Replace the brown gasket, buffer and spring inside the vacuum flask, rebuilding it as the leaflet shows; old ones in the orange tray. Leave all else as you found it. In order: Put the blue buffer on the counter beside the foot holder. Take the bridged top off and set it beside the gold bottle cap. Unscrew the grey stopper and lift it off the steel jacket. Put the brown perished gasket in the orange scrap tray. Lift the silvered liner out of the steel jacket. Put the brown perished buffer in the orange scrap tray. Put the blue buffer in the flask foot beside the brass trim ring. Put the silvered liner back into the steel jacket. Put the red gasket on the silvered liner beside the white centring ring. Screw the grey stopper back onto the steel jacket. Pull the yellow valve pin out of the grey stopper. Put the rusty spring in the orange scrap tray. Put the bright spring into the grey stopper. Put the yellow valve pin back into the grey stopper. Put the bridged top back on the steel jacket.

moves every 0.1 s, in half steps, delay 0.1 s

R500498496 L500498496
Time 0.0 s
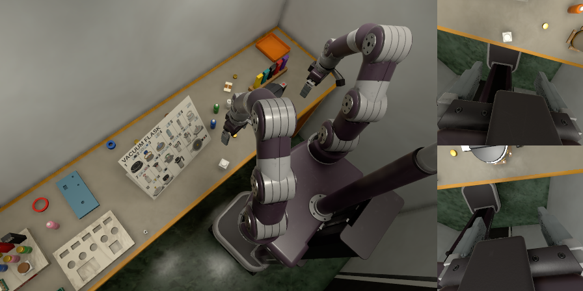C567 R613738419500600499570501572094e613626375 L533747367500600499570500572094e540635324

R500492496 L500494496
R500480496e500482500 L500480498e500482500
R500462496e500464500 L498462496e500464500
R500450496e500454498 L498450498e500452498
R500446496e500454494 L500448496e500454496
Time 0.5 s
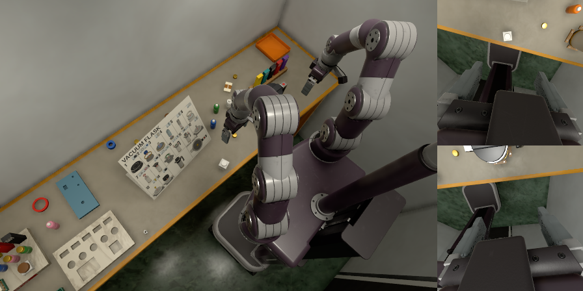C567 R613732419500600499570501572094e613622374 L532741367500600499570500572094e540631324

R500448498e500456496 L500450496e502454496
R500456498e500458502 L500456496e500458500
R498462498e500460506 L500462498e500460504
R498472498e500464510 L500472498e500466508
hold
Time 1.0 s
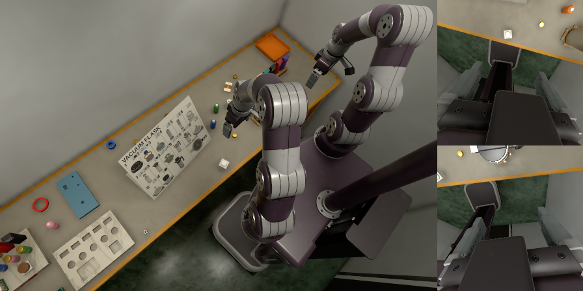C567 R613721419500600499570501572094e613611374 L533729367500600499570500572094e540619323

hold
hold
hold
hold
hold
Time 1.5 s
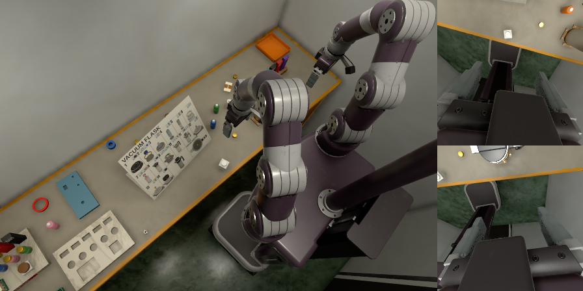C567 R613720419500600499570501572094e613608375 L533729367500600499570500572094e540617324

R500498496 B503504501
B507510503
B512517505
B516522508
B520529510
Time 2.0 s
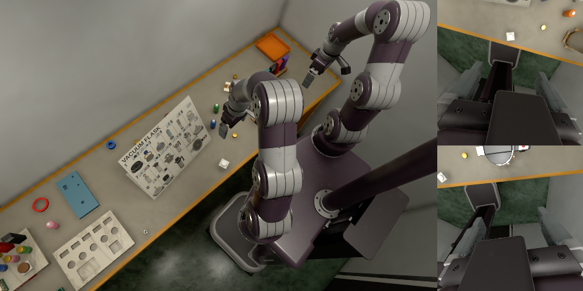C567 R607720418499600499569501572094e608608374 L527729365500600499569501572094e535617323

B524534511
B528539512
B531544514
B534549516
B536552517
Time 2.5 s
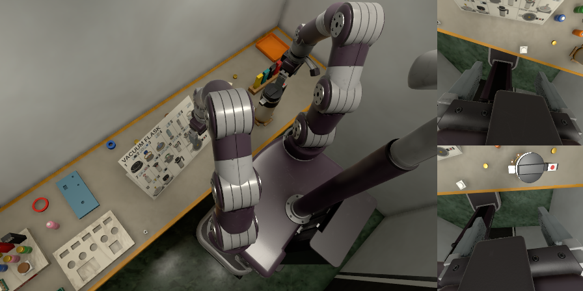C567 R577720414499600499566501575094e582608370 L499729357500600499566501576094e511617316

B538555518
B540558519
B541559519
B542560519
B542561520
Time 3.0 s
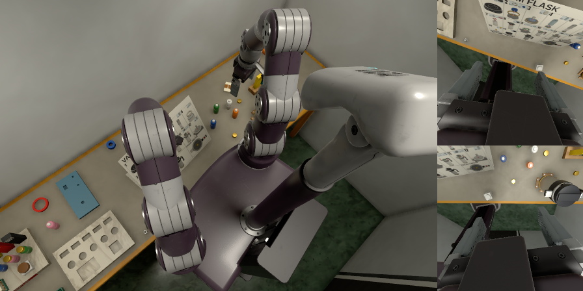C567 R533720405500600499560501580094e543608362 L459729343500600499560500580094e476617303

B542560520
B541559519
B540558518
B538555518
B537552517
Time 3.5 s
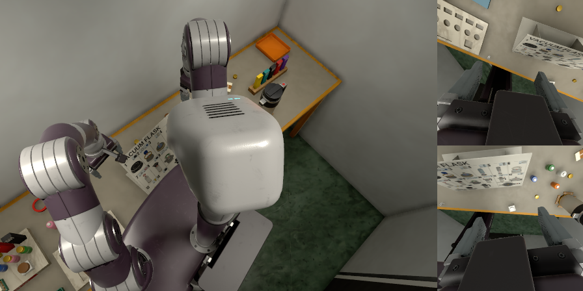C567 R488720393500600499555501584094e501608350 L420729326500600499554500584094e438617287

B534548516
B530544514
B527540513
B524534511
B520528509
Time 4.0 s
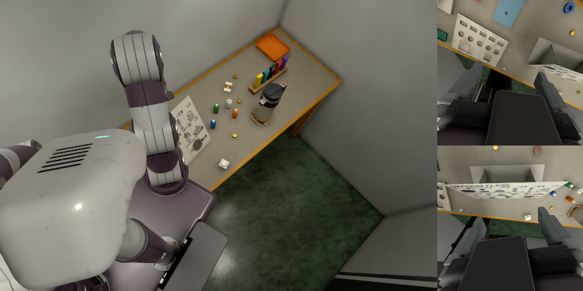C567 R455720381500600499550501587094e469608339 L390729310501600499550500587094e410617272

B516522507
B512516505
B507510503
hold
hold
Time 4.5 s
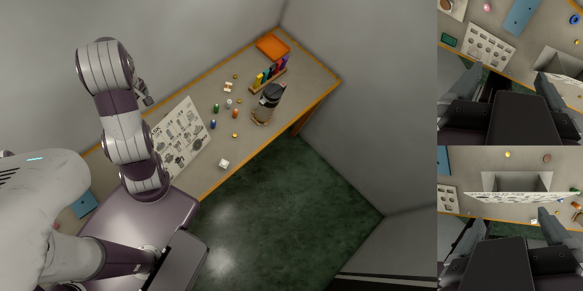C567 R442720376500600499548501588094e455608334 L379729304501600499548500588094e398617265

hold
hold
hold
hold
hold
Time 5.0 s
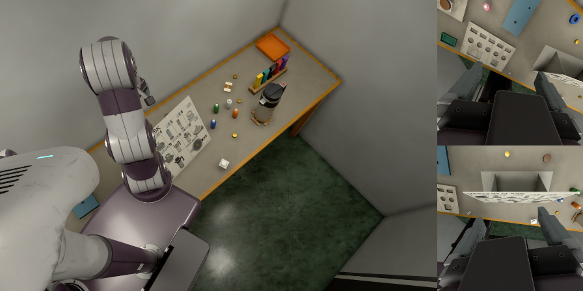C567 R443720376500600499548501588094e455608334 L380729304500600499548501588094e397617265

hold
hold
R492512498500502500462
R480530501500504500500
R464554505500506500500
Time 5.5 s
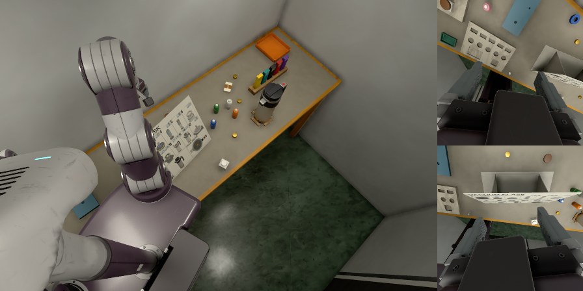C567 R442722376500600499549501587076e454609335 L380729304500600499548500588094e397617265

R450574507502508500500
R442588506502508502500
R438592508502508502500
R438592508502510502500
R438594508502510502500
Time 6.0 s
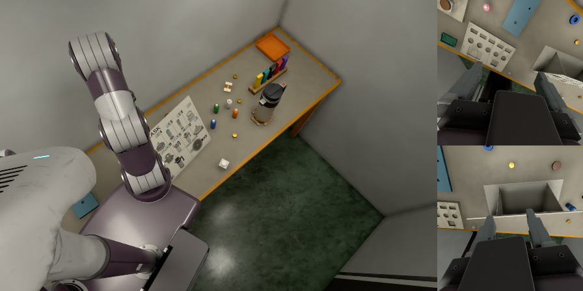C567 R428744379501600499555501583056e443621350 L379729304500600499548500588094e398617265

R440594508502510502500
R438594508502510502500
R438594508502510502500
R438594508502510502500
R440592508502510502500
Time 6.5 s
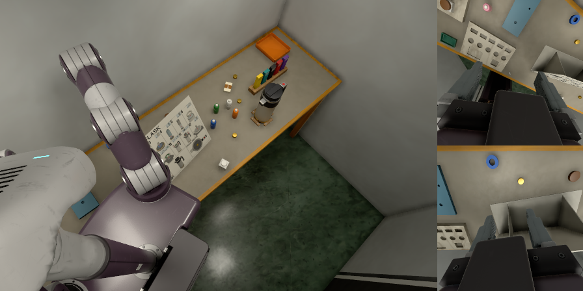C567 R412770382501600499563500578056e426643362 L379729304500600499548500588094e398617265

R438592508502510504500
R438594508502510504500
R438594508502510502500
R440596510502510502500
R448594509502508502500
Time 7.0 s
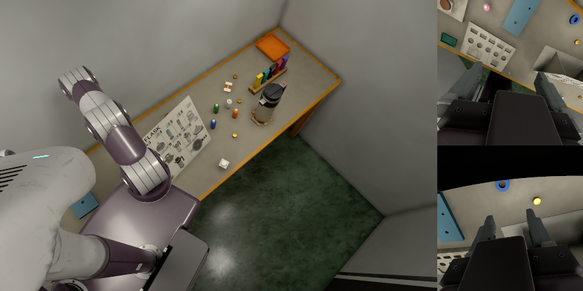C567 R396796385501600499570500571056e414670365 L379729304500600499548500588094e398617265

R466588505504508502500
R484578502504508502500
R496560500
R500540498
R500520498
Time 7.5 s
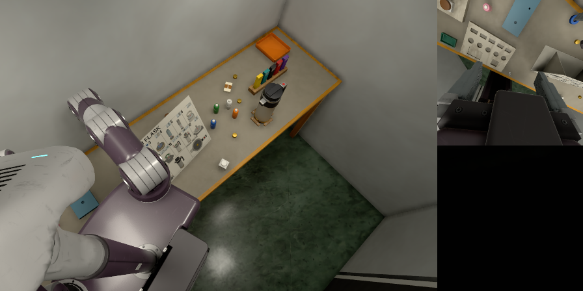C567 R390816386501600500574500567056e410694363 L379729304500600499548500588094e398617265

hold
hold
hold
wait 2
R502494498
hold
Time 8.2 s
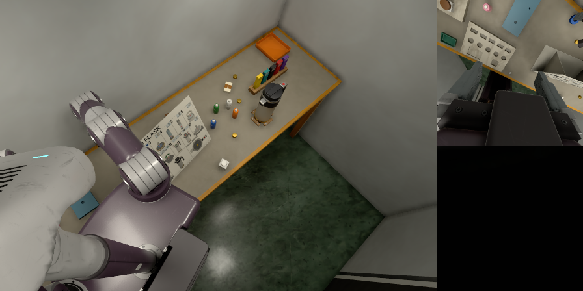C567 R390818386500600500574500567056e411697363 L379729304500600499548500588094e398617265

hold
R500498496
hold
R500500498
R502508498
R502520498
R500532498
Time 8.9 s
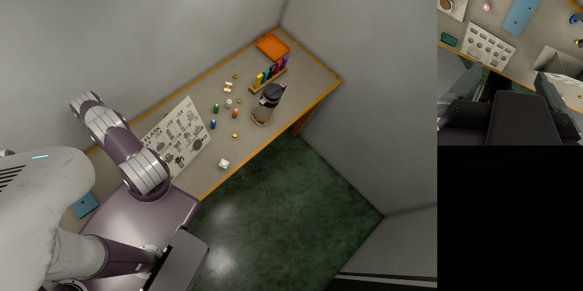C567 R390819386500600500574500567056e411698362 L379729304500600499548500588094e398617265

R500542498
R500538498500500502500
R502528496
R500522498
R500518498
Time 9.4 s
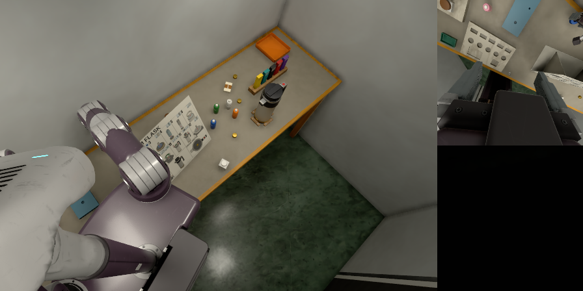C567 R390828386500600499574501567056e413709361 L379729304500600499548500588094e398617265

R500510498
hold
hold
hold
R502498498500500500497
hold
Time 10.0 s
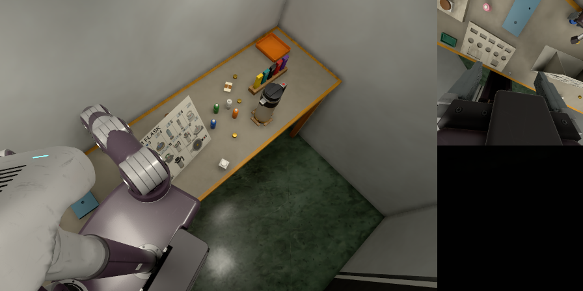C567 R390831386499600500574501567056e414712360 L379729304500600499548500588094e398617265

hold
R500496496500500500497
hold
R500498498500500500497
hold
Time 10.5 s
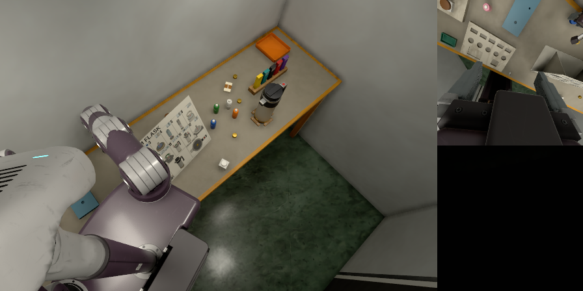C567 R390831385500600499574501567050e414712360 L379729304500600499548500588094e398617265

R502498498502500500497
hold
R500496498500500500497
hold
R500498498500500500497
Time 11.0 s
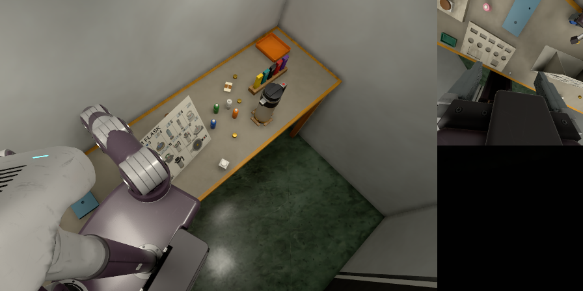C567 R390831386500600500574500567042e414712360 L379729304500600499548500588094e398617265

hold
R502496496500500500497
R502496496500500500497
R500498498500500500497
R500498498500500500497
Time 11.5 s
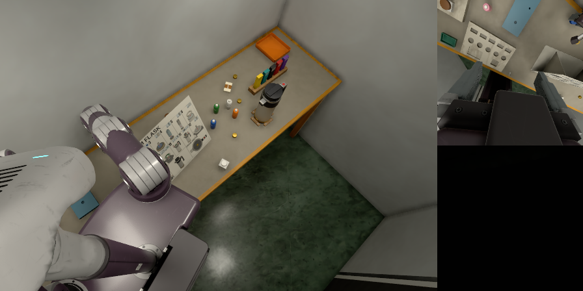C567 R390831385500600500574500567040e414712360 L379729304500600499548500588094e398617265

R500498498500500500497
R500498498502500500497
R502496498502500500497
hold
R500498498500500500497
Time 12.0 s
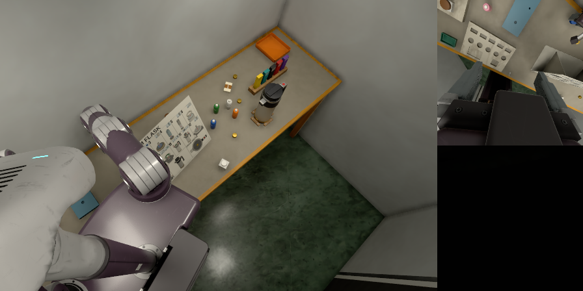C567 R390831386500600500574500567039e414712360 L379729304500600499548500588094e398617265

hold
hold
R502480498
R502462498500500500497
R500436498500496500500
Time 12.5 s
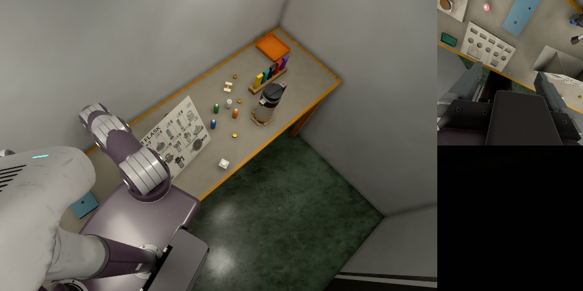C567 R390829386500600500574500567039e413711360 L379729304500600499548500588094e398617265

R500416496500492500500
R500398490500488500500
R502388482498488498500
R501390466498488498500
R497394452500486498500
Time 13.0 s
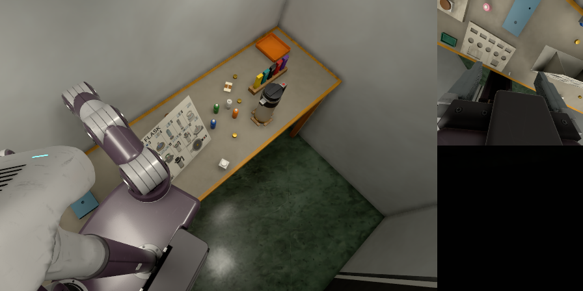C567 R390805384499600500568500573039e410686363 L379729304500600499548501588094e398617265

R498400436498486498500
R496404430498488498500
R498408426498488498500
R496408426498486500500
R498408426498486500500
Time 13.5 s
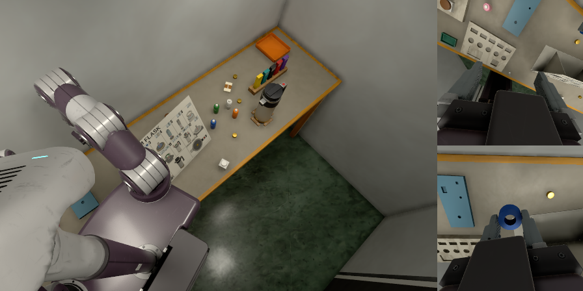C567 R389779367500600501559500581039e407658353 L379729304500600499548501588094e398617265

R498410428498488498500
R498412428498488498500
R498420434498490498500
R497438448498492500500
R499458466498494500500
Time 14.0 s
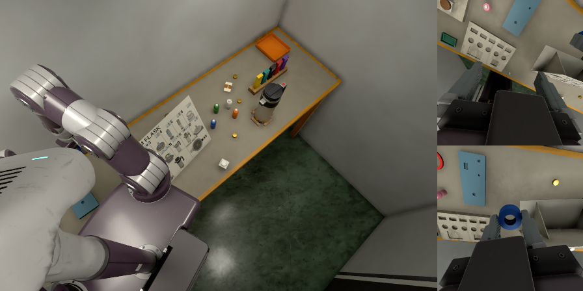C567 R388757351500600501550499586039e411636338 L379729304500600499548500588094e398617265

R500478482
hold
hold
R500498498
hold
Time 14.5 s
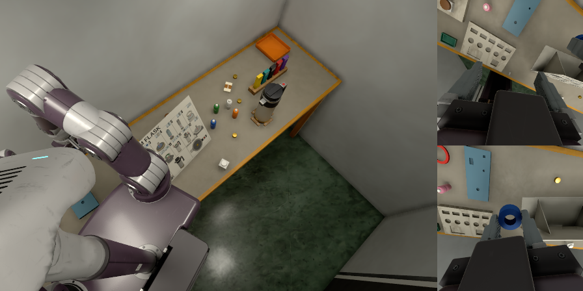C567 R388754348500600500549500587039e412631334 L379729304500600499548500588094e398617265

B499498500
B497493499
B494488497
B492484496
B490479495
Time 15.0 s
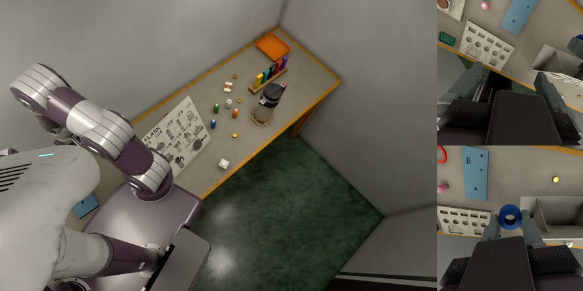C567 R391754349500600500549500587039e415631336 L382729306501600500549500587094e400617267

B488474494
B485469493
B483465492
B481461491
B479457489
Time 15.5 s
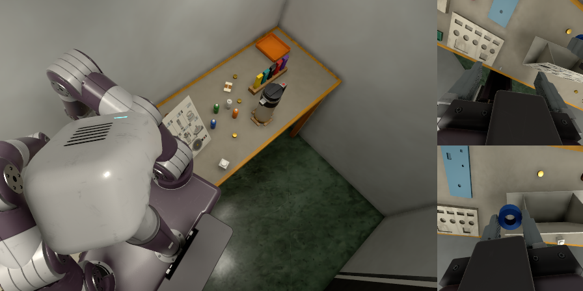C567 R407754361500600500551500586039e430631346 L398729318501600499551500586094e413617277

B477453489
B476450488
B474447487
B472444486
B471441486
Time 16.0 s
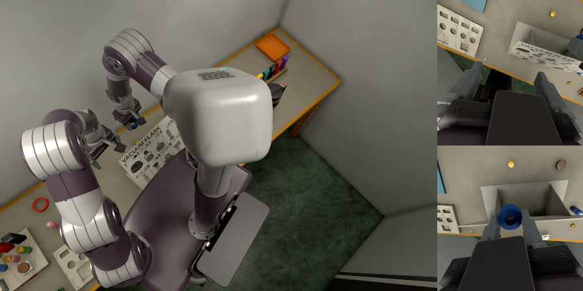C567 R436754380500600500555500583039e457631363 L425729337500600499555500584094e437617295

B470438486
B469437486
B468434485
B467433484
B467433484
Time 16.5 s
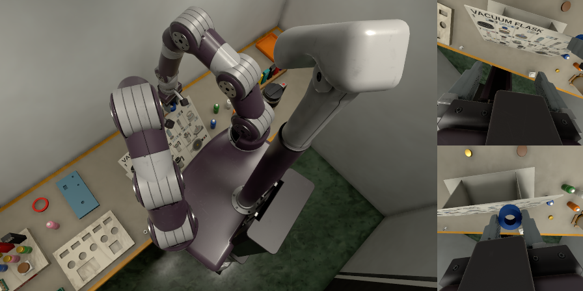C567 R474754402500600500559500580039e493631383 L460729360500600499559500581094e470617316

B466432484
B466431484
B466431483
B466431483
B467433484
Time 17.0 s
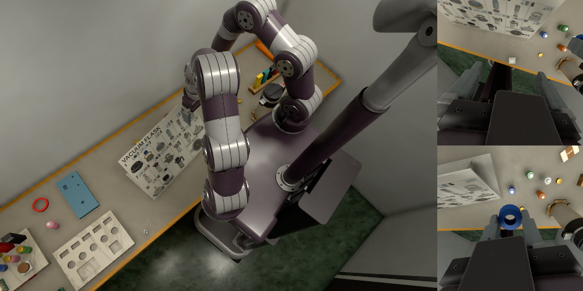C567 R516754423500600500564500577039e534631403 L500729382500600499564500577094e506617338

B468434485
B468435485
B469436485
B470438485
B471442486
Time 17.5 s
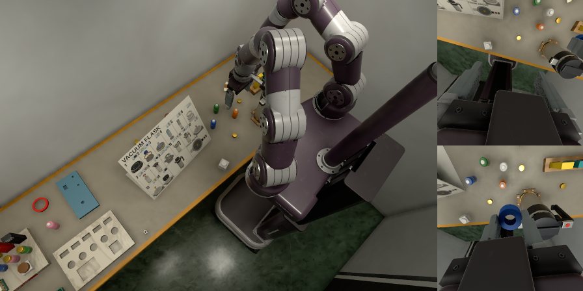C567 R557754441500600500568500573039e574631420 L538729401500600499568500573094e543617357

B472444487
B474446487
B476450488
B477453489
B479457490
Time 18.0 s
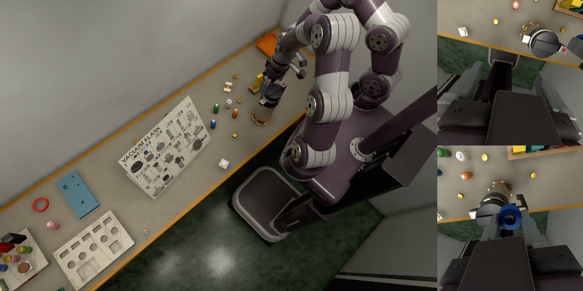C567 R592754454499600500572500570039e608631433 L571729415500600499571501570094e575617371

B481461491
B483466492
B485470493
B488474494
B490479495
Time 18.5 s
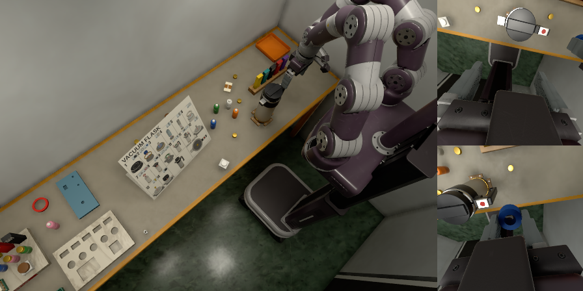C567 R615754461499600500574500567039e632631440 L594729423500600499574501568094e596617379

B492484496
B494488497
B497493498
hold
hold
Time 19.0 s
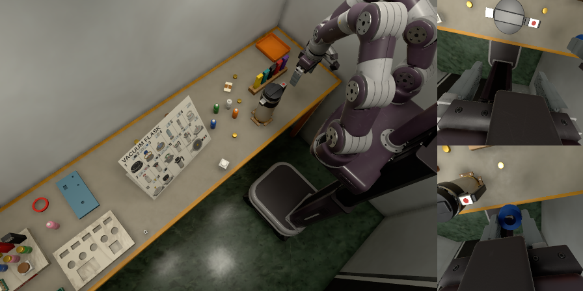C567 R624754464499600500575500566039e642631443 L602729426500600499574501567094e605617383

hold
hold
hold
R494500484500502500500 L490494490
R481502467500504500500 L471492479
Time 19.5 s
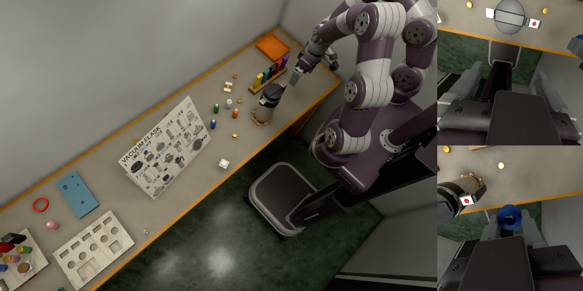C567 R623754464500600500575500566039e642631443 L601729426500600499574500567094e605617383

R463506445500508500500 L445486465
R450510425500512500500 L425482454
R444512412500514500500 L413480446
R440512406500514502500 L407478444
R441512404498514502500 L406476441
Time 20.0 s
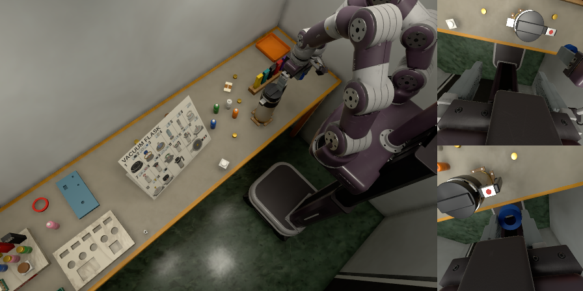C567 R612756447501600501581499559039e633632434 L584725416501600500574499567094e598613376

R440514406498514502500 L407476444
R440514406498516502500 L407476444
R440514406498516502500 L407476444500500504500
R442522406498516502500 L411478446
R444534410498516502500 L419480450
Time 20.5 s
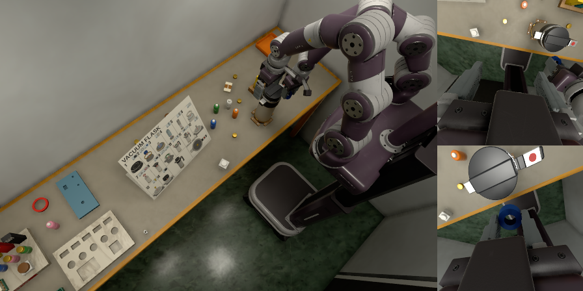C567 R596761423500600501588499547039e622637417 L559719401501600501574499567094e589610365

R452554423498518502500 L439484462
R460572437498518502500 L461488475
R473590457498518502500 L482494490
R487600476498518502500 L496496498
R496606490498516504500
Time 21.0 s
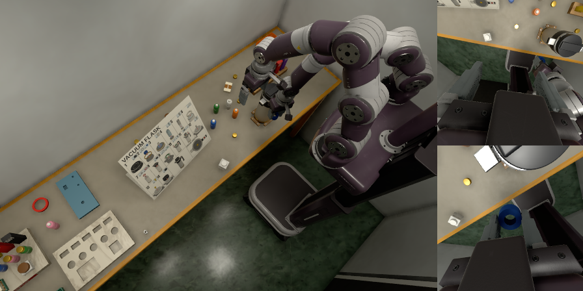C567 R585779406501600501595499532039e610653405 L547716394500600501574499567094e584610361

R500608496500516504500
R500608498500516502500
R500608500500514502500
R502608500500514502500
R502604502500514504500
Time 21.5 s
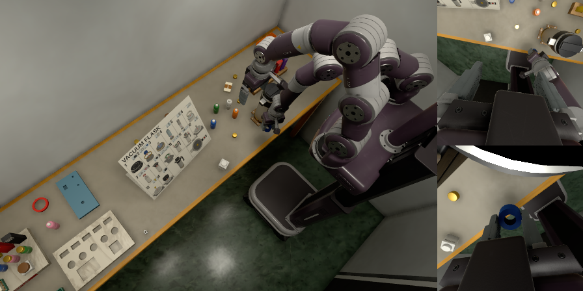C567 R585808405501600500598499518039e605680404 L547716394500600500574500567094e584610361

R502584502500512504500
R502566502500508502500
R502548500
R502536500
R502518500
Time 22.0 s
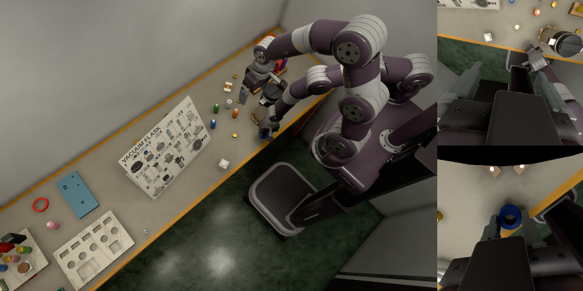C567 R585827405501600500599499511039e607702404 L547716394500600500574500567094e584610361

hold
R502500500
hold
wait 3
R504498502 L504498500
L506496500
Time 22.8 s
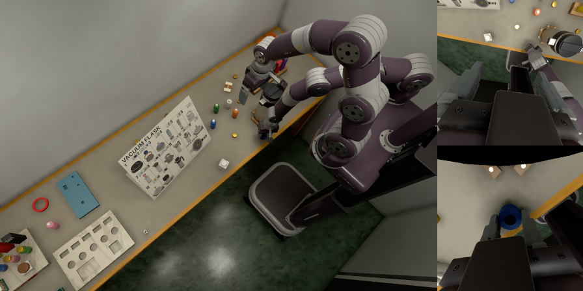C567 R585829406500600500599500511039e607705404 L547716394500600500574500567094e584610361

R504498502
hold
hold
hold
R502500500
R502504500
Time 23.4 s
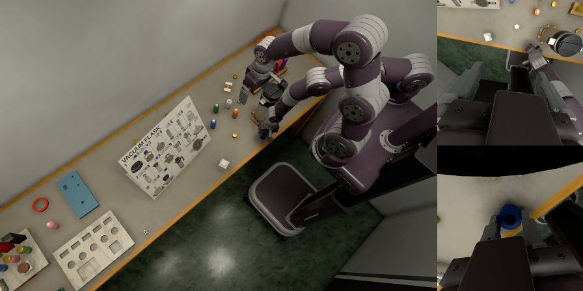C567 R585829406500600500599500511039e607705404 L547716394500600500574500567094e584610361

R502508500
R504508500
R502506500
R502506500
R502498500
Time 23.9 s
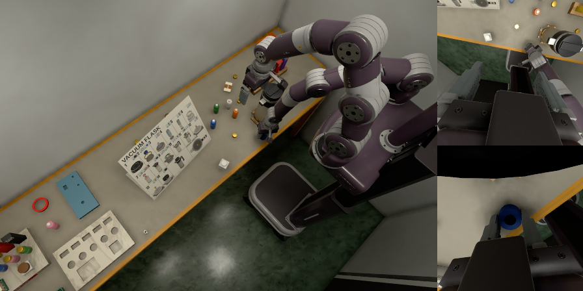C567 R585831406500600500599500511039e608707404 L547716394500600500574500567094e584610361

hold
hold
hold
hold
hold
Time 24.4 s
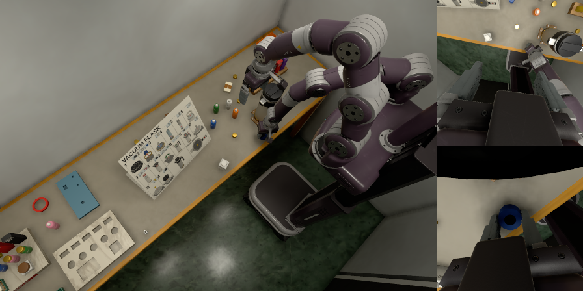C567 R585831406500600500599500511039e608707404 L547716394500600500574500567094e584610361

R502498498500500500513
hold
hold
hold
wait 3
Re492498502 Le500498500
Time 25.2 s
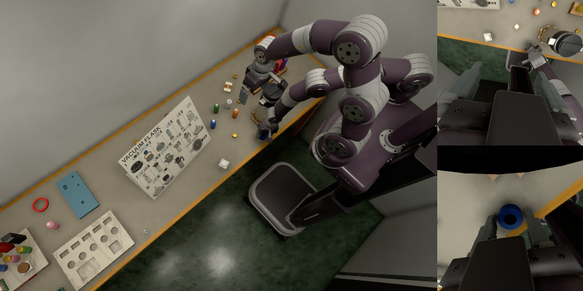C567 R585831406500600500599500511052e608707404 L547716394500600500574500567094e584610361

hold
Re486496504 Le498500504
R502496500500500502540 L504498500500500500460
R504480500498500502540 L504498500500500500460
R502458500498500502536 L504498500500500500469
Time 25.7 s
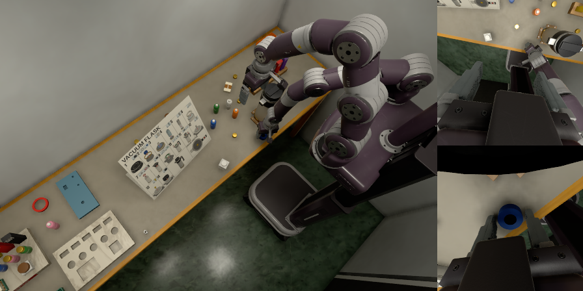C567 R585831406500600500599500511057e605706404 L547716394500600500574500567079e584610361

R502442500
R506436498
R522440499500494498500
R542448499500488498500
R556456497502480504500
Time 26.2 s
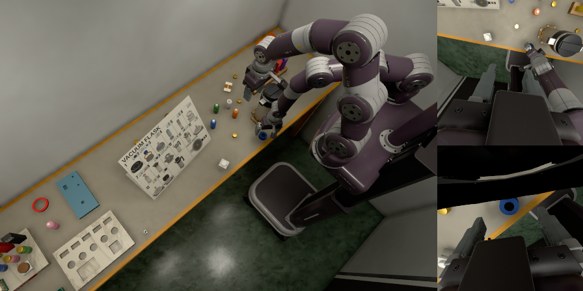C567 R587817406499600500599501513093e603691405 L547716394500600500574500567048e584610361

R566462496502474512500
R572464494502470514500
R574466494504464516500
R564466496506458518500
R540470499508458518500
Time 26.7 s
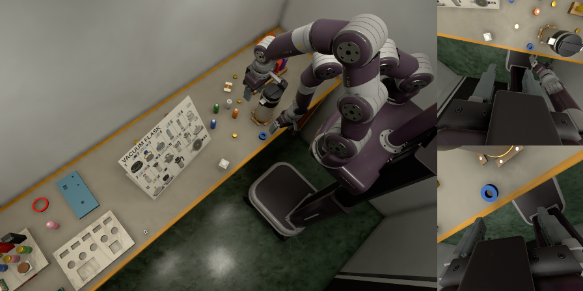C567 R603807405489599500593510536093e605679405 L547716394500600500574500567048e584610361

R516474506509458520500
R504476518513458524500
R499474528519460527500 L506500502500502500500
R501474538523462529500 L514506510500510500500
R501476544527464531500 L523516523500522502500
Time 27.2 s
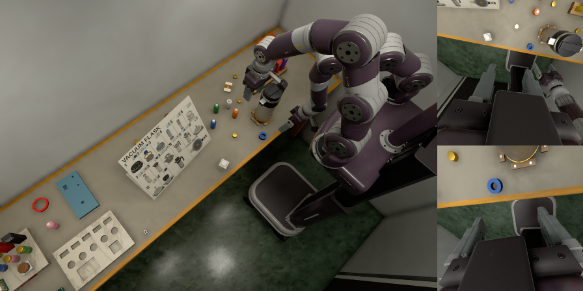C567 R607799408469595503568521570093e607677409 L547716394500600500575500566048e584610361

R503478548533466531500 L537530539500538502500
R505478548535472531500 L549540551500550500500
R505480546537478533500 L556544562500558500500
R505482542535482533500 L560548564502564500500
R505484534533488531500 L562550566502566500500
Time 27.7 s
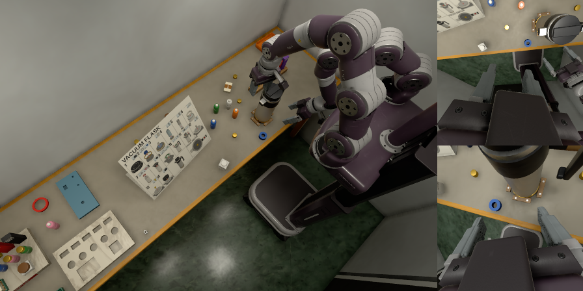C567 R607793420442580515540512591093e612684419 L557725405500600499593500536048e584614370

R501488524527496533500 L562550566502566500500
R490496516521504535500 L562552566502566500500
R474504515517510536500 L560552566502566498500
R453516521517518538500 L560550566502566498500
R441522522515524536500 L558550566502564500500
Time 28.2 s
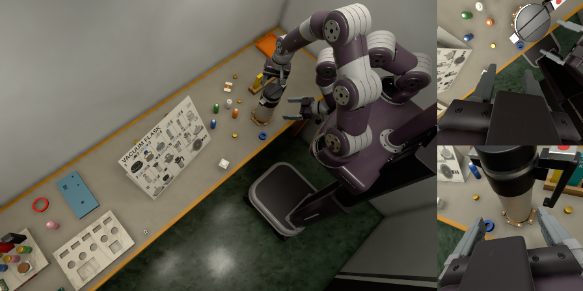C567 R605791427422555530536501593093e618700420 L572739423500600499597500476048e588624387

R445522521513524530500 L556556564502566500500
R460518515509520522500 L549558553502564500500
R480510507504512512500 L531560533502552498500
R494502500 L514558512502538498500
R500500498500502500500 L502546502502522500500
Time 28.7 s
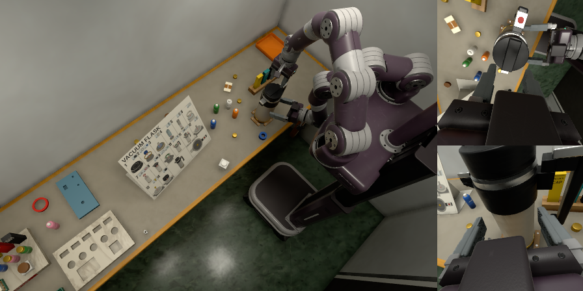C567 R593796433418531548551501586093e618713406 L585754437500600499570499428048e594638401

L500530498
L500514498
R500498496
hold
hold
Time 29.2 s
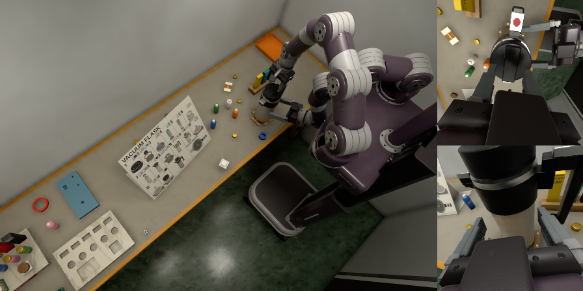C567 R593796432418531549551501586093e618713405 L585762437500600500563500422048e593643404

hold
hold
L500498498
R500498498
hold
L500498498
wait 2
R498500506 L502506498500496500500
R492502516 L504518498500492500500
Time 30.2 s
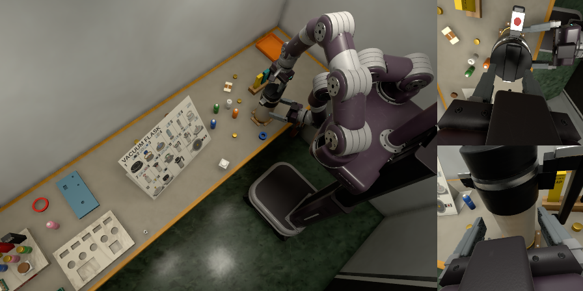C567 R593796432418531549551501586093e618713405 L585761437500600500563500422048e593643404

R485504522502500500500 L506526498500492500500
R481506522 L504526498
R480506517 L504524498500498500500
R478506513 L502520498
R478506513 L502514498
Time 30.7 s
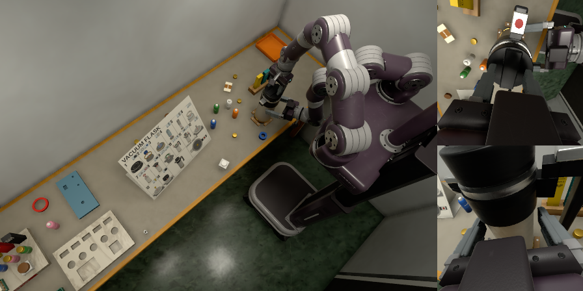C567 R588798437418531549551500586093e618714411 L585768437500600499566499425048e593648406

R480506511
R486502508
R496500502
hold
hold
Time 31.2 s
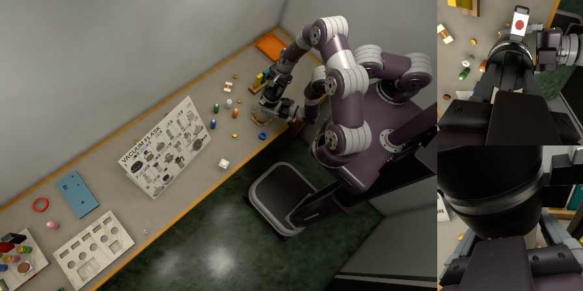C567 R584800440418531549551500586093e618714414 L585770437500600500567500425048e593650407

R502498498500500500460 L500498498502500500460
R500498498500500500460 L500498498502500500460
R502498500500500500490 L502498498500500500460
R502498500500500500490 L502498498498500500490
R500498500500500500490 L502500498500500500490
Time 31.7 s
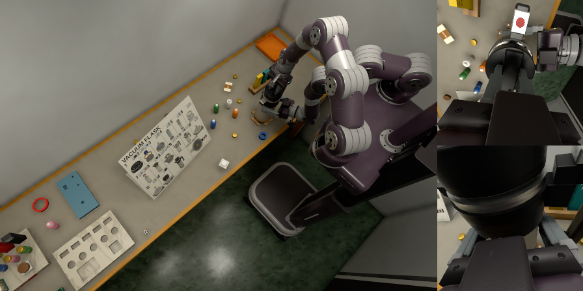C567 R584800440418531549551500586087e618714414 L585770437500600500567500425028e593650407

L502500496500500500490
hold
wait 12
L502498498
R500498500500496500500 L502490498
R500498500500490500500 L502480498498500502500
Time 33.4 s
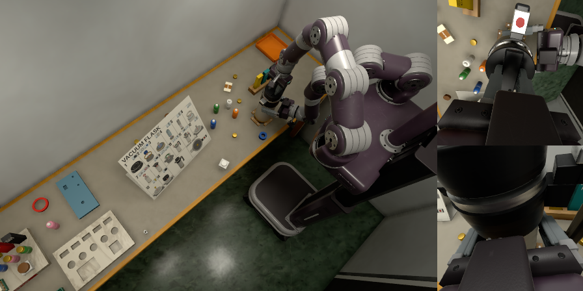C567 R584800440418531549551500586087e618714414 L585770437500600501567500425028e593650407

R500498500500482500500 L502474498
R500498500500474500500 L502474500
R502498498502466500500 L502468502500498500500
R502498498502460498500 L500460498
R502498498502458498500 L491458478500492500500
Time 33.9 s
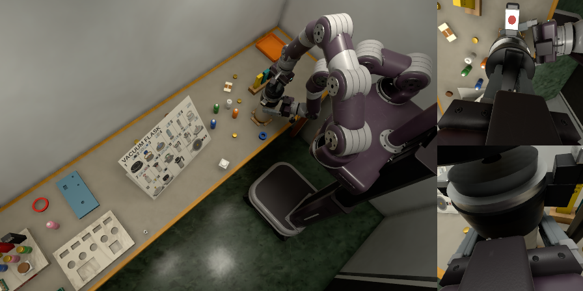C567 R584800439411531534536501593087e622714425 L585764437500600500567500426028e593645405

R504498500502458498500 L479464455500488500500
R504500500504464498500 L464490431498486500500
R504500500504470498500 L452516411498486500500
R506500502504478498500 L449528403500484500500
R506500502506486498500 L449532403500484500500
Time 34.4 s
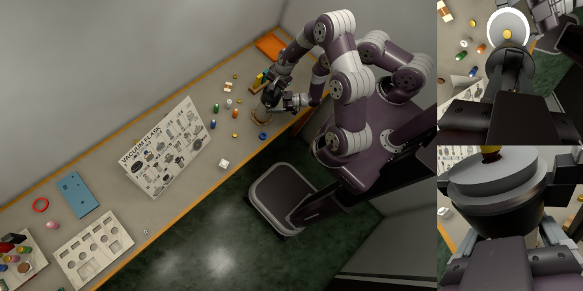C567 R583799438405530502503502600087e632713443 L578759424500600500574500433028e588637397

L450540405498484500500
L454550409498484502500
L460566423498482502500
L468582437500482502500
L477596457500482502500
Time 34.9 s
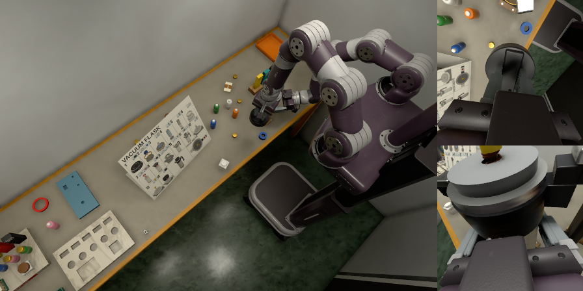C567 R583799438405530496496502600087e633713446 L565771400500600499583499445028e571645392

L487604476500484502500
L496610490500484502500
L502612496500484502500
L504610500502486502500
L504606500502486502500
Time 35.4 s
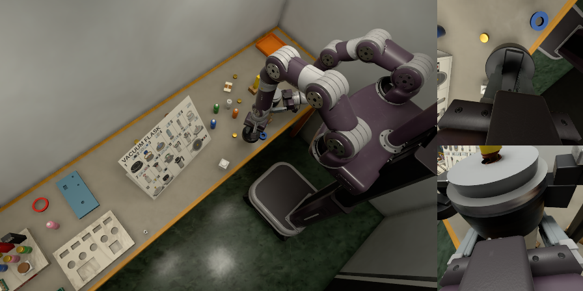C567 R583799438405530496496502600087e633713446 L562799394501600499591499458028e562672393

L502590500502488502500e547598445
L502572502502492502500
L506552498
L504538498
L502520502e504524494
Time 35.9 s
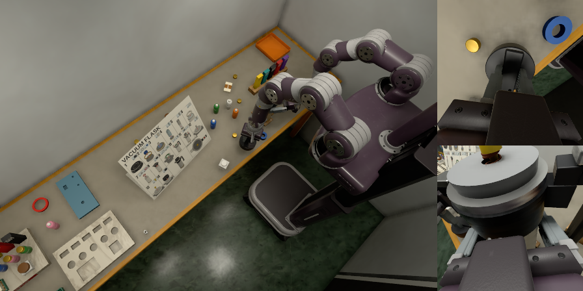C567 R583799437405531496496502600087e633713446 L562822393500600500594500466028e567695387

Le506510494
L502498500
hold
hold
hold
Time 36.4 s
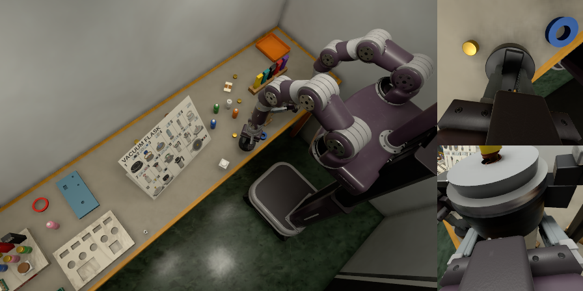C567 R583799438405531496496502600087e633713446 L562824394500600500594500466028e568698387

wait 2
L504498502
Le504502502
Le504502498
Le504502496
Le504502496
Re500500498 Le483498522
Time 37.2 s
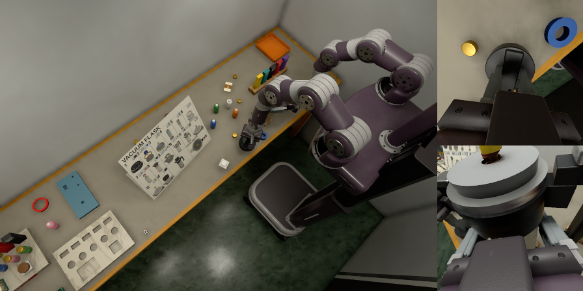C567 R583799438405531496496502600087e633713446 L562824394500600500594500466028e568698387

hold
L502500498
L502504500
L502508500
L502508500
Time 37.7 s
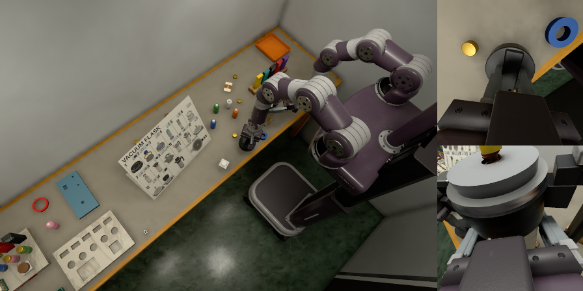C567 R583799438405531496496502600087e633713446 L562825394500600500594500466028e566698390

R502498500500500500500 L502498500
hold
hold
hold
hold
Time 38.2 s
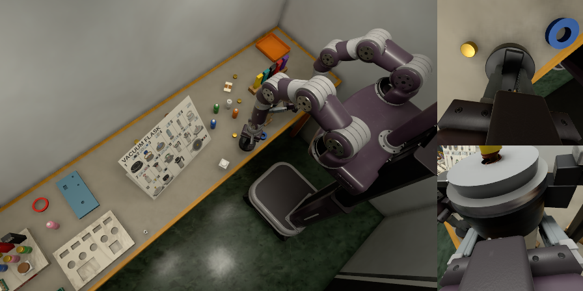C567 R583799438405531496496502600087e633713446 L562825394500600500594500466028e566698390

hold
R502498500500500500510 L502498500500500500511
hold
hold
hold
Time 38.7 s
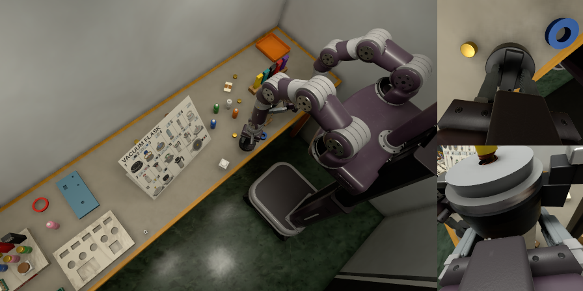C567 R583799438405531496496502600094e633713446 L562825394500600500594500466039e566698390

hold
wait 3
L500498498
L500498496
hold
L500500498
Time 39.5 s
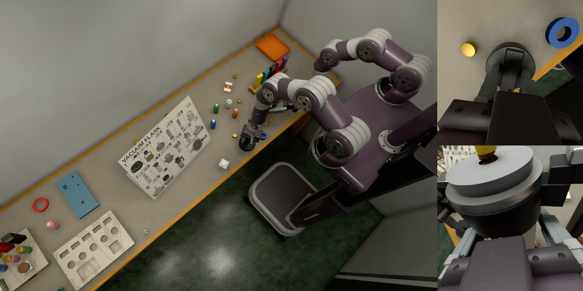C567 R583799438405531496496502600094e633713446 L562825394500600500594500466039e566698390

hold
L502498500500500500540
R508498498502500500500 L502486500500500500540
R518494498 L502470498500500500530
R530490501 L500446498500504500500
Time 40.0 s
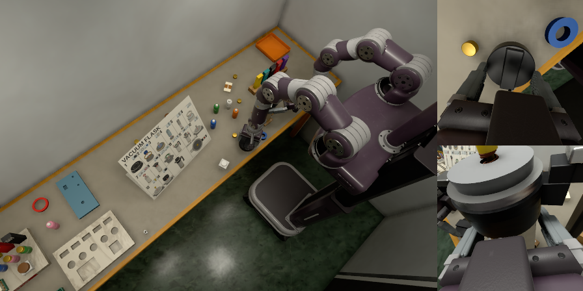C567 R584799438405531496496501600094e633713446 L562824394500600500594500466083e566697390

R540486501 L502424498500510500500
R554482499502502500500 L506406504500516500500
R564478500502504500500 L510396510498518498500
R566480496498518492500 L519398529498520498500
R564482494496538482500 L529406549498520498500
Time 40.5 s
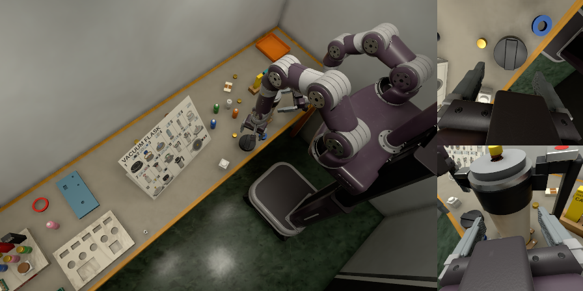C567 R597795438405532499499500600094e642710452 L563801396500600500589500455086e566677391

R560484492493552472500 L536416563498520500500
R556488489491560466500 L538422571500520500500
R550486493489554464500 L540424575500522500500
R540480499487542464500 L542426575500520498500
R528474511487528466500 L544426577500520498500
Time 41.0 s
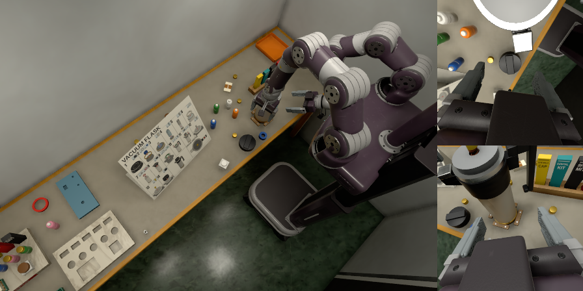C567 R612791437426559533542502591094e629700439 L572780413499600500579500439086e580657396

R521470523487518468500 L546426579500520498500
R519466533487512468500 L546424579500520500500
R519460541485510468500 L544426577500520500500
R521454547485510466500 L534460561500520498500
R523452551485510466500 L523510539500518498500
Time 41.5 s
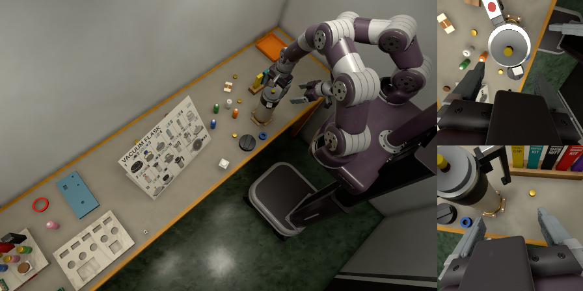C567 R618782445452581533555498584094e624674439 L583761434499600500567501426086e592645398

R525448555483510466500 L512538516500512498500
R526446559481510465500 L504540504
R532446559481510469500 L500526498
R534446559481510471500
R537446557479508473500
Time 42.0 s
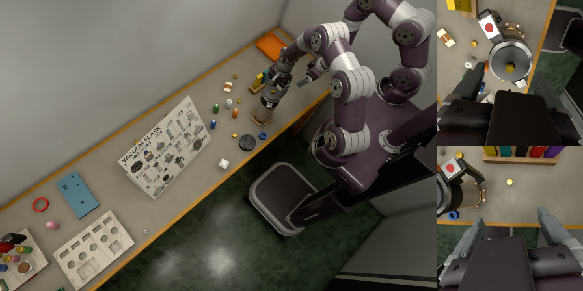C567 R625769459479596521561496579094e635646447 L585769437500600499562499421086e594651402

R537448553479508477500 L502498498
R537454551482506482500
R533460547484506484500
R527464539484504490500
R521470531486504492500
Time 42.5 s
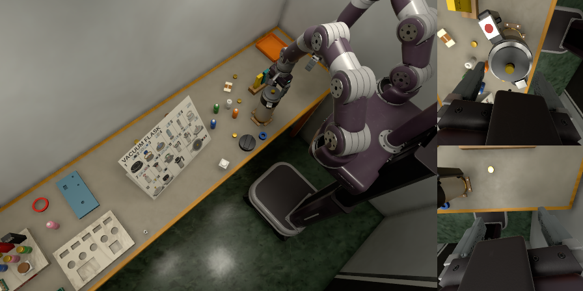C567 R634758473496600505564499577094e647634451 L585769437500600499562499421086e594651402

R514482518
R506492506
hold
hold
hold
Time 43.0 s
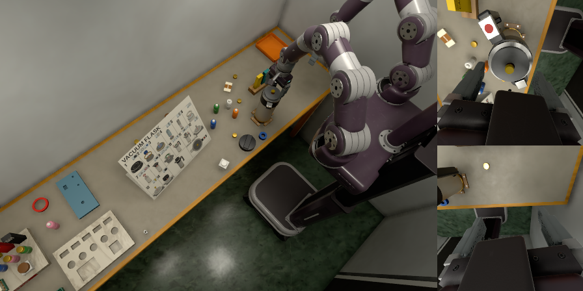C567 R636755476499600500565501576094e650632452 L585769437500600499562499421086e594651402

hold
R498498496 L500498496
hold
hold
L500510496
L500522496
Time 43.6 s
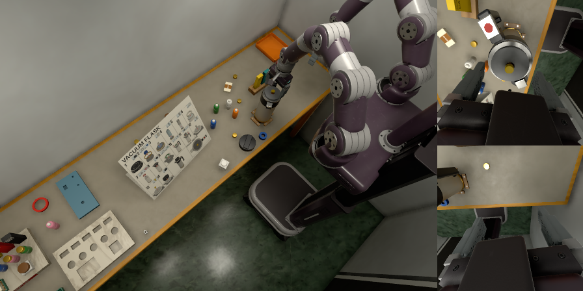C567 R636755476499600500565500576094e650632452 L585769437500600499562499421086e594651402

L500530498
L500528498502500502500
L500524496
L500520498
hold
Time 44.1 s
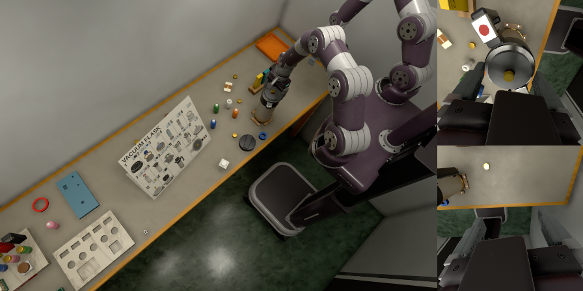C567 R636755476499600500565500576094e650632452 L585776437499600500562500421086e593657404

L500502498
hold
hold
L500498496500500500460
L500498496500502500460
L500500496500500500460
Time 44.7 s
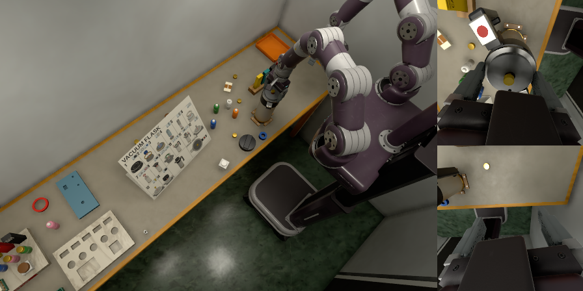C567 R636755476499600500565500576094e650632452 L585777437499600500562500421075e593658405

L500498496500500500490
L500498496500500500490
L500500498500500500490
hold
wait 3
L500498496500482500500
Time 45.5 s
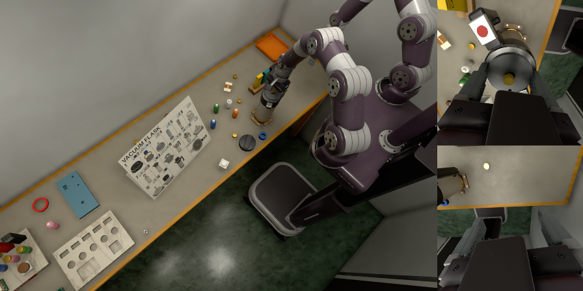C567 R636755476499600500565500576094e650632452 L585777437499600500562500421074e593658405

L500498496500460500500
L500498498500438500500
L500498498500424500500
R500498496 L500498496502408500500
L500498496502398500500
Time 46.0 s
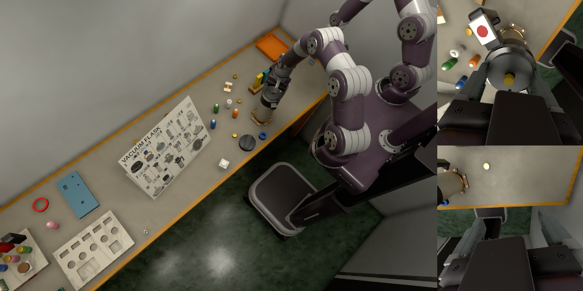C567 R636755476499600500565500576094e650632452 L585777437499600499588500453074e593658405

L500498498500392498500
L500498498500392498500
L500498498502394500500
L500498498502392500500
L500498498502392500500
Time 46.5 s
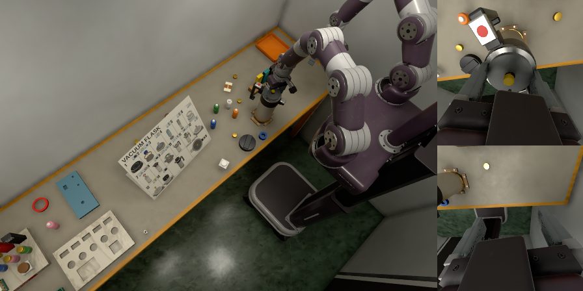C567 R636755476499600500565500576094e650632452 L585777437500600499589501546074e593658405

L500498498502392500500
L500498498502392500500
L500498498502392498500
L500498498502392498500
L500498498502390500500
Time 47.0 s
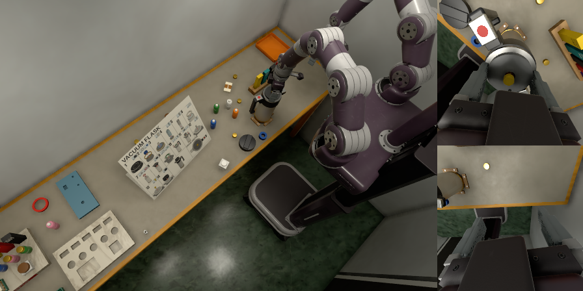C567 R636755476499600500565500576094e650632452 L585777437500600499510501600074e593658405

L500498498502392500500
L500498498502392500500
L500498496502392500500
L500498496502396500500
L500498498502414500500
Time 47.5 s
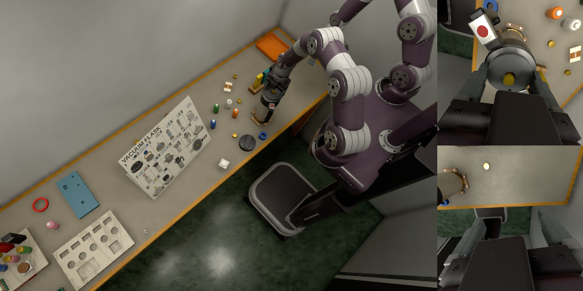C567 R636755476499600500565500576094e650632452 L585777437501600499421501561074e593658405

L500498498502436500500
L500498498502456500500
L500498498502468500500
L500498496500482500500
hold
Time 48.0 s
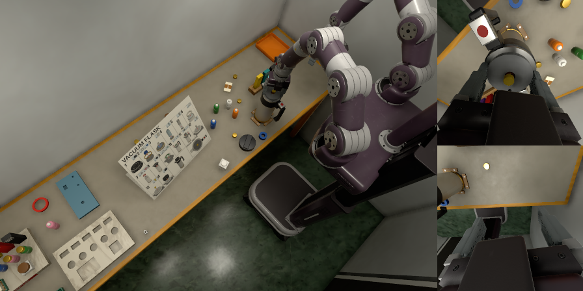C567 R636755476499600500565500576094e650632452 L585777437501600500400501510074e593658405

hold
hold
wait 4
L500498496500500500512
hold
hold
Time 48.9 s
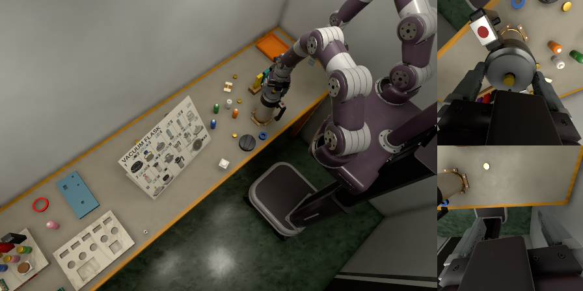C567 R636755476499600500565500576094e650632452 L585777437501600500400501507086e593658404

hold
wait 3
L500490496502518502500
L500482496502540502500
L500478496500560500500
L500480498498576500500
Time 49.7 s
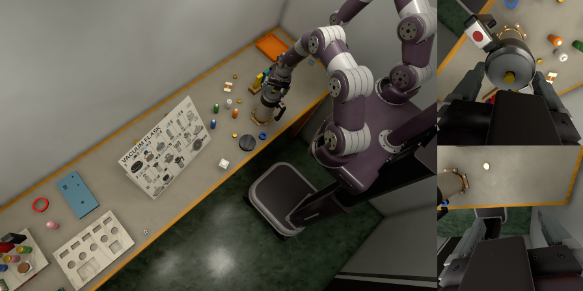C567 R636755476499600500565500576094e650632452 L585775437500600501404500526086e593656404

L500488498498590500500
L500496498500600500500
L500500498500606500500
L500500496500608500500
L500498496500608500500
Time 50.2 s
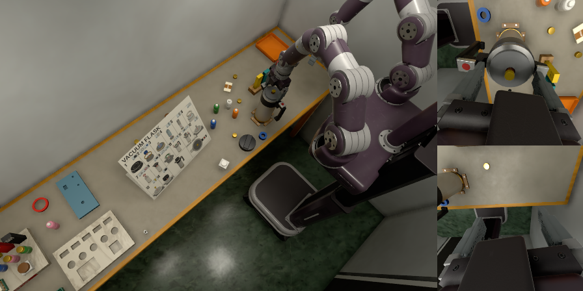C567 R636755476499600500565500576094e650632452 L585773437500600500459500591086e593654403

L500498496500606500500
L500498498500606500500
L500498498500606500500
L500498496500606500500
L500498496500606500500
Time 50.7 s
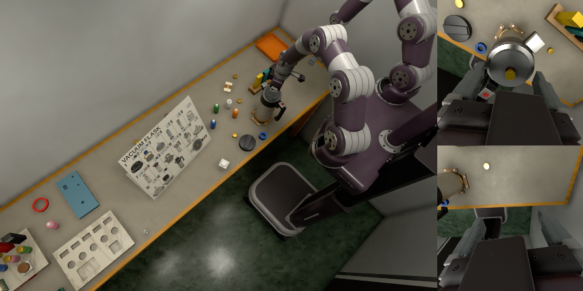C567 R636755476499600500565500576094e650632452 L585773437500600500553500585086e593654403

L500498496500608502500
L500498498500606502500
L500498498500606500500
L500498498500606500500
L500500496500608500500
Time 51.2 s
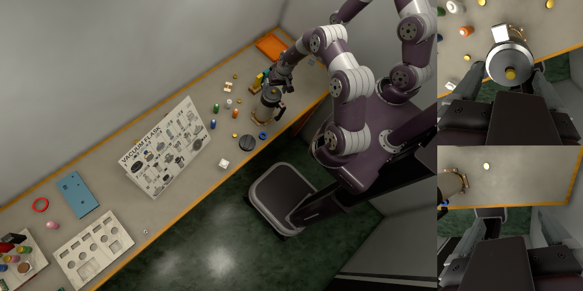C567 R636755476499600500565500576094e650632452 L585773437500600500600500503086e594654403

L500500498500608502500
L498498498500606502500
L500498498500606500500
L500498496500606500500
L500498496500606500500
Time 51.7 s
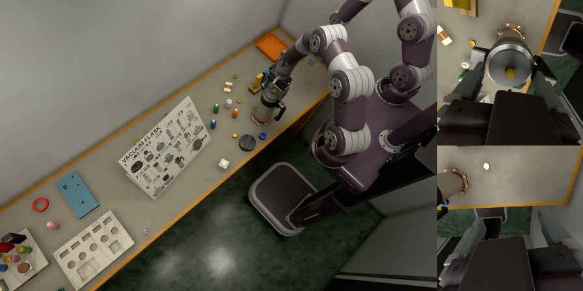C567 R636755476499600500565500576094e650632452 L585773437500600500557500418086e594654403

L500498498500606502500
L500498498500604502500
L500502498500590500500
L500506498500570500500
L500512498502552500500
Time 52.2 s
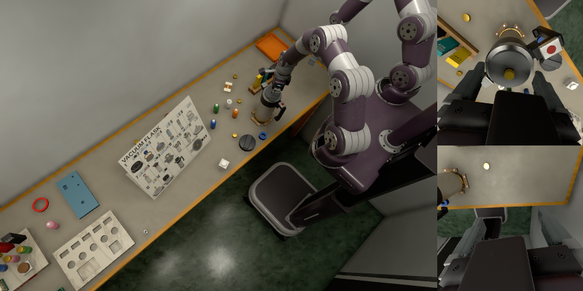C567 R636755476499600500565500576094e650632452 L585773437500600500472500404086e594655404

L500516496502536500500
L500514496500522500500
L500508496500512500500
L500504498500506500500
hold
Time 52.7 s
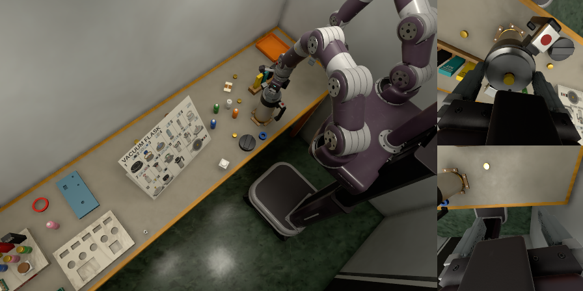C567 R636755476499600500565500576094e650632452 L585777437500600500448500415086e593657404

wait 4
L500498498
hold
hold
L500498498500500500460
L500498498500500500460
L500498496502500500490
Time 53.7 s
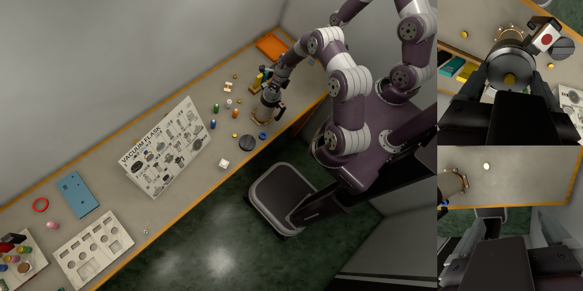C567 R636755476499600500565500576094e650632452 L585777437500600500448500415075e593658405

L500498496502500500490
L500498498500500500490
hold
hold
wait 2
L500498498500482500500
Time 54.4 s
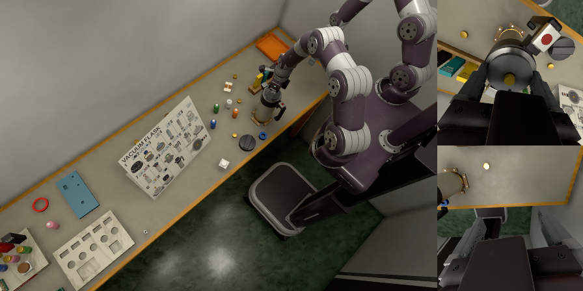C567 R636755476499600500565500576094e650632452 L585777437500600500448500415075e593658405

L500498498500460500500
L500498496502438500500
L500498496502424500500
L500498498500410500500
L500498498500398498500
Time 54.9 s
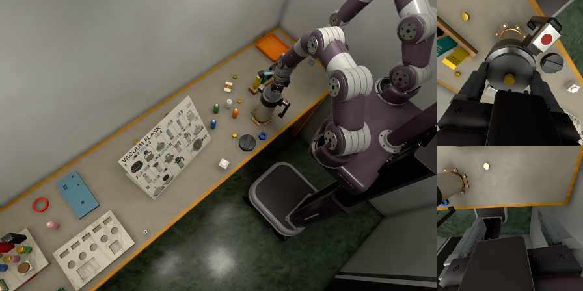C567 R636755476499600500565500576094e650632452 L585777437499600500487500401075e593658405

L500498496502394500500
L500496496502392500500
L500496498502392500500
L498498498502392500500
L498498498502394500500
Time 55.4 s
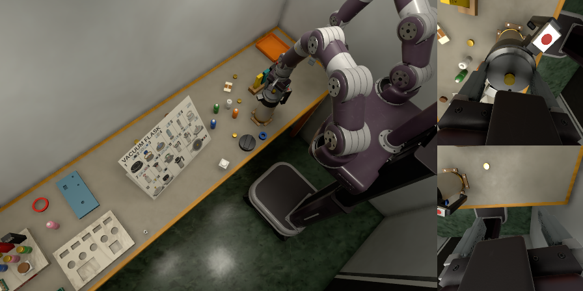C567 R636755476499600500565500576094e650632452 L585777437499600500575500433075e593658405

L500496498502392500500
L500496498502392500500
L500496496502392500500
L500496496500392500500
L500496496500392500500
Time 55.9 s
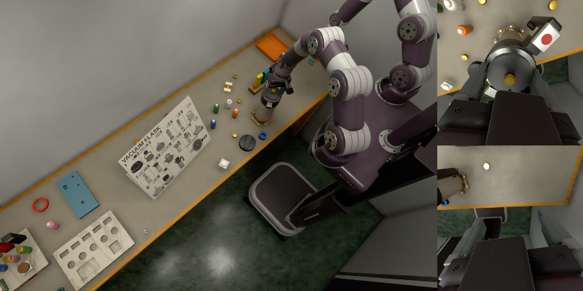C567 R636755476499600500565500576094e650632452 L585776437500600500596500526075e593658404

L500496496500394500500
L500496496500394500500
L500496496500392500500
L500496496500392500500
L500496496500392500500
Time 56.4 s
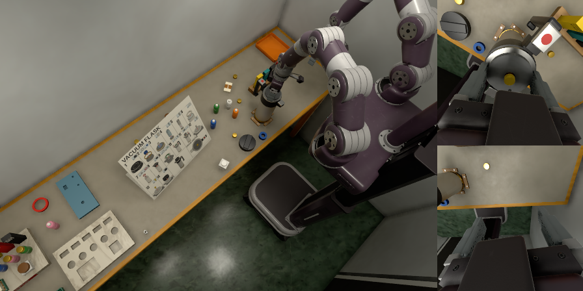C567 R636755476499600500565500576094e650632452 L585776437500600499530501595075e593657404

L500496498502392500500
L500496498502392500500
L500496498500392500500
L500496498502392500500
L500496498502396500500
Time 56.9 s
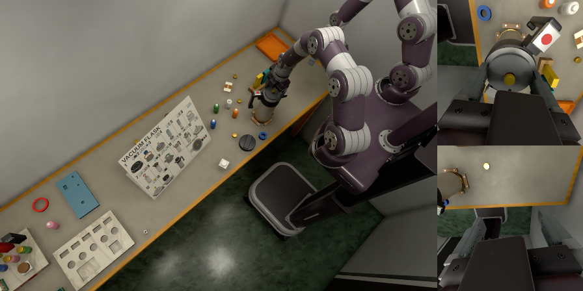C567 R636755476499600500565500576094e650632452 L585776437500600499437501577075e593657404

L500496498502414500500
L500496498502436500500
L500496498502454500500
L500496498500468500500
L500492498500484500500
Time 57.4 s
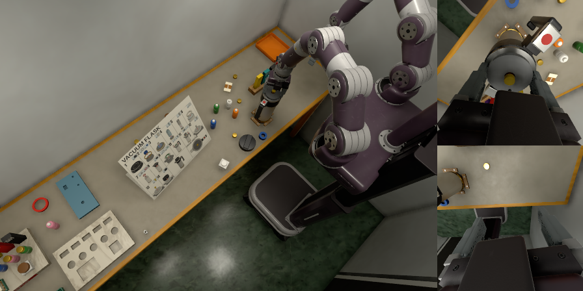C567 R636755476499600500565500576094e650632452 L585776437500600500401500517075e593657404

L500488498
L500486496
L500484496
hold
L500492498
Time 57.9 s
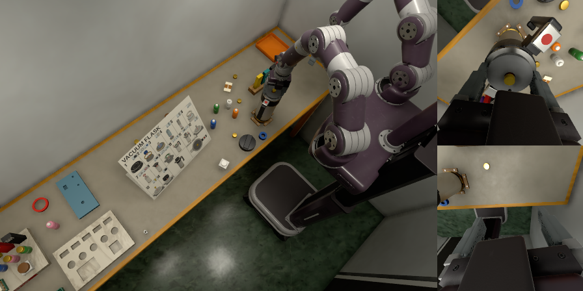C567 R636755476499600500565500576094e650632452 L585774437500600500400500510075e593655403

hold
hold
hold
L500480496
L500464496
L500448496
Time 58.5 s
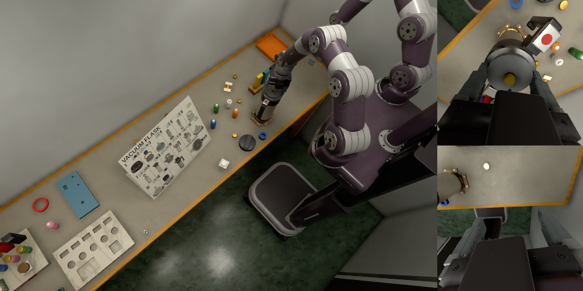C567 R636755476499600500565500576094e650632452 L585772437500600500400500510075e593654403

L500436496
L500420498
L500408498
L500404498
L500404496
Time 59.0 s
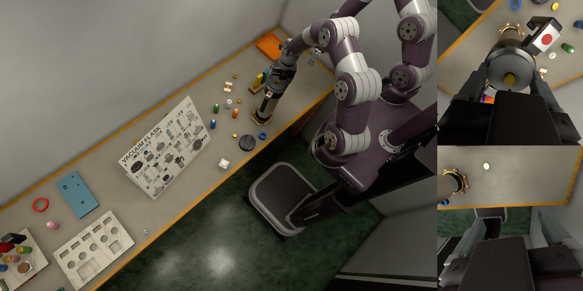C567 R636755476499600500565500576094e650632452 L585754437500600500400500510075e595641397

L500404496
L500402498
L500400498500502500500
L494406492500508500500
L469444469500514500500
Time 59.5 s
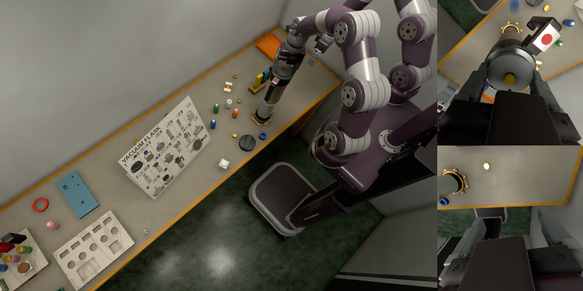C567 R636755476499600500565500576094e650632452 L585730437500600500401500510075e598626386

L441490444500518500500
L424522430500520502500
L418534426498520502500
L420538426498520502500
L422540424498520500500
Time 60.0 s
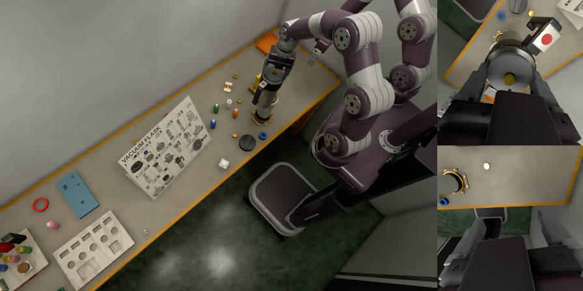C567 R636755476499600500565500576094e650632452 L571727424500600501403500526075e591622378

L422540424500518502500
L422540426500518502500
L422538426498520502500
L422540426498520502500
L420544426498520502500
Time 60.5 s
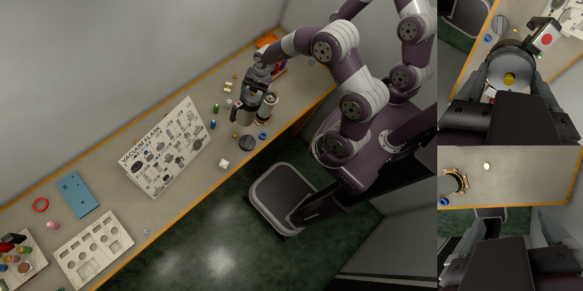C567 R636755476499600500565500576094e650632452 L550739405501600501410501543075e578626373

L426554430498520502500
L441570444500520502500
L457588459500522502500
L477602475498522502500
L492604490498518502500
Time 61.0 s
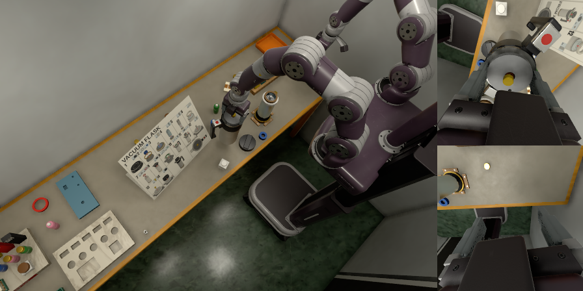C567 R635755476499600500565500576094e650632452 L533756390501600500419500559075e562638370

L500588498500514502500
L504570500502512500500
L502550500
L502536498
L502518498
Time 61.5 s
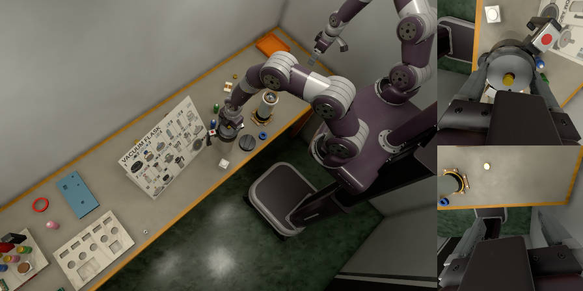C567 R635755476499600500565500576094e650632452 L531778389501600500427500568075e554656374

hold
hold
hold
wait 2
L504496500
hold
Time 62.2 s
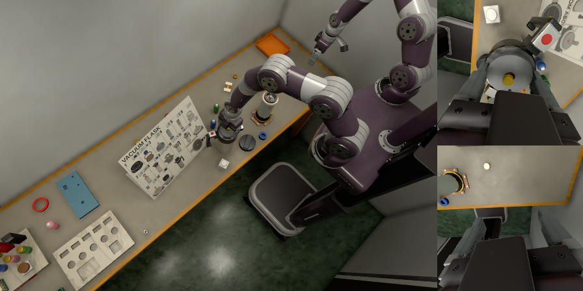C567 R635755476499600500565500576094e650632452 L532781389501600500427500568075e553658374

hold
hold
L502498498
L502502498
L502506500
L502506500
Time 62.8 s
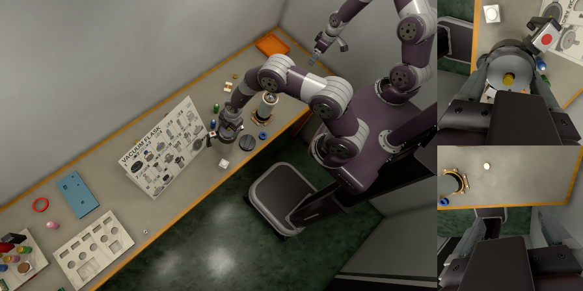C567 R635755476499600500565500576094e650632452 L532781389501600500427500568075e553659374

L502506498
L502496498
hold
hold
hold
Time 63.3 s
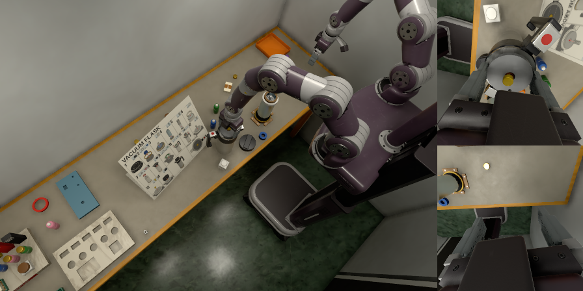C567 R636755476499600500565500576094e650632452 L532782389500600500427500568075e553659375

hold
hold
L502498498500500502511
hold
hold
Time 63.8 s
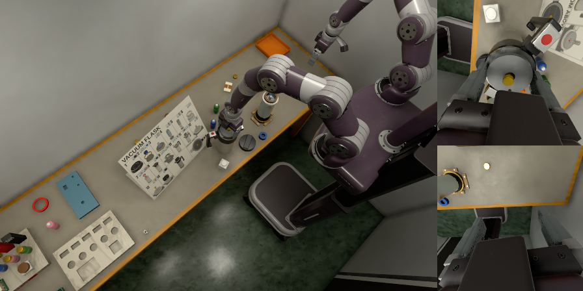C567 R636755476499600500565500576094e650632452 L532782389500600500427500568086e553659375

hold
hold
hold
R492498490500496500500 L502484498500500498500
R483498478500490500500 L502464498
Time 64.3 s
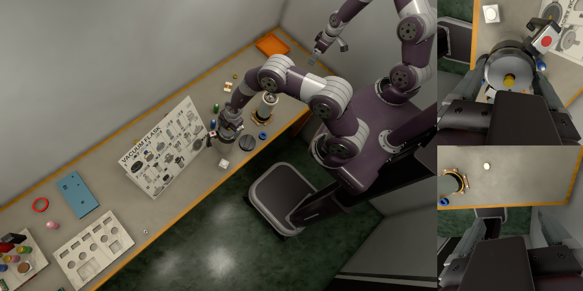C567 R635755476499600500565500576094e650632452 L532782389500600500427500568086e553659375

R467498463500484500500 L500440498
R453498451500478500500 L500424496
R442498438500472500500 L502412496498500500500
R438498432500470500500 L502410498
R442498434500470500500 L502426500
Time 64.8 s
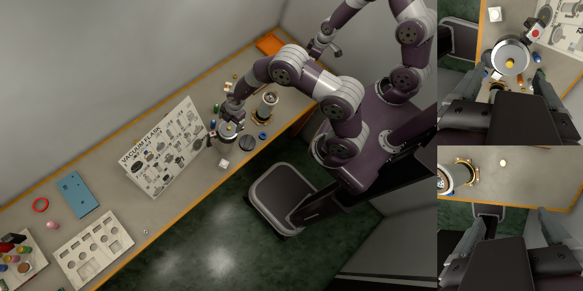C567 R624755464500600501549500587094e642632446 L532764389500600500427500568086e558646371

R447500443498474500500 L502450500
R459500457498480502500 L500474500500500500500
R473500471498488502500
R488498486498494500500
hold
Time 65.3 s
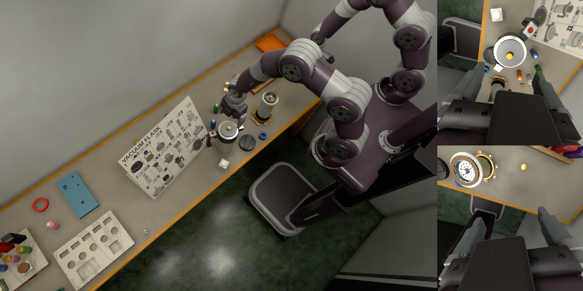C567 R612755453500600500533500594094e633632437 L532755389500600500427500568086e562638369

hold
R504500498500500502500
hold
hold
hold
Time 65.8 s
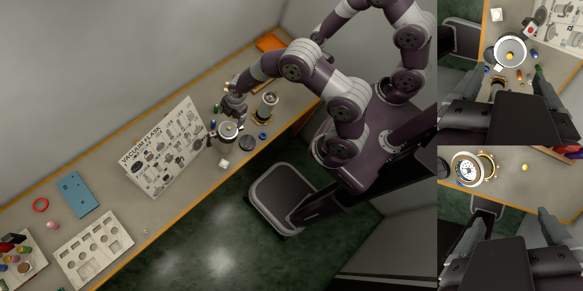C567 R612755453500600500532500595094e633632437 L532755389500600500427500568086e562638369

hold
R504498500
hold
R504498500
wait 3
B500498503
B502493512
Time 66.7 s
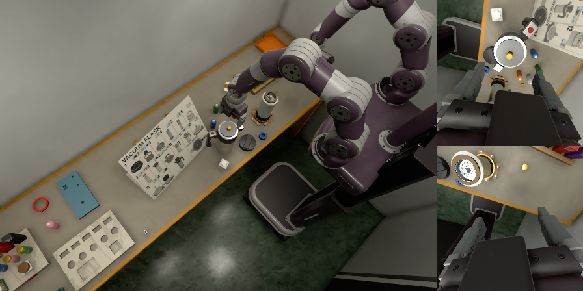C567 R613755453500600500532500595094e633632437 L532755389500600500427500568086e562638369

B504485526
B505478540
B507471552
B509466561
L504498500 B510461569
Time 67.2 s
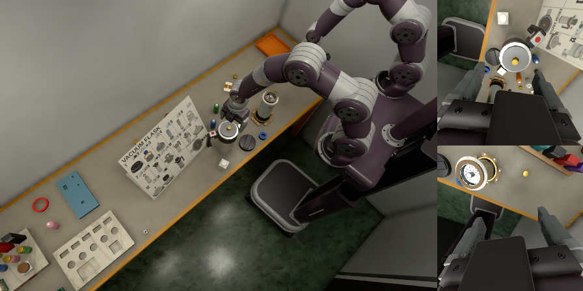C567 R607755455500600500522500598094e630632442 L534755383500600500420500560086e566638366

B511459574
B512458576
B512458575
B511459573
B510463566
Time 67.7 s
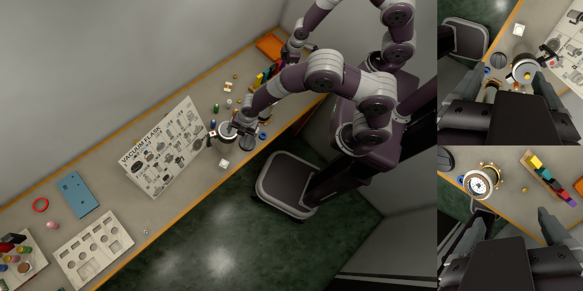C567 R594755459500600500495500600094e619632451 L542755369500600500407500536086e578638362

B509468557
B507473548
B505481535
B503488521
hold
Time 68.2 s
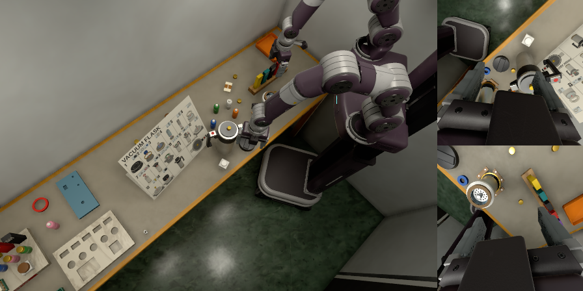C567 R584755459500600499475501597094e610632457 L551755362500600500402500517086e587638361

hold
hold
hold
hold
hold
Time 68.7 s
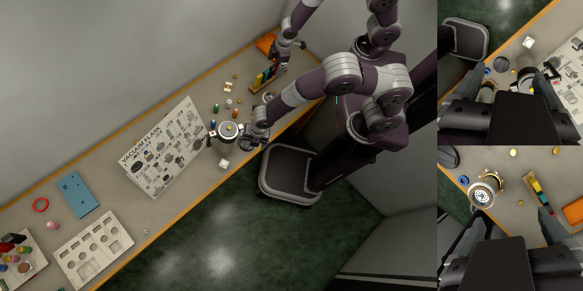C567 R583755458500600500474500597094e609632457 L551755360500600500401500516086e587638361

R504506488500494500486
R507514468500486500500
R507522444500474500500
R508530428500468500500
R510536420500464502500
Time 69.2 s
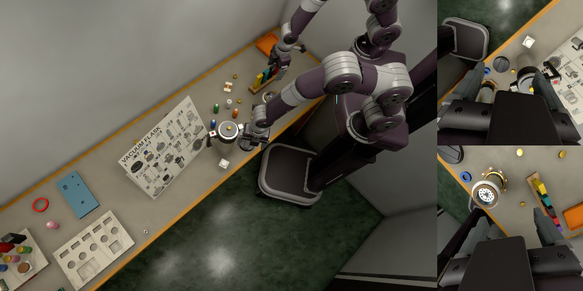C567 R584758453500600500464500593080e607634453 L551755361500600500401500516086e587638361

R510540426500462502500
R507548450498464500500
R503556476498470500500
R502552494498482500500
R502538500
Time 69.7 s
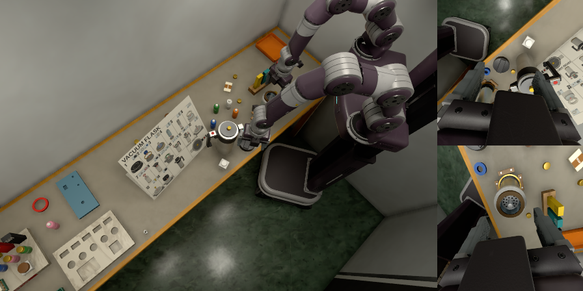C567 R585770437501600500437500578080e602644441 L551755360500600500401500516086e587638361

R502518502
hold
hold
hold
R502512502500500502500
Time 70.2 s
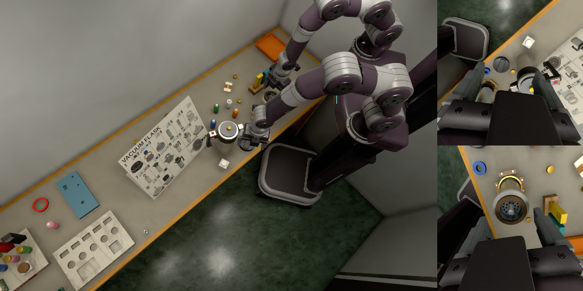C567 R585776437500600500435501576080e600649440 L551755360500600500401500516086e587638361

R504526504
R504534504
R504532504
R504528502
R504522502
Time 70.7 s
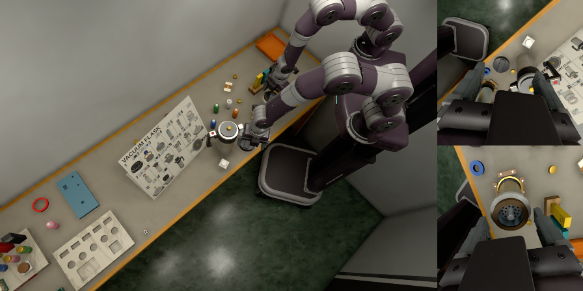C567 R586782438500600500435500576080e598655440 L551755361500600500401500516086e587638361

R502512502
hold
hold
hold
R502498500500500500460
R502498500500500500460
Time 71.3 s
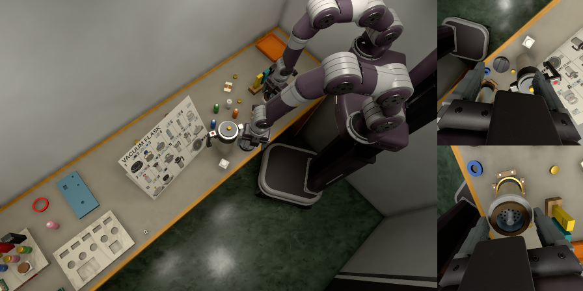C567 R586785438500600500435500576080e597658440 L551755360500600500401500516086e587638361

R502498502500500500460
R504498502500500500490
R504498502500500500490
R502500500500500500490
hold
hold
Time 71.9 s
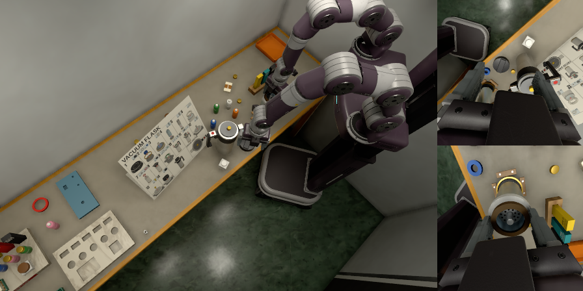C567 R586785438500600500435500576065e597658440 L551755360500600500401500516086e587638361

hold
R502498502
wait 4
R504488502 L510500516500504500484
R504476502 L517502532500508500500
R502466502500502500500 L529504557500514500500
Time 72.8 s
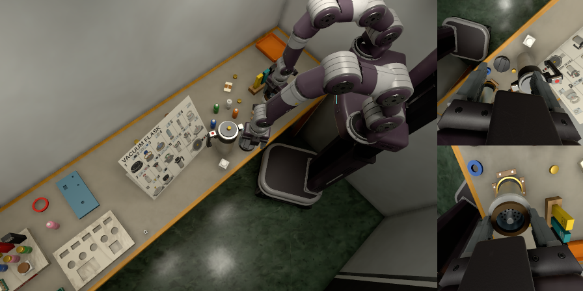C567 R586784438500600500435500576065e597657440 L552755362500600500402500518070e587638361

R502462504500506500500 L538508579500520500500
R507460520500514500500 L544510593500524500500
R515460542500522500500 L545512599500524500500
R522480571500528500500 L545512603502526500500
R530504595500530500500 L547512603502526500500
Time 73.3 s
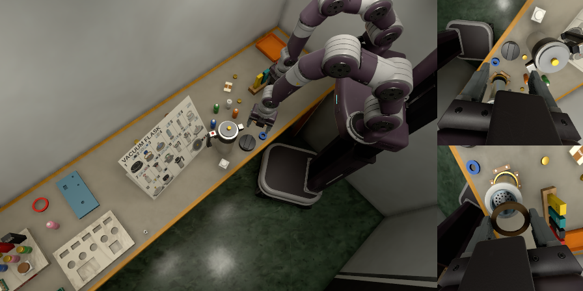C567 R587774444499600500445500583065e600648444 L562758384500600499407500536070e590637375

R533518607500532500500 L547512603502526500500
R533520609500532500500 L547512603502526500500
R533518607500532500500 L547510601502526500500
R535518607500530500500 L547510599502526500500
R535518607500530500500 L547512599502526498500
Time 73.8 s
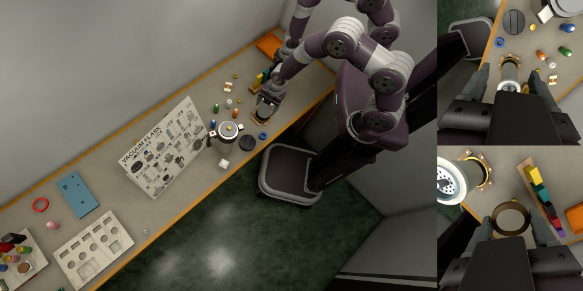C567 R595779472500600499471501596065e601650467 L573762411499600499418500557070e596640393

R533516607502532500500 L547512599502526498500
R531516607502532500500 L547514599502526500500
R529516607502532500500 L544520593502526500500
R531516607502532500500 L530538563502522498500
R531516609500532500500 L515554528502518498500
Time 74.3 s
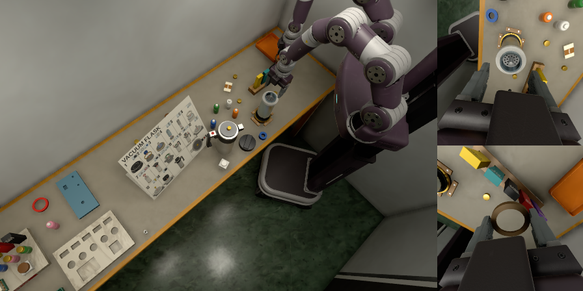C567 R604784499499600500499500600065e609656493 L584766436499600499434501575070e605646410

R529514609500532500500 L504552506504512500500
R529514607500530500500 L500538498
R533514605502530502500 L502518496502500500500
R535518605502532500500
R533526603502534500500
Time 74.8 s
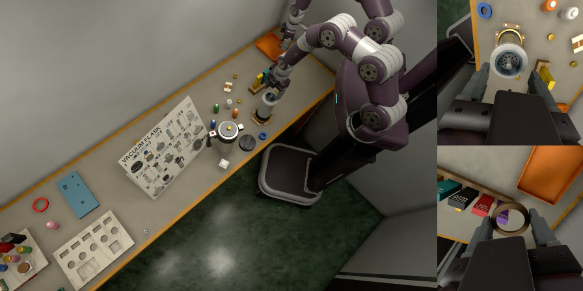C567 R612789527499600499527501596065e622662512 L585776438500600500439500579070e604655414

R532538595502534500500 L502500496
R524562573502536500500 L500500496
R515584546504536498500
R507596522504532498500
R502594506504528500500e512608484
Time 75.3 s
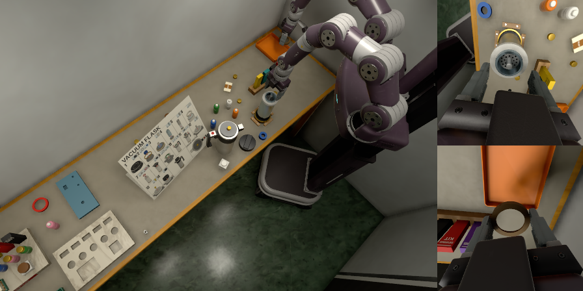C567 R618805547500600499556501583065e631680522 L585776438500600500439500579070e603655414

R500574498502520502500
R500546496502512502500
R502522498
hold
hold
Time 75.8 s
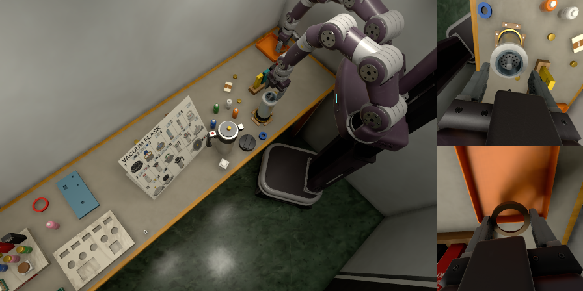C567 R618819547500600500566500575065e633698519 L585776438500600500439500579070e604656414

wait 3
R500496496
R498496496 L500498496
hold
hold
L502500496
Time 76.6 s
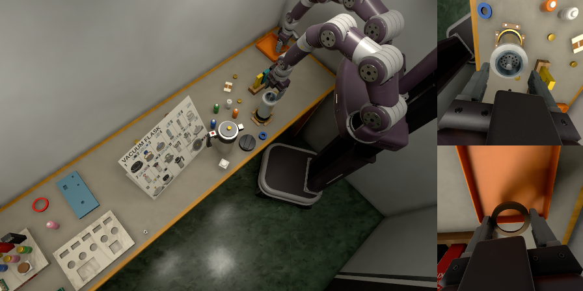C567 R618819547500600500566500575065e632698519 L585776438500600500439500579070e603656414

hold
R498502500 L502504496
R492510504 L504516496
R490522504 L504526496
R492536502 L502530496
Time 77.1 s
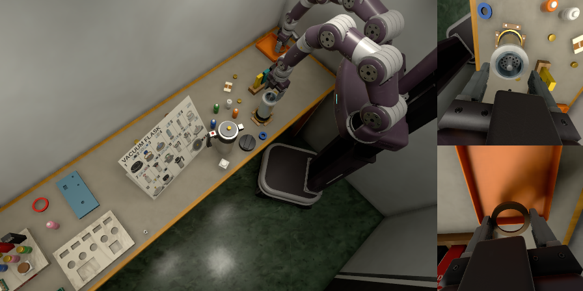C567 R617820547500600500566500575065e632700519 L585778437500600500439500579070e603657414

R496540502 L502528496
R498534500 L502524498
R500520498 L502516498
hold
hold
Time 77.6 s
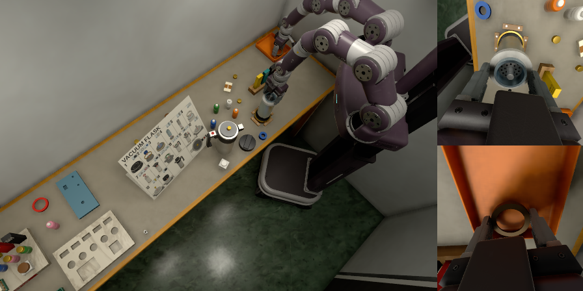C567 R615829548500600500566500575065e633711516 L586785437500600500439500579070e602663416

hold
R502500498
R502504498
R502506498
R502506498
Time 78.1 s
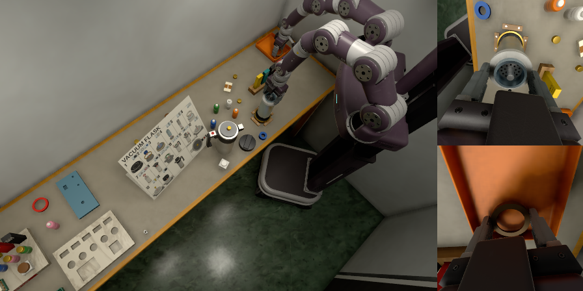C567 R615830548500600500566500575065e633712516 L586785437500600500439500579070e602663416

R500506498
R500506498
R502506498
R502496498
hold
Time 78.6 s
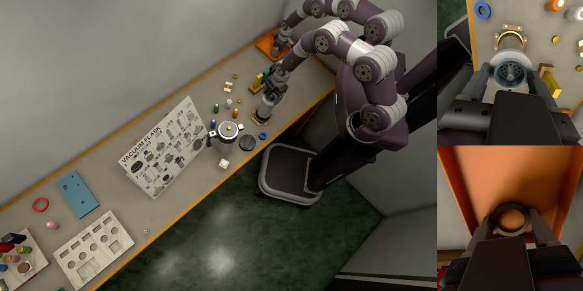C567 R615832548500600500566501575065e634715515 L586785437500600500439500579070e602663416

R500498498
hold
hold
hold
R502498498500500500511 L502498498500500500460
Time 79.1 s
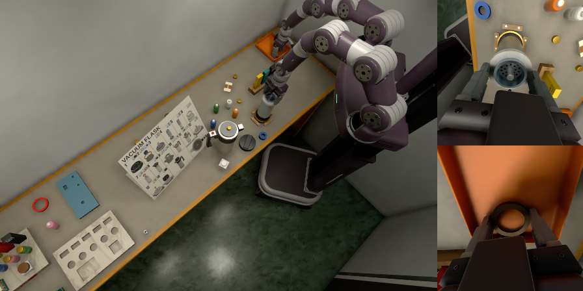C567 R615832548500600500566500575065e633715515 L586785437500600500439500579070e602663416

L502498498500500500460
L502498498500500500460
L502498498500500500490
L500498498500500500490
R500496498 L500498496500500500490
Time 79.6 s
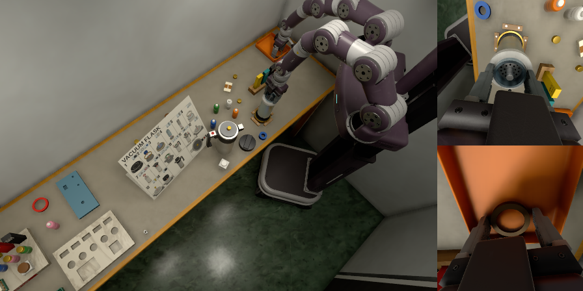C567 R616832548500600500566500575076e634715515 L586785437500600500439500579055e602663416

R500496498
L502498496
hold
hold
R502480496e500486500 L502488498
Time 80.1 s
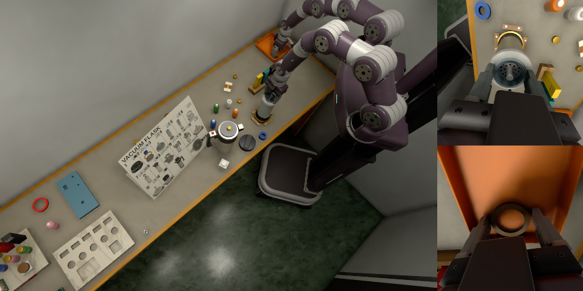C567 R615832548500600500566500575076e634715515 L586785437500600500439500579055e602663416

R502460496 L502478498
R500436498502496500500 L500472498
R502422494500492500500 L502468496
R502398498500488500500 L502452498
R502390492498486498500 L500436496
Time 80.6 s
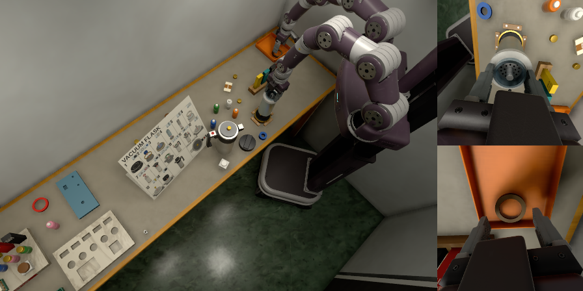C567 R615818548499600501563500577076e632701518 L585779437500600500439500579055e602658415

R497390478498484498500 L492418488
R491400456498484498500 L481406477
R484424428498482500500 L461412459
R476450405498482500500 L445424443
R471476393498484498500 L436432436
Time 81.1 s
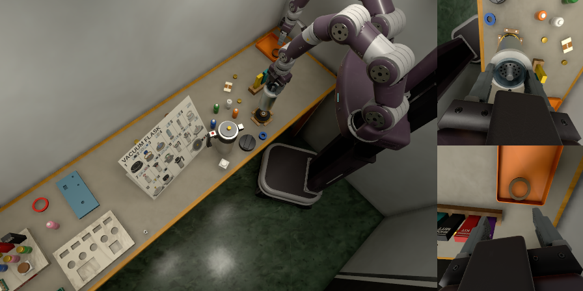C567 R613794538499600501551500586076e628672516 L580758431500600500439500579055e604642407

R469492387498484498500 L434434434
R471498387498486500500 L434434434
R473498387498486502500 L436434436
R473498387498486500500 L438434436
R471500385500486500500 L438434436
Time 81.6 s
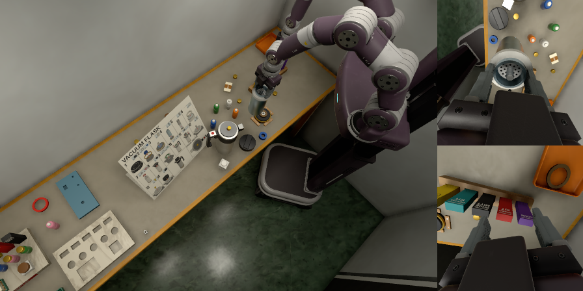C567 R605792509500600500539500592076e616665502 L562741415500600500439500579055e600631392

R469500385500486500500e462500411 L438436436e495484474
R471500385500486500500e470502405 L441442442
R471498385500486500500e479502399 L457456455e495492480
R471498387500486498500e487502398 L473470469e496494488
R471498387500484498500e489504398 L488484484
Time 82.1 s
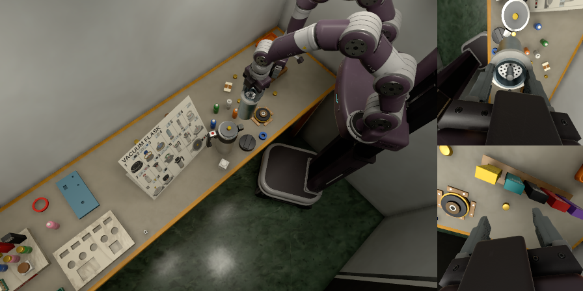C567 R597792480500600500528500596076e606665479 L548728402500600500439500579055e598626381

R471498387500484500500e491504400 Le498498498
R471498385500486500500e495504404 Le498498500
R473500387500486500500 L502498500
R473504387498484500500
R473516393498484502500
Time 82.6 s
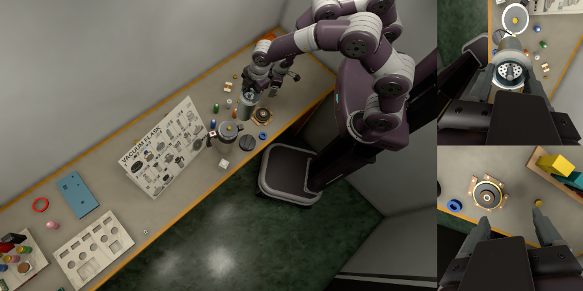C567 R589792452501600501514499599076e605666453 L547727401500600500439500579055e597625380

R480550419498484502500
R489580450498484500500
R497588476498486500500
R500578492498488502500
R502560500
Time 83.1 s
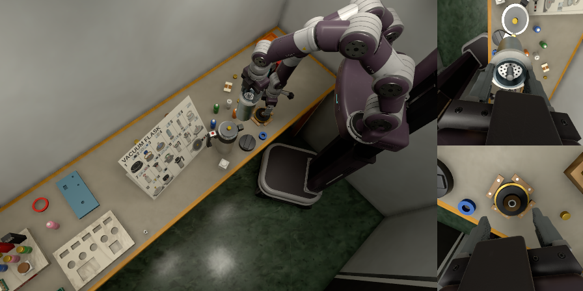C567 R585809437501600501501499600076e602681440 L547727401500600500439500579055e597625380

R504540500
R502520500
hold
hold
hold
hold
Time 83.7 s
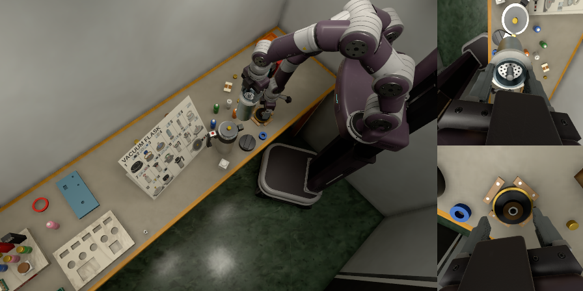C567 R585817437500600500499500600076e601690440 L547727401500600500439500579055e597625380

hold
R504500502 L504496502
L504496504
hold
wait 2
R504510502500500500480
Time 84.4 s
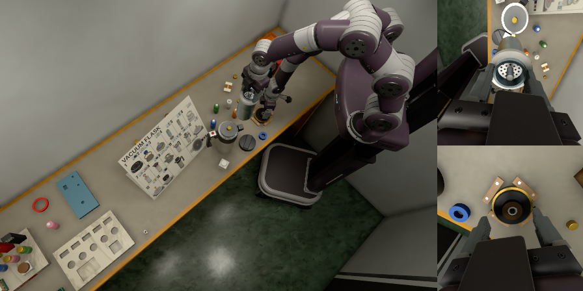C567 R585817437500600500499500600076e601691440 L547727401500600500439500579055e597625381

R504524506
R506532506
R504530504
R504528502
R502522502
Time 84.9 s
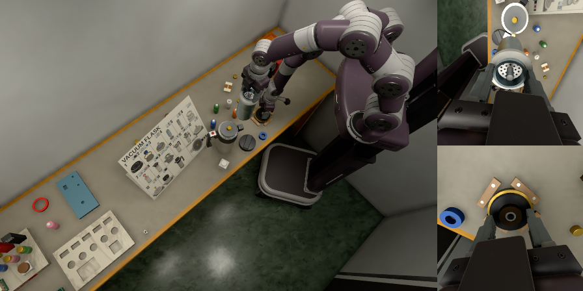C567 R586824438500600500499500600056e602697441 L547727401500600500439500579055e597625381

R502512500
R502502500
hold
hold
R502498500498500500460
R502498500498500500460
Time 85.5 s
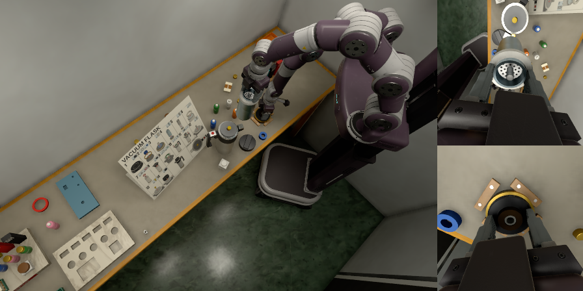C567 R586826438500600500499500600056e602700441 L547727401500600500439500579055e597625381

R502498500500500500460
R502498500500500500490
R502498500500500500490
R502498500500500500490
hold
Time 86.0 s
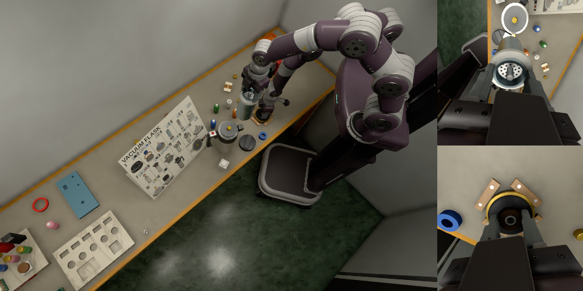C567 R586826438500600500499500600040e602700441 L547727401500600500439500579055e597625381

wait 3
R502490500
R502478500
R502472500
R502470500
R502456500500496500500
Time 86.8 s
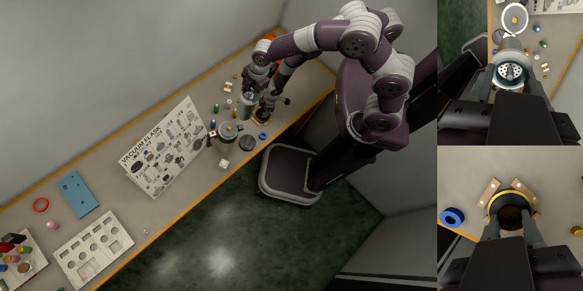C567 R586823438500600500499500600040e601696441 L547727401500600500439500579055e597625381

R502440502500494500500
R502418502500492500500
R504402504500488498500
R508396518502486498500
R509404540502484498500
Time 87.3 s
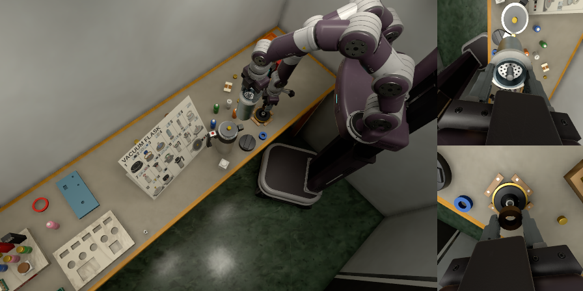C567 R586805439499600499493501600040e602679441 L547727401500600500439500579055e597625381

R512430570500484498500
R514458594500486498500
R515482608502486500500
R517494612502486500500e516498582 Le498498500
R517498612502488500500
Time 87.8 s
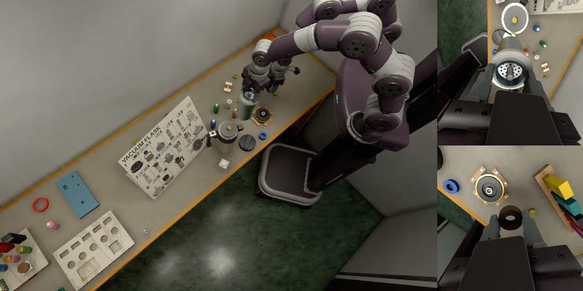C567 R588789457500600499479501598040e605663457 L547727401500600500439500579055e597625381

R517498610502488500500
R519498611502488500500
R517498612502488500500
R517498612504488498500
R519500613504486498500
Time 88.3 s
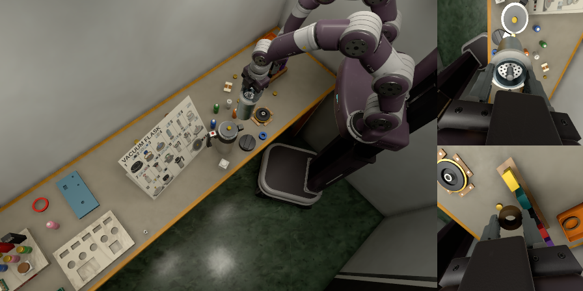C567 R592789486500600498468501595040e610664479 L547727401500600500439500579055e597625381

R517498612504488500500 L502498498
R517498610502488500500
R517498610502488498500
R517496610502488498500
R517496612502488500500
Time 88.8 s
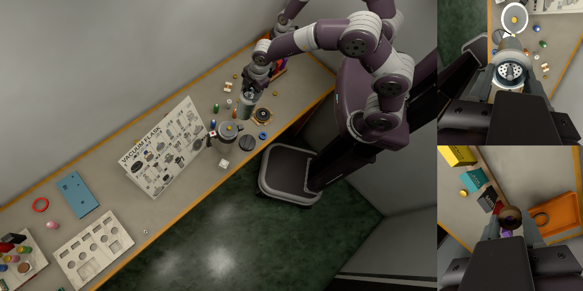C567 R596789515500600499458501591040e617667497 L547727401500600500439500579055e597625381

R517498610502486500500
R517506608504486500500
R517520602504486500500
R514550578502486500500
R509578550502486500500
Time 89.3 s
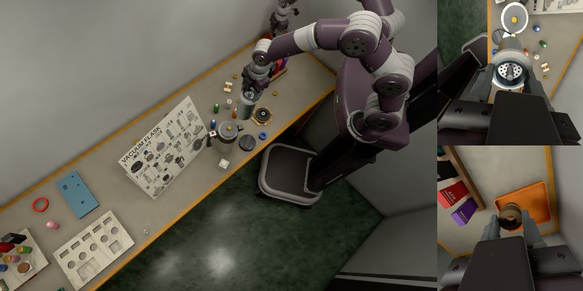C567 R600792543500600499447501585040e624677511 L547727401500600500439500579055e597625381

R503594524504486500500
R502590508504488500500
R502570500504492502500
R502548498502496502500
R502522498
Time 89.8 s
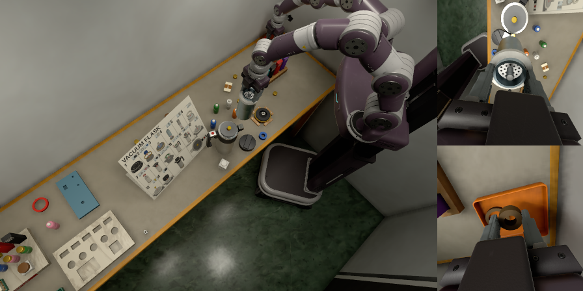C567 R601813550501600499438501578040e626702513 L547727402500600500439500579055e597625381

hold
R500498498
hold
hold
hold
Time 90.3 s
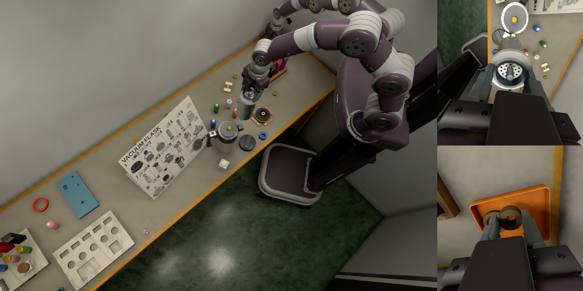C567 R600816550500600499437501578040e627706512 L547727401500600500439500579055e597625381

Re496496504 Le498500500
hold
R502498498502498500500
Re496496504 Le498500500
R500504506
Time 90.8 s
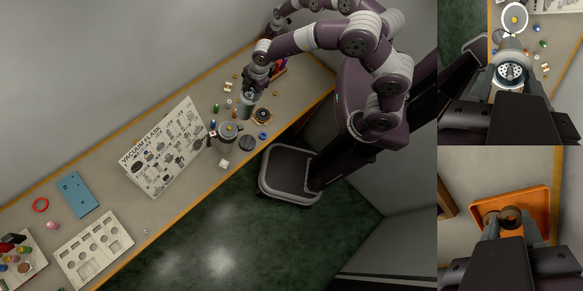C567 R600817550500600500437500578040e626705513 L547727401500600500439500579055e597625381

R500512514
R500528516
R500540512502502502500
R502540504
R504530496
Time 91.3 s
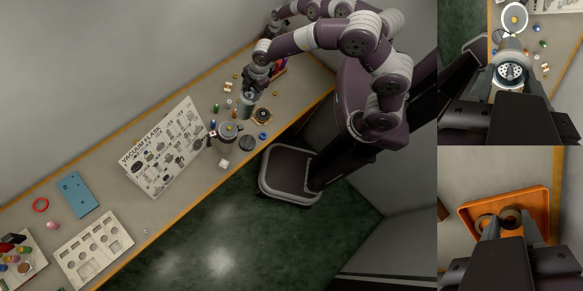C567 R600824553500600500437500578040e628716512 L547727402500600500439500579055e597625381

R504516494
hold
hold
hold
hold
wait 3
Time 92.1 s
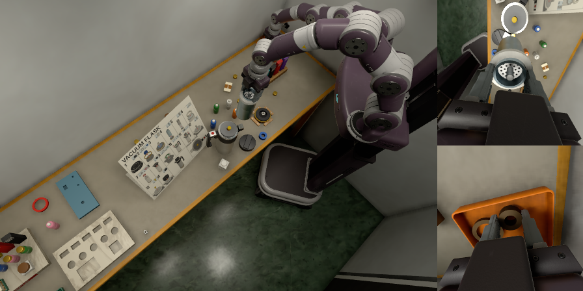C567 R600827553500600501437499578040e630723509 L547727401500600500439500579055e597625381

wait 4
R502498496 L502500496
R502502496e500512494 L502502496e502510500
R502504498e500514496 L502504498e502512500
R500504498e498512498 L502504498e502510500
R502504498e498510498 L502506498e500508500
R502504498e498508498 L502506496e500508500
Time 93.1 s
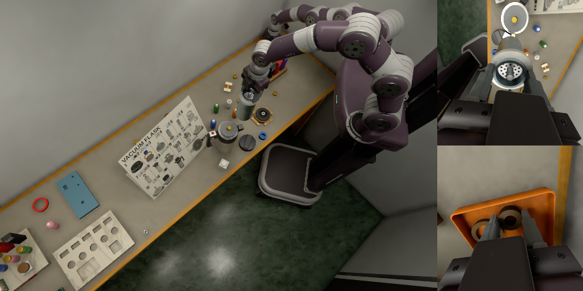C567 R600828553500600500437499578040e630726509 L547728402500600500439500579055e597626381

R502504496e498508498 L502504496e500508500
R502502496e498506498 L502502496e500506500
R502496496e500502500 L502496496e498502500
L502496498
hold
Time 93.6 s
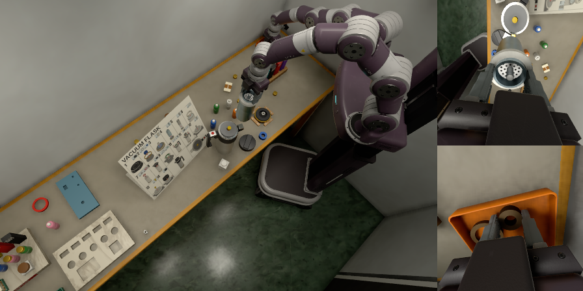C567 R600829553500600500437499578040e630727509 L547729401500600500439500579055e597628381

hold
R502496498
R502496498500500500510
hold
hold
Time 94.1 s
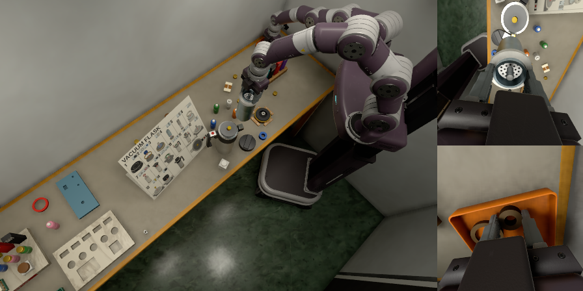C567 R600829553500600500437499578049e630727509 L547729401500600500439500579055e597628381

hold
hold
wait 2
R502480496500500500506
R502462496
R502436498500498500500
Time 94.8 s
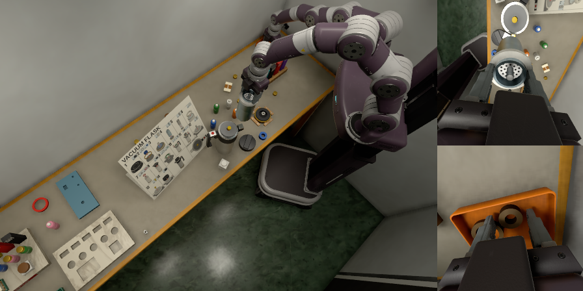C567 R600827553500600500437499578056e630725509 L547729402500600500439500579055e597628381

R502416496500494500500
R502398494500492500500
R502390488498492498500
R501394470498492498500
R497406446498490498500
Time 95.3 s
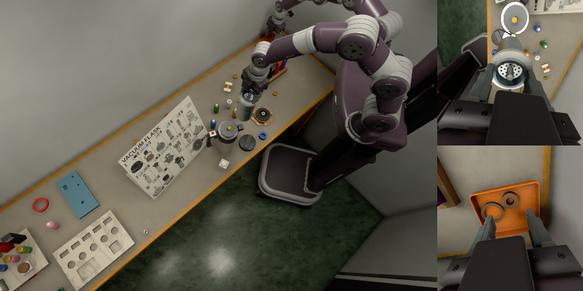C567 R600804552499600501433498574056e627696514 L547729401500600500439500579055e597628381

R494434418498488498500
R491462398496490498500
R491486388496490500500
R489496386498492500500
R489498384498492500500
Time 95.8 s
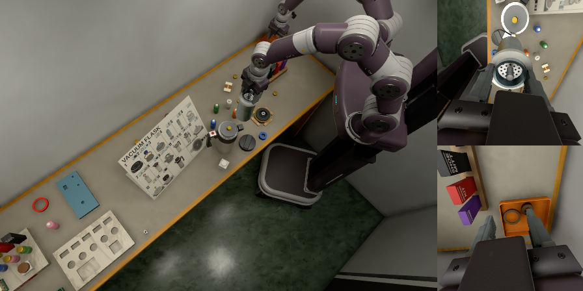C567 R598792529500600501427499568056e622674505 L547729401500600500439500579055e597628381

R489498384498492500500
R489500384498492500500
R489500384498490500500
R489498384498490500500
R489498384498492500500
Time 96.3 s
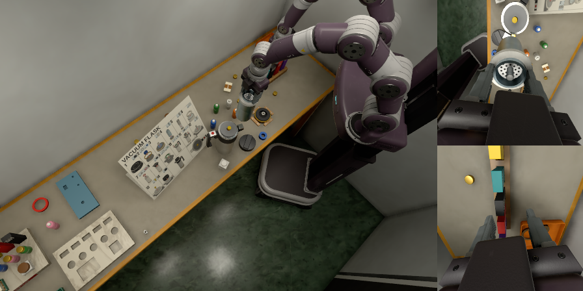C567 R595792500500600501422499562056e615668489 L547729401500600500439500579055e597628381

R491500384498492500500
R491500384498492500500
R489498384498492500500
R491500382498492500500
R491500384498490502500
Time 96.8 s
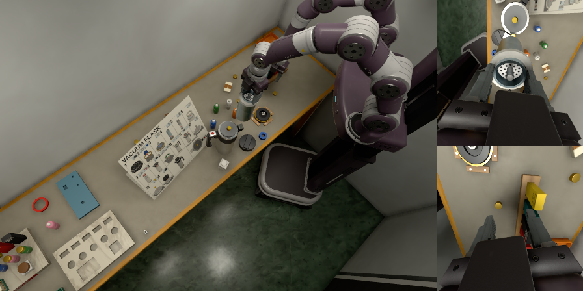C567 R592792470500600501418500557056e608666468 L547729401500600500439500579055e597628381

R491498384498490502500
R489498384498492500500
R489498384496492500500
R491500384496492500500
R491500384498492500500
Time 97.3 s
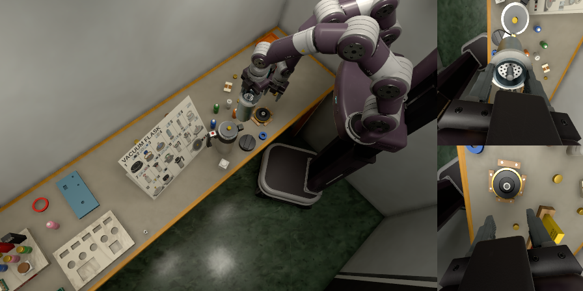C567 R588792441500600501413500550056e607666445 L547729401500600500439500579055e597628381

R491498386498492500500
R491502388498490500500
R493522396498490500500
R494548408498490500500
R496578440496490500500
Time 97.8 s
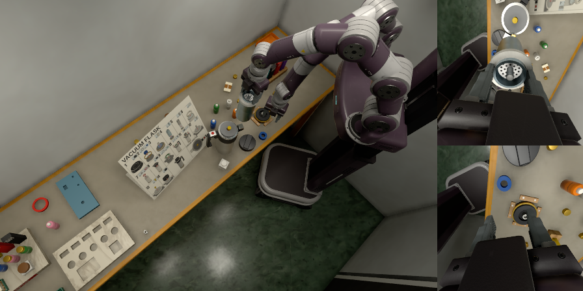C567 R586796413500600501410500543056e608671425 L547729401500600500439500579055e597628381

R499596470496490500500
R500594492498492502500
R502580498498494502500
R502558500498496502500
R502540500
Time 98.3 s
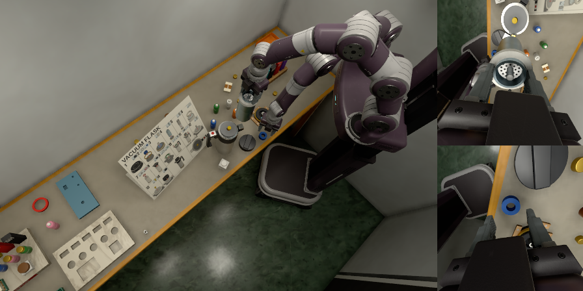C567 R585818407501600501407501536056e607693419 L547729401500600500439500579055e597628381

R502520500 L504496500
hold
hold
R500510502
R500524502
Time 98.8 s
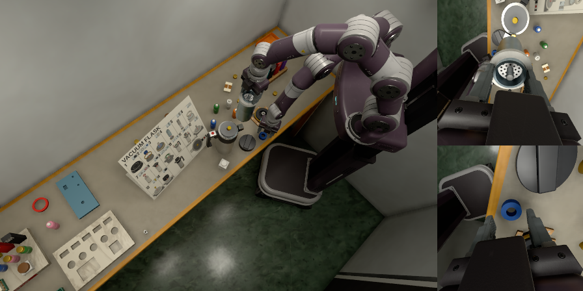C567 R585822407500600500407500536056e608699419 L547729401500600500439500579055e597628381

R500530502
R502528502
R502524502
R502522502
hold
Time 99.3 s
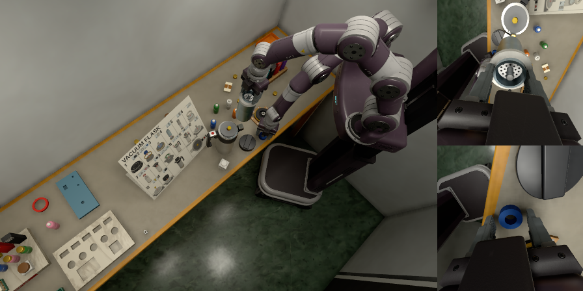C567 R585830407501600500407500536056e608707420 L547729401500600500439500579055e597628381

R502502500
hold
R502498502500500502500
R502498502
hold
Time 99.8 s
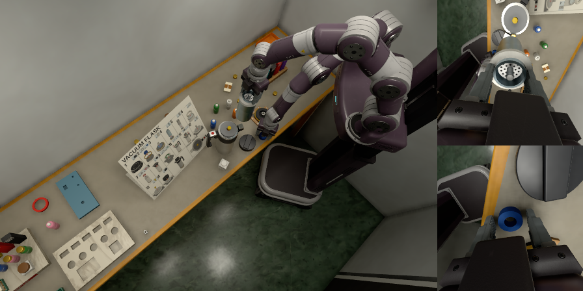C567 R585831407500600500407500536056e609708420 L547729401500600500439500579055e597628381

R502498500500500500497
R502498500500500500496
R502498500500500500497
hold
R504498502500500500497
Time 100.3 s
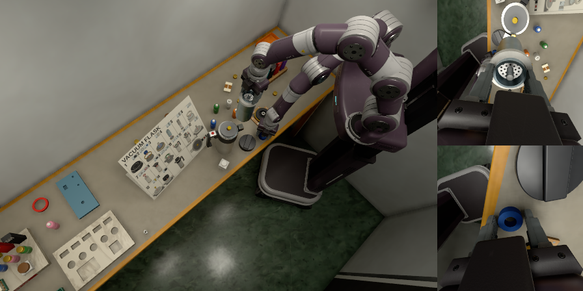C567 R585831407500600500407500536050e609708420 L547729401500600500439500579055e597628381

hold
R502498500498500500497
hold
R502500500500500500497
R502500502
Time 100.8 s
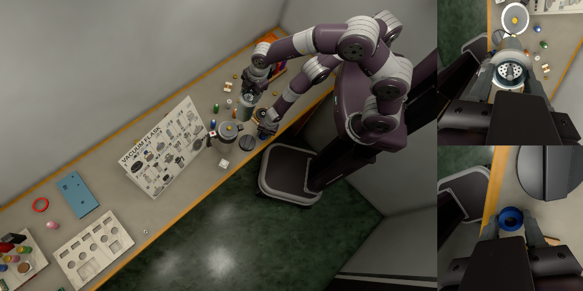C567 R585831407500600499407500536042e609708420 L547729401500600500439500579055e597628381

hold
R502498502500500500497
hold
hold
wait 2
R502484500
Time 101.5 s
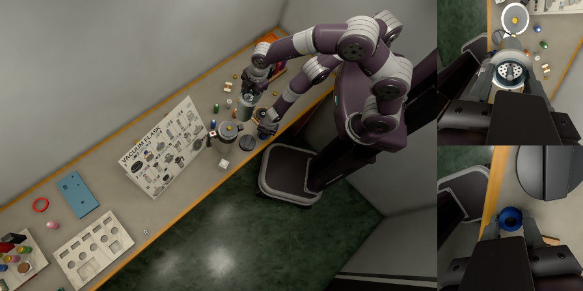C567 R585831407500600500407500536040e608708420 L547729401500600500439500579055e597628381

R502466500
R502444500500506502500
R504426502500512500500
R502408508500514500500
R503404522500516498500
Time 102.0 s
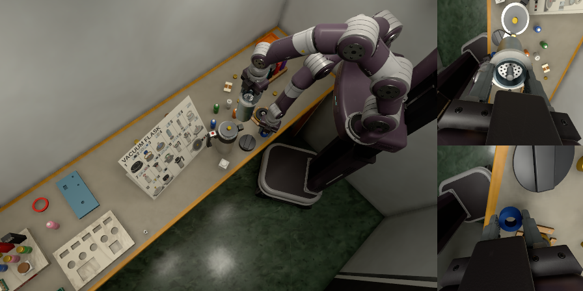C567 R585820407499600500408499540040e608697419 L547729401500600500439500579055e597628381

R503424552500520498500
R500450584500520498500
R499476604500520498500
R497496604502518498500
R500524586502518500500
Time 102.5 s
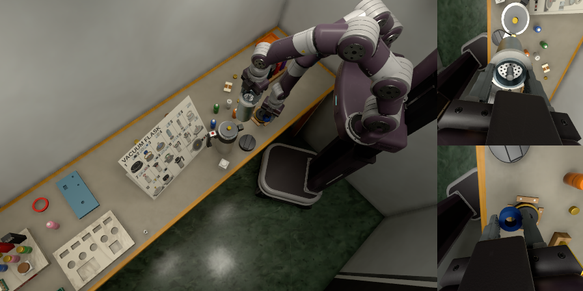C567 R584803422499600499416500555040e605679430 L547729401500600500439500579055e597628381

R500546560502516500500
R501550530502512500500
R502540510
R502522502
hold
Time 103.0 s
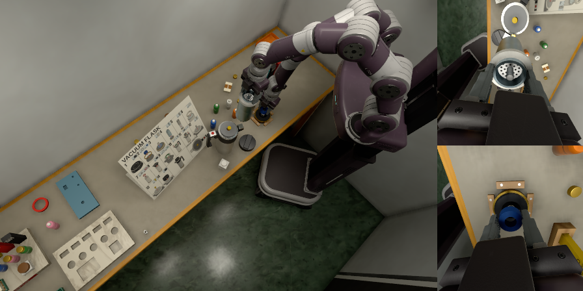C567 R584813436500600500423500564040e602687439 L547729401500600500439500579055e597628381

hold
R508512506
R510524510
R512530512
R512528512
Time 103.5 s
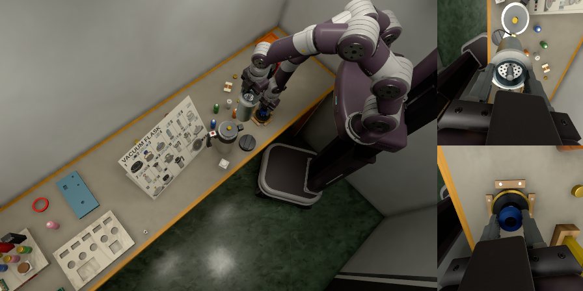C567 R585817437500600500423500564040e602691440 L547729401500600500439500579055e597628381

R510518508
hold
hold
hold
R502500498
R502504498
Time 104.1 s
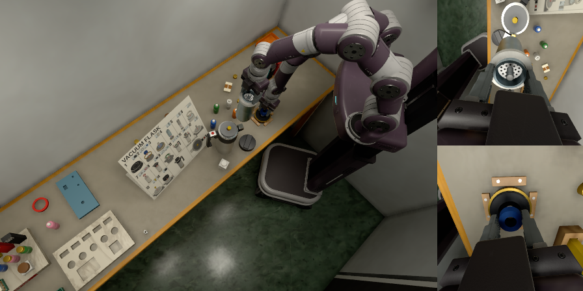C567 R586821438500600500423500564040e602694441 L547729401500600500439500579055e597628381

R502508500
R500508500
R500506500
R502506500
R502506500
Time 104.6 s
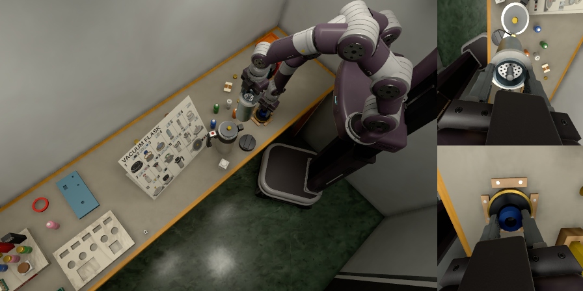C567 R586823438500600500423500564040e602697441 L547729401500600500439500579055e597628381

R502506500
R502508500
R502508500
R502508500
R502508500
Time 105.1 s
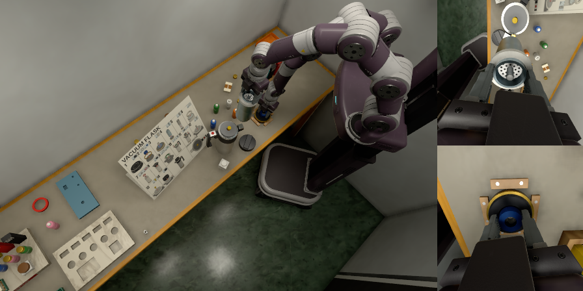C567 R586825438500600500423500564041e602699441 L547729401500600500439500579055e597628381

R502508500
R502506500
R502498500
R502498500500500500496
R502498500500500500508
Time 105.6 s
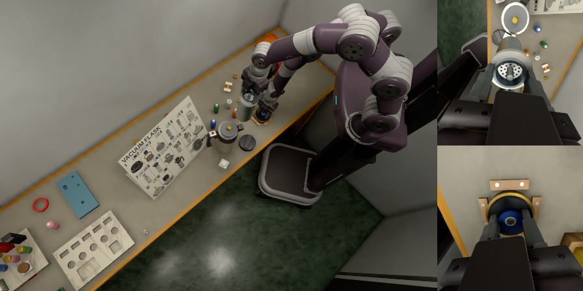C567 R586827438500600500423500564041e602701441 L547729401500600500439500579055e597628381

hold
R502498500
hold
R502498500500502502514
hold
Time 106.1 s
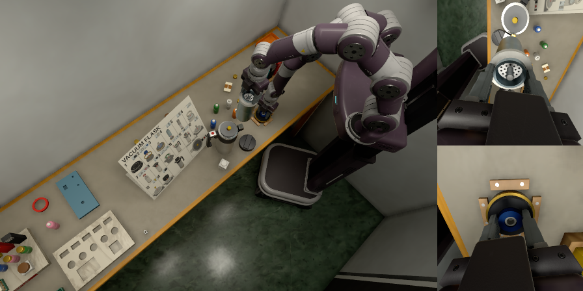C567 R586827438500600500423500564055e602701441 L547729401500600500439500579055e597628381

R502498500500500500500
hold
hold
R502482500
R502462500 L504498502
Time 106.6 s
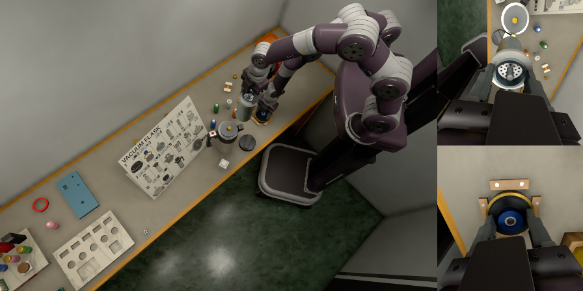C567 R586826438500600500423500564056e602701441 L547729401500600500439500579055e597628381

R502436500 L512504508500506500500
R502418504 L524514519500512500500
R495408522 L539528533500520500500
R489408544 L553540545500526500500
R480424571 L563550556500532500500
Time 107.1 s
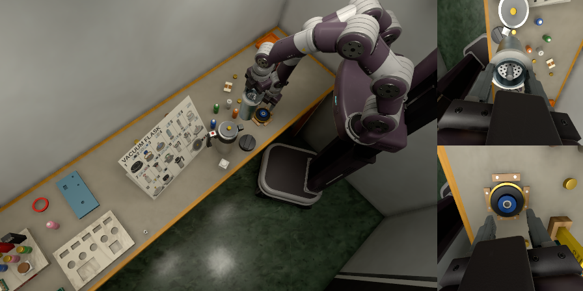C567 R585807441499600500423499564056e602683442 L553734406500600500448500585055e598629383

R472442593 L564554562500536500500
R467454601 L566556562500536500500
R467454603 L566556562500536500500
R469454603 L568556560500536498500
R469452601 L570556558502536498500
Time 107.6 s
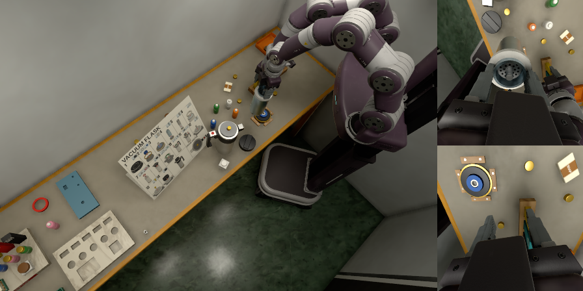C567 R577793465499600499423500564056e602670460 L569750422499600499478500597055e601634395

R469454595 L568556558502536500500
R472458589 L565558556500536500500
R478470569 L551564543500536500500
R485480546 L535572529502534498500
R493488522 L518568512502526498500
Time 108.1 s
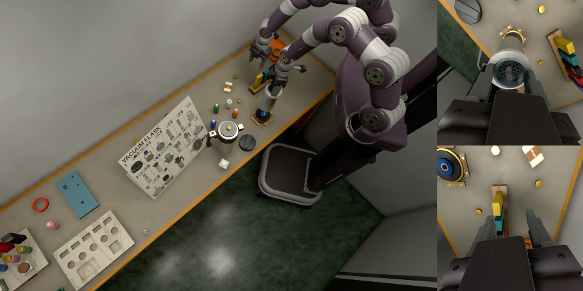C567 R569783486500600499423501564056e604665474 L585767436499600499510501599055e605645409

L506556500500518500500
R500496498 L502544496
L502532496
L502516498
hold
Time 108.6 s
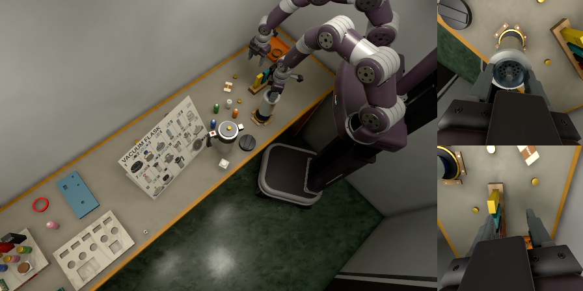C567 R569782488500600499423500564056e604665476 L586780437500600500521500598055e603657415

hold
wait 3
R500498496 L500498496
R500498494 L500498494
hold
hold
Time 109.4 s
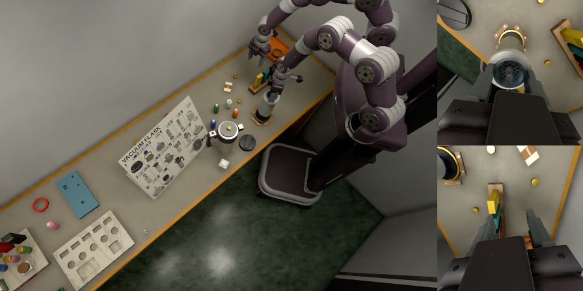C567 R568782488500600499423500564056e604665476 L586780436500600500521500598055e603658415

hold
L500496502
L500496506
hold
hold
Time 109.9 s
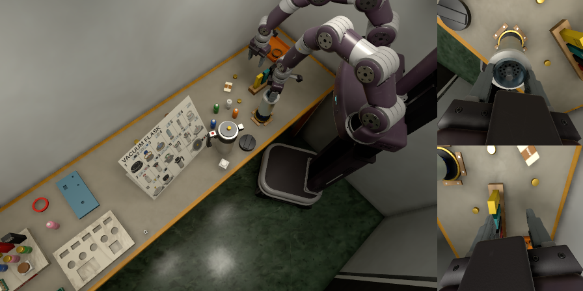C567 R568782488500600499423500564056e604665475 L585780437500600500521500598055e603658415

hold
L502500498
L502504498
L500506498
L500506498
L502506498
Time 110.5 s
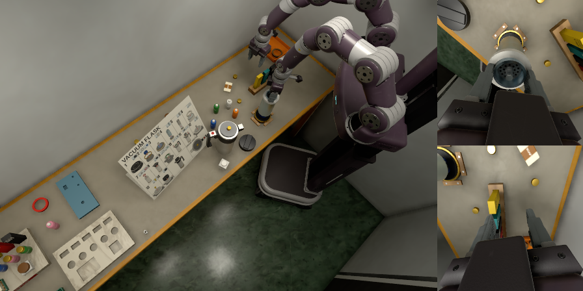C567 R568782488500600499423500564056e604665475 L585781437500600500521500598055e603659415

L502506498
L502508498
L502508498
L502506498
L502506498
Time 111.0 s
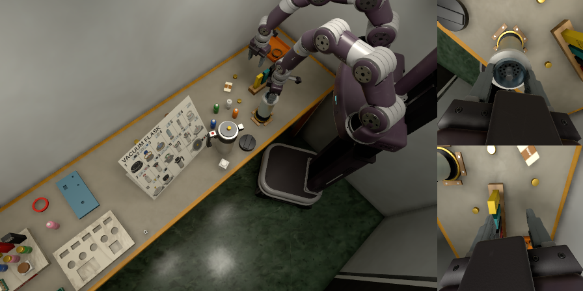C567 R568782488500600499423500564056e604665475 L585784437500600500521500598055e602662416

L502508498
L502508496
L502496498
hold
L500498498
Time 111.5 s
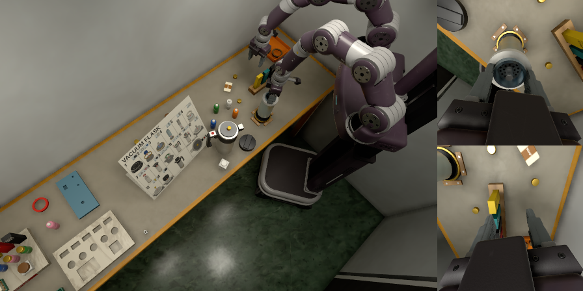C567 R568782488500600499423500564056e604665475 L586785437500600500521500598055e602663416

hold
hold
hold
L500498498500500500515
hold
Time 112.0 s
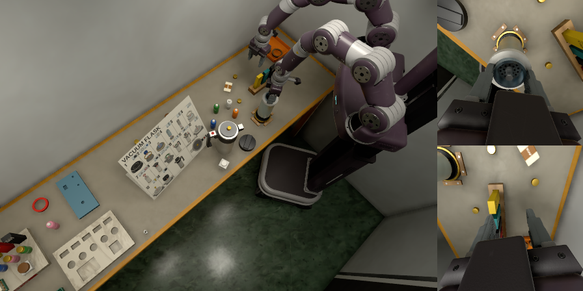C567 R568782488500600499423500564056e604665475 L585785437500600500521500598055e602663416

hold
hold
R510488496 L502484496
R520474497500502500500 L502466496
R534454497500504500500 L502446494502496500500
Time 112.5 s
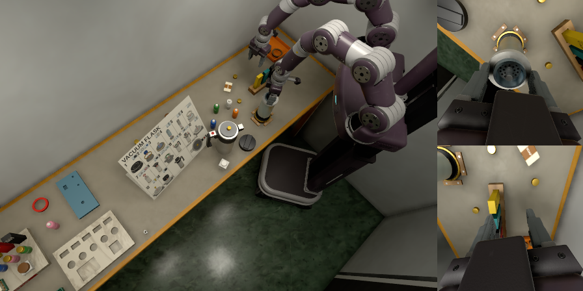C567 R569782488500600499423500564056e604664475 L585784438500600500521500598070e602662416

R548440495500504500500 L498432488502488500500
R558430496502506500500 L487430460500482500500
R562424496500506498500 L476436431498478500500
R558428494500506498500 L468442417498478500500
R550434495500506498500 L466446415500478500500
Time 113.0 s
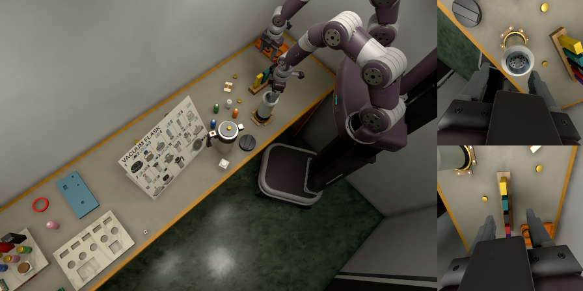C567 R581766488499600500426499568056e614647474 L582768430500600501509499600070e602648408

R540450497 L468450417500478500500
R528468497500502498500 L472456425498480500500
R516484498 L480466441498484500500
L485478462498490500500
L493488480
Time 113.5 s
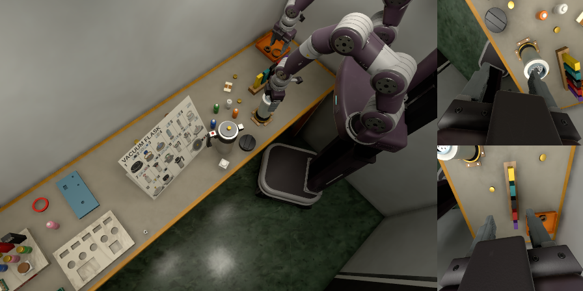C567 R590755487499600500428499570056e623637472 L575756411500600501491499600070e600636393

hold
R502498498
L502498498
hold
B501502499
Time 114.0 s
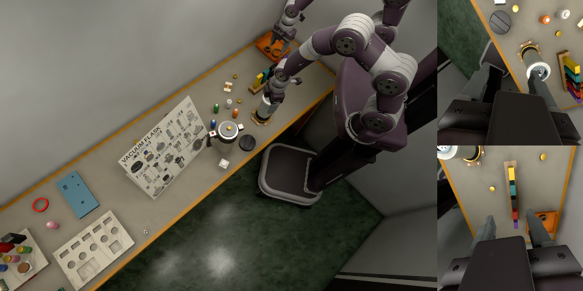C567 R590755487500600500428500570056e623637472 L574755409500600500490500599070e600635391

B504506497
B507511495
B510516493
B513520491
B516525489
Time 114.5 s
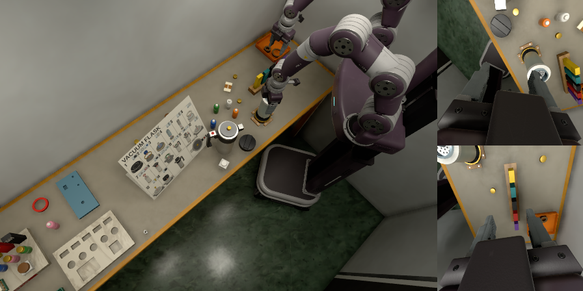C567 R588755485499600500429500571056e620637470 L570755407500600500491500600070e596635388

B519529487
B521533484
B524536483
B527540481
B529544480
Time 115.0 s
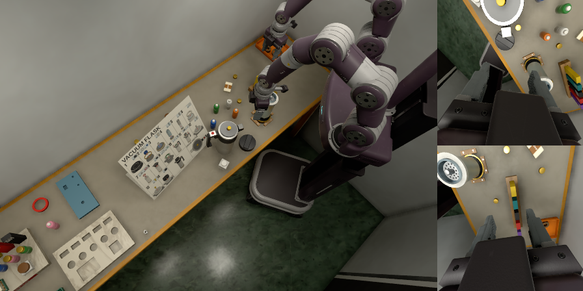C567 R578755476499600500433500574056e610637459 L557755399500600500496500600070e581635379

B531547478
B533550477
B535553475
B536555474
B538557473
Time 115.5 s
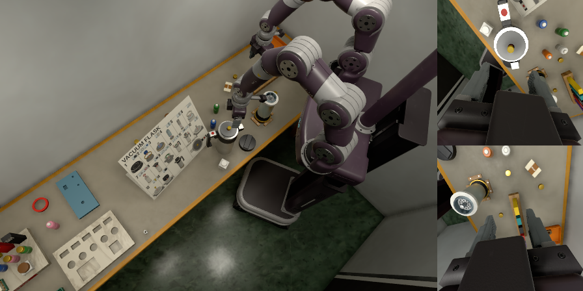C567 R561755464500600500439500580056e592637444 L534755388500600500504500600070e557635367

B540559473
B541561472
B542562471
B542563470
B542563470
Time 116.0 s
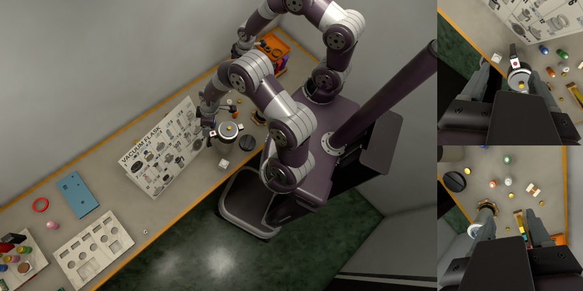C567 R539755450500600500448500585056e567637428 L504755378500600500515500599070e525635354

B542563471
B543564471
B542563471
B542563470
B541561471
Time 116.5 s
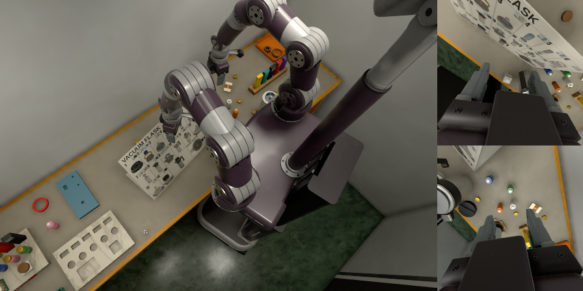C567 R514755438500600500458500591056e540637413 L471755370500600500525500597070e490635344

B540559473
B538558473
B537556473
B536554475
B534551477
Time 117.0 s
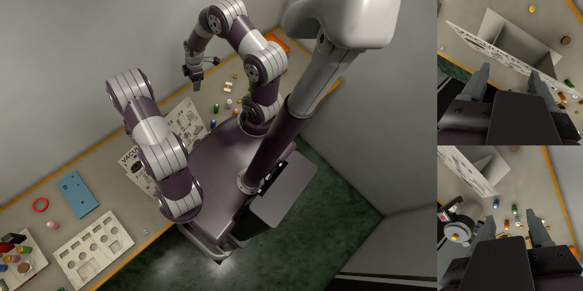C567 R490755429500600500467500594056e513637401 L440755366500600500535500594070e456635338

B532548478
B530545479
B527542480
B525538482
B523534484
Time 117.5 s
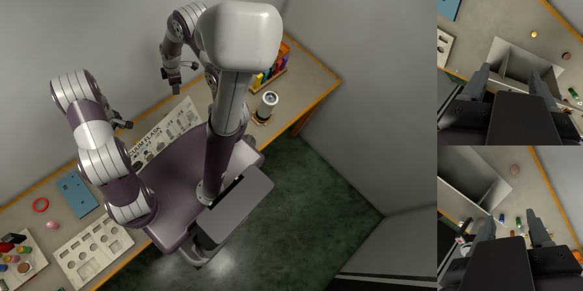C567 R469755424500600500475500597056e491637394 L415755365500600500543500590070e429635336

B520530486
B517526488
B514522490
B511517492
B508512494
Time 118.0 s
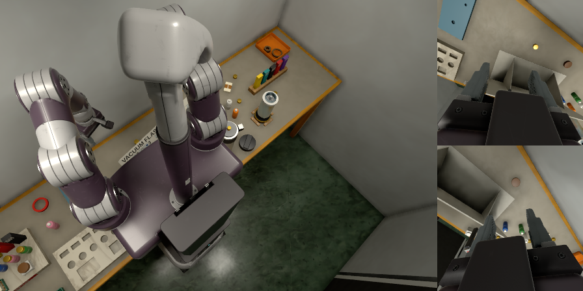C567 R457755422500600500480500598056e477637391 L400755366500600500547500588070e412635336

B505508496
hold
hold
hold
L490506490500500500510
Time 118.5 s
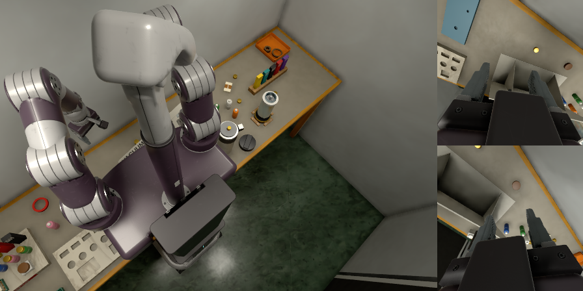C567 R454755421500600500481500598056e474637390 L396755366500600500548500588070e408635336

L473516479500502500500
L451530463500504500500
L435542450500506500500
L428548442500506500500
L424550438500506502500
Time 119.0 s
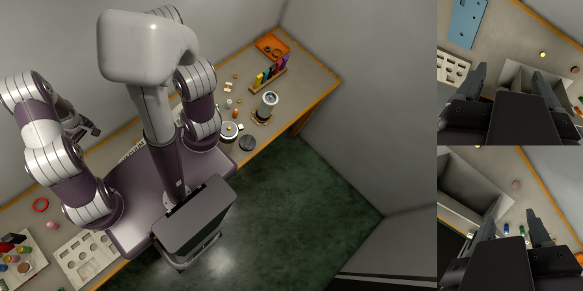C567 R454755421500600500481500598056e474637391 L388761360501600500550499586080e400639335

L420552436500506502500
L420552438500506502500
L420552438500506502500
L420552436500506504500
L420552436498506504500
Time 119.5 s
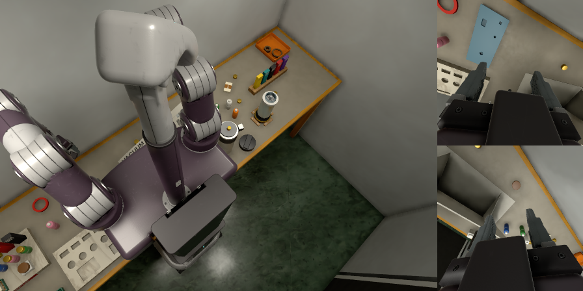C567 R454755421500600500481500598056e474637390 L367775344501600501555499583080e382651329

L420552436498506502500
L420552436500508502500
L420550438500508504500
L420550438498506504500
L420550438498506502500
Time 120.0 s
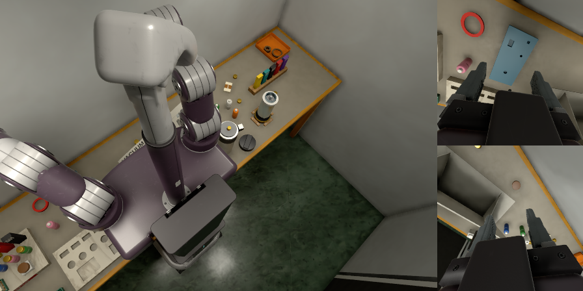C567 R454755421500600500481500598056e474637390 L346789328501600501560499580080e366666317

L420552438500506502500
L422554440500506504500
L435566448498506504500
L451578461498506502500
L473582477500506502500
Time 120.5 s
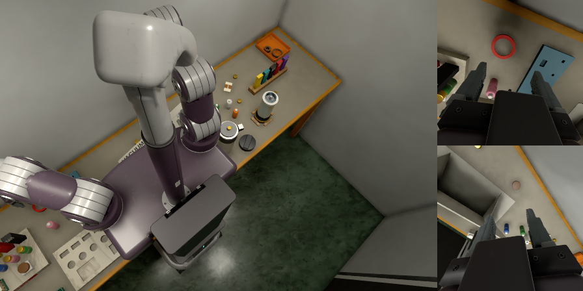C567 R454755421500600500481500598056e474637390 L326805313501600500565499576080e356685305

L490574492500506504500
L500558500
L502540500
L502518500
L502504500
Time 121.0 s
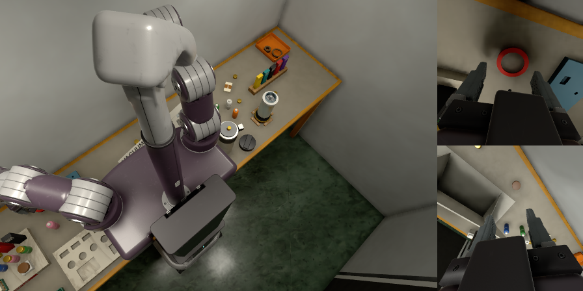C567 R454755421500600500481500598056e474637390 L322823310501600500568500574080e356705302

hold
hold
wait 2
L502496502
hold
L504498502
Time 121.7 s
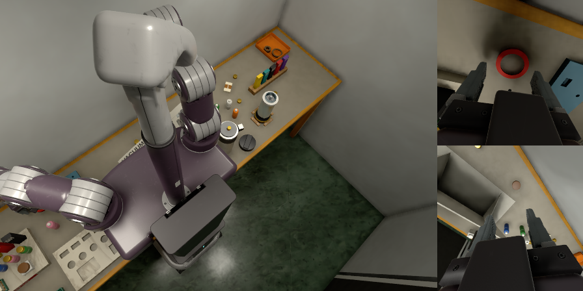C567 R454755421500600500481500598056e474637390 L322823311500600500568500574080e357706302

hold
L502498500
hold
L502504500
L502516502
L502524504
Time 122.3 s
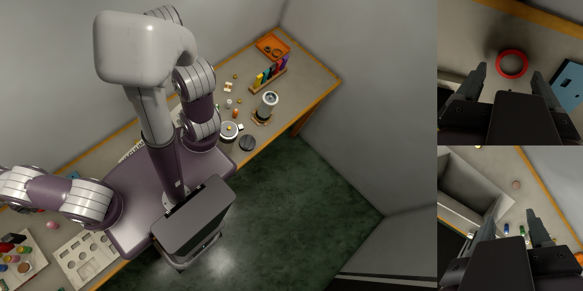C567 R454755421500600500481500598056e474637390 L322824311500600500568500574080e357706303

L504528504
L504526502
L504524500
L500514500
L502506498
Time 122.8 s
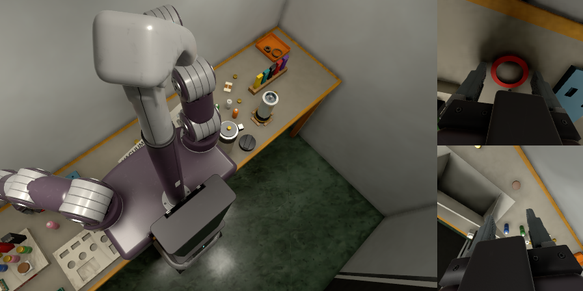C567 R454755421500600500481500598056e474637390 L322831312500600500568500574080e359715303

hold
L502498500500500500500
hold
hold
L502496500500500500462
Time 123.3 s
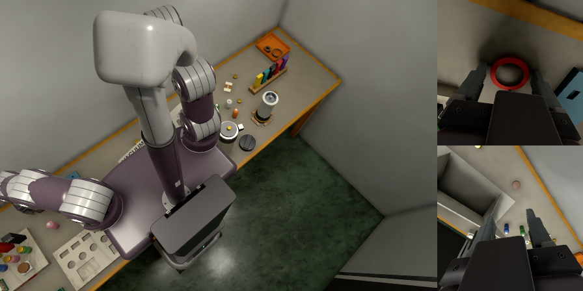C567 R454755421500600500481500598056e474637390 L322832312500600500568500574080e360716303

hold
hold
hold
hold
hold
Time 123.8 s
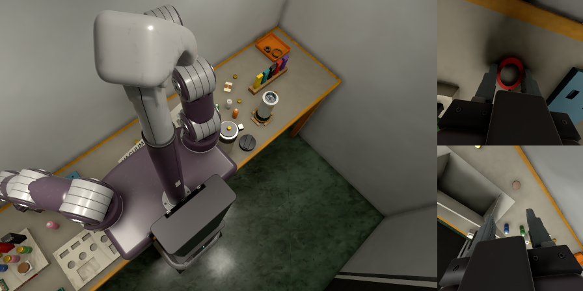C567 R454755421500600500481500598056e474637390 L322832312500600500568500574043e359716303

L502484498
L500466498
L500442500500506500500
L504424500500512500500
L508406502500516500500
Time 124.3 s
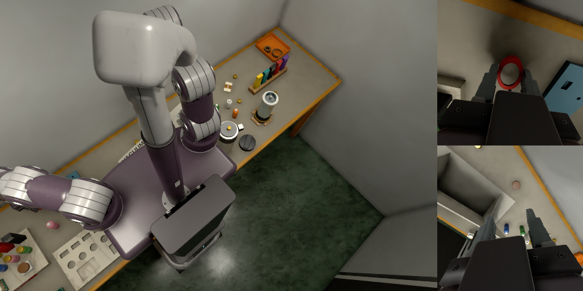C567 R454755421500600500481500598056e474637390 L322823312500600500570500572043e357708303

L514396508500518500500
L528398519500520498500
L543406531500520498500
L557418544498520498500
L567426550498520498500
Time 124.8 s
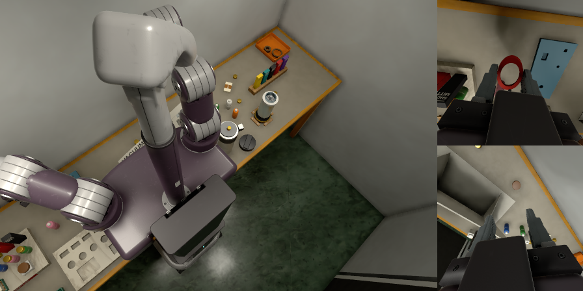C567 R454755421500600500481500598056e474637390 L328798317499600500581501559043e357680307

L571430552500520498500
L571432554500518498500
L571432554500518498500
L573432552500518496500
L573432552500520496500
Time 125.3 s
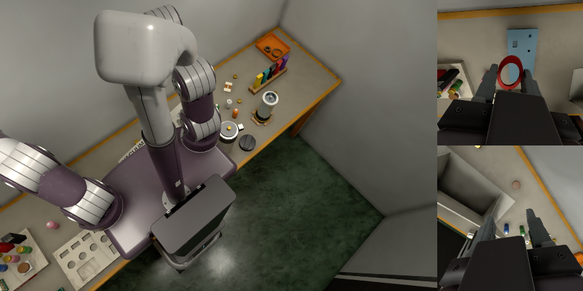C567 R454755421500600500481500598056e474637390 L346780330499600500589501545043e368660317

L573432554500520498500
L571432554500520498500
L571432552500518498500
L567434550502518498500
L561440544500516498500
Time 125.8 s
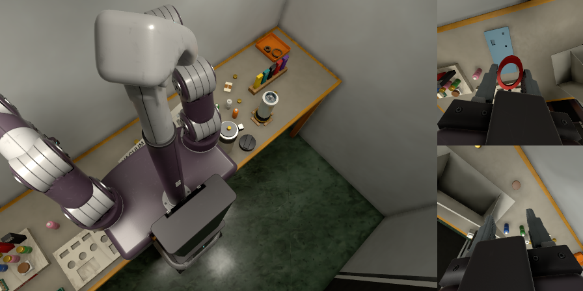C567 R454755421500600500481500598056e474637390 L364763344499600500596501529043e384643325

L547456533500512498500
L533470523500510498500
L516484512
L506494502
hold
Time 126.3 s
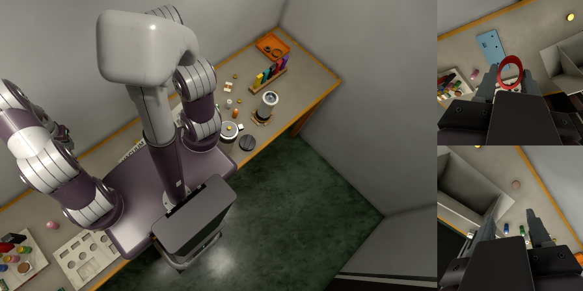C567 R455755421500600500481500598056e474637391 L373754351499600500598501520043e394635327

hold
hold
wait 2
L500500496
hold
hold
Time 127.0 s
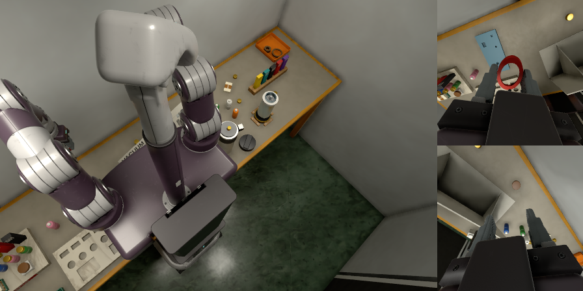C567 R455755421500600500481500598056e474637390 L373754351500600500598500520043e394635326

hold
hold
B498496502
B495491504
B492486505
L508496500 B490481507
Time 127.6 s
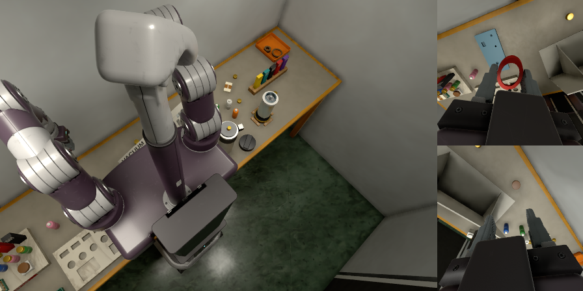C567 R455755421500600500480500598056e475637391 L373755350500600500598500521043e395635326

B488475509
L506498500500500500500 B485471511
L504498502 B482467513
B481463515
B479459516
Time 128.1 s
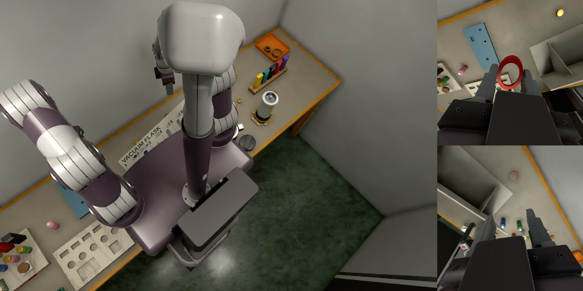C567 R466755425500600500477500597056e487637394 L387755351500600500597500524043e410635327

B477455518
B474451519
B473447520
B471444522
B470441523
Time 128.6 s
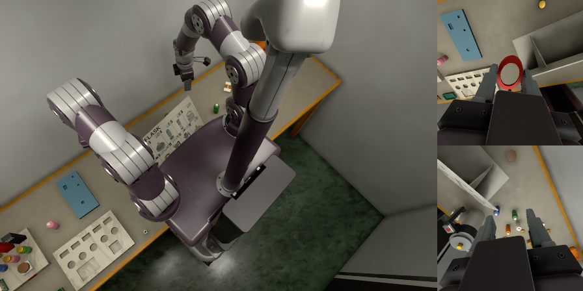C567 R485755431500600500470500596056e508637402 L411755352500600500595500531043e435635330

L502498500 B469439524
B468436524
B468435525
B467434525
B466433526
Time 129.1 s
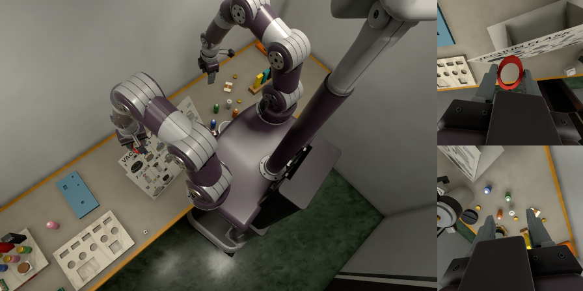C567 R509755441500600500462500593056e534637415 L443754356500600500592500539043e468635336

B465432526
B466432526
B465431527
B466433527
B467434526
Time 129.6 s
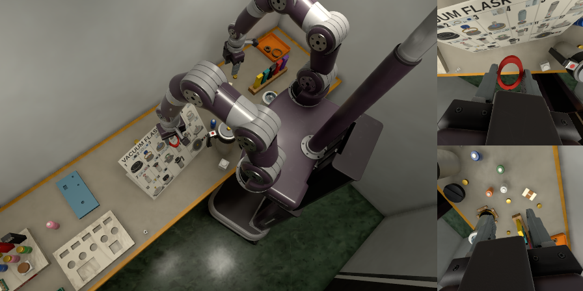C567 R535755455500600500453500588056e562637431 L477754364500600500588500548043e504635347

B467434525
B468436524
B469439524
B470441523
B471443522
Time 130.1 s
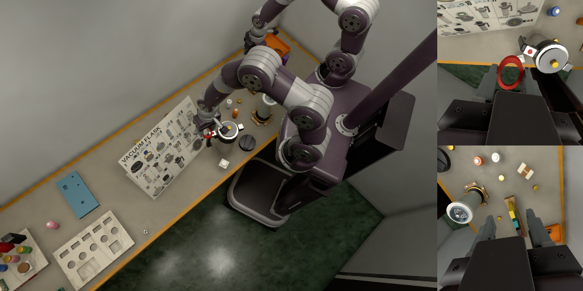C567 R558755471500600500445500584056e587637449 L509754374500600500583500556043e537635360

B472446521
B474450520
B476453518
B478457517
B480461515
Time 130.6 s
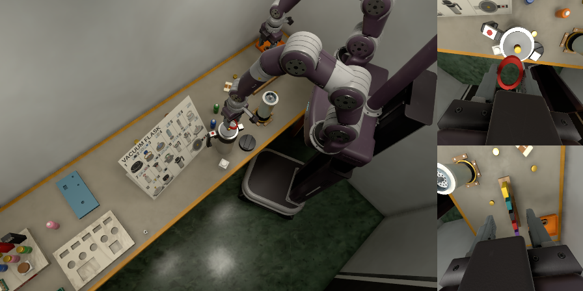C567 R576755485500600500439500579056e606637466 L534754385500600500579500562043e563635373

B482465513
B484470512
B486475510
B489479508
B492483506
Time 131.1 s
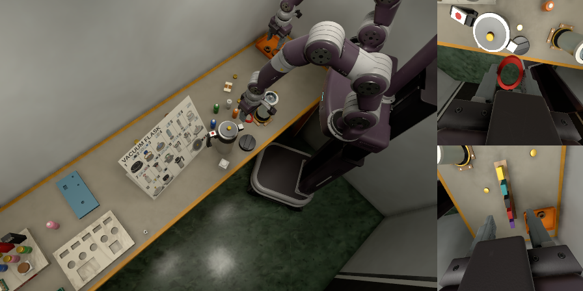C567 R586755495500600500435500576056e618637477 L550754393500600500575500566043e579635382

B494489505
B496494503
hold
hold
hold
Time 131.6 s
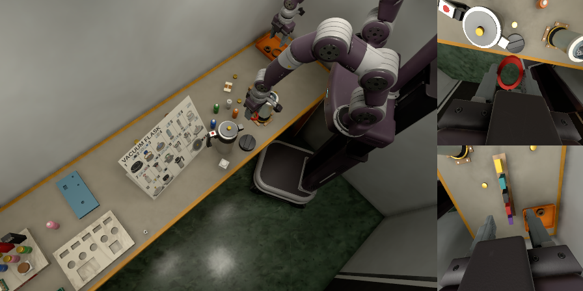C567 R590755498500600500434500575056e621637480 L554754395500600500574500567043e584635385

hold
hold
hold
L510500510500504500500
L517504520500508500500
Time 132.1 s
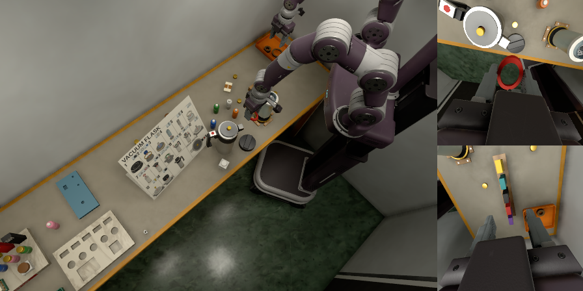C567 R589755497500600500434500575056e621637480 L554754395500600500574500567043e584635385

L531508537500514500500
L541510549500520500500
L548510561500524500500
L554512567502526500500
L556514572502526500500
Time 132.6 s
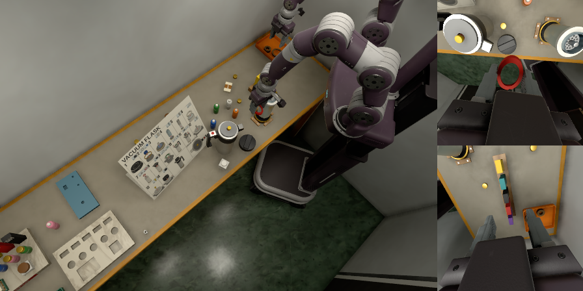C567 R589755497500600500434500575056e621637480 L562757406500600499583501555043e588636392

L556514572502528500500
L558514572502528500500
L558516572502528498500
L554518569502528498500
L550522565502528500500
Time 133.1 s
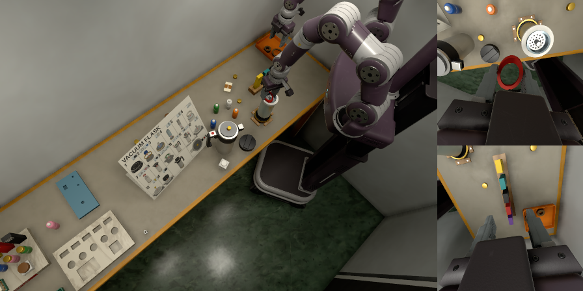C567 R589755497500600500434500575056e621637480 L576761425499600499594501533043e595639406

L543530555502526500500
L533538541502524498500
L519542521502518498500
L508542506502512500500
L502536498
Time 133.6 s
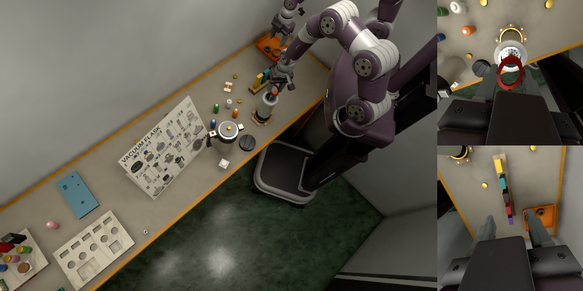C567 R589755497500600500434500575056e621637480 L586770437500600499599500512043e600647417

L502528496
L500514498
hold
hold
hold
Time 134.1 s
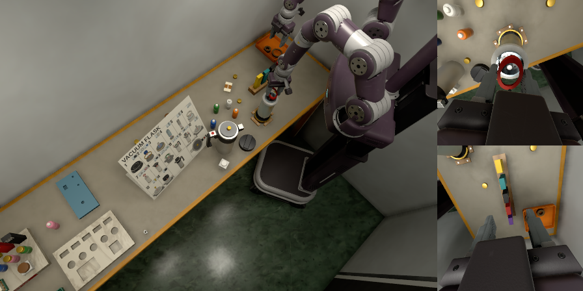C567 R589755497500600500434500575056e621637480 L586776437500600500600500509043e598652420

L502512498
L500524500
L500528500
L500524498
L502514498
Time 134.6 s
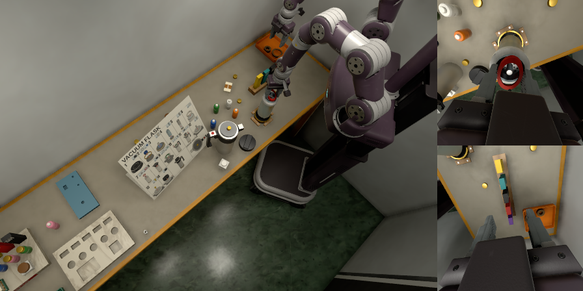C567 R589755497500600500434500575056e621637480 L585781438500600500600500509043e597656421

hold
hold
hold
L500498496500500500505
L500498498
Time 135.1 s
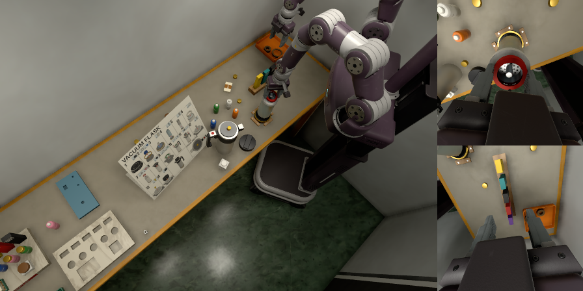C567 R589755497500600500434500575056e621637480 L586782438500600500600500509056e597658421

L502498498
hold
hold
hold
hold
hold
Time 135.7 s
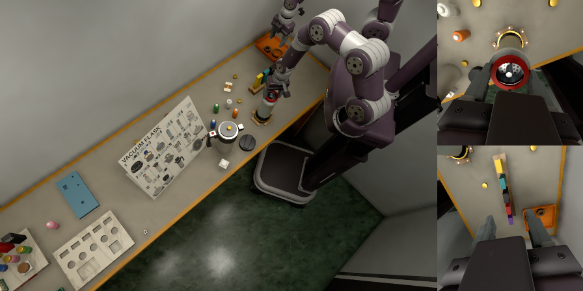C567 R589755497500600500434500575056e621637480 L586782438500600500600500509064e597658421

hold
L500500498
L500504498
L500508498
L500510498
L500508498
L502508498
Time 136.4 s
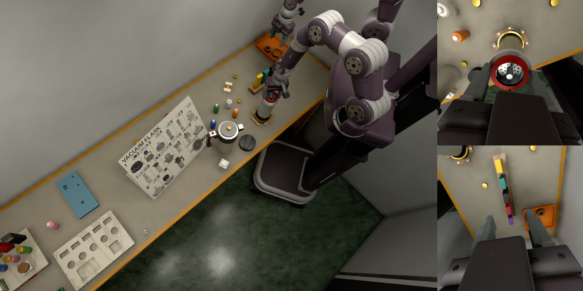C567 R589755497500600500434500575056e621637480 L585784438500600500600500509065e596659422

L502498498
hold
hold
hold
hold
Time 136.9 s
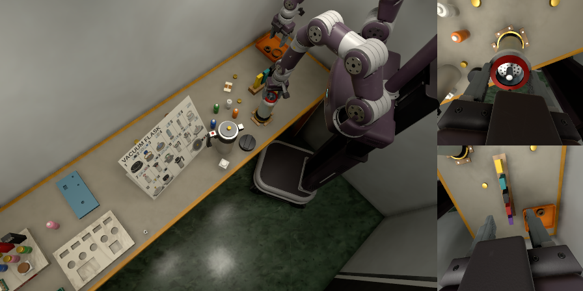C567 R589755497500600500434500575056e621637480 L585784438500600500600500509065e596660422

hold
hold
L500498498500500500515
hold
hold
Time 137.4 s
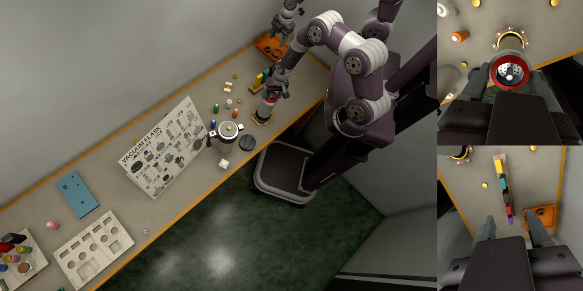C567 R589755497500600500434500575056e621637480 L585784438500600500600500509080e596660422

hold
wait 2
L502482498500500500506
L500464496500496500500
L498444494500474500500
L490436488502448500500
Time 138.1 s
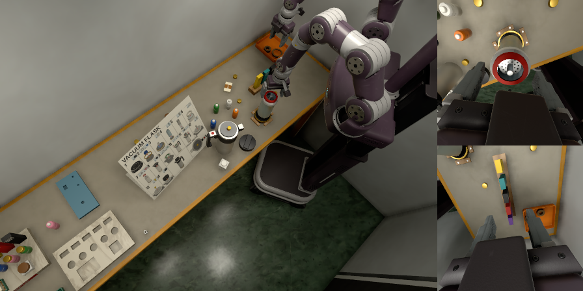C567 R589755497500600500434500575056e621637480 L585779437500600500599500513086e597656421

L469450467500430500500
L445470447500424498500
L432482436500422498500
L428486432500420500500
L430486432498420502500
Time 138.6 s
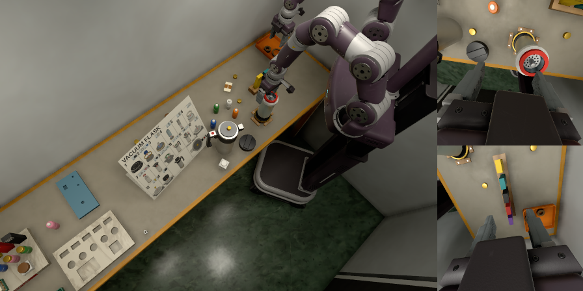C567 R589755497500600500434500575056e621637480 L573769427501600501571499570086e592647411

L432486432498420500500
L430484432500420500500
L430484432500420502500
L430486432498420502500
L428486432498418500500
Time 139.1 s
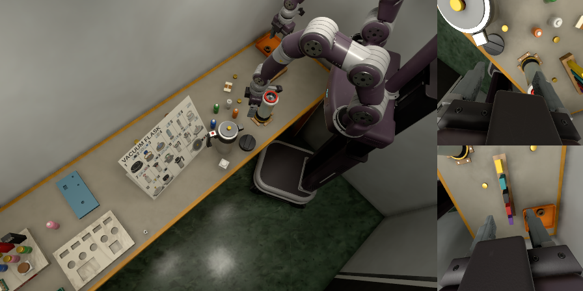C567 R589755497500600500434500575056e621637480 L555766410500600501506499600086e581645397

L428486432498420500500
L430486432498420502500
L432488436498420502500
L440496440500422502500
L459520459500426502500
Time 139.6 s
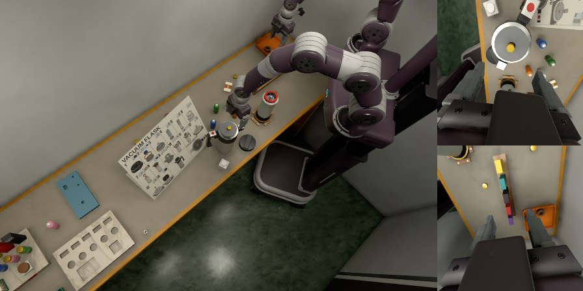C567 R589755497500600500434500575056e621637480 L536763393501600500437500578086e573646384

L479544477500434502500
L492550492498460500500
L500540498
L502520500500498502500
L502506500
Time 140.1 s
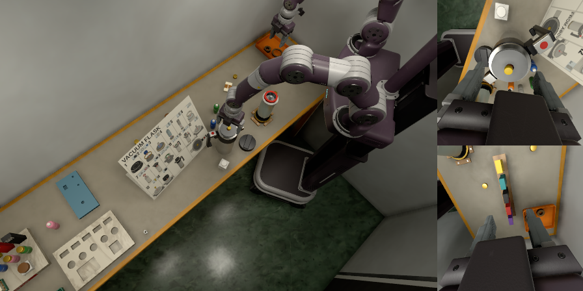C567 R589755497500600500434500575056e621637480 L532773389501600500413501549086e568656381

hold
hold
L504510502
L506522504
L506530506
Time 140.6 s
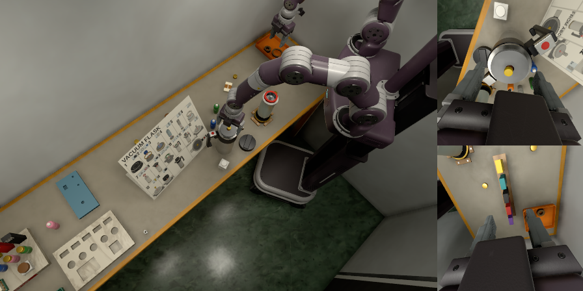C567 R589755497500600500434500575056e621637480 L532775389500600500413500549086e567657381

L504530504
L504526502
L504522500
hold
hold
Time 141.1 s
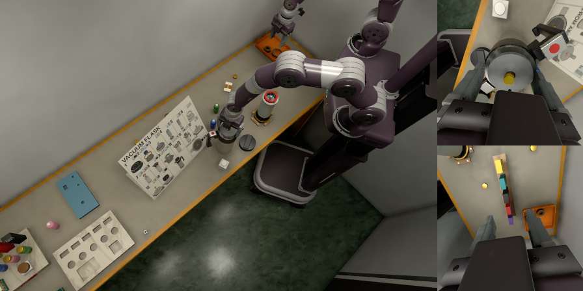C567 R589755497500600500434500575056e621637480 L532782390500600500413500549086e565663383

hold
hold
L502500500500500502460
L502500500500500502460
L502498498500500500460
L502498498500500500490
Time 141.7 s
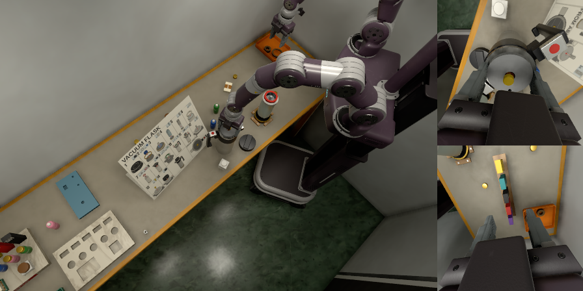C567 R589755497500600500434500575056e621637480 L532782390499600500413500549075e565663383

L502498498500500500490
L502498498500500500490
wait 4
L502484500
L502466500
L502444500500498500500
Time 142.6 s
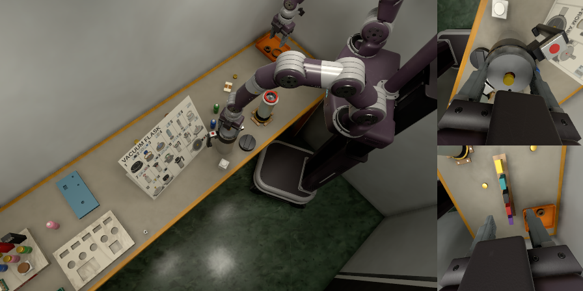C567 R589755497500600500434500575056e621637480 L533781390500600500413500549075e566663382

L504426500500494500500
L506406502500490500500
L510396508500488500500
L527400523500486500500
L545410537500486500500
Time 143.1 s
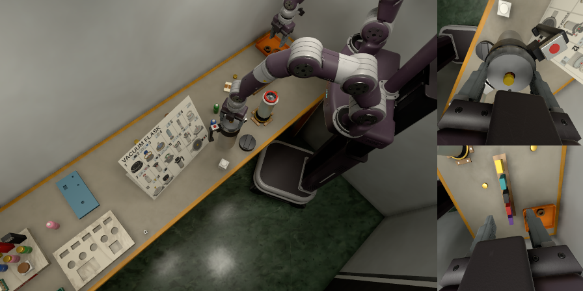C567 R589755497500600500434500575056e621637480 L533761391500600500410500543075e572646382

L563426550500486500500
L572436560500488500500
L576442562500488498500
L576444562500488498500
L576444562502486500500
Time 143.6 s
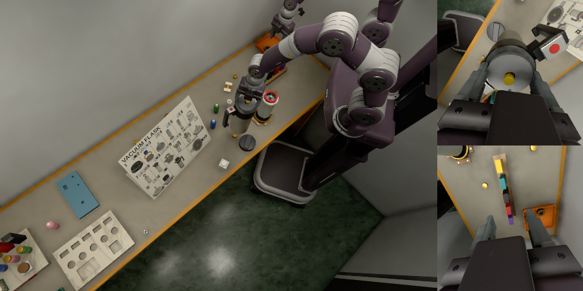C567 R589755497500600500434500575056e621637480 L549743404499600499405500532075e588630387

L576444562502488500500
L576444562500488498500
L576444562500488498500
L576446562502486500500
L576446562502486500500
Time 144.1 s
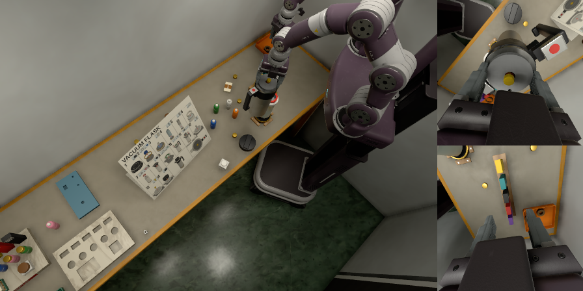C567 R589755497500600500434500575056e621637480 L568729420500600499402500520075e605620391

L574456558502488498500
L569472554502488498500
L543506535502490500500
L518536512500492500500
L502544500
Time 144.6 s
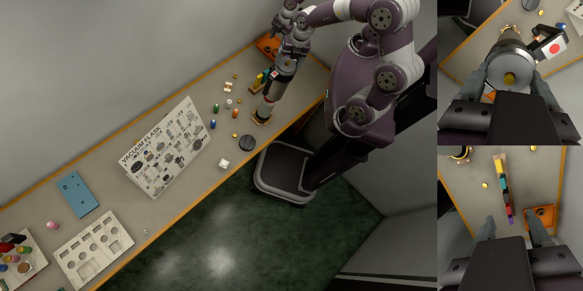C567 R590755497500600500434500575056e621637480 L585722434499600499400499509075e615617393

L500534498
L502518498
hold
hold
hold
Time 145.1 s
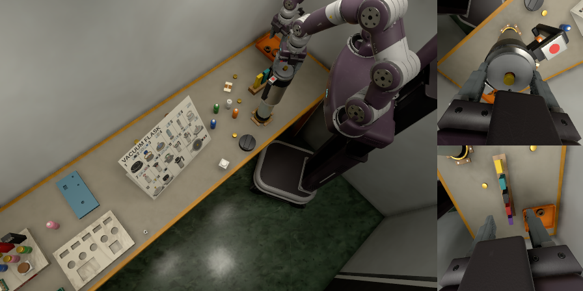C567 R589755497500600500434500575056e621637480 L585730434500600499400500507075e613620397

hold
hold
hold
L502498502
L502500506
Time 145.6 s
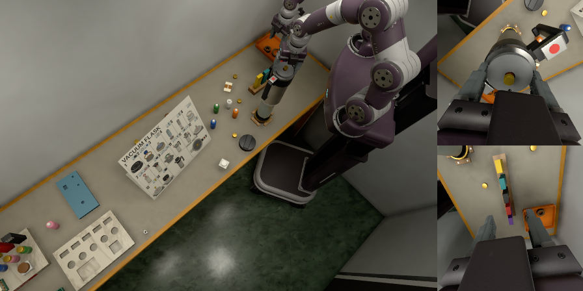C567 R589755497500600500434500575056e621637480 L585730434500600499400500507075e613620397

L502500508
L502500508
L502502508
L502504504
L502506500
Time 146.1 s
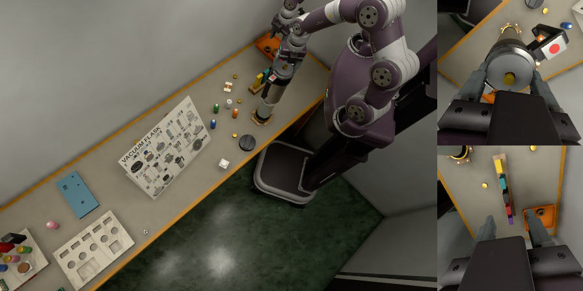C567 R589755497500600500434500575056e621637480 L585731437500600499400500507075e612621399

L502508498
L502508498
L502508496
L502508496
L500508498
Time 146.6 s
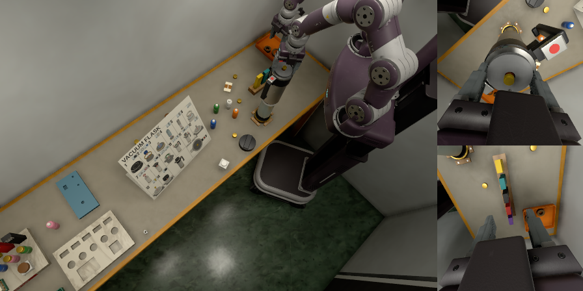C567 R589755497500600500434500575056e621637480 L585733437500600499400500507075e611622401

L500508498
L502508498
L502508498
hold
hold
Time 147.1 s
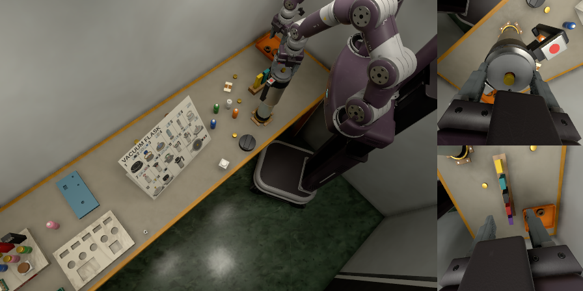C567 R589755497500600500434500575056e621637480 L585737437500600499400500507075e610624402

hold
L502510496
L502526496
L502544496
L502554498
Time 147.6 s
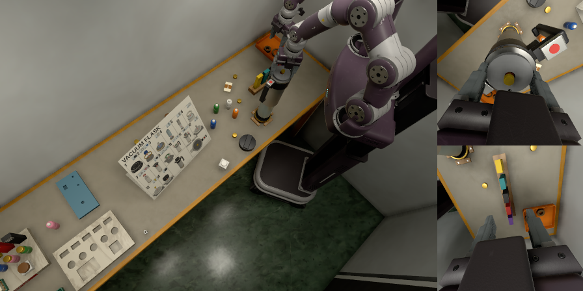C567 R589755497500600500434500575056e621637480 L585740437500600499400500507075e609626404

L502560498
L502562498
L502562496
L502562496
L502560496
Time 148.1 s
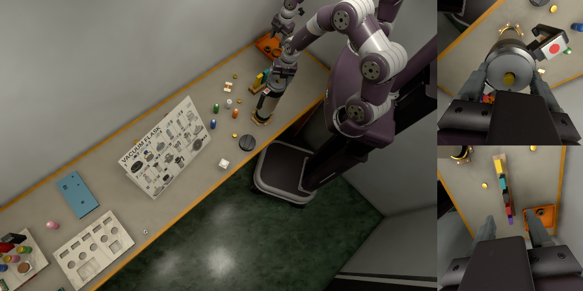C567 R589755497500600500434500575056e621637480 L585757437500600499400500507075e603637412

L502558496
L502546498
L502532496
L502514498
hold
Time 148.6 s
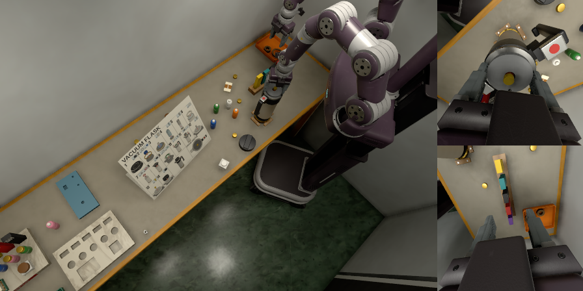C567 R589755497500600500434500575056e621637480 L585771437500600499400500507075e599648417

hold
hold
hold
L500500498
L500504498
L502506498
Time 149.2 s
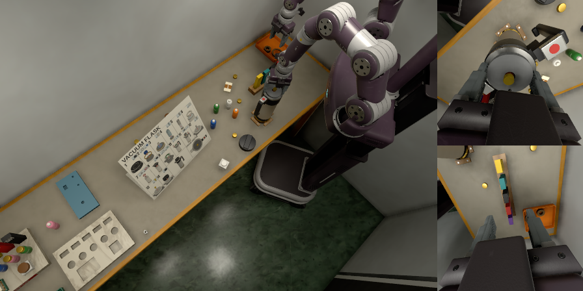C567 R589755497500600500434500575056e621637480 L585772437500600499400500507075e599649418

L502506498
L502506498
L502506496
L502508496
L500508496
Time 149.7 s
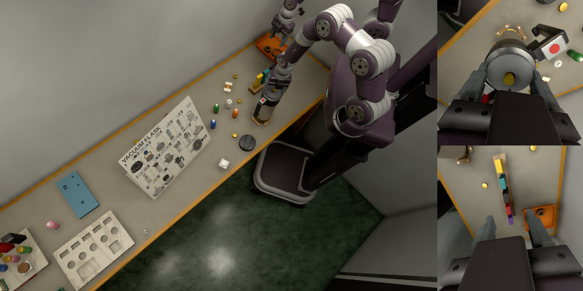C567 R589755497500600500434500575056e621637480 L585774437500600499400500507075e599651419

L500506498
L502506498
L502496496
hold
L500496498
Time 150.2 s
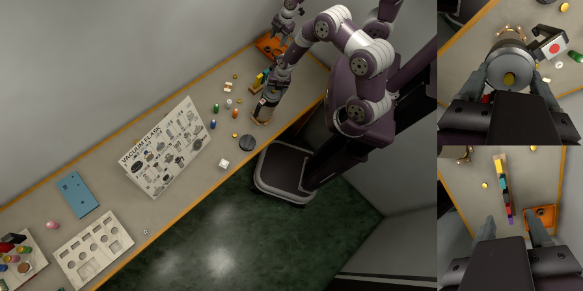C567 R590755497500600500434500575056e621637480 L585776437499600499400499507075e598652419

hold
hold
hold
L502496498500518500500
L500496498500540500500
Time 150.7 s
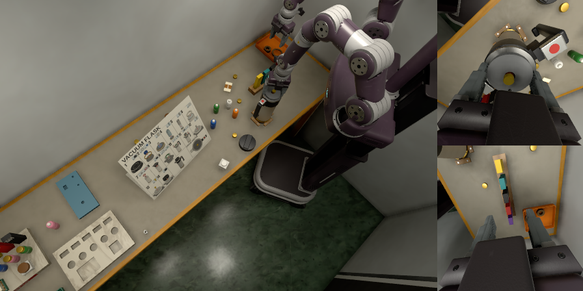C567 R589755497500600500434500575056e621637480 L585776437500600499400500507075e598652419

L500496498500562500500
L500496498500578500500
L502498498500594500500
L502498496500604500500
L502498496500608500500
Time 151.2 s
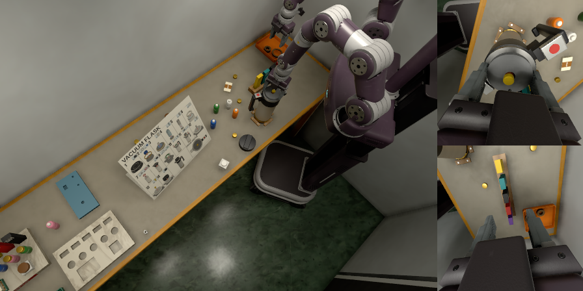C567 R589755497500600500434500575056e621637480 L585776437500600500422500563075e598652419

L502498496500608500500
L502498498500610500500
L502498498500610500500
L500498498500610502500
L500498496500610502500
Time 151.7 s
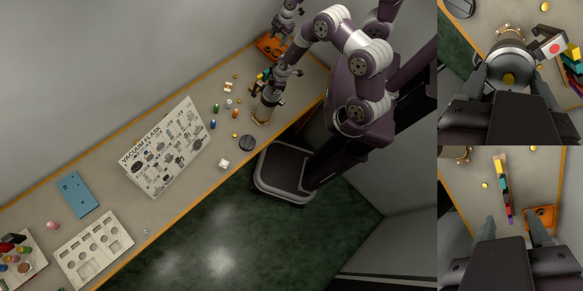C567 R589755497500600500434500575056e621637480 L585776437500600500512500599075e598652419

L500498498500610502500
L500498498498610502500
L500498498498610502500
L500498496500610502500
L500498496500610502500
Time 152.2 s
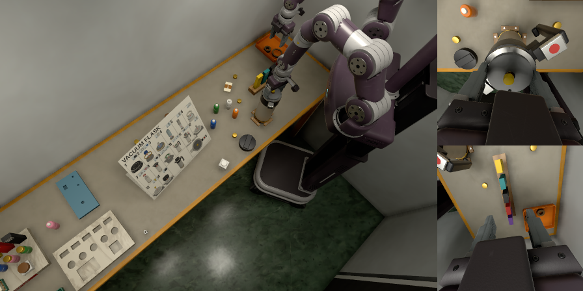C567 R589755497500600500434500575056e621637480 L585776437500600500591499542075e597652420

L500498498500610502500
L500498498500610502500
L500498498500610502500
L502498498500610502500
L502498498500610502500
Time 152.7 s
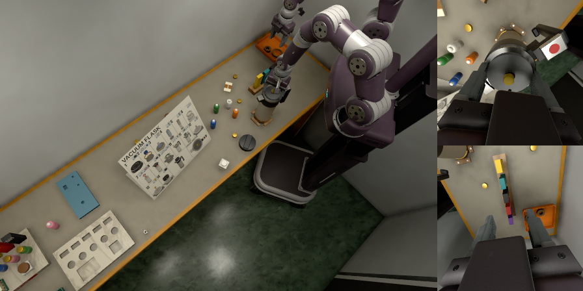C567 R589755497500600500434500575056e621637480 L585776437501600500584499446075e597653419

L500498498502610502500
L500498498502606502500
L502498498502588502500
L502498498502564502500
L500498498502546500500
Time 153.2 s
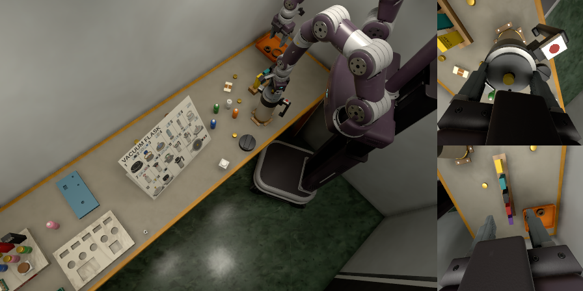C567 R589755497500600500434500575056e621637480 L585777437501600499504499400075e598653420

L500498498502532500500
L502498498502516500500
hold
hold
L502500498502502500511
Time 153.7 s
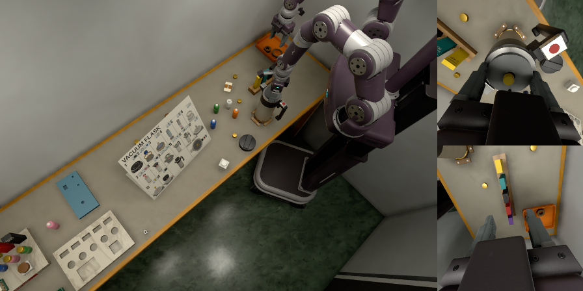C567 R589755497500600500434500575056e621637480 L585777437501600499479499402075e598653420

hold
hold
hold
hold
hold
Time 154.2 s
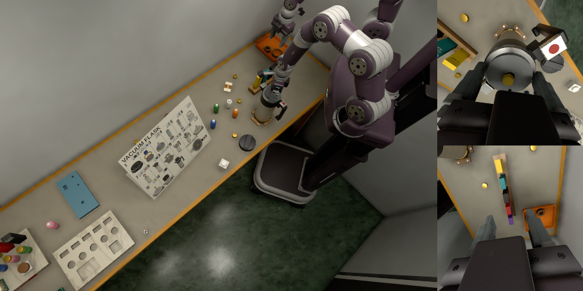C567 R589755497500600500434500575056e621637480 L585777437500600500478500403086e597653419

L500490498500480500500
L502482498500460500500
L502478498500440500500
L502482498500424500500
L500488498500408500500
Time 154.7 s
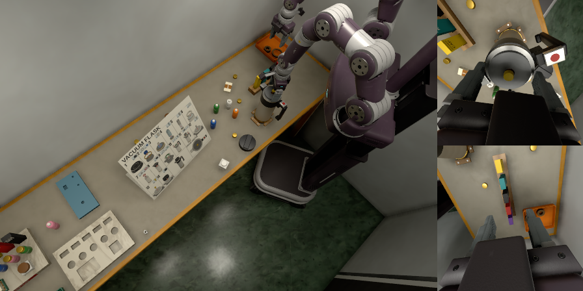C567 R589755497500600500434500575056e621637480 L585773437500600500511500401086e598650419

L502496498500398500500
L502498498500394500500
L502500496500394500500
L502498496500392500500
L502498498502392500500
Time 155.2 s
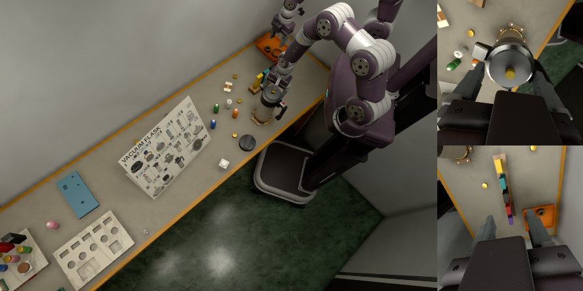C567 R589755497500600500434500575056e621637480 L585773437500600500587500451086e599649418

L500498498502394500500
L500500498500394498500
L500498498500392498500
L502498498500392500500
L502498498502392500500
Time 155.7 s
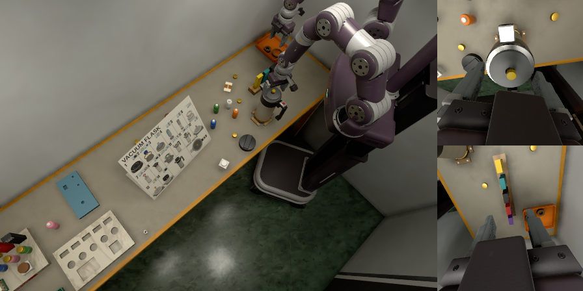C567 R589755497500600500434500575056e621637480 L585773437500600500589500546086e598649418

L502500498502394500500
L502498496500394500500
L502498498500392500500
L502498498502392500500
L500500498502392500500
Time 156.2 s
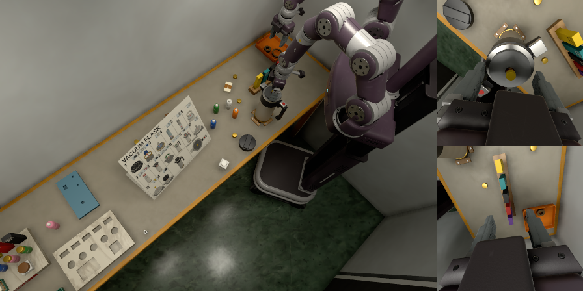C567 R589755497500600500434500575056e621637480 L585773437499600500511500599086e599649418

L500498496500394498500
L502498498500392498500
L502498498500394500500
L502500498500396502500
L502502498502412500500
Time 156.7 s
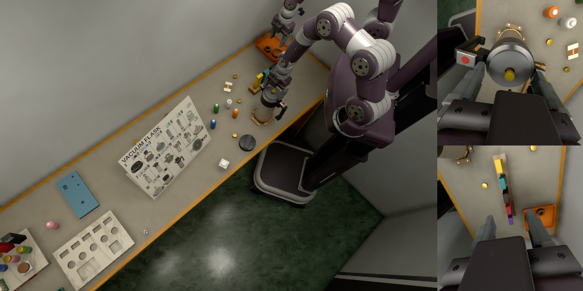C567 R589755497500600500434500575056e621637480 L585773437500600499423500564086e599649418

L502506498502430500500
L500512498500448500500
L500516498500462500500
L500512498500476500500
L502508498500488500500
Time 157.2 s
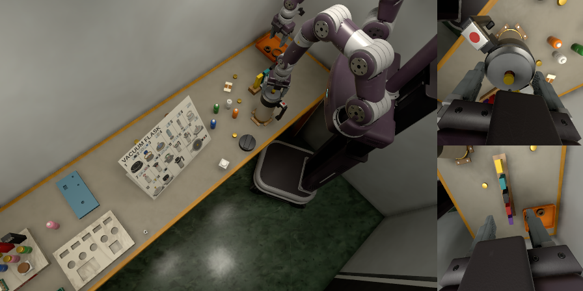C567 R589755497500600500434500575056e621637480 L585776437500600499401500515086e598652419

hold
hold
L500498498502500502500
hold
hold
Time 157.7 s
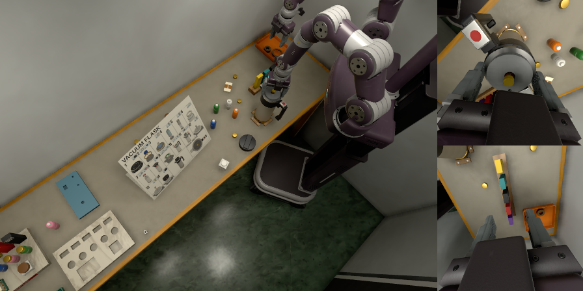C567 R589755497500600500434500575056e621637480 L585777437500600500401500512086e598653420

L502500496500500500460
L502500496500500500460
L502498496500500500460
L500500498500500500490
L500500498500500500490
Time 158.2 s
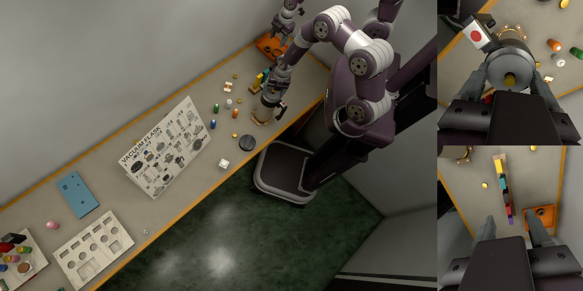C567 R589755497500600500434500575056e621637480 L585777437500600500401500512075e598653419

L502500498500500500490
hold
hold
hold
hold
L502500496500518500500
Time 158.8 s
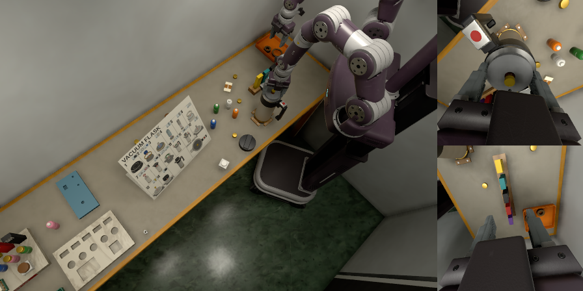C567 R589755497500600500434500575056e621637480 L585777437500600500401500512075e598653420

L500500496500538500500
L500500498500558500500
L502500498500574500500
L502500498500588500500
L500500498500598500500
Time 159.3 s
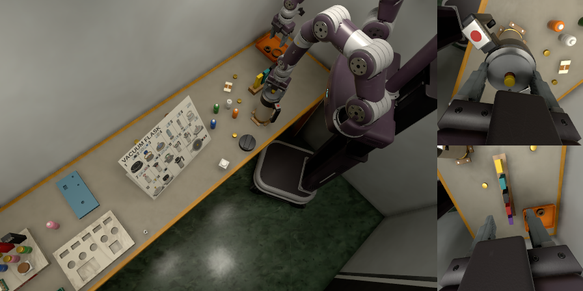C567 R589755497500600500434500575056e621637480 L585777437500600500417500556075e598653419

L500500498500602500500
L502500498500602502500
L502500498500602502500
L500500498500604502500
L500500498500602500500
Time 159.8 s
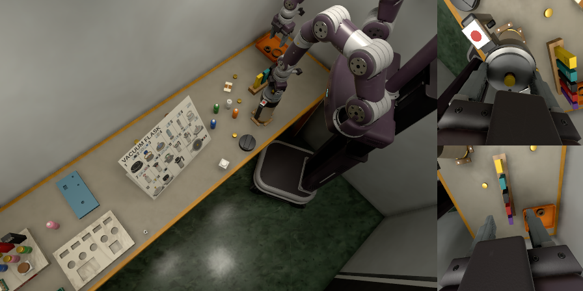C567 R589755497500600500434500575056e621637480 L585777437500600500497500600075e598653420

L500500498500604500500
L502500498500602502500
L502500498500602502500
L500500498500604502500
L500500498500604502500
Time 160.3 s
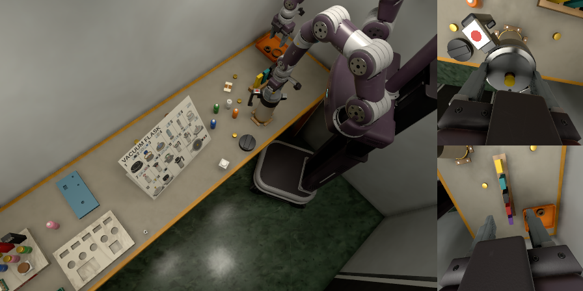C567 R589755497500600500434500575056e621637480 L585777437500600501580499560075e598653419

L500500498500602502500
L500500498500602502500
L500500498500604502500
L500500498500604502500
L500500498500602502500
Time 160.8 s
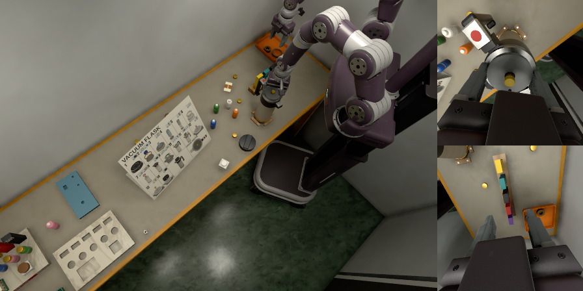C567 R589755497500600500434500575056e621637480 L585777437501600500595499470075e597653419

L500500498500600502500
L502500498500588502500
L502500498502572502500
L500500496502558502500
L500500498502548502500
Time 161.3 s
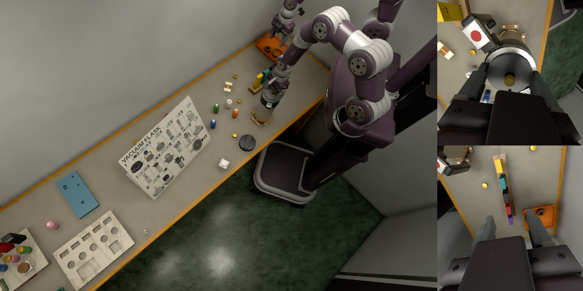C567 R589755497500600500434500575056e621637480 L585777437501600499545499411075e598653419

L500500498502538502500
L500500498502532502500
L500500498502528502500
L502500498502526502500
L502500498502524500500
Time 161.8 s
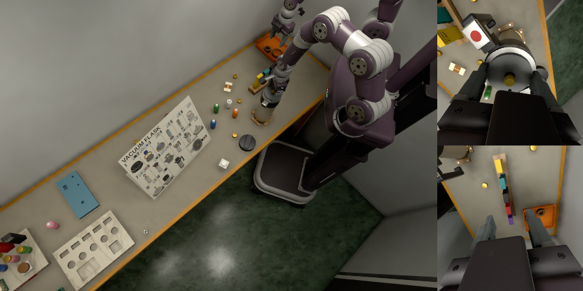C567 R589755497500600500434500575056e621637480 L585777437501600499516499401075e598654419

L502500498502522500500
L502500498502516500500
L502500498502512500500
L502500498502512500500
L502500498502512500500
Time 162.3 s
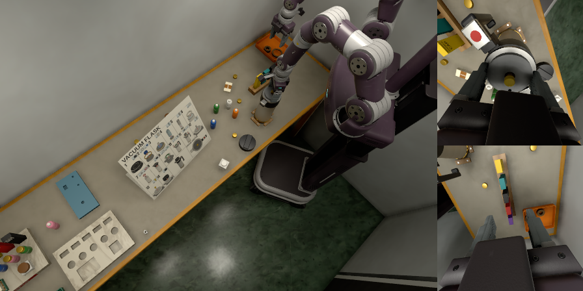C567 R589755497500600500434500575056e621637480 L585777437500600499504499400075e598653419

L502500498502510500500
L500500498502510500500
L500500498502510500500
L502500498502512500500
L502500498502512500500
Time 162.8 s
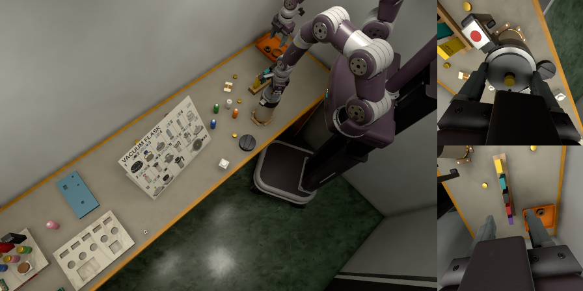C567 R590755497500600500434500575056e621637480 L585777437501600499498499400075e598654419

L502500498502510500500
L502500498502510500500
L502500498502512500500
L502500498502516500500
L502500498502522500500
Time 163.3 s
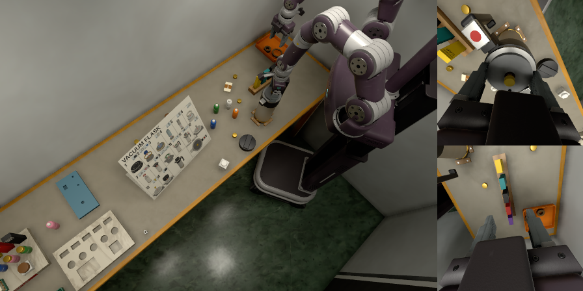C567 R589755497500600500434500575056e621637480 L585777437500600499492499400075e598654419

L502498498500496500500
hold
hold
L500498498
hold
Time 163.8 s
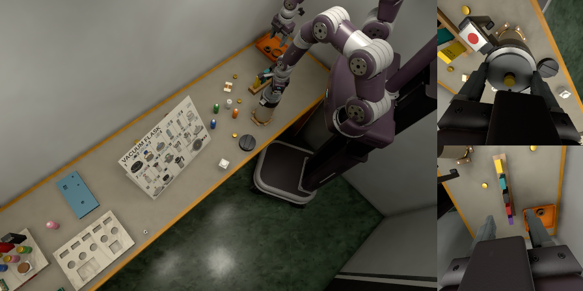C567 R589755497500600500434500575056e621637480 L585777437500600499492500400075e598654419

L500498498500498500511
hold
L502498498
hold
hold
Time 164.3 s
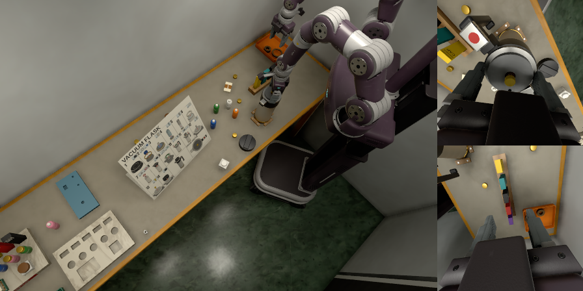C567 R589755497500600500434500575056e621637480 L585777437501600499492499400086e598653419

hold
L500490496
L502480496
L502476496
L502478498
L502486498
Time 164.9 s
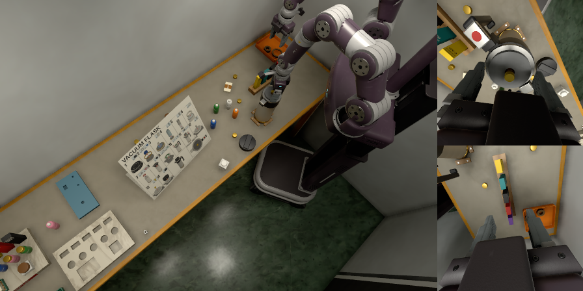C567 R589755497500600500434500575056e621637480 L585774437500600500492500400086e598651418

hold
hold
L500500498502500502460
L500500496502500502460
L502498496500500500460
L502498498500500500460
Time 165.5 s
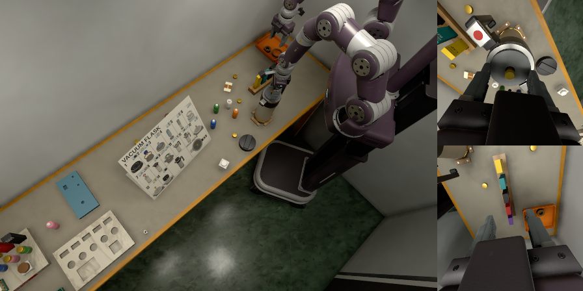C567 R589755497500600500434500575056e621637480 L585773437500600500493500400050e599649418

L502498498500500500460
hold
hold
hold
R500498482500500500474 L500486498
R499498462 L502474498
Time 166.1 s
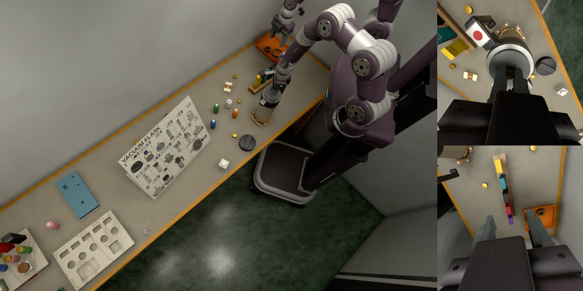C567 R589755497500600500434500575056e621637480 L585773437500600500493500400015e599649418

R498498436500498500500 L502464498
R496498416 L498458494
R495496400500498500500 L484448488500498498500
R495498392498496500500 L467448479500496498500
R493498388 L439472464500496500500
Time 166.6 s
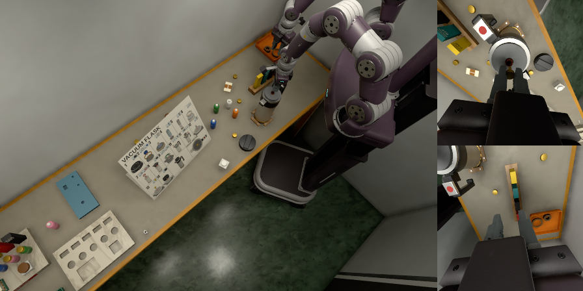C567 R588755481500600501433500575030e620635470 L584763436500600500493500400015e600641413

R493498388498498500500 L417500452498496500500
R493498390498498500500 L405514447498494502500
R495498390 L403516447
R495500390498496502500 L405514447500496502500
R497506396 L407512446500496502500
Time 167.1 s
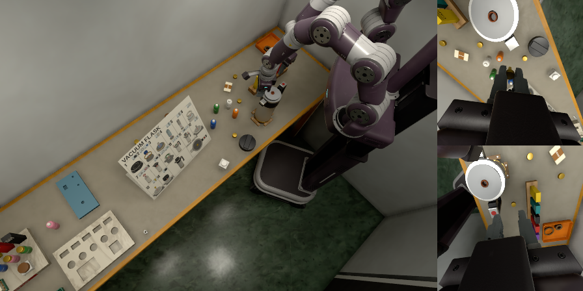C567 R586755452500600501432499573030e619635454 L563762425501600500497500400015e588643404

R498528430496498500500 L411512448500496504500
R499550466496498500500 L419512454498496504500
R500550490 L439510466498496502500
R502538500 L458506481
R502518502 L480502491
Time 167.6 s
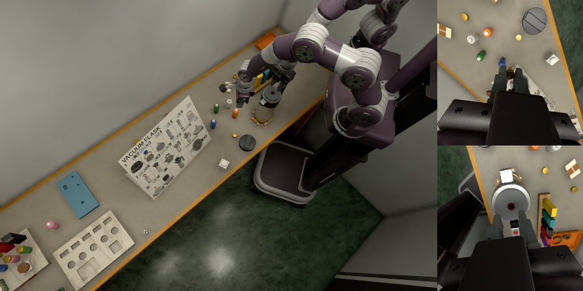C567 R586763437500600501430500572030e614642444 L541765413501600500501500400015e576650396

hold
hold
R504500500
hold
hold
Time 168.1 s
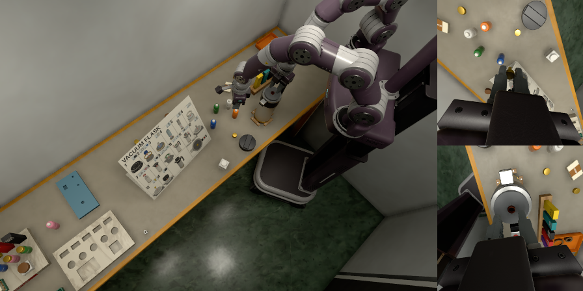C567 R586766437500600500430500572030e613643444 L539766412500600500501500400015e575651395

R502500502
R502500504 L502500502
hold
hold
hold
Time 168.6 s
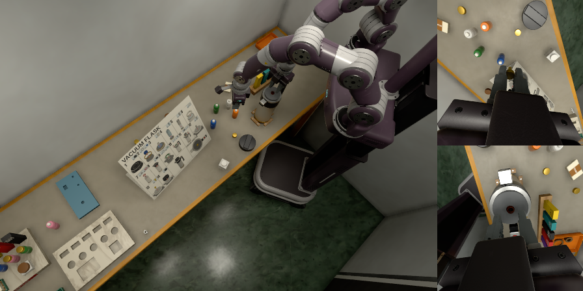C567 R586766438500600500430500572030e613644444 L538766412500600500501500400015e574651395

R502510500
R502524500
R502530500
R502530500500500500500
R504528500
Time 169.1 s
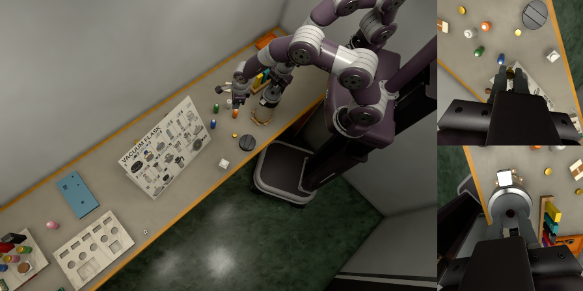C567 R586771438500600500430500572030e611647443 L538766412500600500501500400015e574651395

R502522500
R502512500
hold
hold
hold
hold
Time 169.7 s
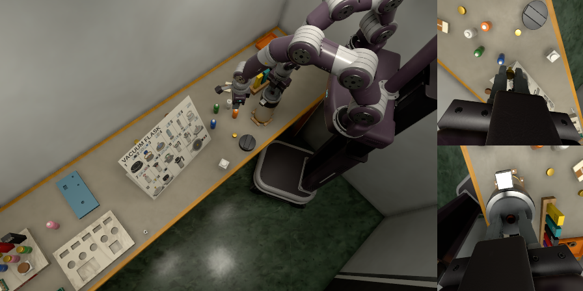C567 R586775438500600500430500572030e609651443 L538766412500600500501500400015e575651395

hold
hold
R504496500
hold
R502498500
hold
R502498500500500500470
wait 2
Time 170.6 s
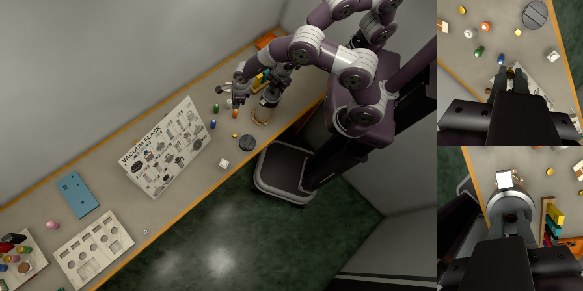C567 R586775438500600500430500572015e609651443 L538766412500600500501500400015e574651395

hold
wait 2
R502488500
R502476500
R504466500
R504462502500504500500
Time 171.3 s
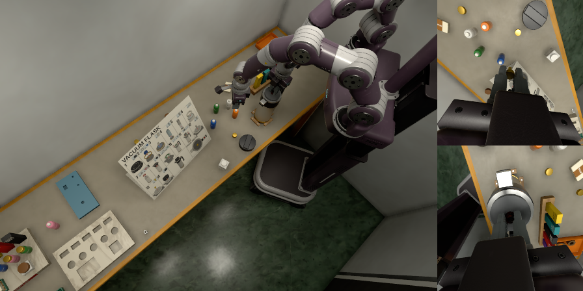C567 R586772438500600500430500572015e610649443 L538766412500600500501500400015e574651395

R502456514500514500500
R501458530500524498500
R498484562500528498500
R496516590500530500500
R495534604502532500500
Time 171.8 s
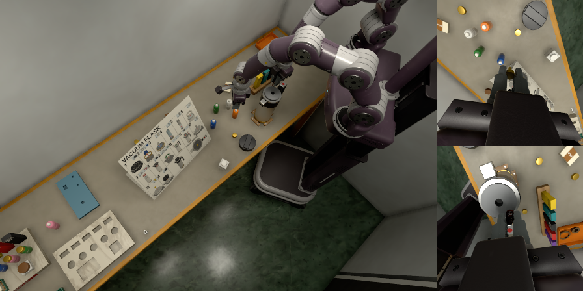C567 R585765447500600499444501583015e613642449 L538766412500600500501500400015e574651395

R495536608502534500500
R497536608502534500500
R501536608502534502500
R507536610504534502500
R513534608504534500500
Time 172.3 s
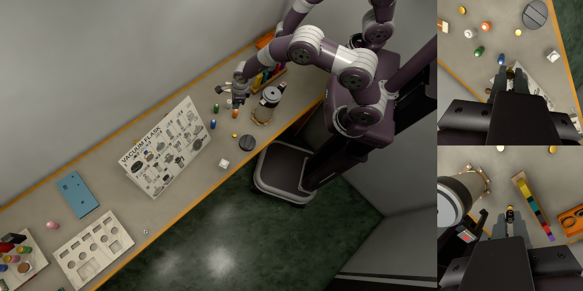C567 R584774475500600498471501596015e608650468 L538766412500600500501500400015e575651395

R517534606502534500500
R523536607502534500500
R531536605504534500500
R539534603504534500500
R545532599502534500500
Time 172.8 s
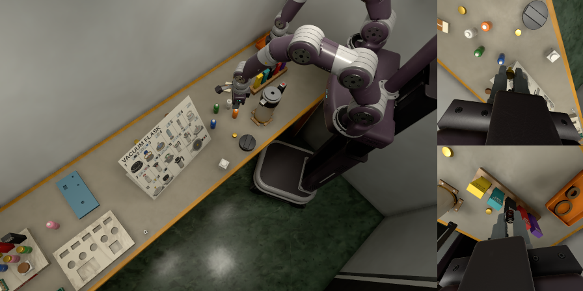C567 R590784502500600499502501600015e610659488 L538766412500600500501500400015e575651395

R551532597502534500500
R555532595502534500500
R558530594502534500500 L502498498
R560530594502534498500
R560532592504534498500
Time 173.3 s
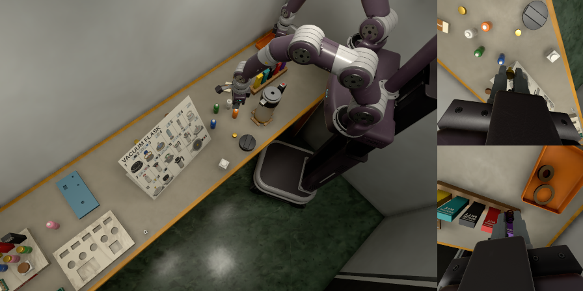C567 R603792528499600499533502595015e619669506 L538766412500600500501500400015e575651395

R560534592504534500500
R556540584502534500500
R540558559502532498500
R521574533502530498500
R508568512504522500500
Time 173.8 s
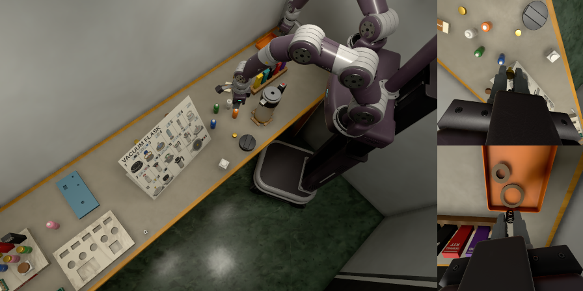C567 R615805548500600499559501580015e630683520 L539766412500600500501500400015e575651395

R502548500504514500500
R500522496
R502506496
R502500498500500502500
hold
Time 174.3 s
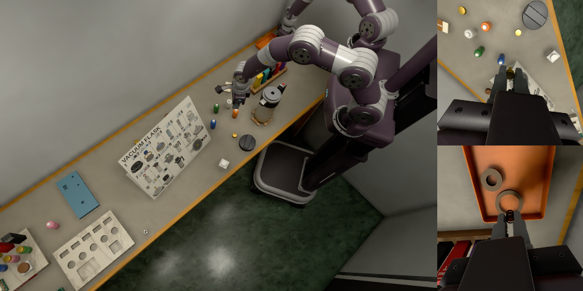C567 R616814548500600500566500575015e631694520 L538766412500600500501500400015e575651395

hold
hold
hold
R500496496
R500496494
hold
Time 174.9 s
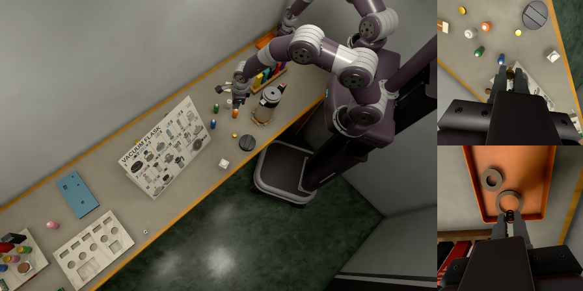C567 R616814548500600500566500575015e631694520 L538766412500600500501500400015e575651395

hold
hold
R500508496
R500522494
R500536494
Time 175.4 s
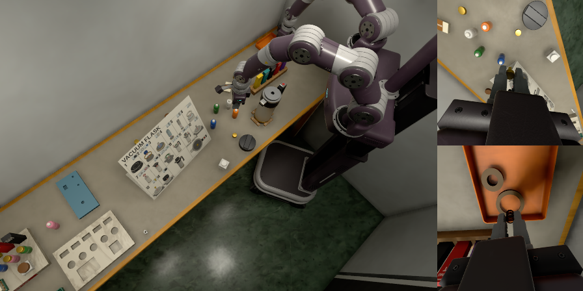C567 R615816548500600500566500575015e631694520 L539766412500600500501500400015e575651395

R500542496
R500538498
R502528498502500500500
R502514498
hold
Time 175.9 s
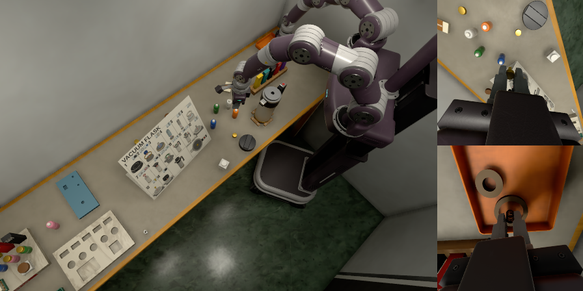C567 R615825547500600500566500575015e631705519 L538766412500600500501500400015e575651395

hold
hold
R500500498
R500504498
R502506498
R502506498
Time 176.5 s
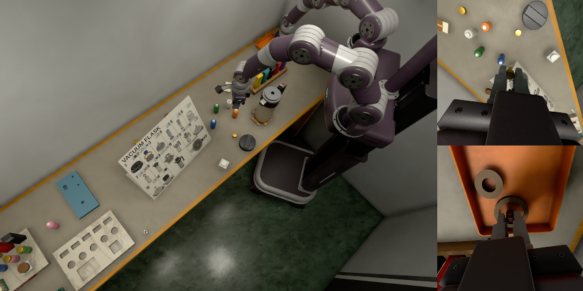C567 R615826547500600500566500575015e631706519 L539766412500600500501500400015e575651395

R502506498
R500506498
R502498498
hold
hold
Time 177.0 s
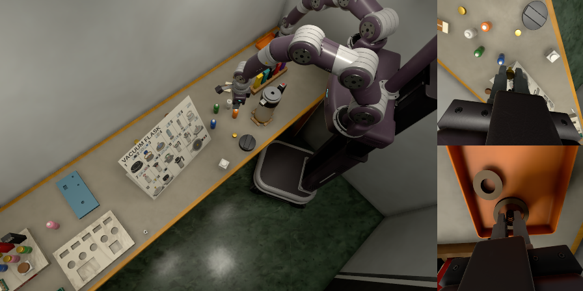C567 R615827547500600500566500575015e631708519 L539766412500600500501500400015e575651395

hold
hold
hold
R500498496500500500511
hold
hold
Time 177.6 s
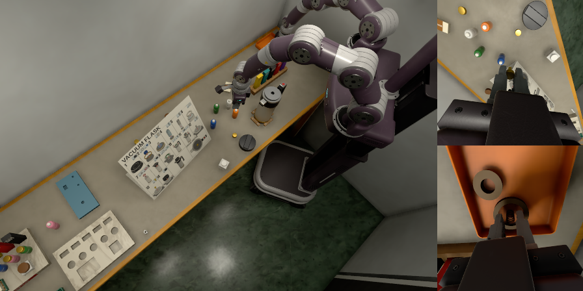C567 R615827547500600500566500575026e631708519 L539766412500600500501500400015e575651395

hold
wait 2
R502480498
R502460498500498500500
R502434498500492500500
R502416496500484500500
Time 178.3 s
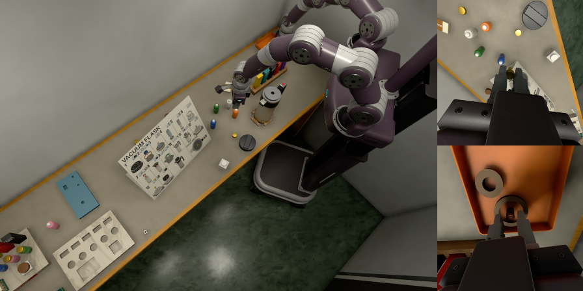C567 R615824548500600500566500575026e631703519 L538766412500600500501500400015e575651395

R500398494500478500500
R496390486498474500500
R485398464498470498500
R474416439498466498500
R462446415498466500500
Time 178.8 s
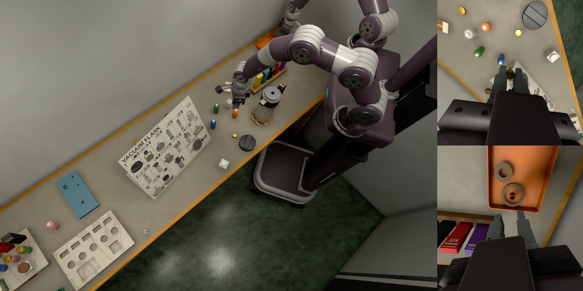C567 R614799544500600500550500587026e629678518 L539766412500600500501500400015e575651395

R457474399498470500500
R453490393498472500500
R453494393498474500500
R453496393498474500500
R453496391498474500500
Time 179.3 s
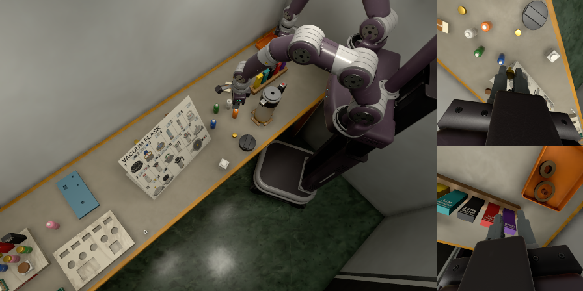C567 R603791520500600500524500597026e618667504 L538766412500600500501500400015e575651395

R453496391498474500500
R453496391498472502500
R451496389498472502500
R453494391500474502500
R453494395500474502500
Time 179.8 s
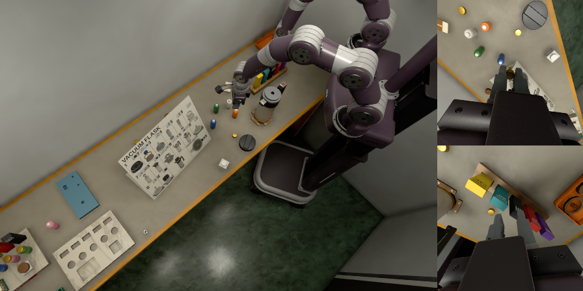C567 R591791492501600500500500600026e606665484 L538766412500600500501500400015e575651395

R458496405498476500500
R468496425498482500500
R477496447498488500500
R489498474498494502500
R498500490
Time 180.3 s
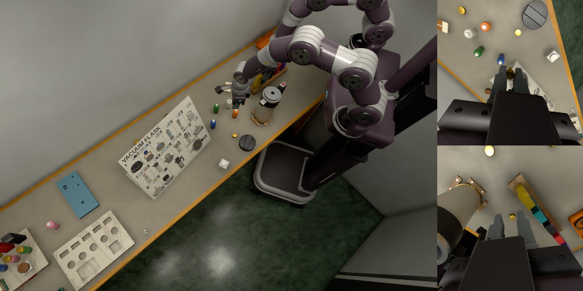C567 R581790471501600501482499598026e601664467 L538766412500600500501500400015e575651395

hold
hold
hold
hold
R502498500
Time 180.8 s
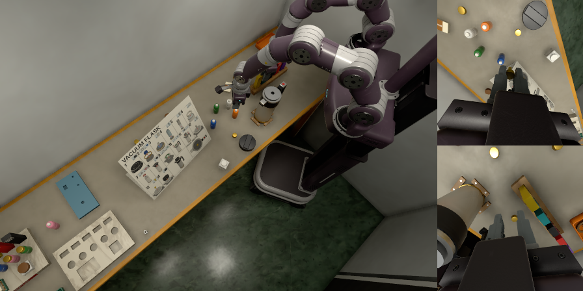C567 R581790470500600500481500598026e600665467 L538766412500600500501500400015e575651395

R502498502
hold
hold
hold
B501501500
B503505501
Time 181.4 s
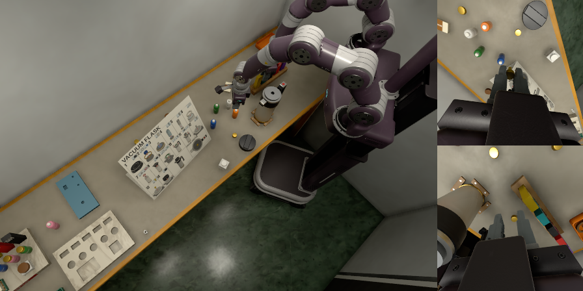C567 R581790470500600500481500598026e600665467 L538766412500600500501500400015e575651395

B506511502
B510518503
B513524504
B517529505
B520535506
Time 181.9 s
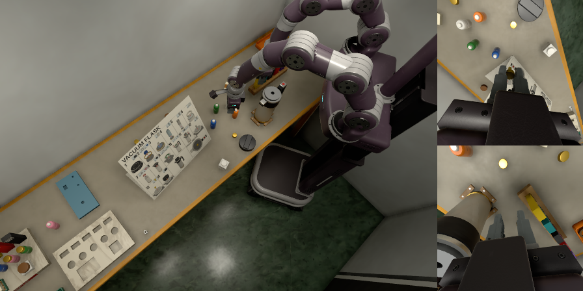C567 R573790463500600500480500598026e594665461 L531766405500600500502500400015e569651389

B522540507
B525545508
R502498496 B528549509
B530552509
B531556510
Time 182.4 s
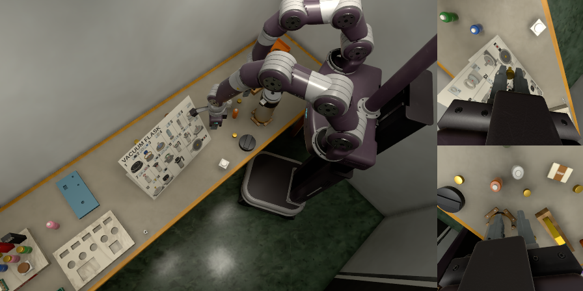C567 R552790443500600500477500597026e574665442 L512766383500600500505500400015e551651370

B533559511
B534562511
B535563511
B536565511
B537565511
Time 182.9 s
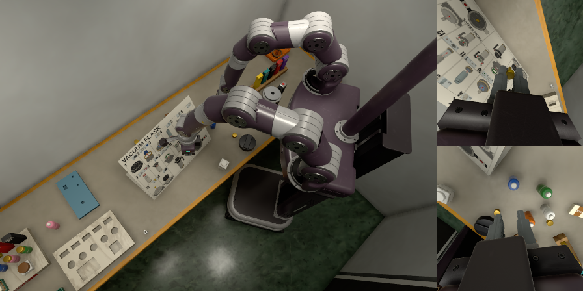C567 R523790413500600500474500596026e546665415 L486766352500600500509500400015e526651341

B537565511
B536565512
B535563512
B534562511
B533560510
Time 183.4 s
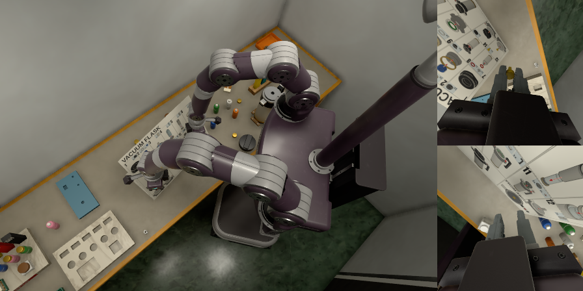C567 R494790380500600500470500595026e517665383 L459766318500600500513500401015e500651308

B532556510
B530553509
B528550509
B525545508
B523540507
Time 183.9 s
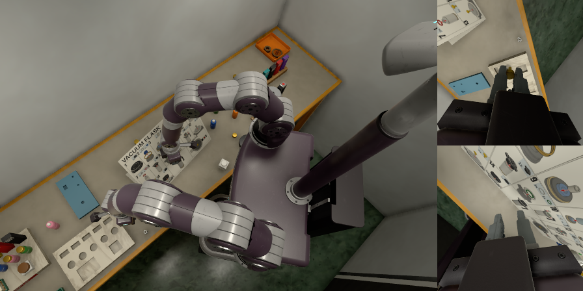C567 R471790352500600500466500594026e493665355 L438766288500600500516500401015e478651280

B520536506
B517531505
B514524504
B511518504
B507513503
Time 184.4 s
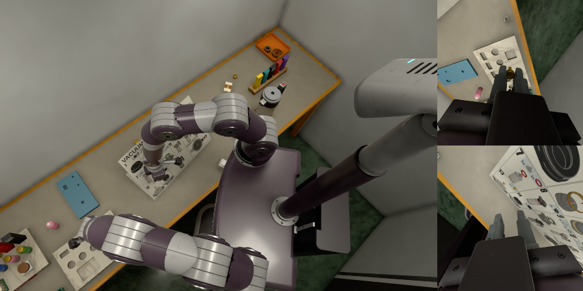C567 R458790336500600500464500593026e479665337 L427766271500600500518500402015e466651262

B504507501
hold
hold
hold
hold
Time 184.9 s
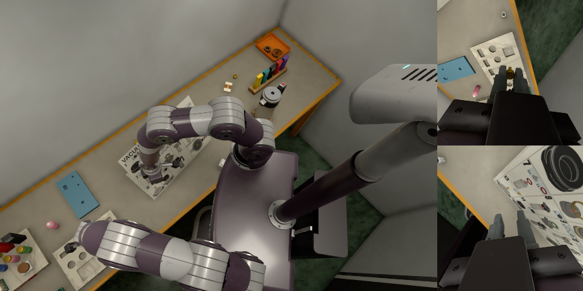C567 R456790334500600500464500593026e476665334 L425766269500600500519500402015e464651258

hold
R500500496500500500504 L500498498500498500500
R498502486500496500500 L502492498500490500500
R495506470500490500500 L504484500500478500500
R489512448500484500500 L506480500500470500500
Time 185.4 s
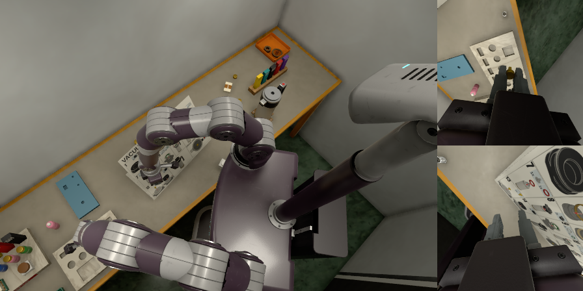C567 R456791332500600500462500593030e476665333 L425765269500600500524500403015e464651258

R484518428500478500500 L506478498500468500500
R480524411500474500500 L504478498500468500500
R479526403500472502500 L504478498500466500500
R479526401498470502500 L504478500500466500500
R477526401498470502500 L504476500500468500500
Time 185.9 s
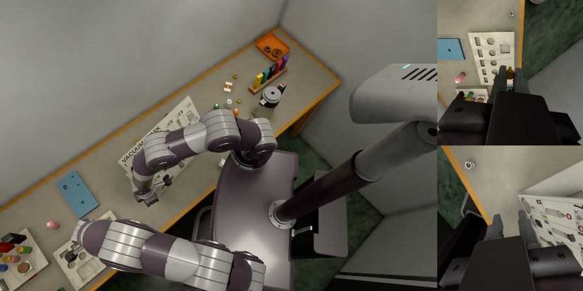C567 R450797311500600501443499582030e475672319 L426760268500600500552500415015e466646258

R479526401498470500500 L506478500500468500500
R479528403498470500500 L506478500500466500500
R480538413498470502500 L506480500500470500500
R484550428498470502500 L504482500500474498500
R491560458498474500500 L502488502500484498500
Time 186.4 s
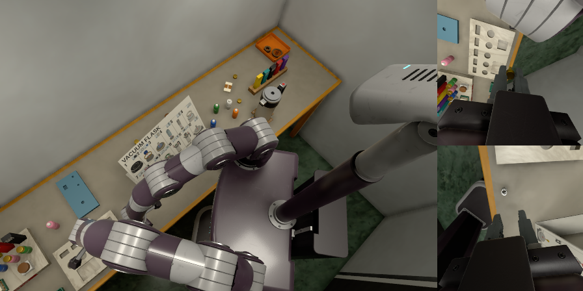C567 R445806287500600501423500563030e476686303 L426754268500600500574500433015e468642257

R496560484498480500500 L502494502500494500500
R500550500498488502500
R500534502
R500516502
R502506502
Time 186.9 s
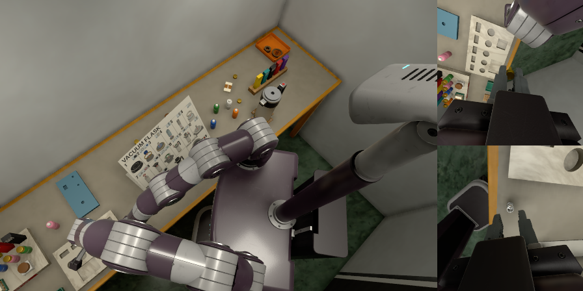C567 R443819283500600500415500553030e477702301 L426753268500600500578500437015e469641257

hold
hold
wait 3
R504496502 L504498502
hold
R502498502
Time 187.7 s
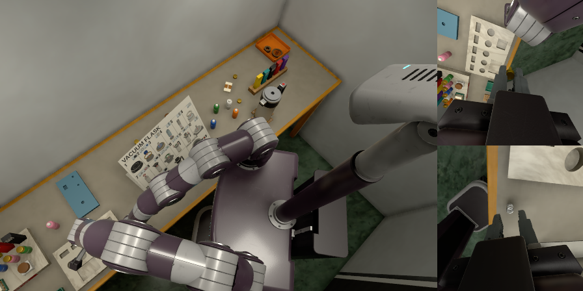C567 R444819283500600500415500553030e477702301 L426753268500600500577500437015e469641257

hold
hold
R502512500
R502526500
R502532500
R500532500
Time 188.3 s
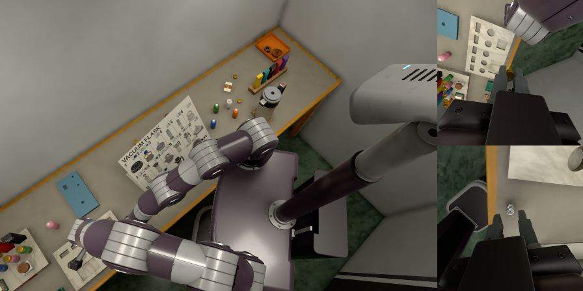C567 R444822283500600500415500553030e478706301 L426753268500600500577500437015e469641257

R502530500
R502522502
R502512500
hold
hold
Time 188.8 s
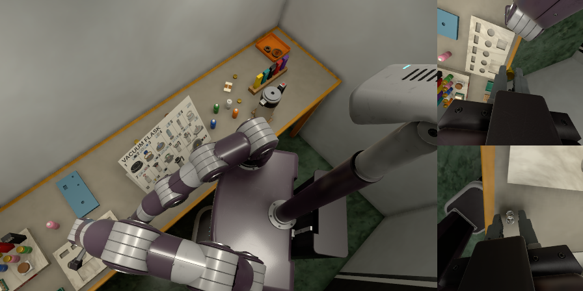C567 R444829283500600500415500553030e479714302 L426753268500600500577500437015e469641257

hold
R502498502500500500470
hold
hold
hold
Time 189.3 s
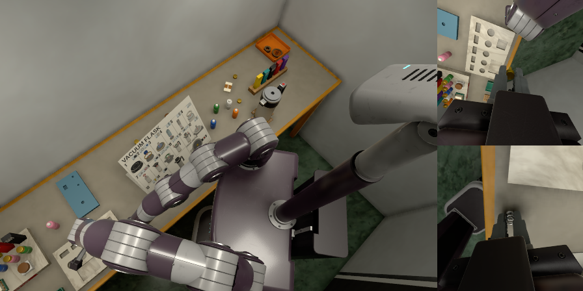C567 R444829283500600500415500553015e479714302 L426753268500600500577500437015e469641257

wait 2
R502484500
R502466500
R502444502500502500500
R504428502500504500500
R506412504500506500500
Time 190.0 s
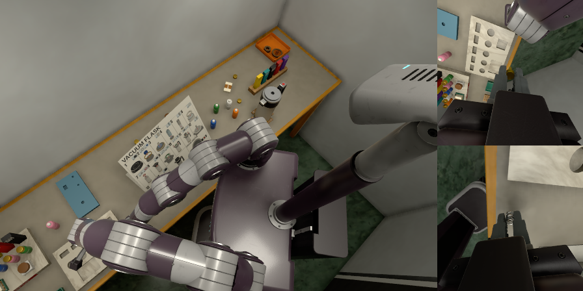C567 R443821283499600499416500554015e478707301 L426753268500600500577500437015e469641257

R512404510502506498500
R525404527502506498500
R539414541502506498500
R553428555500506498500
R560440564500506496500
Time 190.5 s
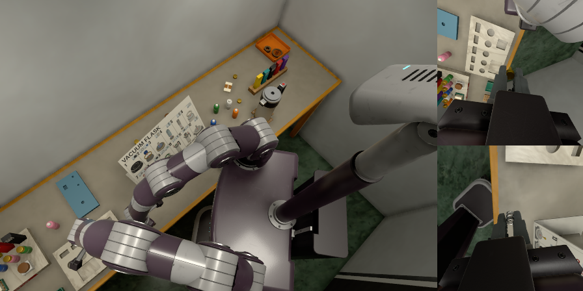C567 R449798289498600500419499559015e477679302 L426753268500600500577500437015e469641257

R560450566502506496500
R556458560502506498500
R543468545
R529478531
R518488516
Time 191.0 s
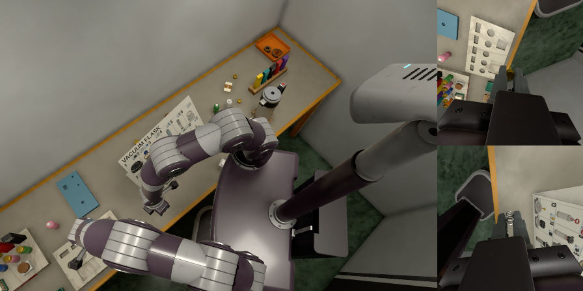C567 R461786303499600500422500562015e482662310 L426753269500600500577500437015e469641257

hold
hold
hold
hold
hold
B497496495
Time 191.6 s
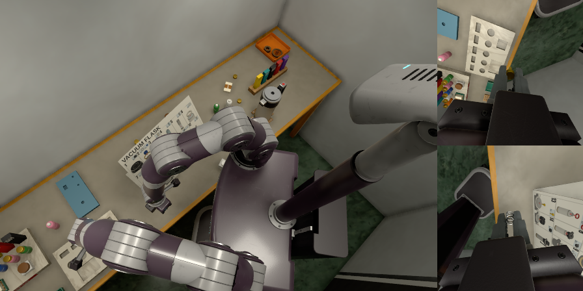C567 R463785304500600500422500562015e482660311 L426753268500600500577500437015e469641257

B493488486
B487479476
B482471466
B477464457
B472458449
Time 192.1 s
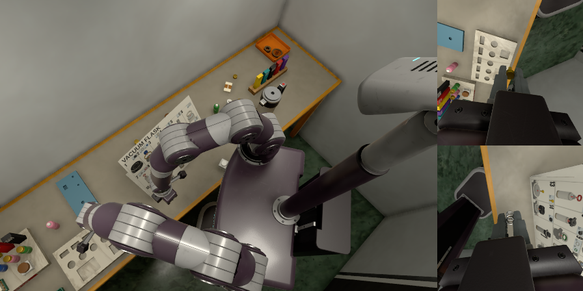C567 R470786316500600501426500567015e490660323 L431754283500600500573500432015e473641270

B468452443
B464448437
B462444433
B460443430
B460442429
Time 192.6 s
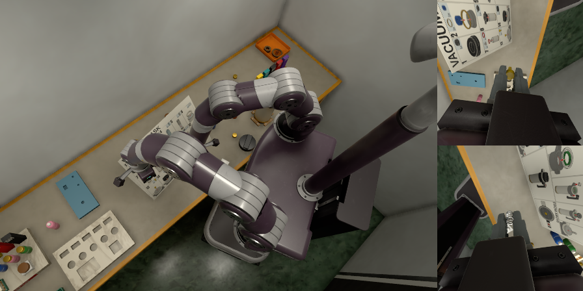C567 R500786354500600500442500581015e521660356 L455753330500600500557500418015e494641308

B460442430
B462444432
B464447435
B467451440
B470456447
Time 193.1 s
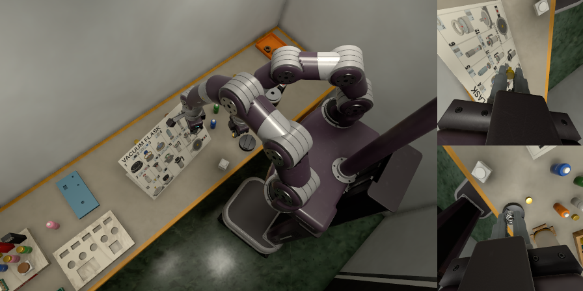C567 R546785390500600500464500593015e566660386 L496753377500600500534500406015e527641346

B475462455
B480469464
B485477473
B491486483
B497494492
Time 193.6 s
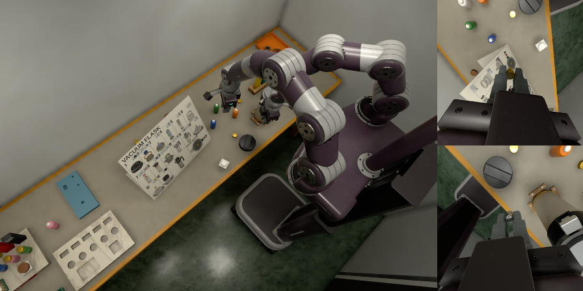C567 R578785405500600500479500598015e597661398 L527753400500600500520500402015e552642365

hold
hold
hold
hold
hold
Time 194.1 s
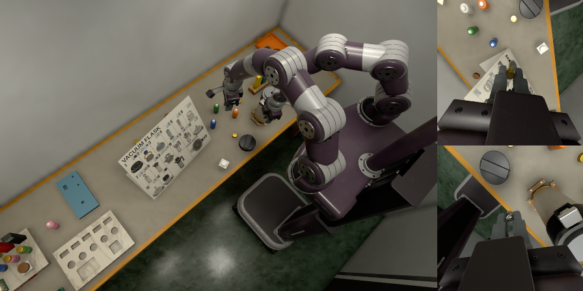C567 R579786406500600500480500598015e599661399 L528754402500600500518500402015e554642366

hold
hold
hold
R502488500
R504476502500502500500
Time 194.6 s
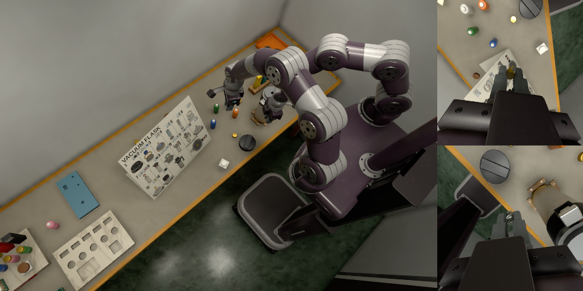C567 R580785406500600500480500598015e599661399 L529753402500600500518500402015e554641366

R506466510500504500500
R507462520500506500500
R509458532500506500500
R509456542500506500500
R513454552500506498500
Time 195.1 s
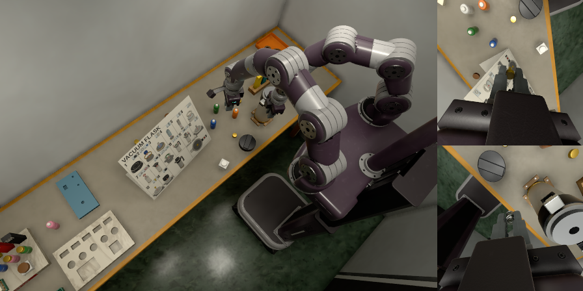C567 R580777410499600500484500599015e603653401 L529753402500600500518500402015e554641366

R514454558500506498500
R512456560500508498500
R514456560502508498500
R514456560502508500500
R514460558500506500500
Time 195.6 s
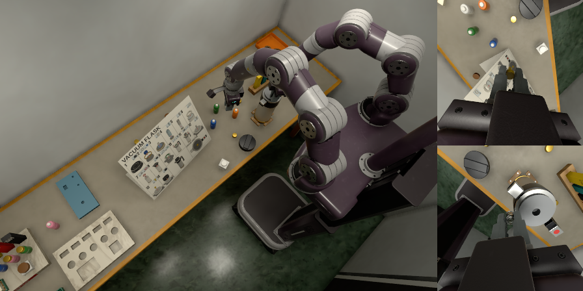C567 R583765425500600500490500600015e610645408 L529753402500600500518500402015e554641366

R511482546500506498500
R507508532502506498500
R503522520502506500500
R504524514
R502522506
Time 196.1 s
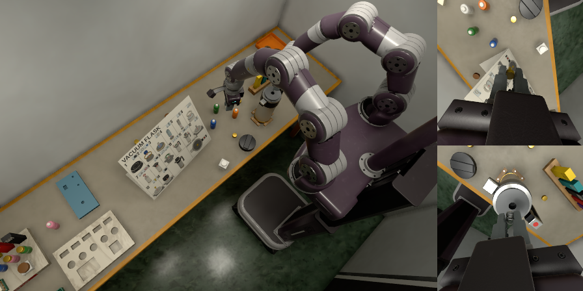C567 R585763436500600499496501600015e613645414 L529753402500600500518500402015e554641366

R502520500500502500500
R502512498
hold
hold
hold
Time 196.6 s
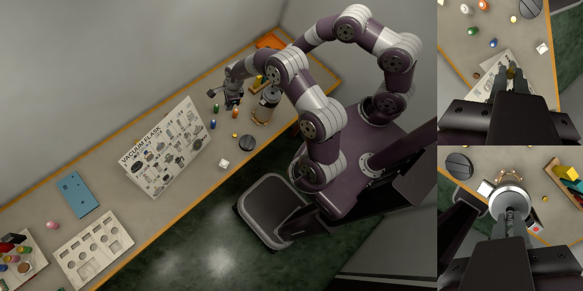C567 R585768437500600499497501600015e612648416 L529753402500600500518500402015e554641366

hold
hold
R500498498
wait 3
R502500498
R502504498
R502508498
R500510498
R500510498
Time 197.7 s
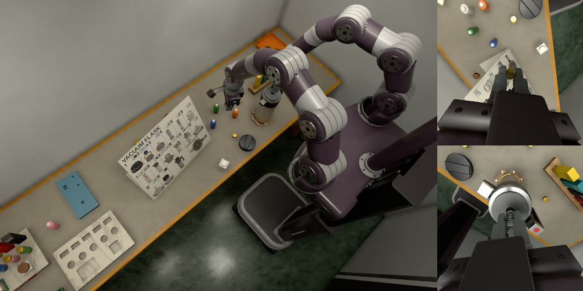C567 R585769437500600499497501600015e612649416 L529753402500600500518500402015e554641366

R502510498
R502510498
R502508498
R502508498
R502498498
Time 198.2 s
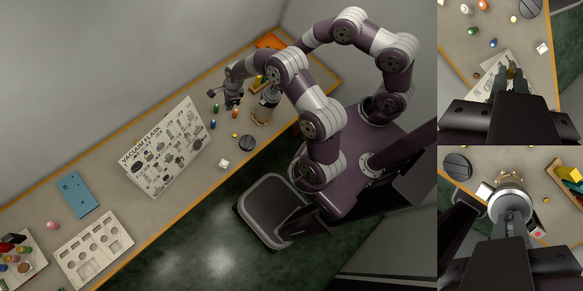C567 R585771437500600499497501600015e611651417 L529753402500600500518500402015e554641366

hold
hold
R502498498
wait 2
R502496498
R502494498
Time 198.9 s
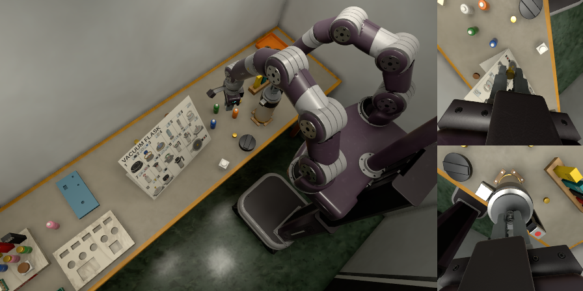C567 R585771437500600499497501600015e611651417 L529753402500600500518500402015e554641366

R502494500
R504494500
hold
hold
hold
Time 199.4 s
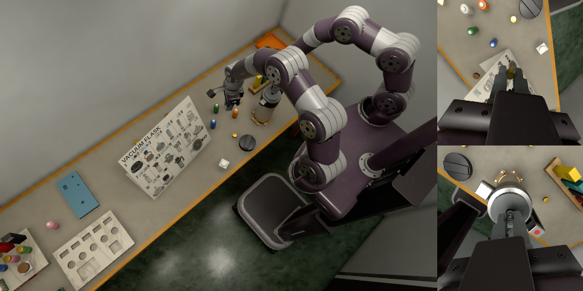C567 R585770437500600500497500600015e611650417 L529753402500600500518500402015e554641366

R500500498
R500504498
R500508498
R502510498
R502510498
R502508498
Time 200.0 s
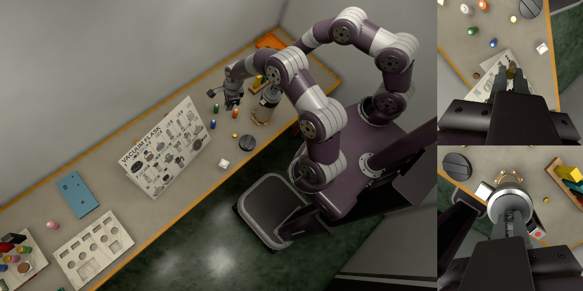C567 R585772437500600499497501600015e611652417 L529753402500600500518500402015e554641366

R500508498
R500508498
R502508498
R502510498
R502510498
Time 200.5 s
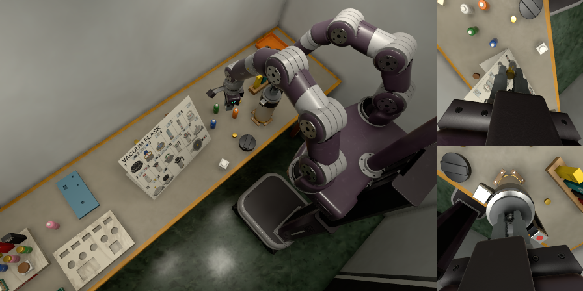C567 R585775437500600499497501600015e610654418 L529753402500600500518500402015e554641366

R502508500
R502498498
hold
hold
hold
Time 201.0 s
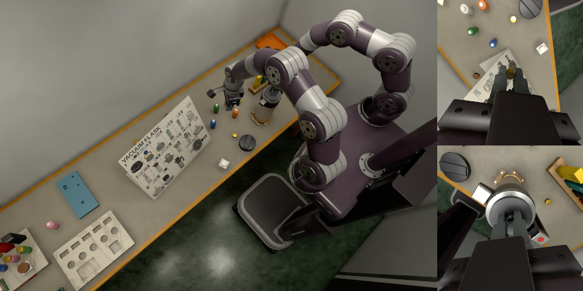C567 R585776437500600500497500600015e609655418 L529753402500600500518500402015e554641366

hold
hold
R500498500500500500515
hold
hold
hold
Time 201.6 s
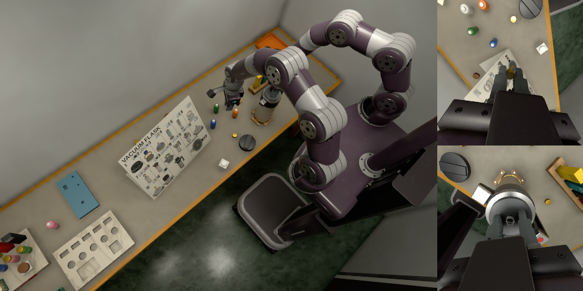C567 R585776437500600499497501600030e609655418 L529753402500600500518500402015e554641366

hold
hold
R502484498 L514498506500496500500
R504468498 L530498517500490500500
R506450500502500500500 L553498529500484500500
R514440504 L571496540500480500500
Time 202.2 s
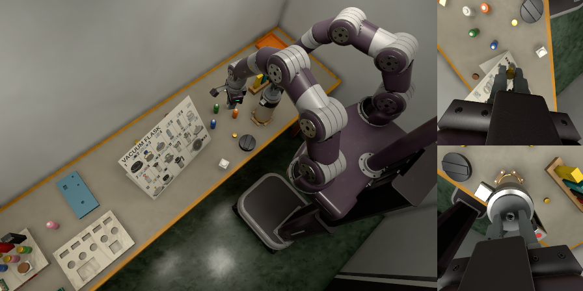C567 R585771437500600500497500600030e610652417 L533753405500600500523500403015e556641367

R544458517 L583496548502474500500
R575488532500500500500 L589496552502472498500
R593506542 L593498556502470498500
R595512545 L592498558500470498500
R595512543 L593498556500472498500
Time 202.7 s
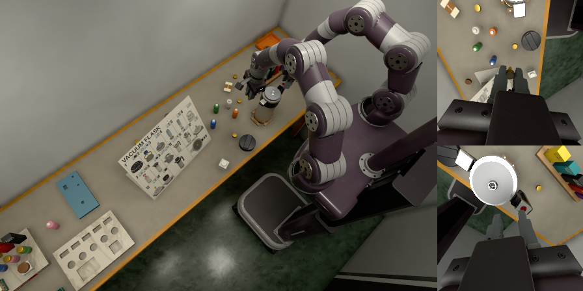C567 R601765444499600500497500600030e620644420 L555753418499600500546500411015e568642374

R595514541 L593498552502472498500
R593512542 L591496552502470498500
R593512540 L589498552502470498500
R587512538 L581510548502470498500
R579512534 L569524540502472500500
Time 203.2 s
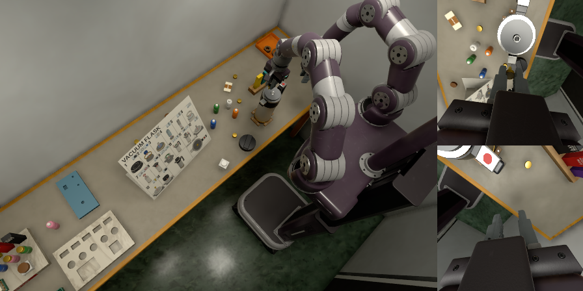C567 R625769455499600500497500600030e634646430 L578753433500600499568500427015e581647382

R559508526 L541538525502478500500
R540504515 L514546506502486498500
R520500507 L498542498502492498500
L496532496
L498518496
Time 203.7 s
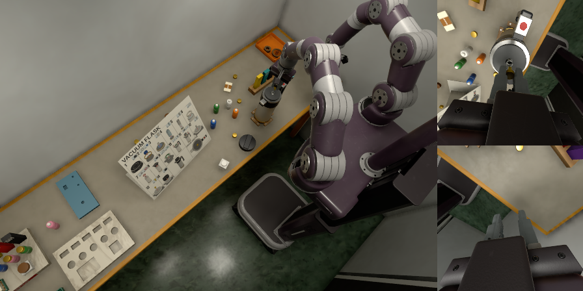C567 R636771461499600500497500600030e643648435 L585764437500600500578500438015e587657387

hold
hold
hold
hold
hold
R498498496 L498498496
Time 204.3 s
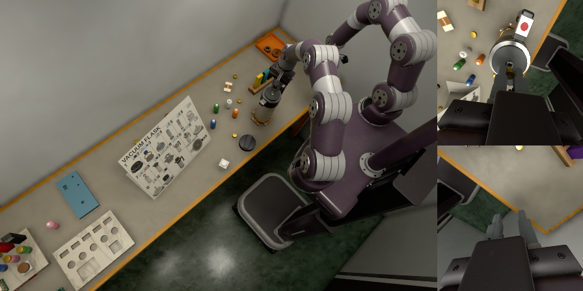C567 R636771461500600500497500600030e643648435 L586765437500600500578500438015e587658388

R496498496 L496498496
hold
L498498496
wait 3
L502502496
L502508498
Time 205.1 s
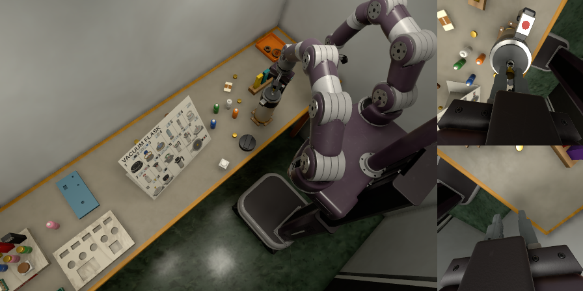C567 R636771461500600500497500600030e643648435 L585765437500600500578500438015e586658388

R500498496 L502510498
L500510498
L500510496
L498510496
L500510496
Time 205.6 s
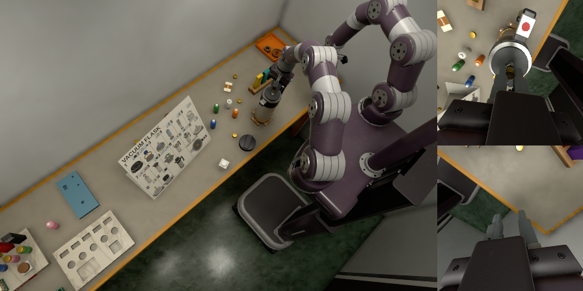C567 R636771461500600500497500600030e643648435 L585768437500600500578500438015e587661388

L500510496
L500510496
L500510498
L500508498
L500508498
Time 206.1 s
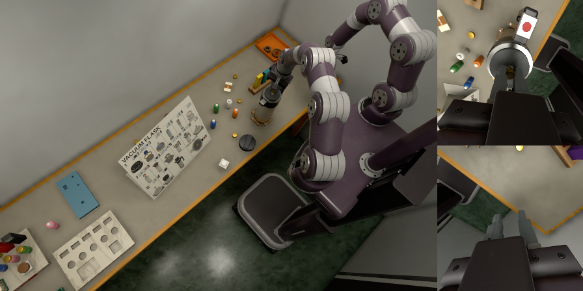C567 R636771461500600500497500600030e643648435 L585771437500600500578500438015e586663389

L500510496
L500508496
L500498496
hold
hold
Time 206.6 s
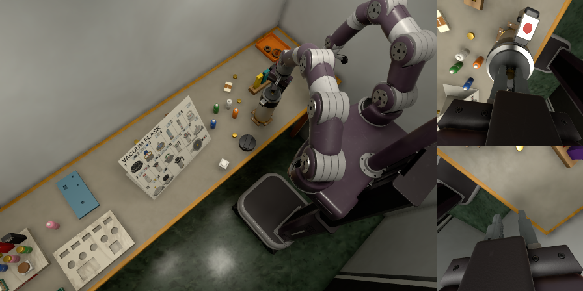C567 R636771461500600500497500600030e643648435 L585773437500600500578500438015e587664389

hold
hold
hold
L500498496500500500515
hold
hold
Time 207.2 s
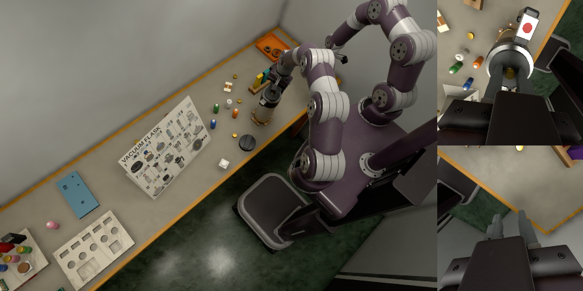C567 R636771461500600500497500600030e643648435 L585773437500600500578500438030e587664389

hold
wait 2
L498482498500500500518
L498464496
L494448488500496500500
L489446476500492500500
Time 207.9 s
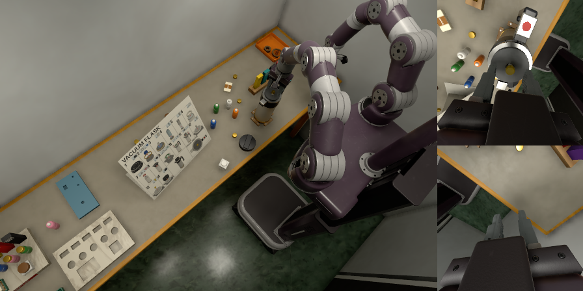C567 R636771461500600500497500600030e643648435 L585768437500600500578500438048e586661389

L475480451500490500500
L462522425500490500500
L452544413500488500500
L452548413500488500500
L452548411498488500500
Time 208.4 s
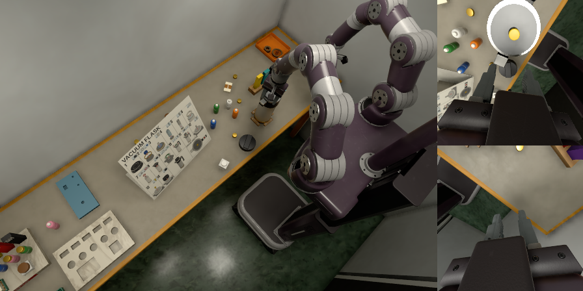C567 R636771461500600500497500600030e643648435 L576770421500600500584500446048e582653383

L454548411500488500500
L456552413500488500500
L458558419500488500500
L464574431500488500500
L473588449500488502500
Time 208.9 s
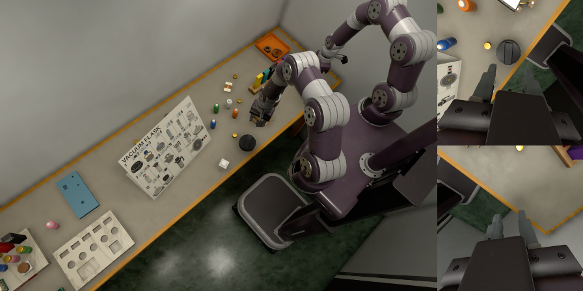C567 R636771461500600500497500600030e643648435 L565784399501600500590500455048e571659380

L485598472500488502500
L494600488500488500500
L498592496500490500500
L500576496502492500500
L500554498
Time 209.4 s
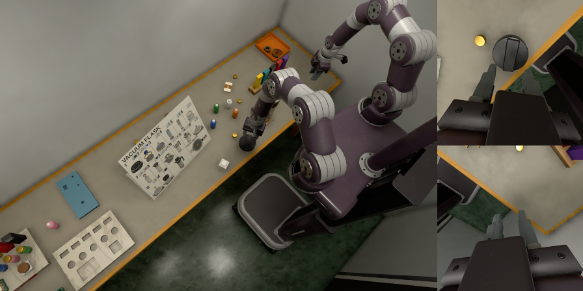C567 R636771461500600500497500600030e643648435 L562810394501600499594499465048e565681383

L500536498
L500518500
hold
hold
hold
hold
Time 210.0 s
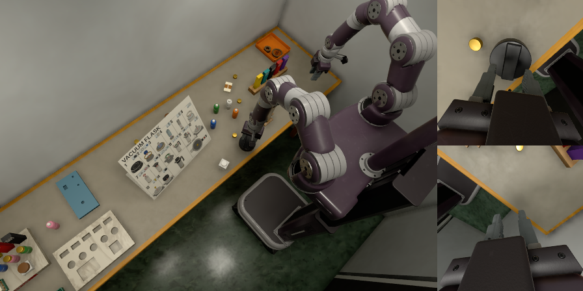C567 R636771461500600500497500600030e643648435 L562817394500600500594500466048e565690382

L500500498
L502500498
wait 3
L500510500
L500522502500500502500e506526496
L502530500
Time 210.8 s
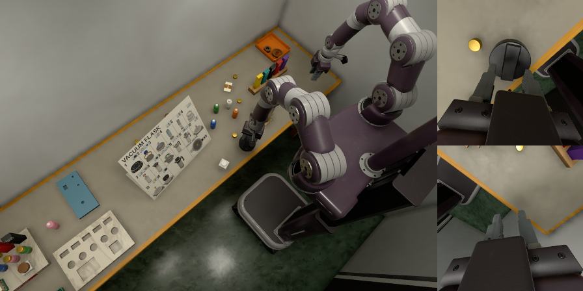C567 R636771461500600500497500600030e643648435 L562818394500600500594500466048e566691382

L500528500
L500524500
L500520498
L500512498
hold
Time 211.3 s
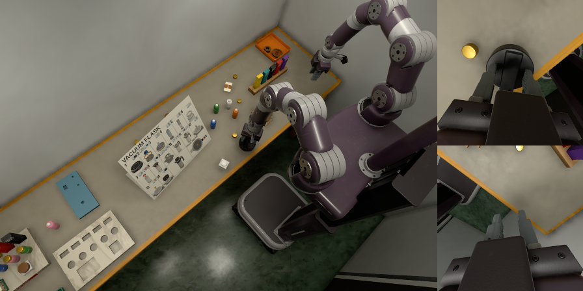C567 R636771461500600500497500600030e643648435 L562825395500600500594500466048e567699382

hold
hold
L500498498500500500460
L500498498500500500460
L500498498500500500470
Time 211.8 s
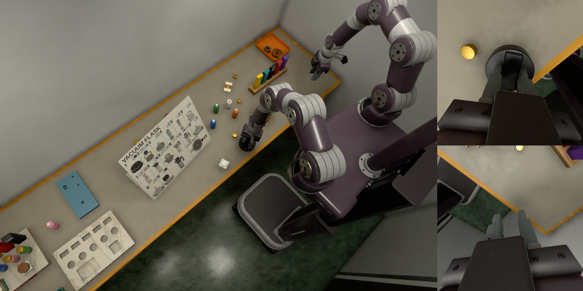C567 R636771461500600500497500600030e643648435 L562826395500600500594500466028e567700381

hold
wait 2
L500484498
L500466498
L500442498500504500500
L500424496500508500500
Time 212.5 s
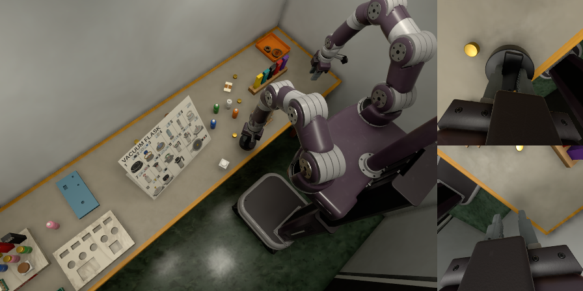C567 R636771461500600500497500600030e643648435 L562821395500600500594501466028e567696382

L500406496498512500500
L500396498498512500500
L500392498498512500500
L500392498498514500500
L504392502498514498500
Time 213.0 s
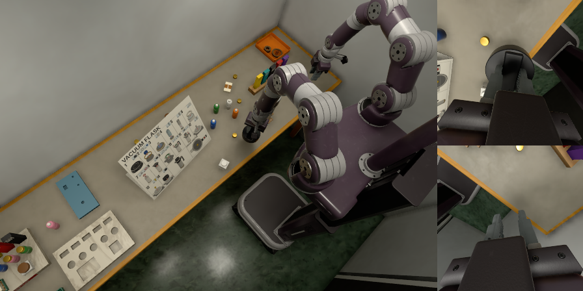C567 R636771461500600500497500600030e643648435 L562795395499600501590501456028e567672380

L508392510498514498500
L515398526498516500500
L525404543498518500500
L533418557498516500500
L540430569500514498500
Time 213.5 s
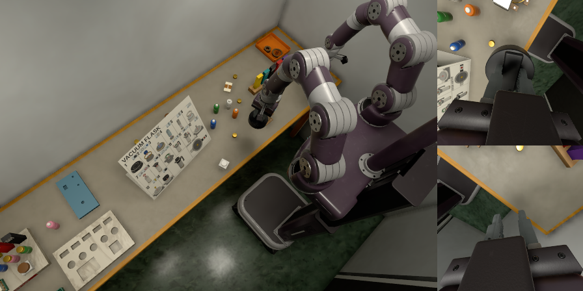C567 R636771461500600500497500600030e643648435 L566769402499600500583501444028e573649375

L544442581500514498500
L548452585500514498500
L548458587500514500500
L548460587502514500500
L546472583502514500500
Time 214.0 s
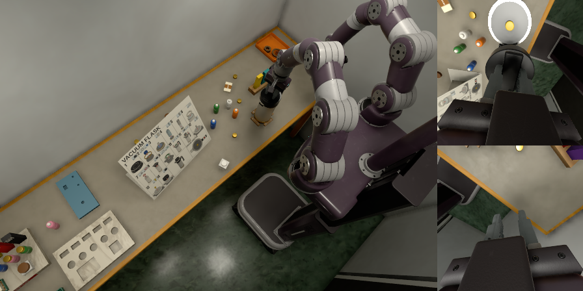C567 R636771461500600500497500600030e643648435 L578755424499600499575500434028e582645378

L542488573502514498500
L525516543502512498500
L510540514502508500500
L500546500
L498536496
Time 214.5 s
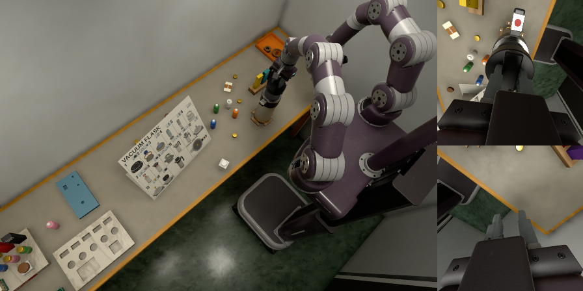C567 R636771461500600500497500600030e643648435 L585759437499600499568500427028e587654385

L498520496
hold
hold
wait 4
L500498494
hold
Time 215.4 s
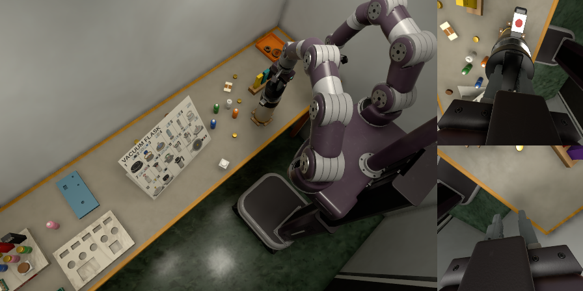C567 R636771461500600500497500600030e643648435 L585762437499600500568500427028e587657386

hold
hold
L498500498
L500504498
L500508498
L500510496
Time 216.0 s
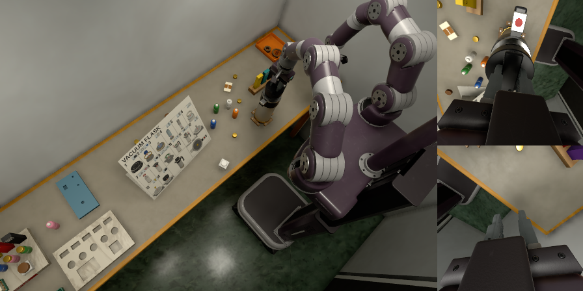C567 R636771461500600500497500600030e643648435 L585763437499600500568500427028e587657387

L500510496
L500508496
L500508498
L500510498
L500510498
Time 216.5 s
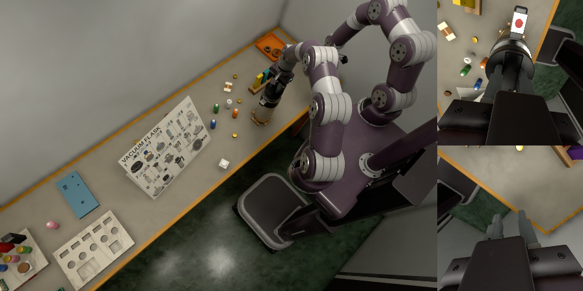C567 R636771461500600500497500600030e643648435 L585766437499600500568500427028e587660387

L500510496
L500508496
L500508496
L500510498
L500510498
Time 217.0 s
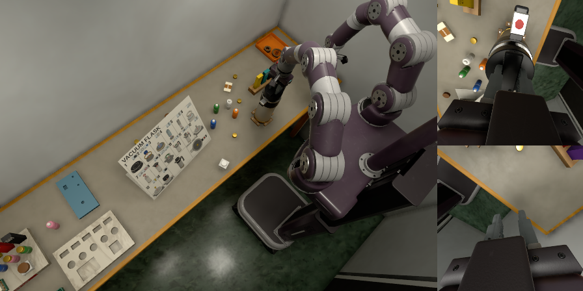C567 R636771461500600500497500600030e643648435 L585769437499600500568500427028e587662388

L498510496
L498516496
L498520496
L498524496
L498500498
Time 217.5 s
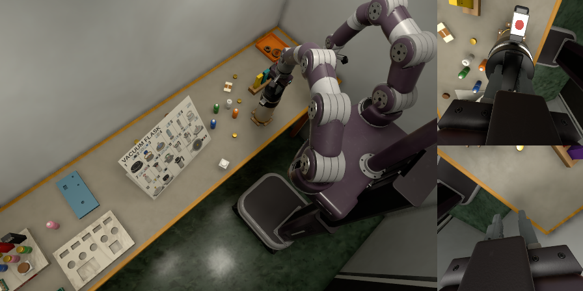C567 R636771460500600500497500600030e643648435 L585770437500600500568500427028e586663389

hold
L498500498500500500500
hold
hold
L500500496
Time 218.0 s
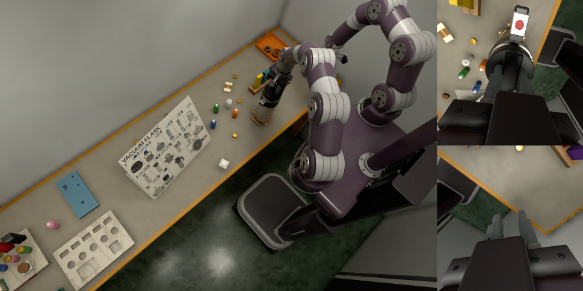C567 R636771461500600500497500600030e643648435 L585770437500600500568500427028e586663388

hold
hold
L500498496
L500496496
hold
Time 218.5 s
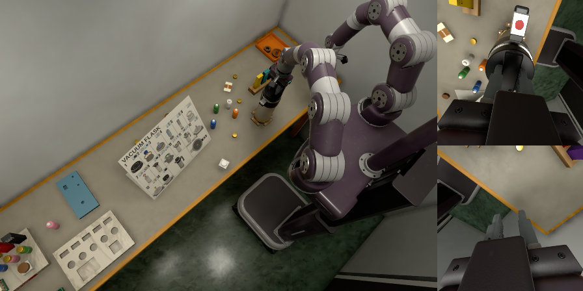C567 R636771461500600500497500600030e643648435 L585770437500600500568500427028e586662388

hold
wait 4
L498496496500500500520
hold
L500498496
hold
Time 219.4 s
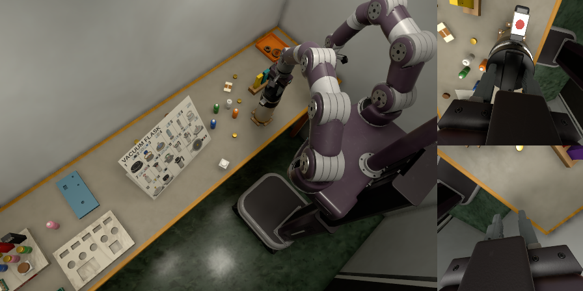C567 R636771461500600500497500600030e643648435 L585769437500600500568500427048e586662388

hold
hold
R500498496500500500540 L500484496500500500540
R500498496500500500540 L498468496500500500540
R500498496500500500540 L498448494500500500528
R500498498500500500527 L492436488
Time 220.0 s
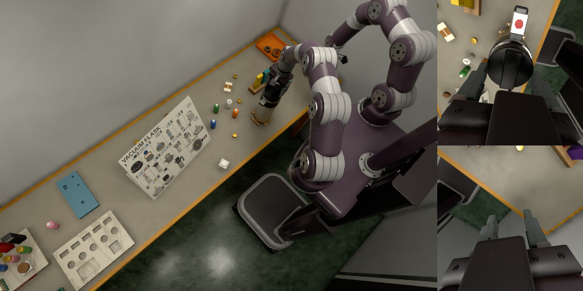C567 R636771461500600500497500600063e643648435 L585767437500600500568500427088e587660387

L473444463
L450462439
L436474424
L432480420
L434482420
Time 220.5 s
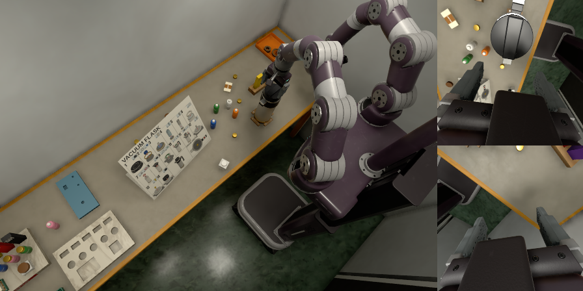C567 R636771461500600500497500600090e643648435 L576755427500600501568501427090e581646379

L434482418
L434482418
L434482420
L438484424
L444484430
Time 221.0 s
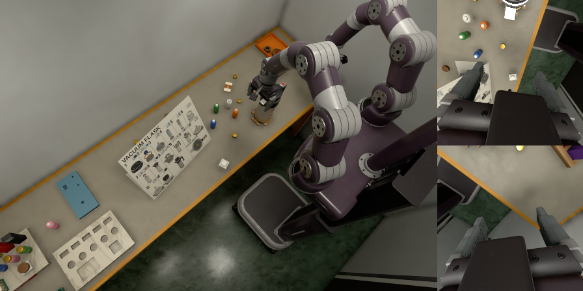C567 R636771461500600500497500600090e643648435 L559750406500600501568500426090e572636367

L457488447
L471492463
L485496480
hold
hold
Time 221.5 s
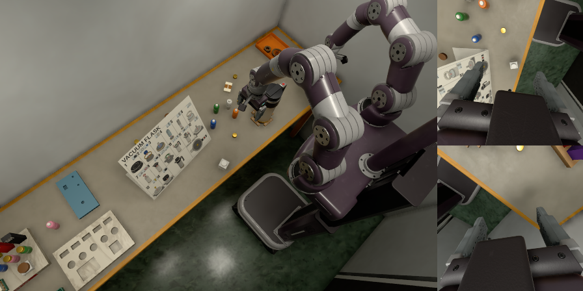C567 R636771461500600500497500600090e643648435 L549748395500600500568500426090e566632360

hold
hold
hold
hold
hold
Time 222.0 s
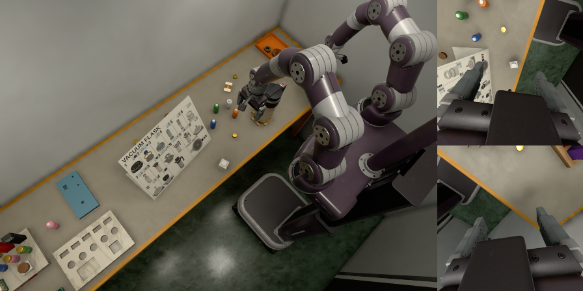C567 R636771461500600500497500600090e643648435 L549748395500600500568500427090e566632360

hold
hold
hold
hold
hold
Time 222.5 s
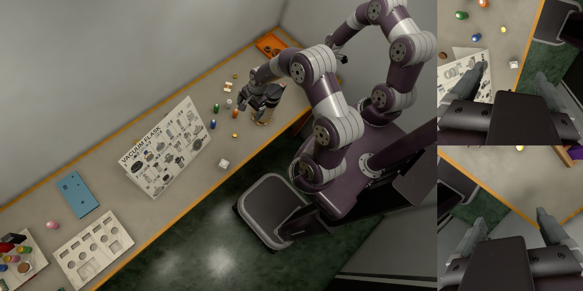C567 R636771461500600500497500600090e643648435 L549748395500600500568500427090e566632360

done
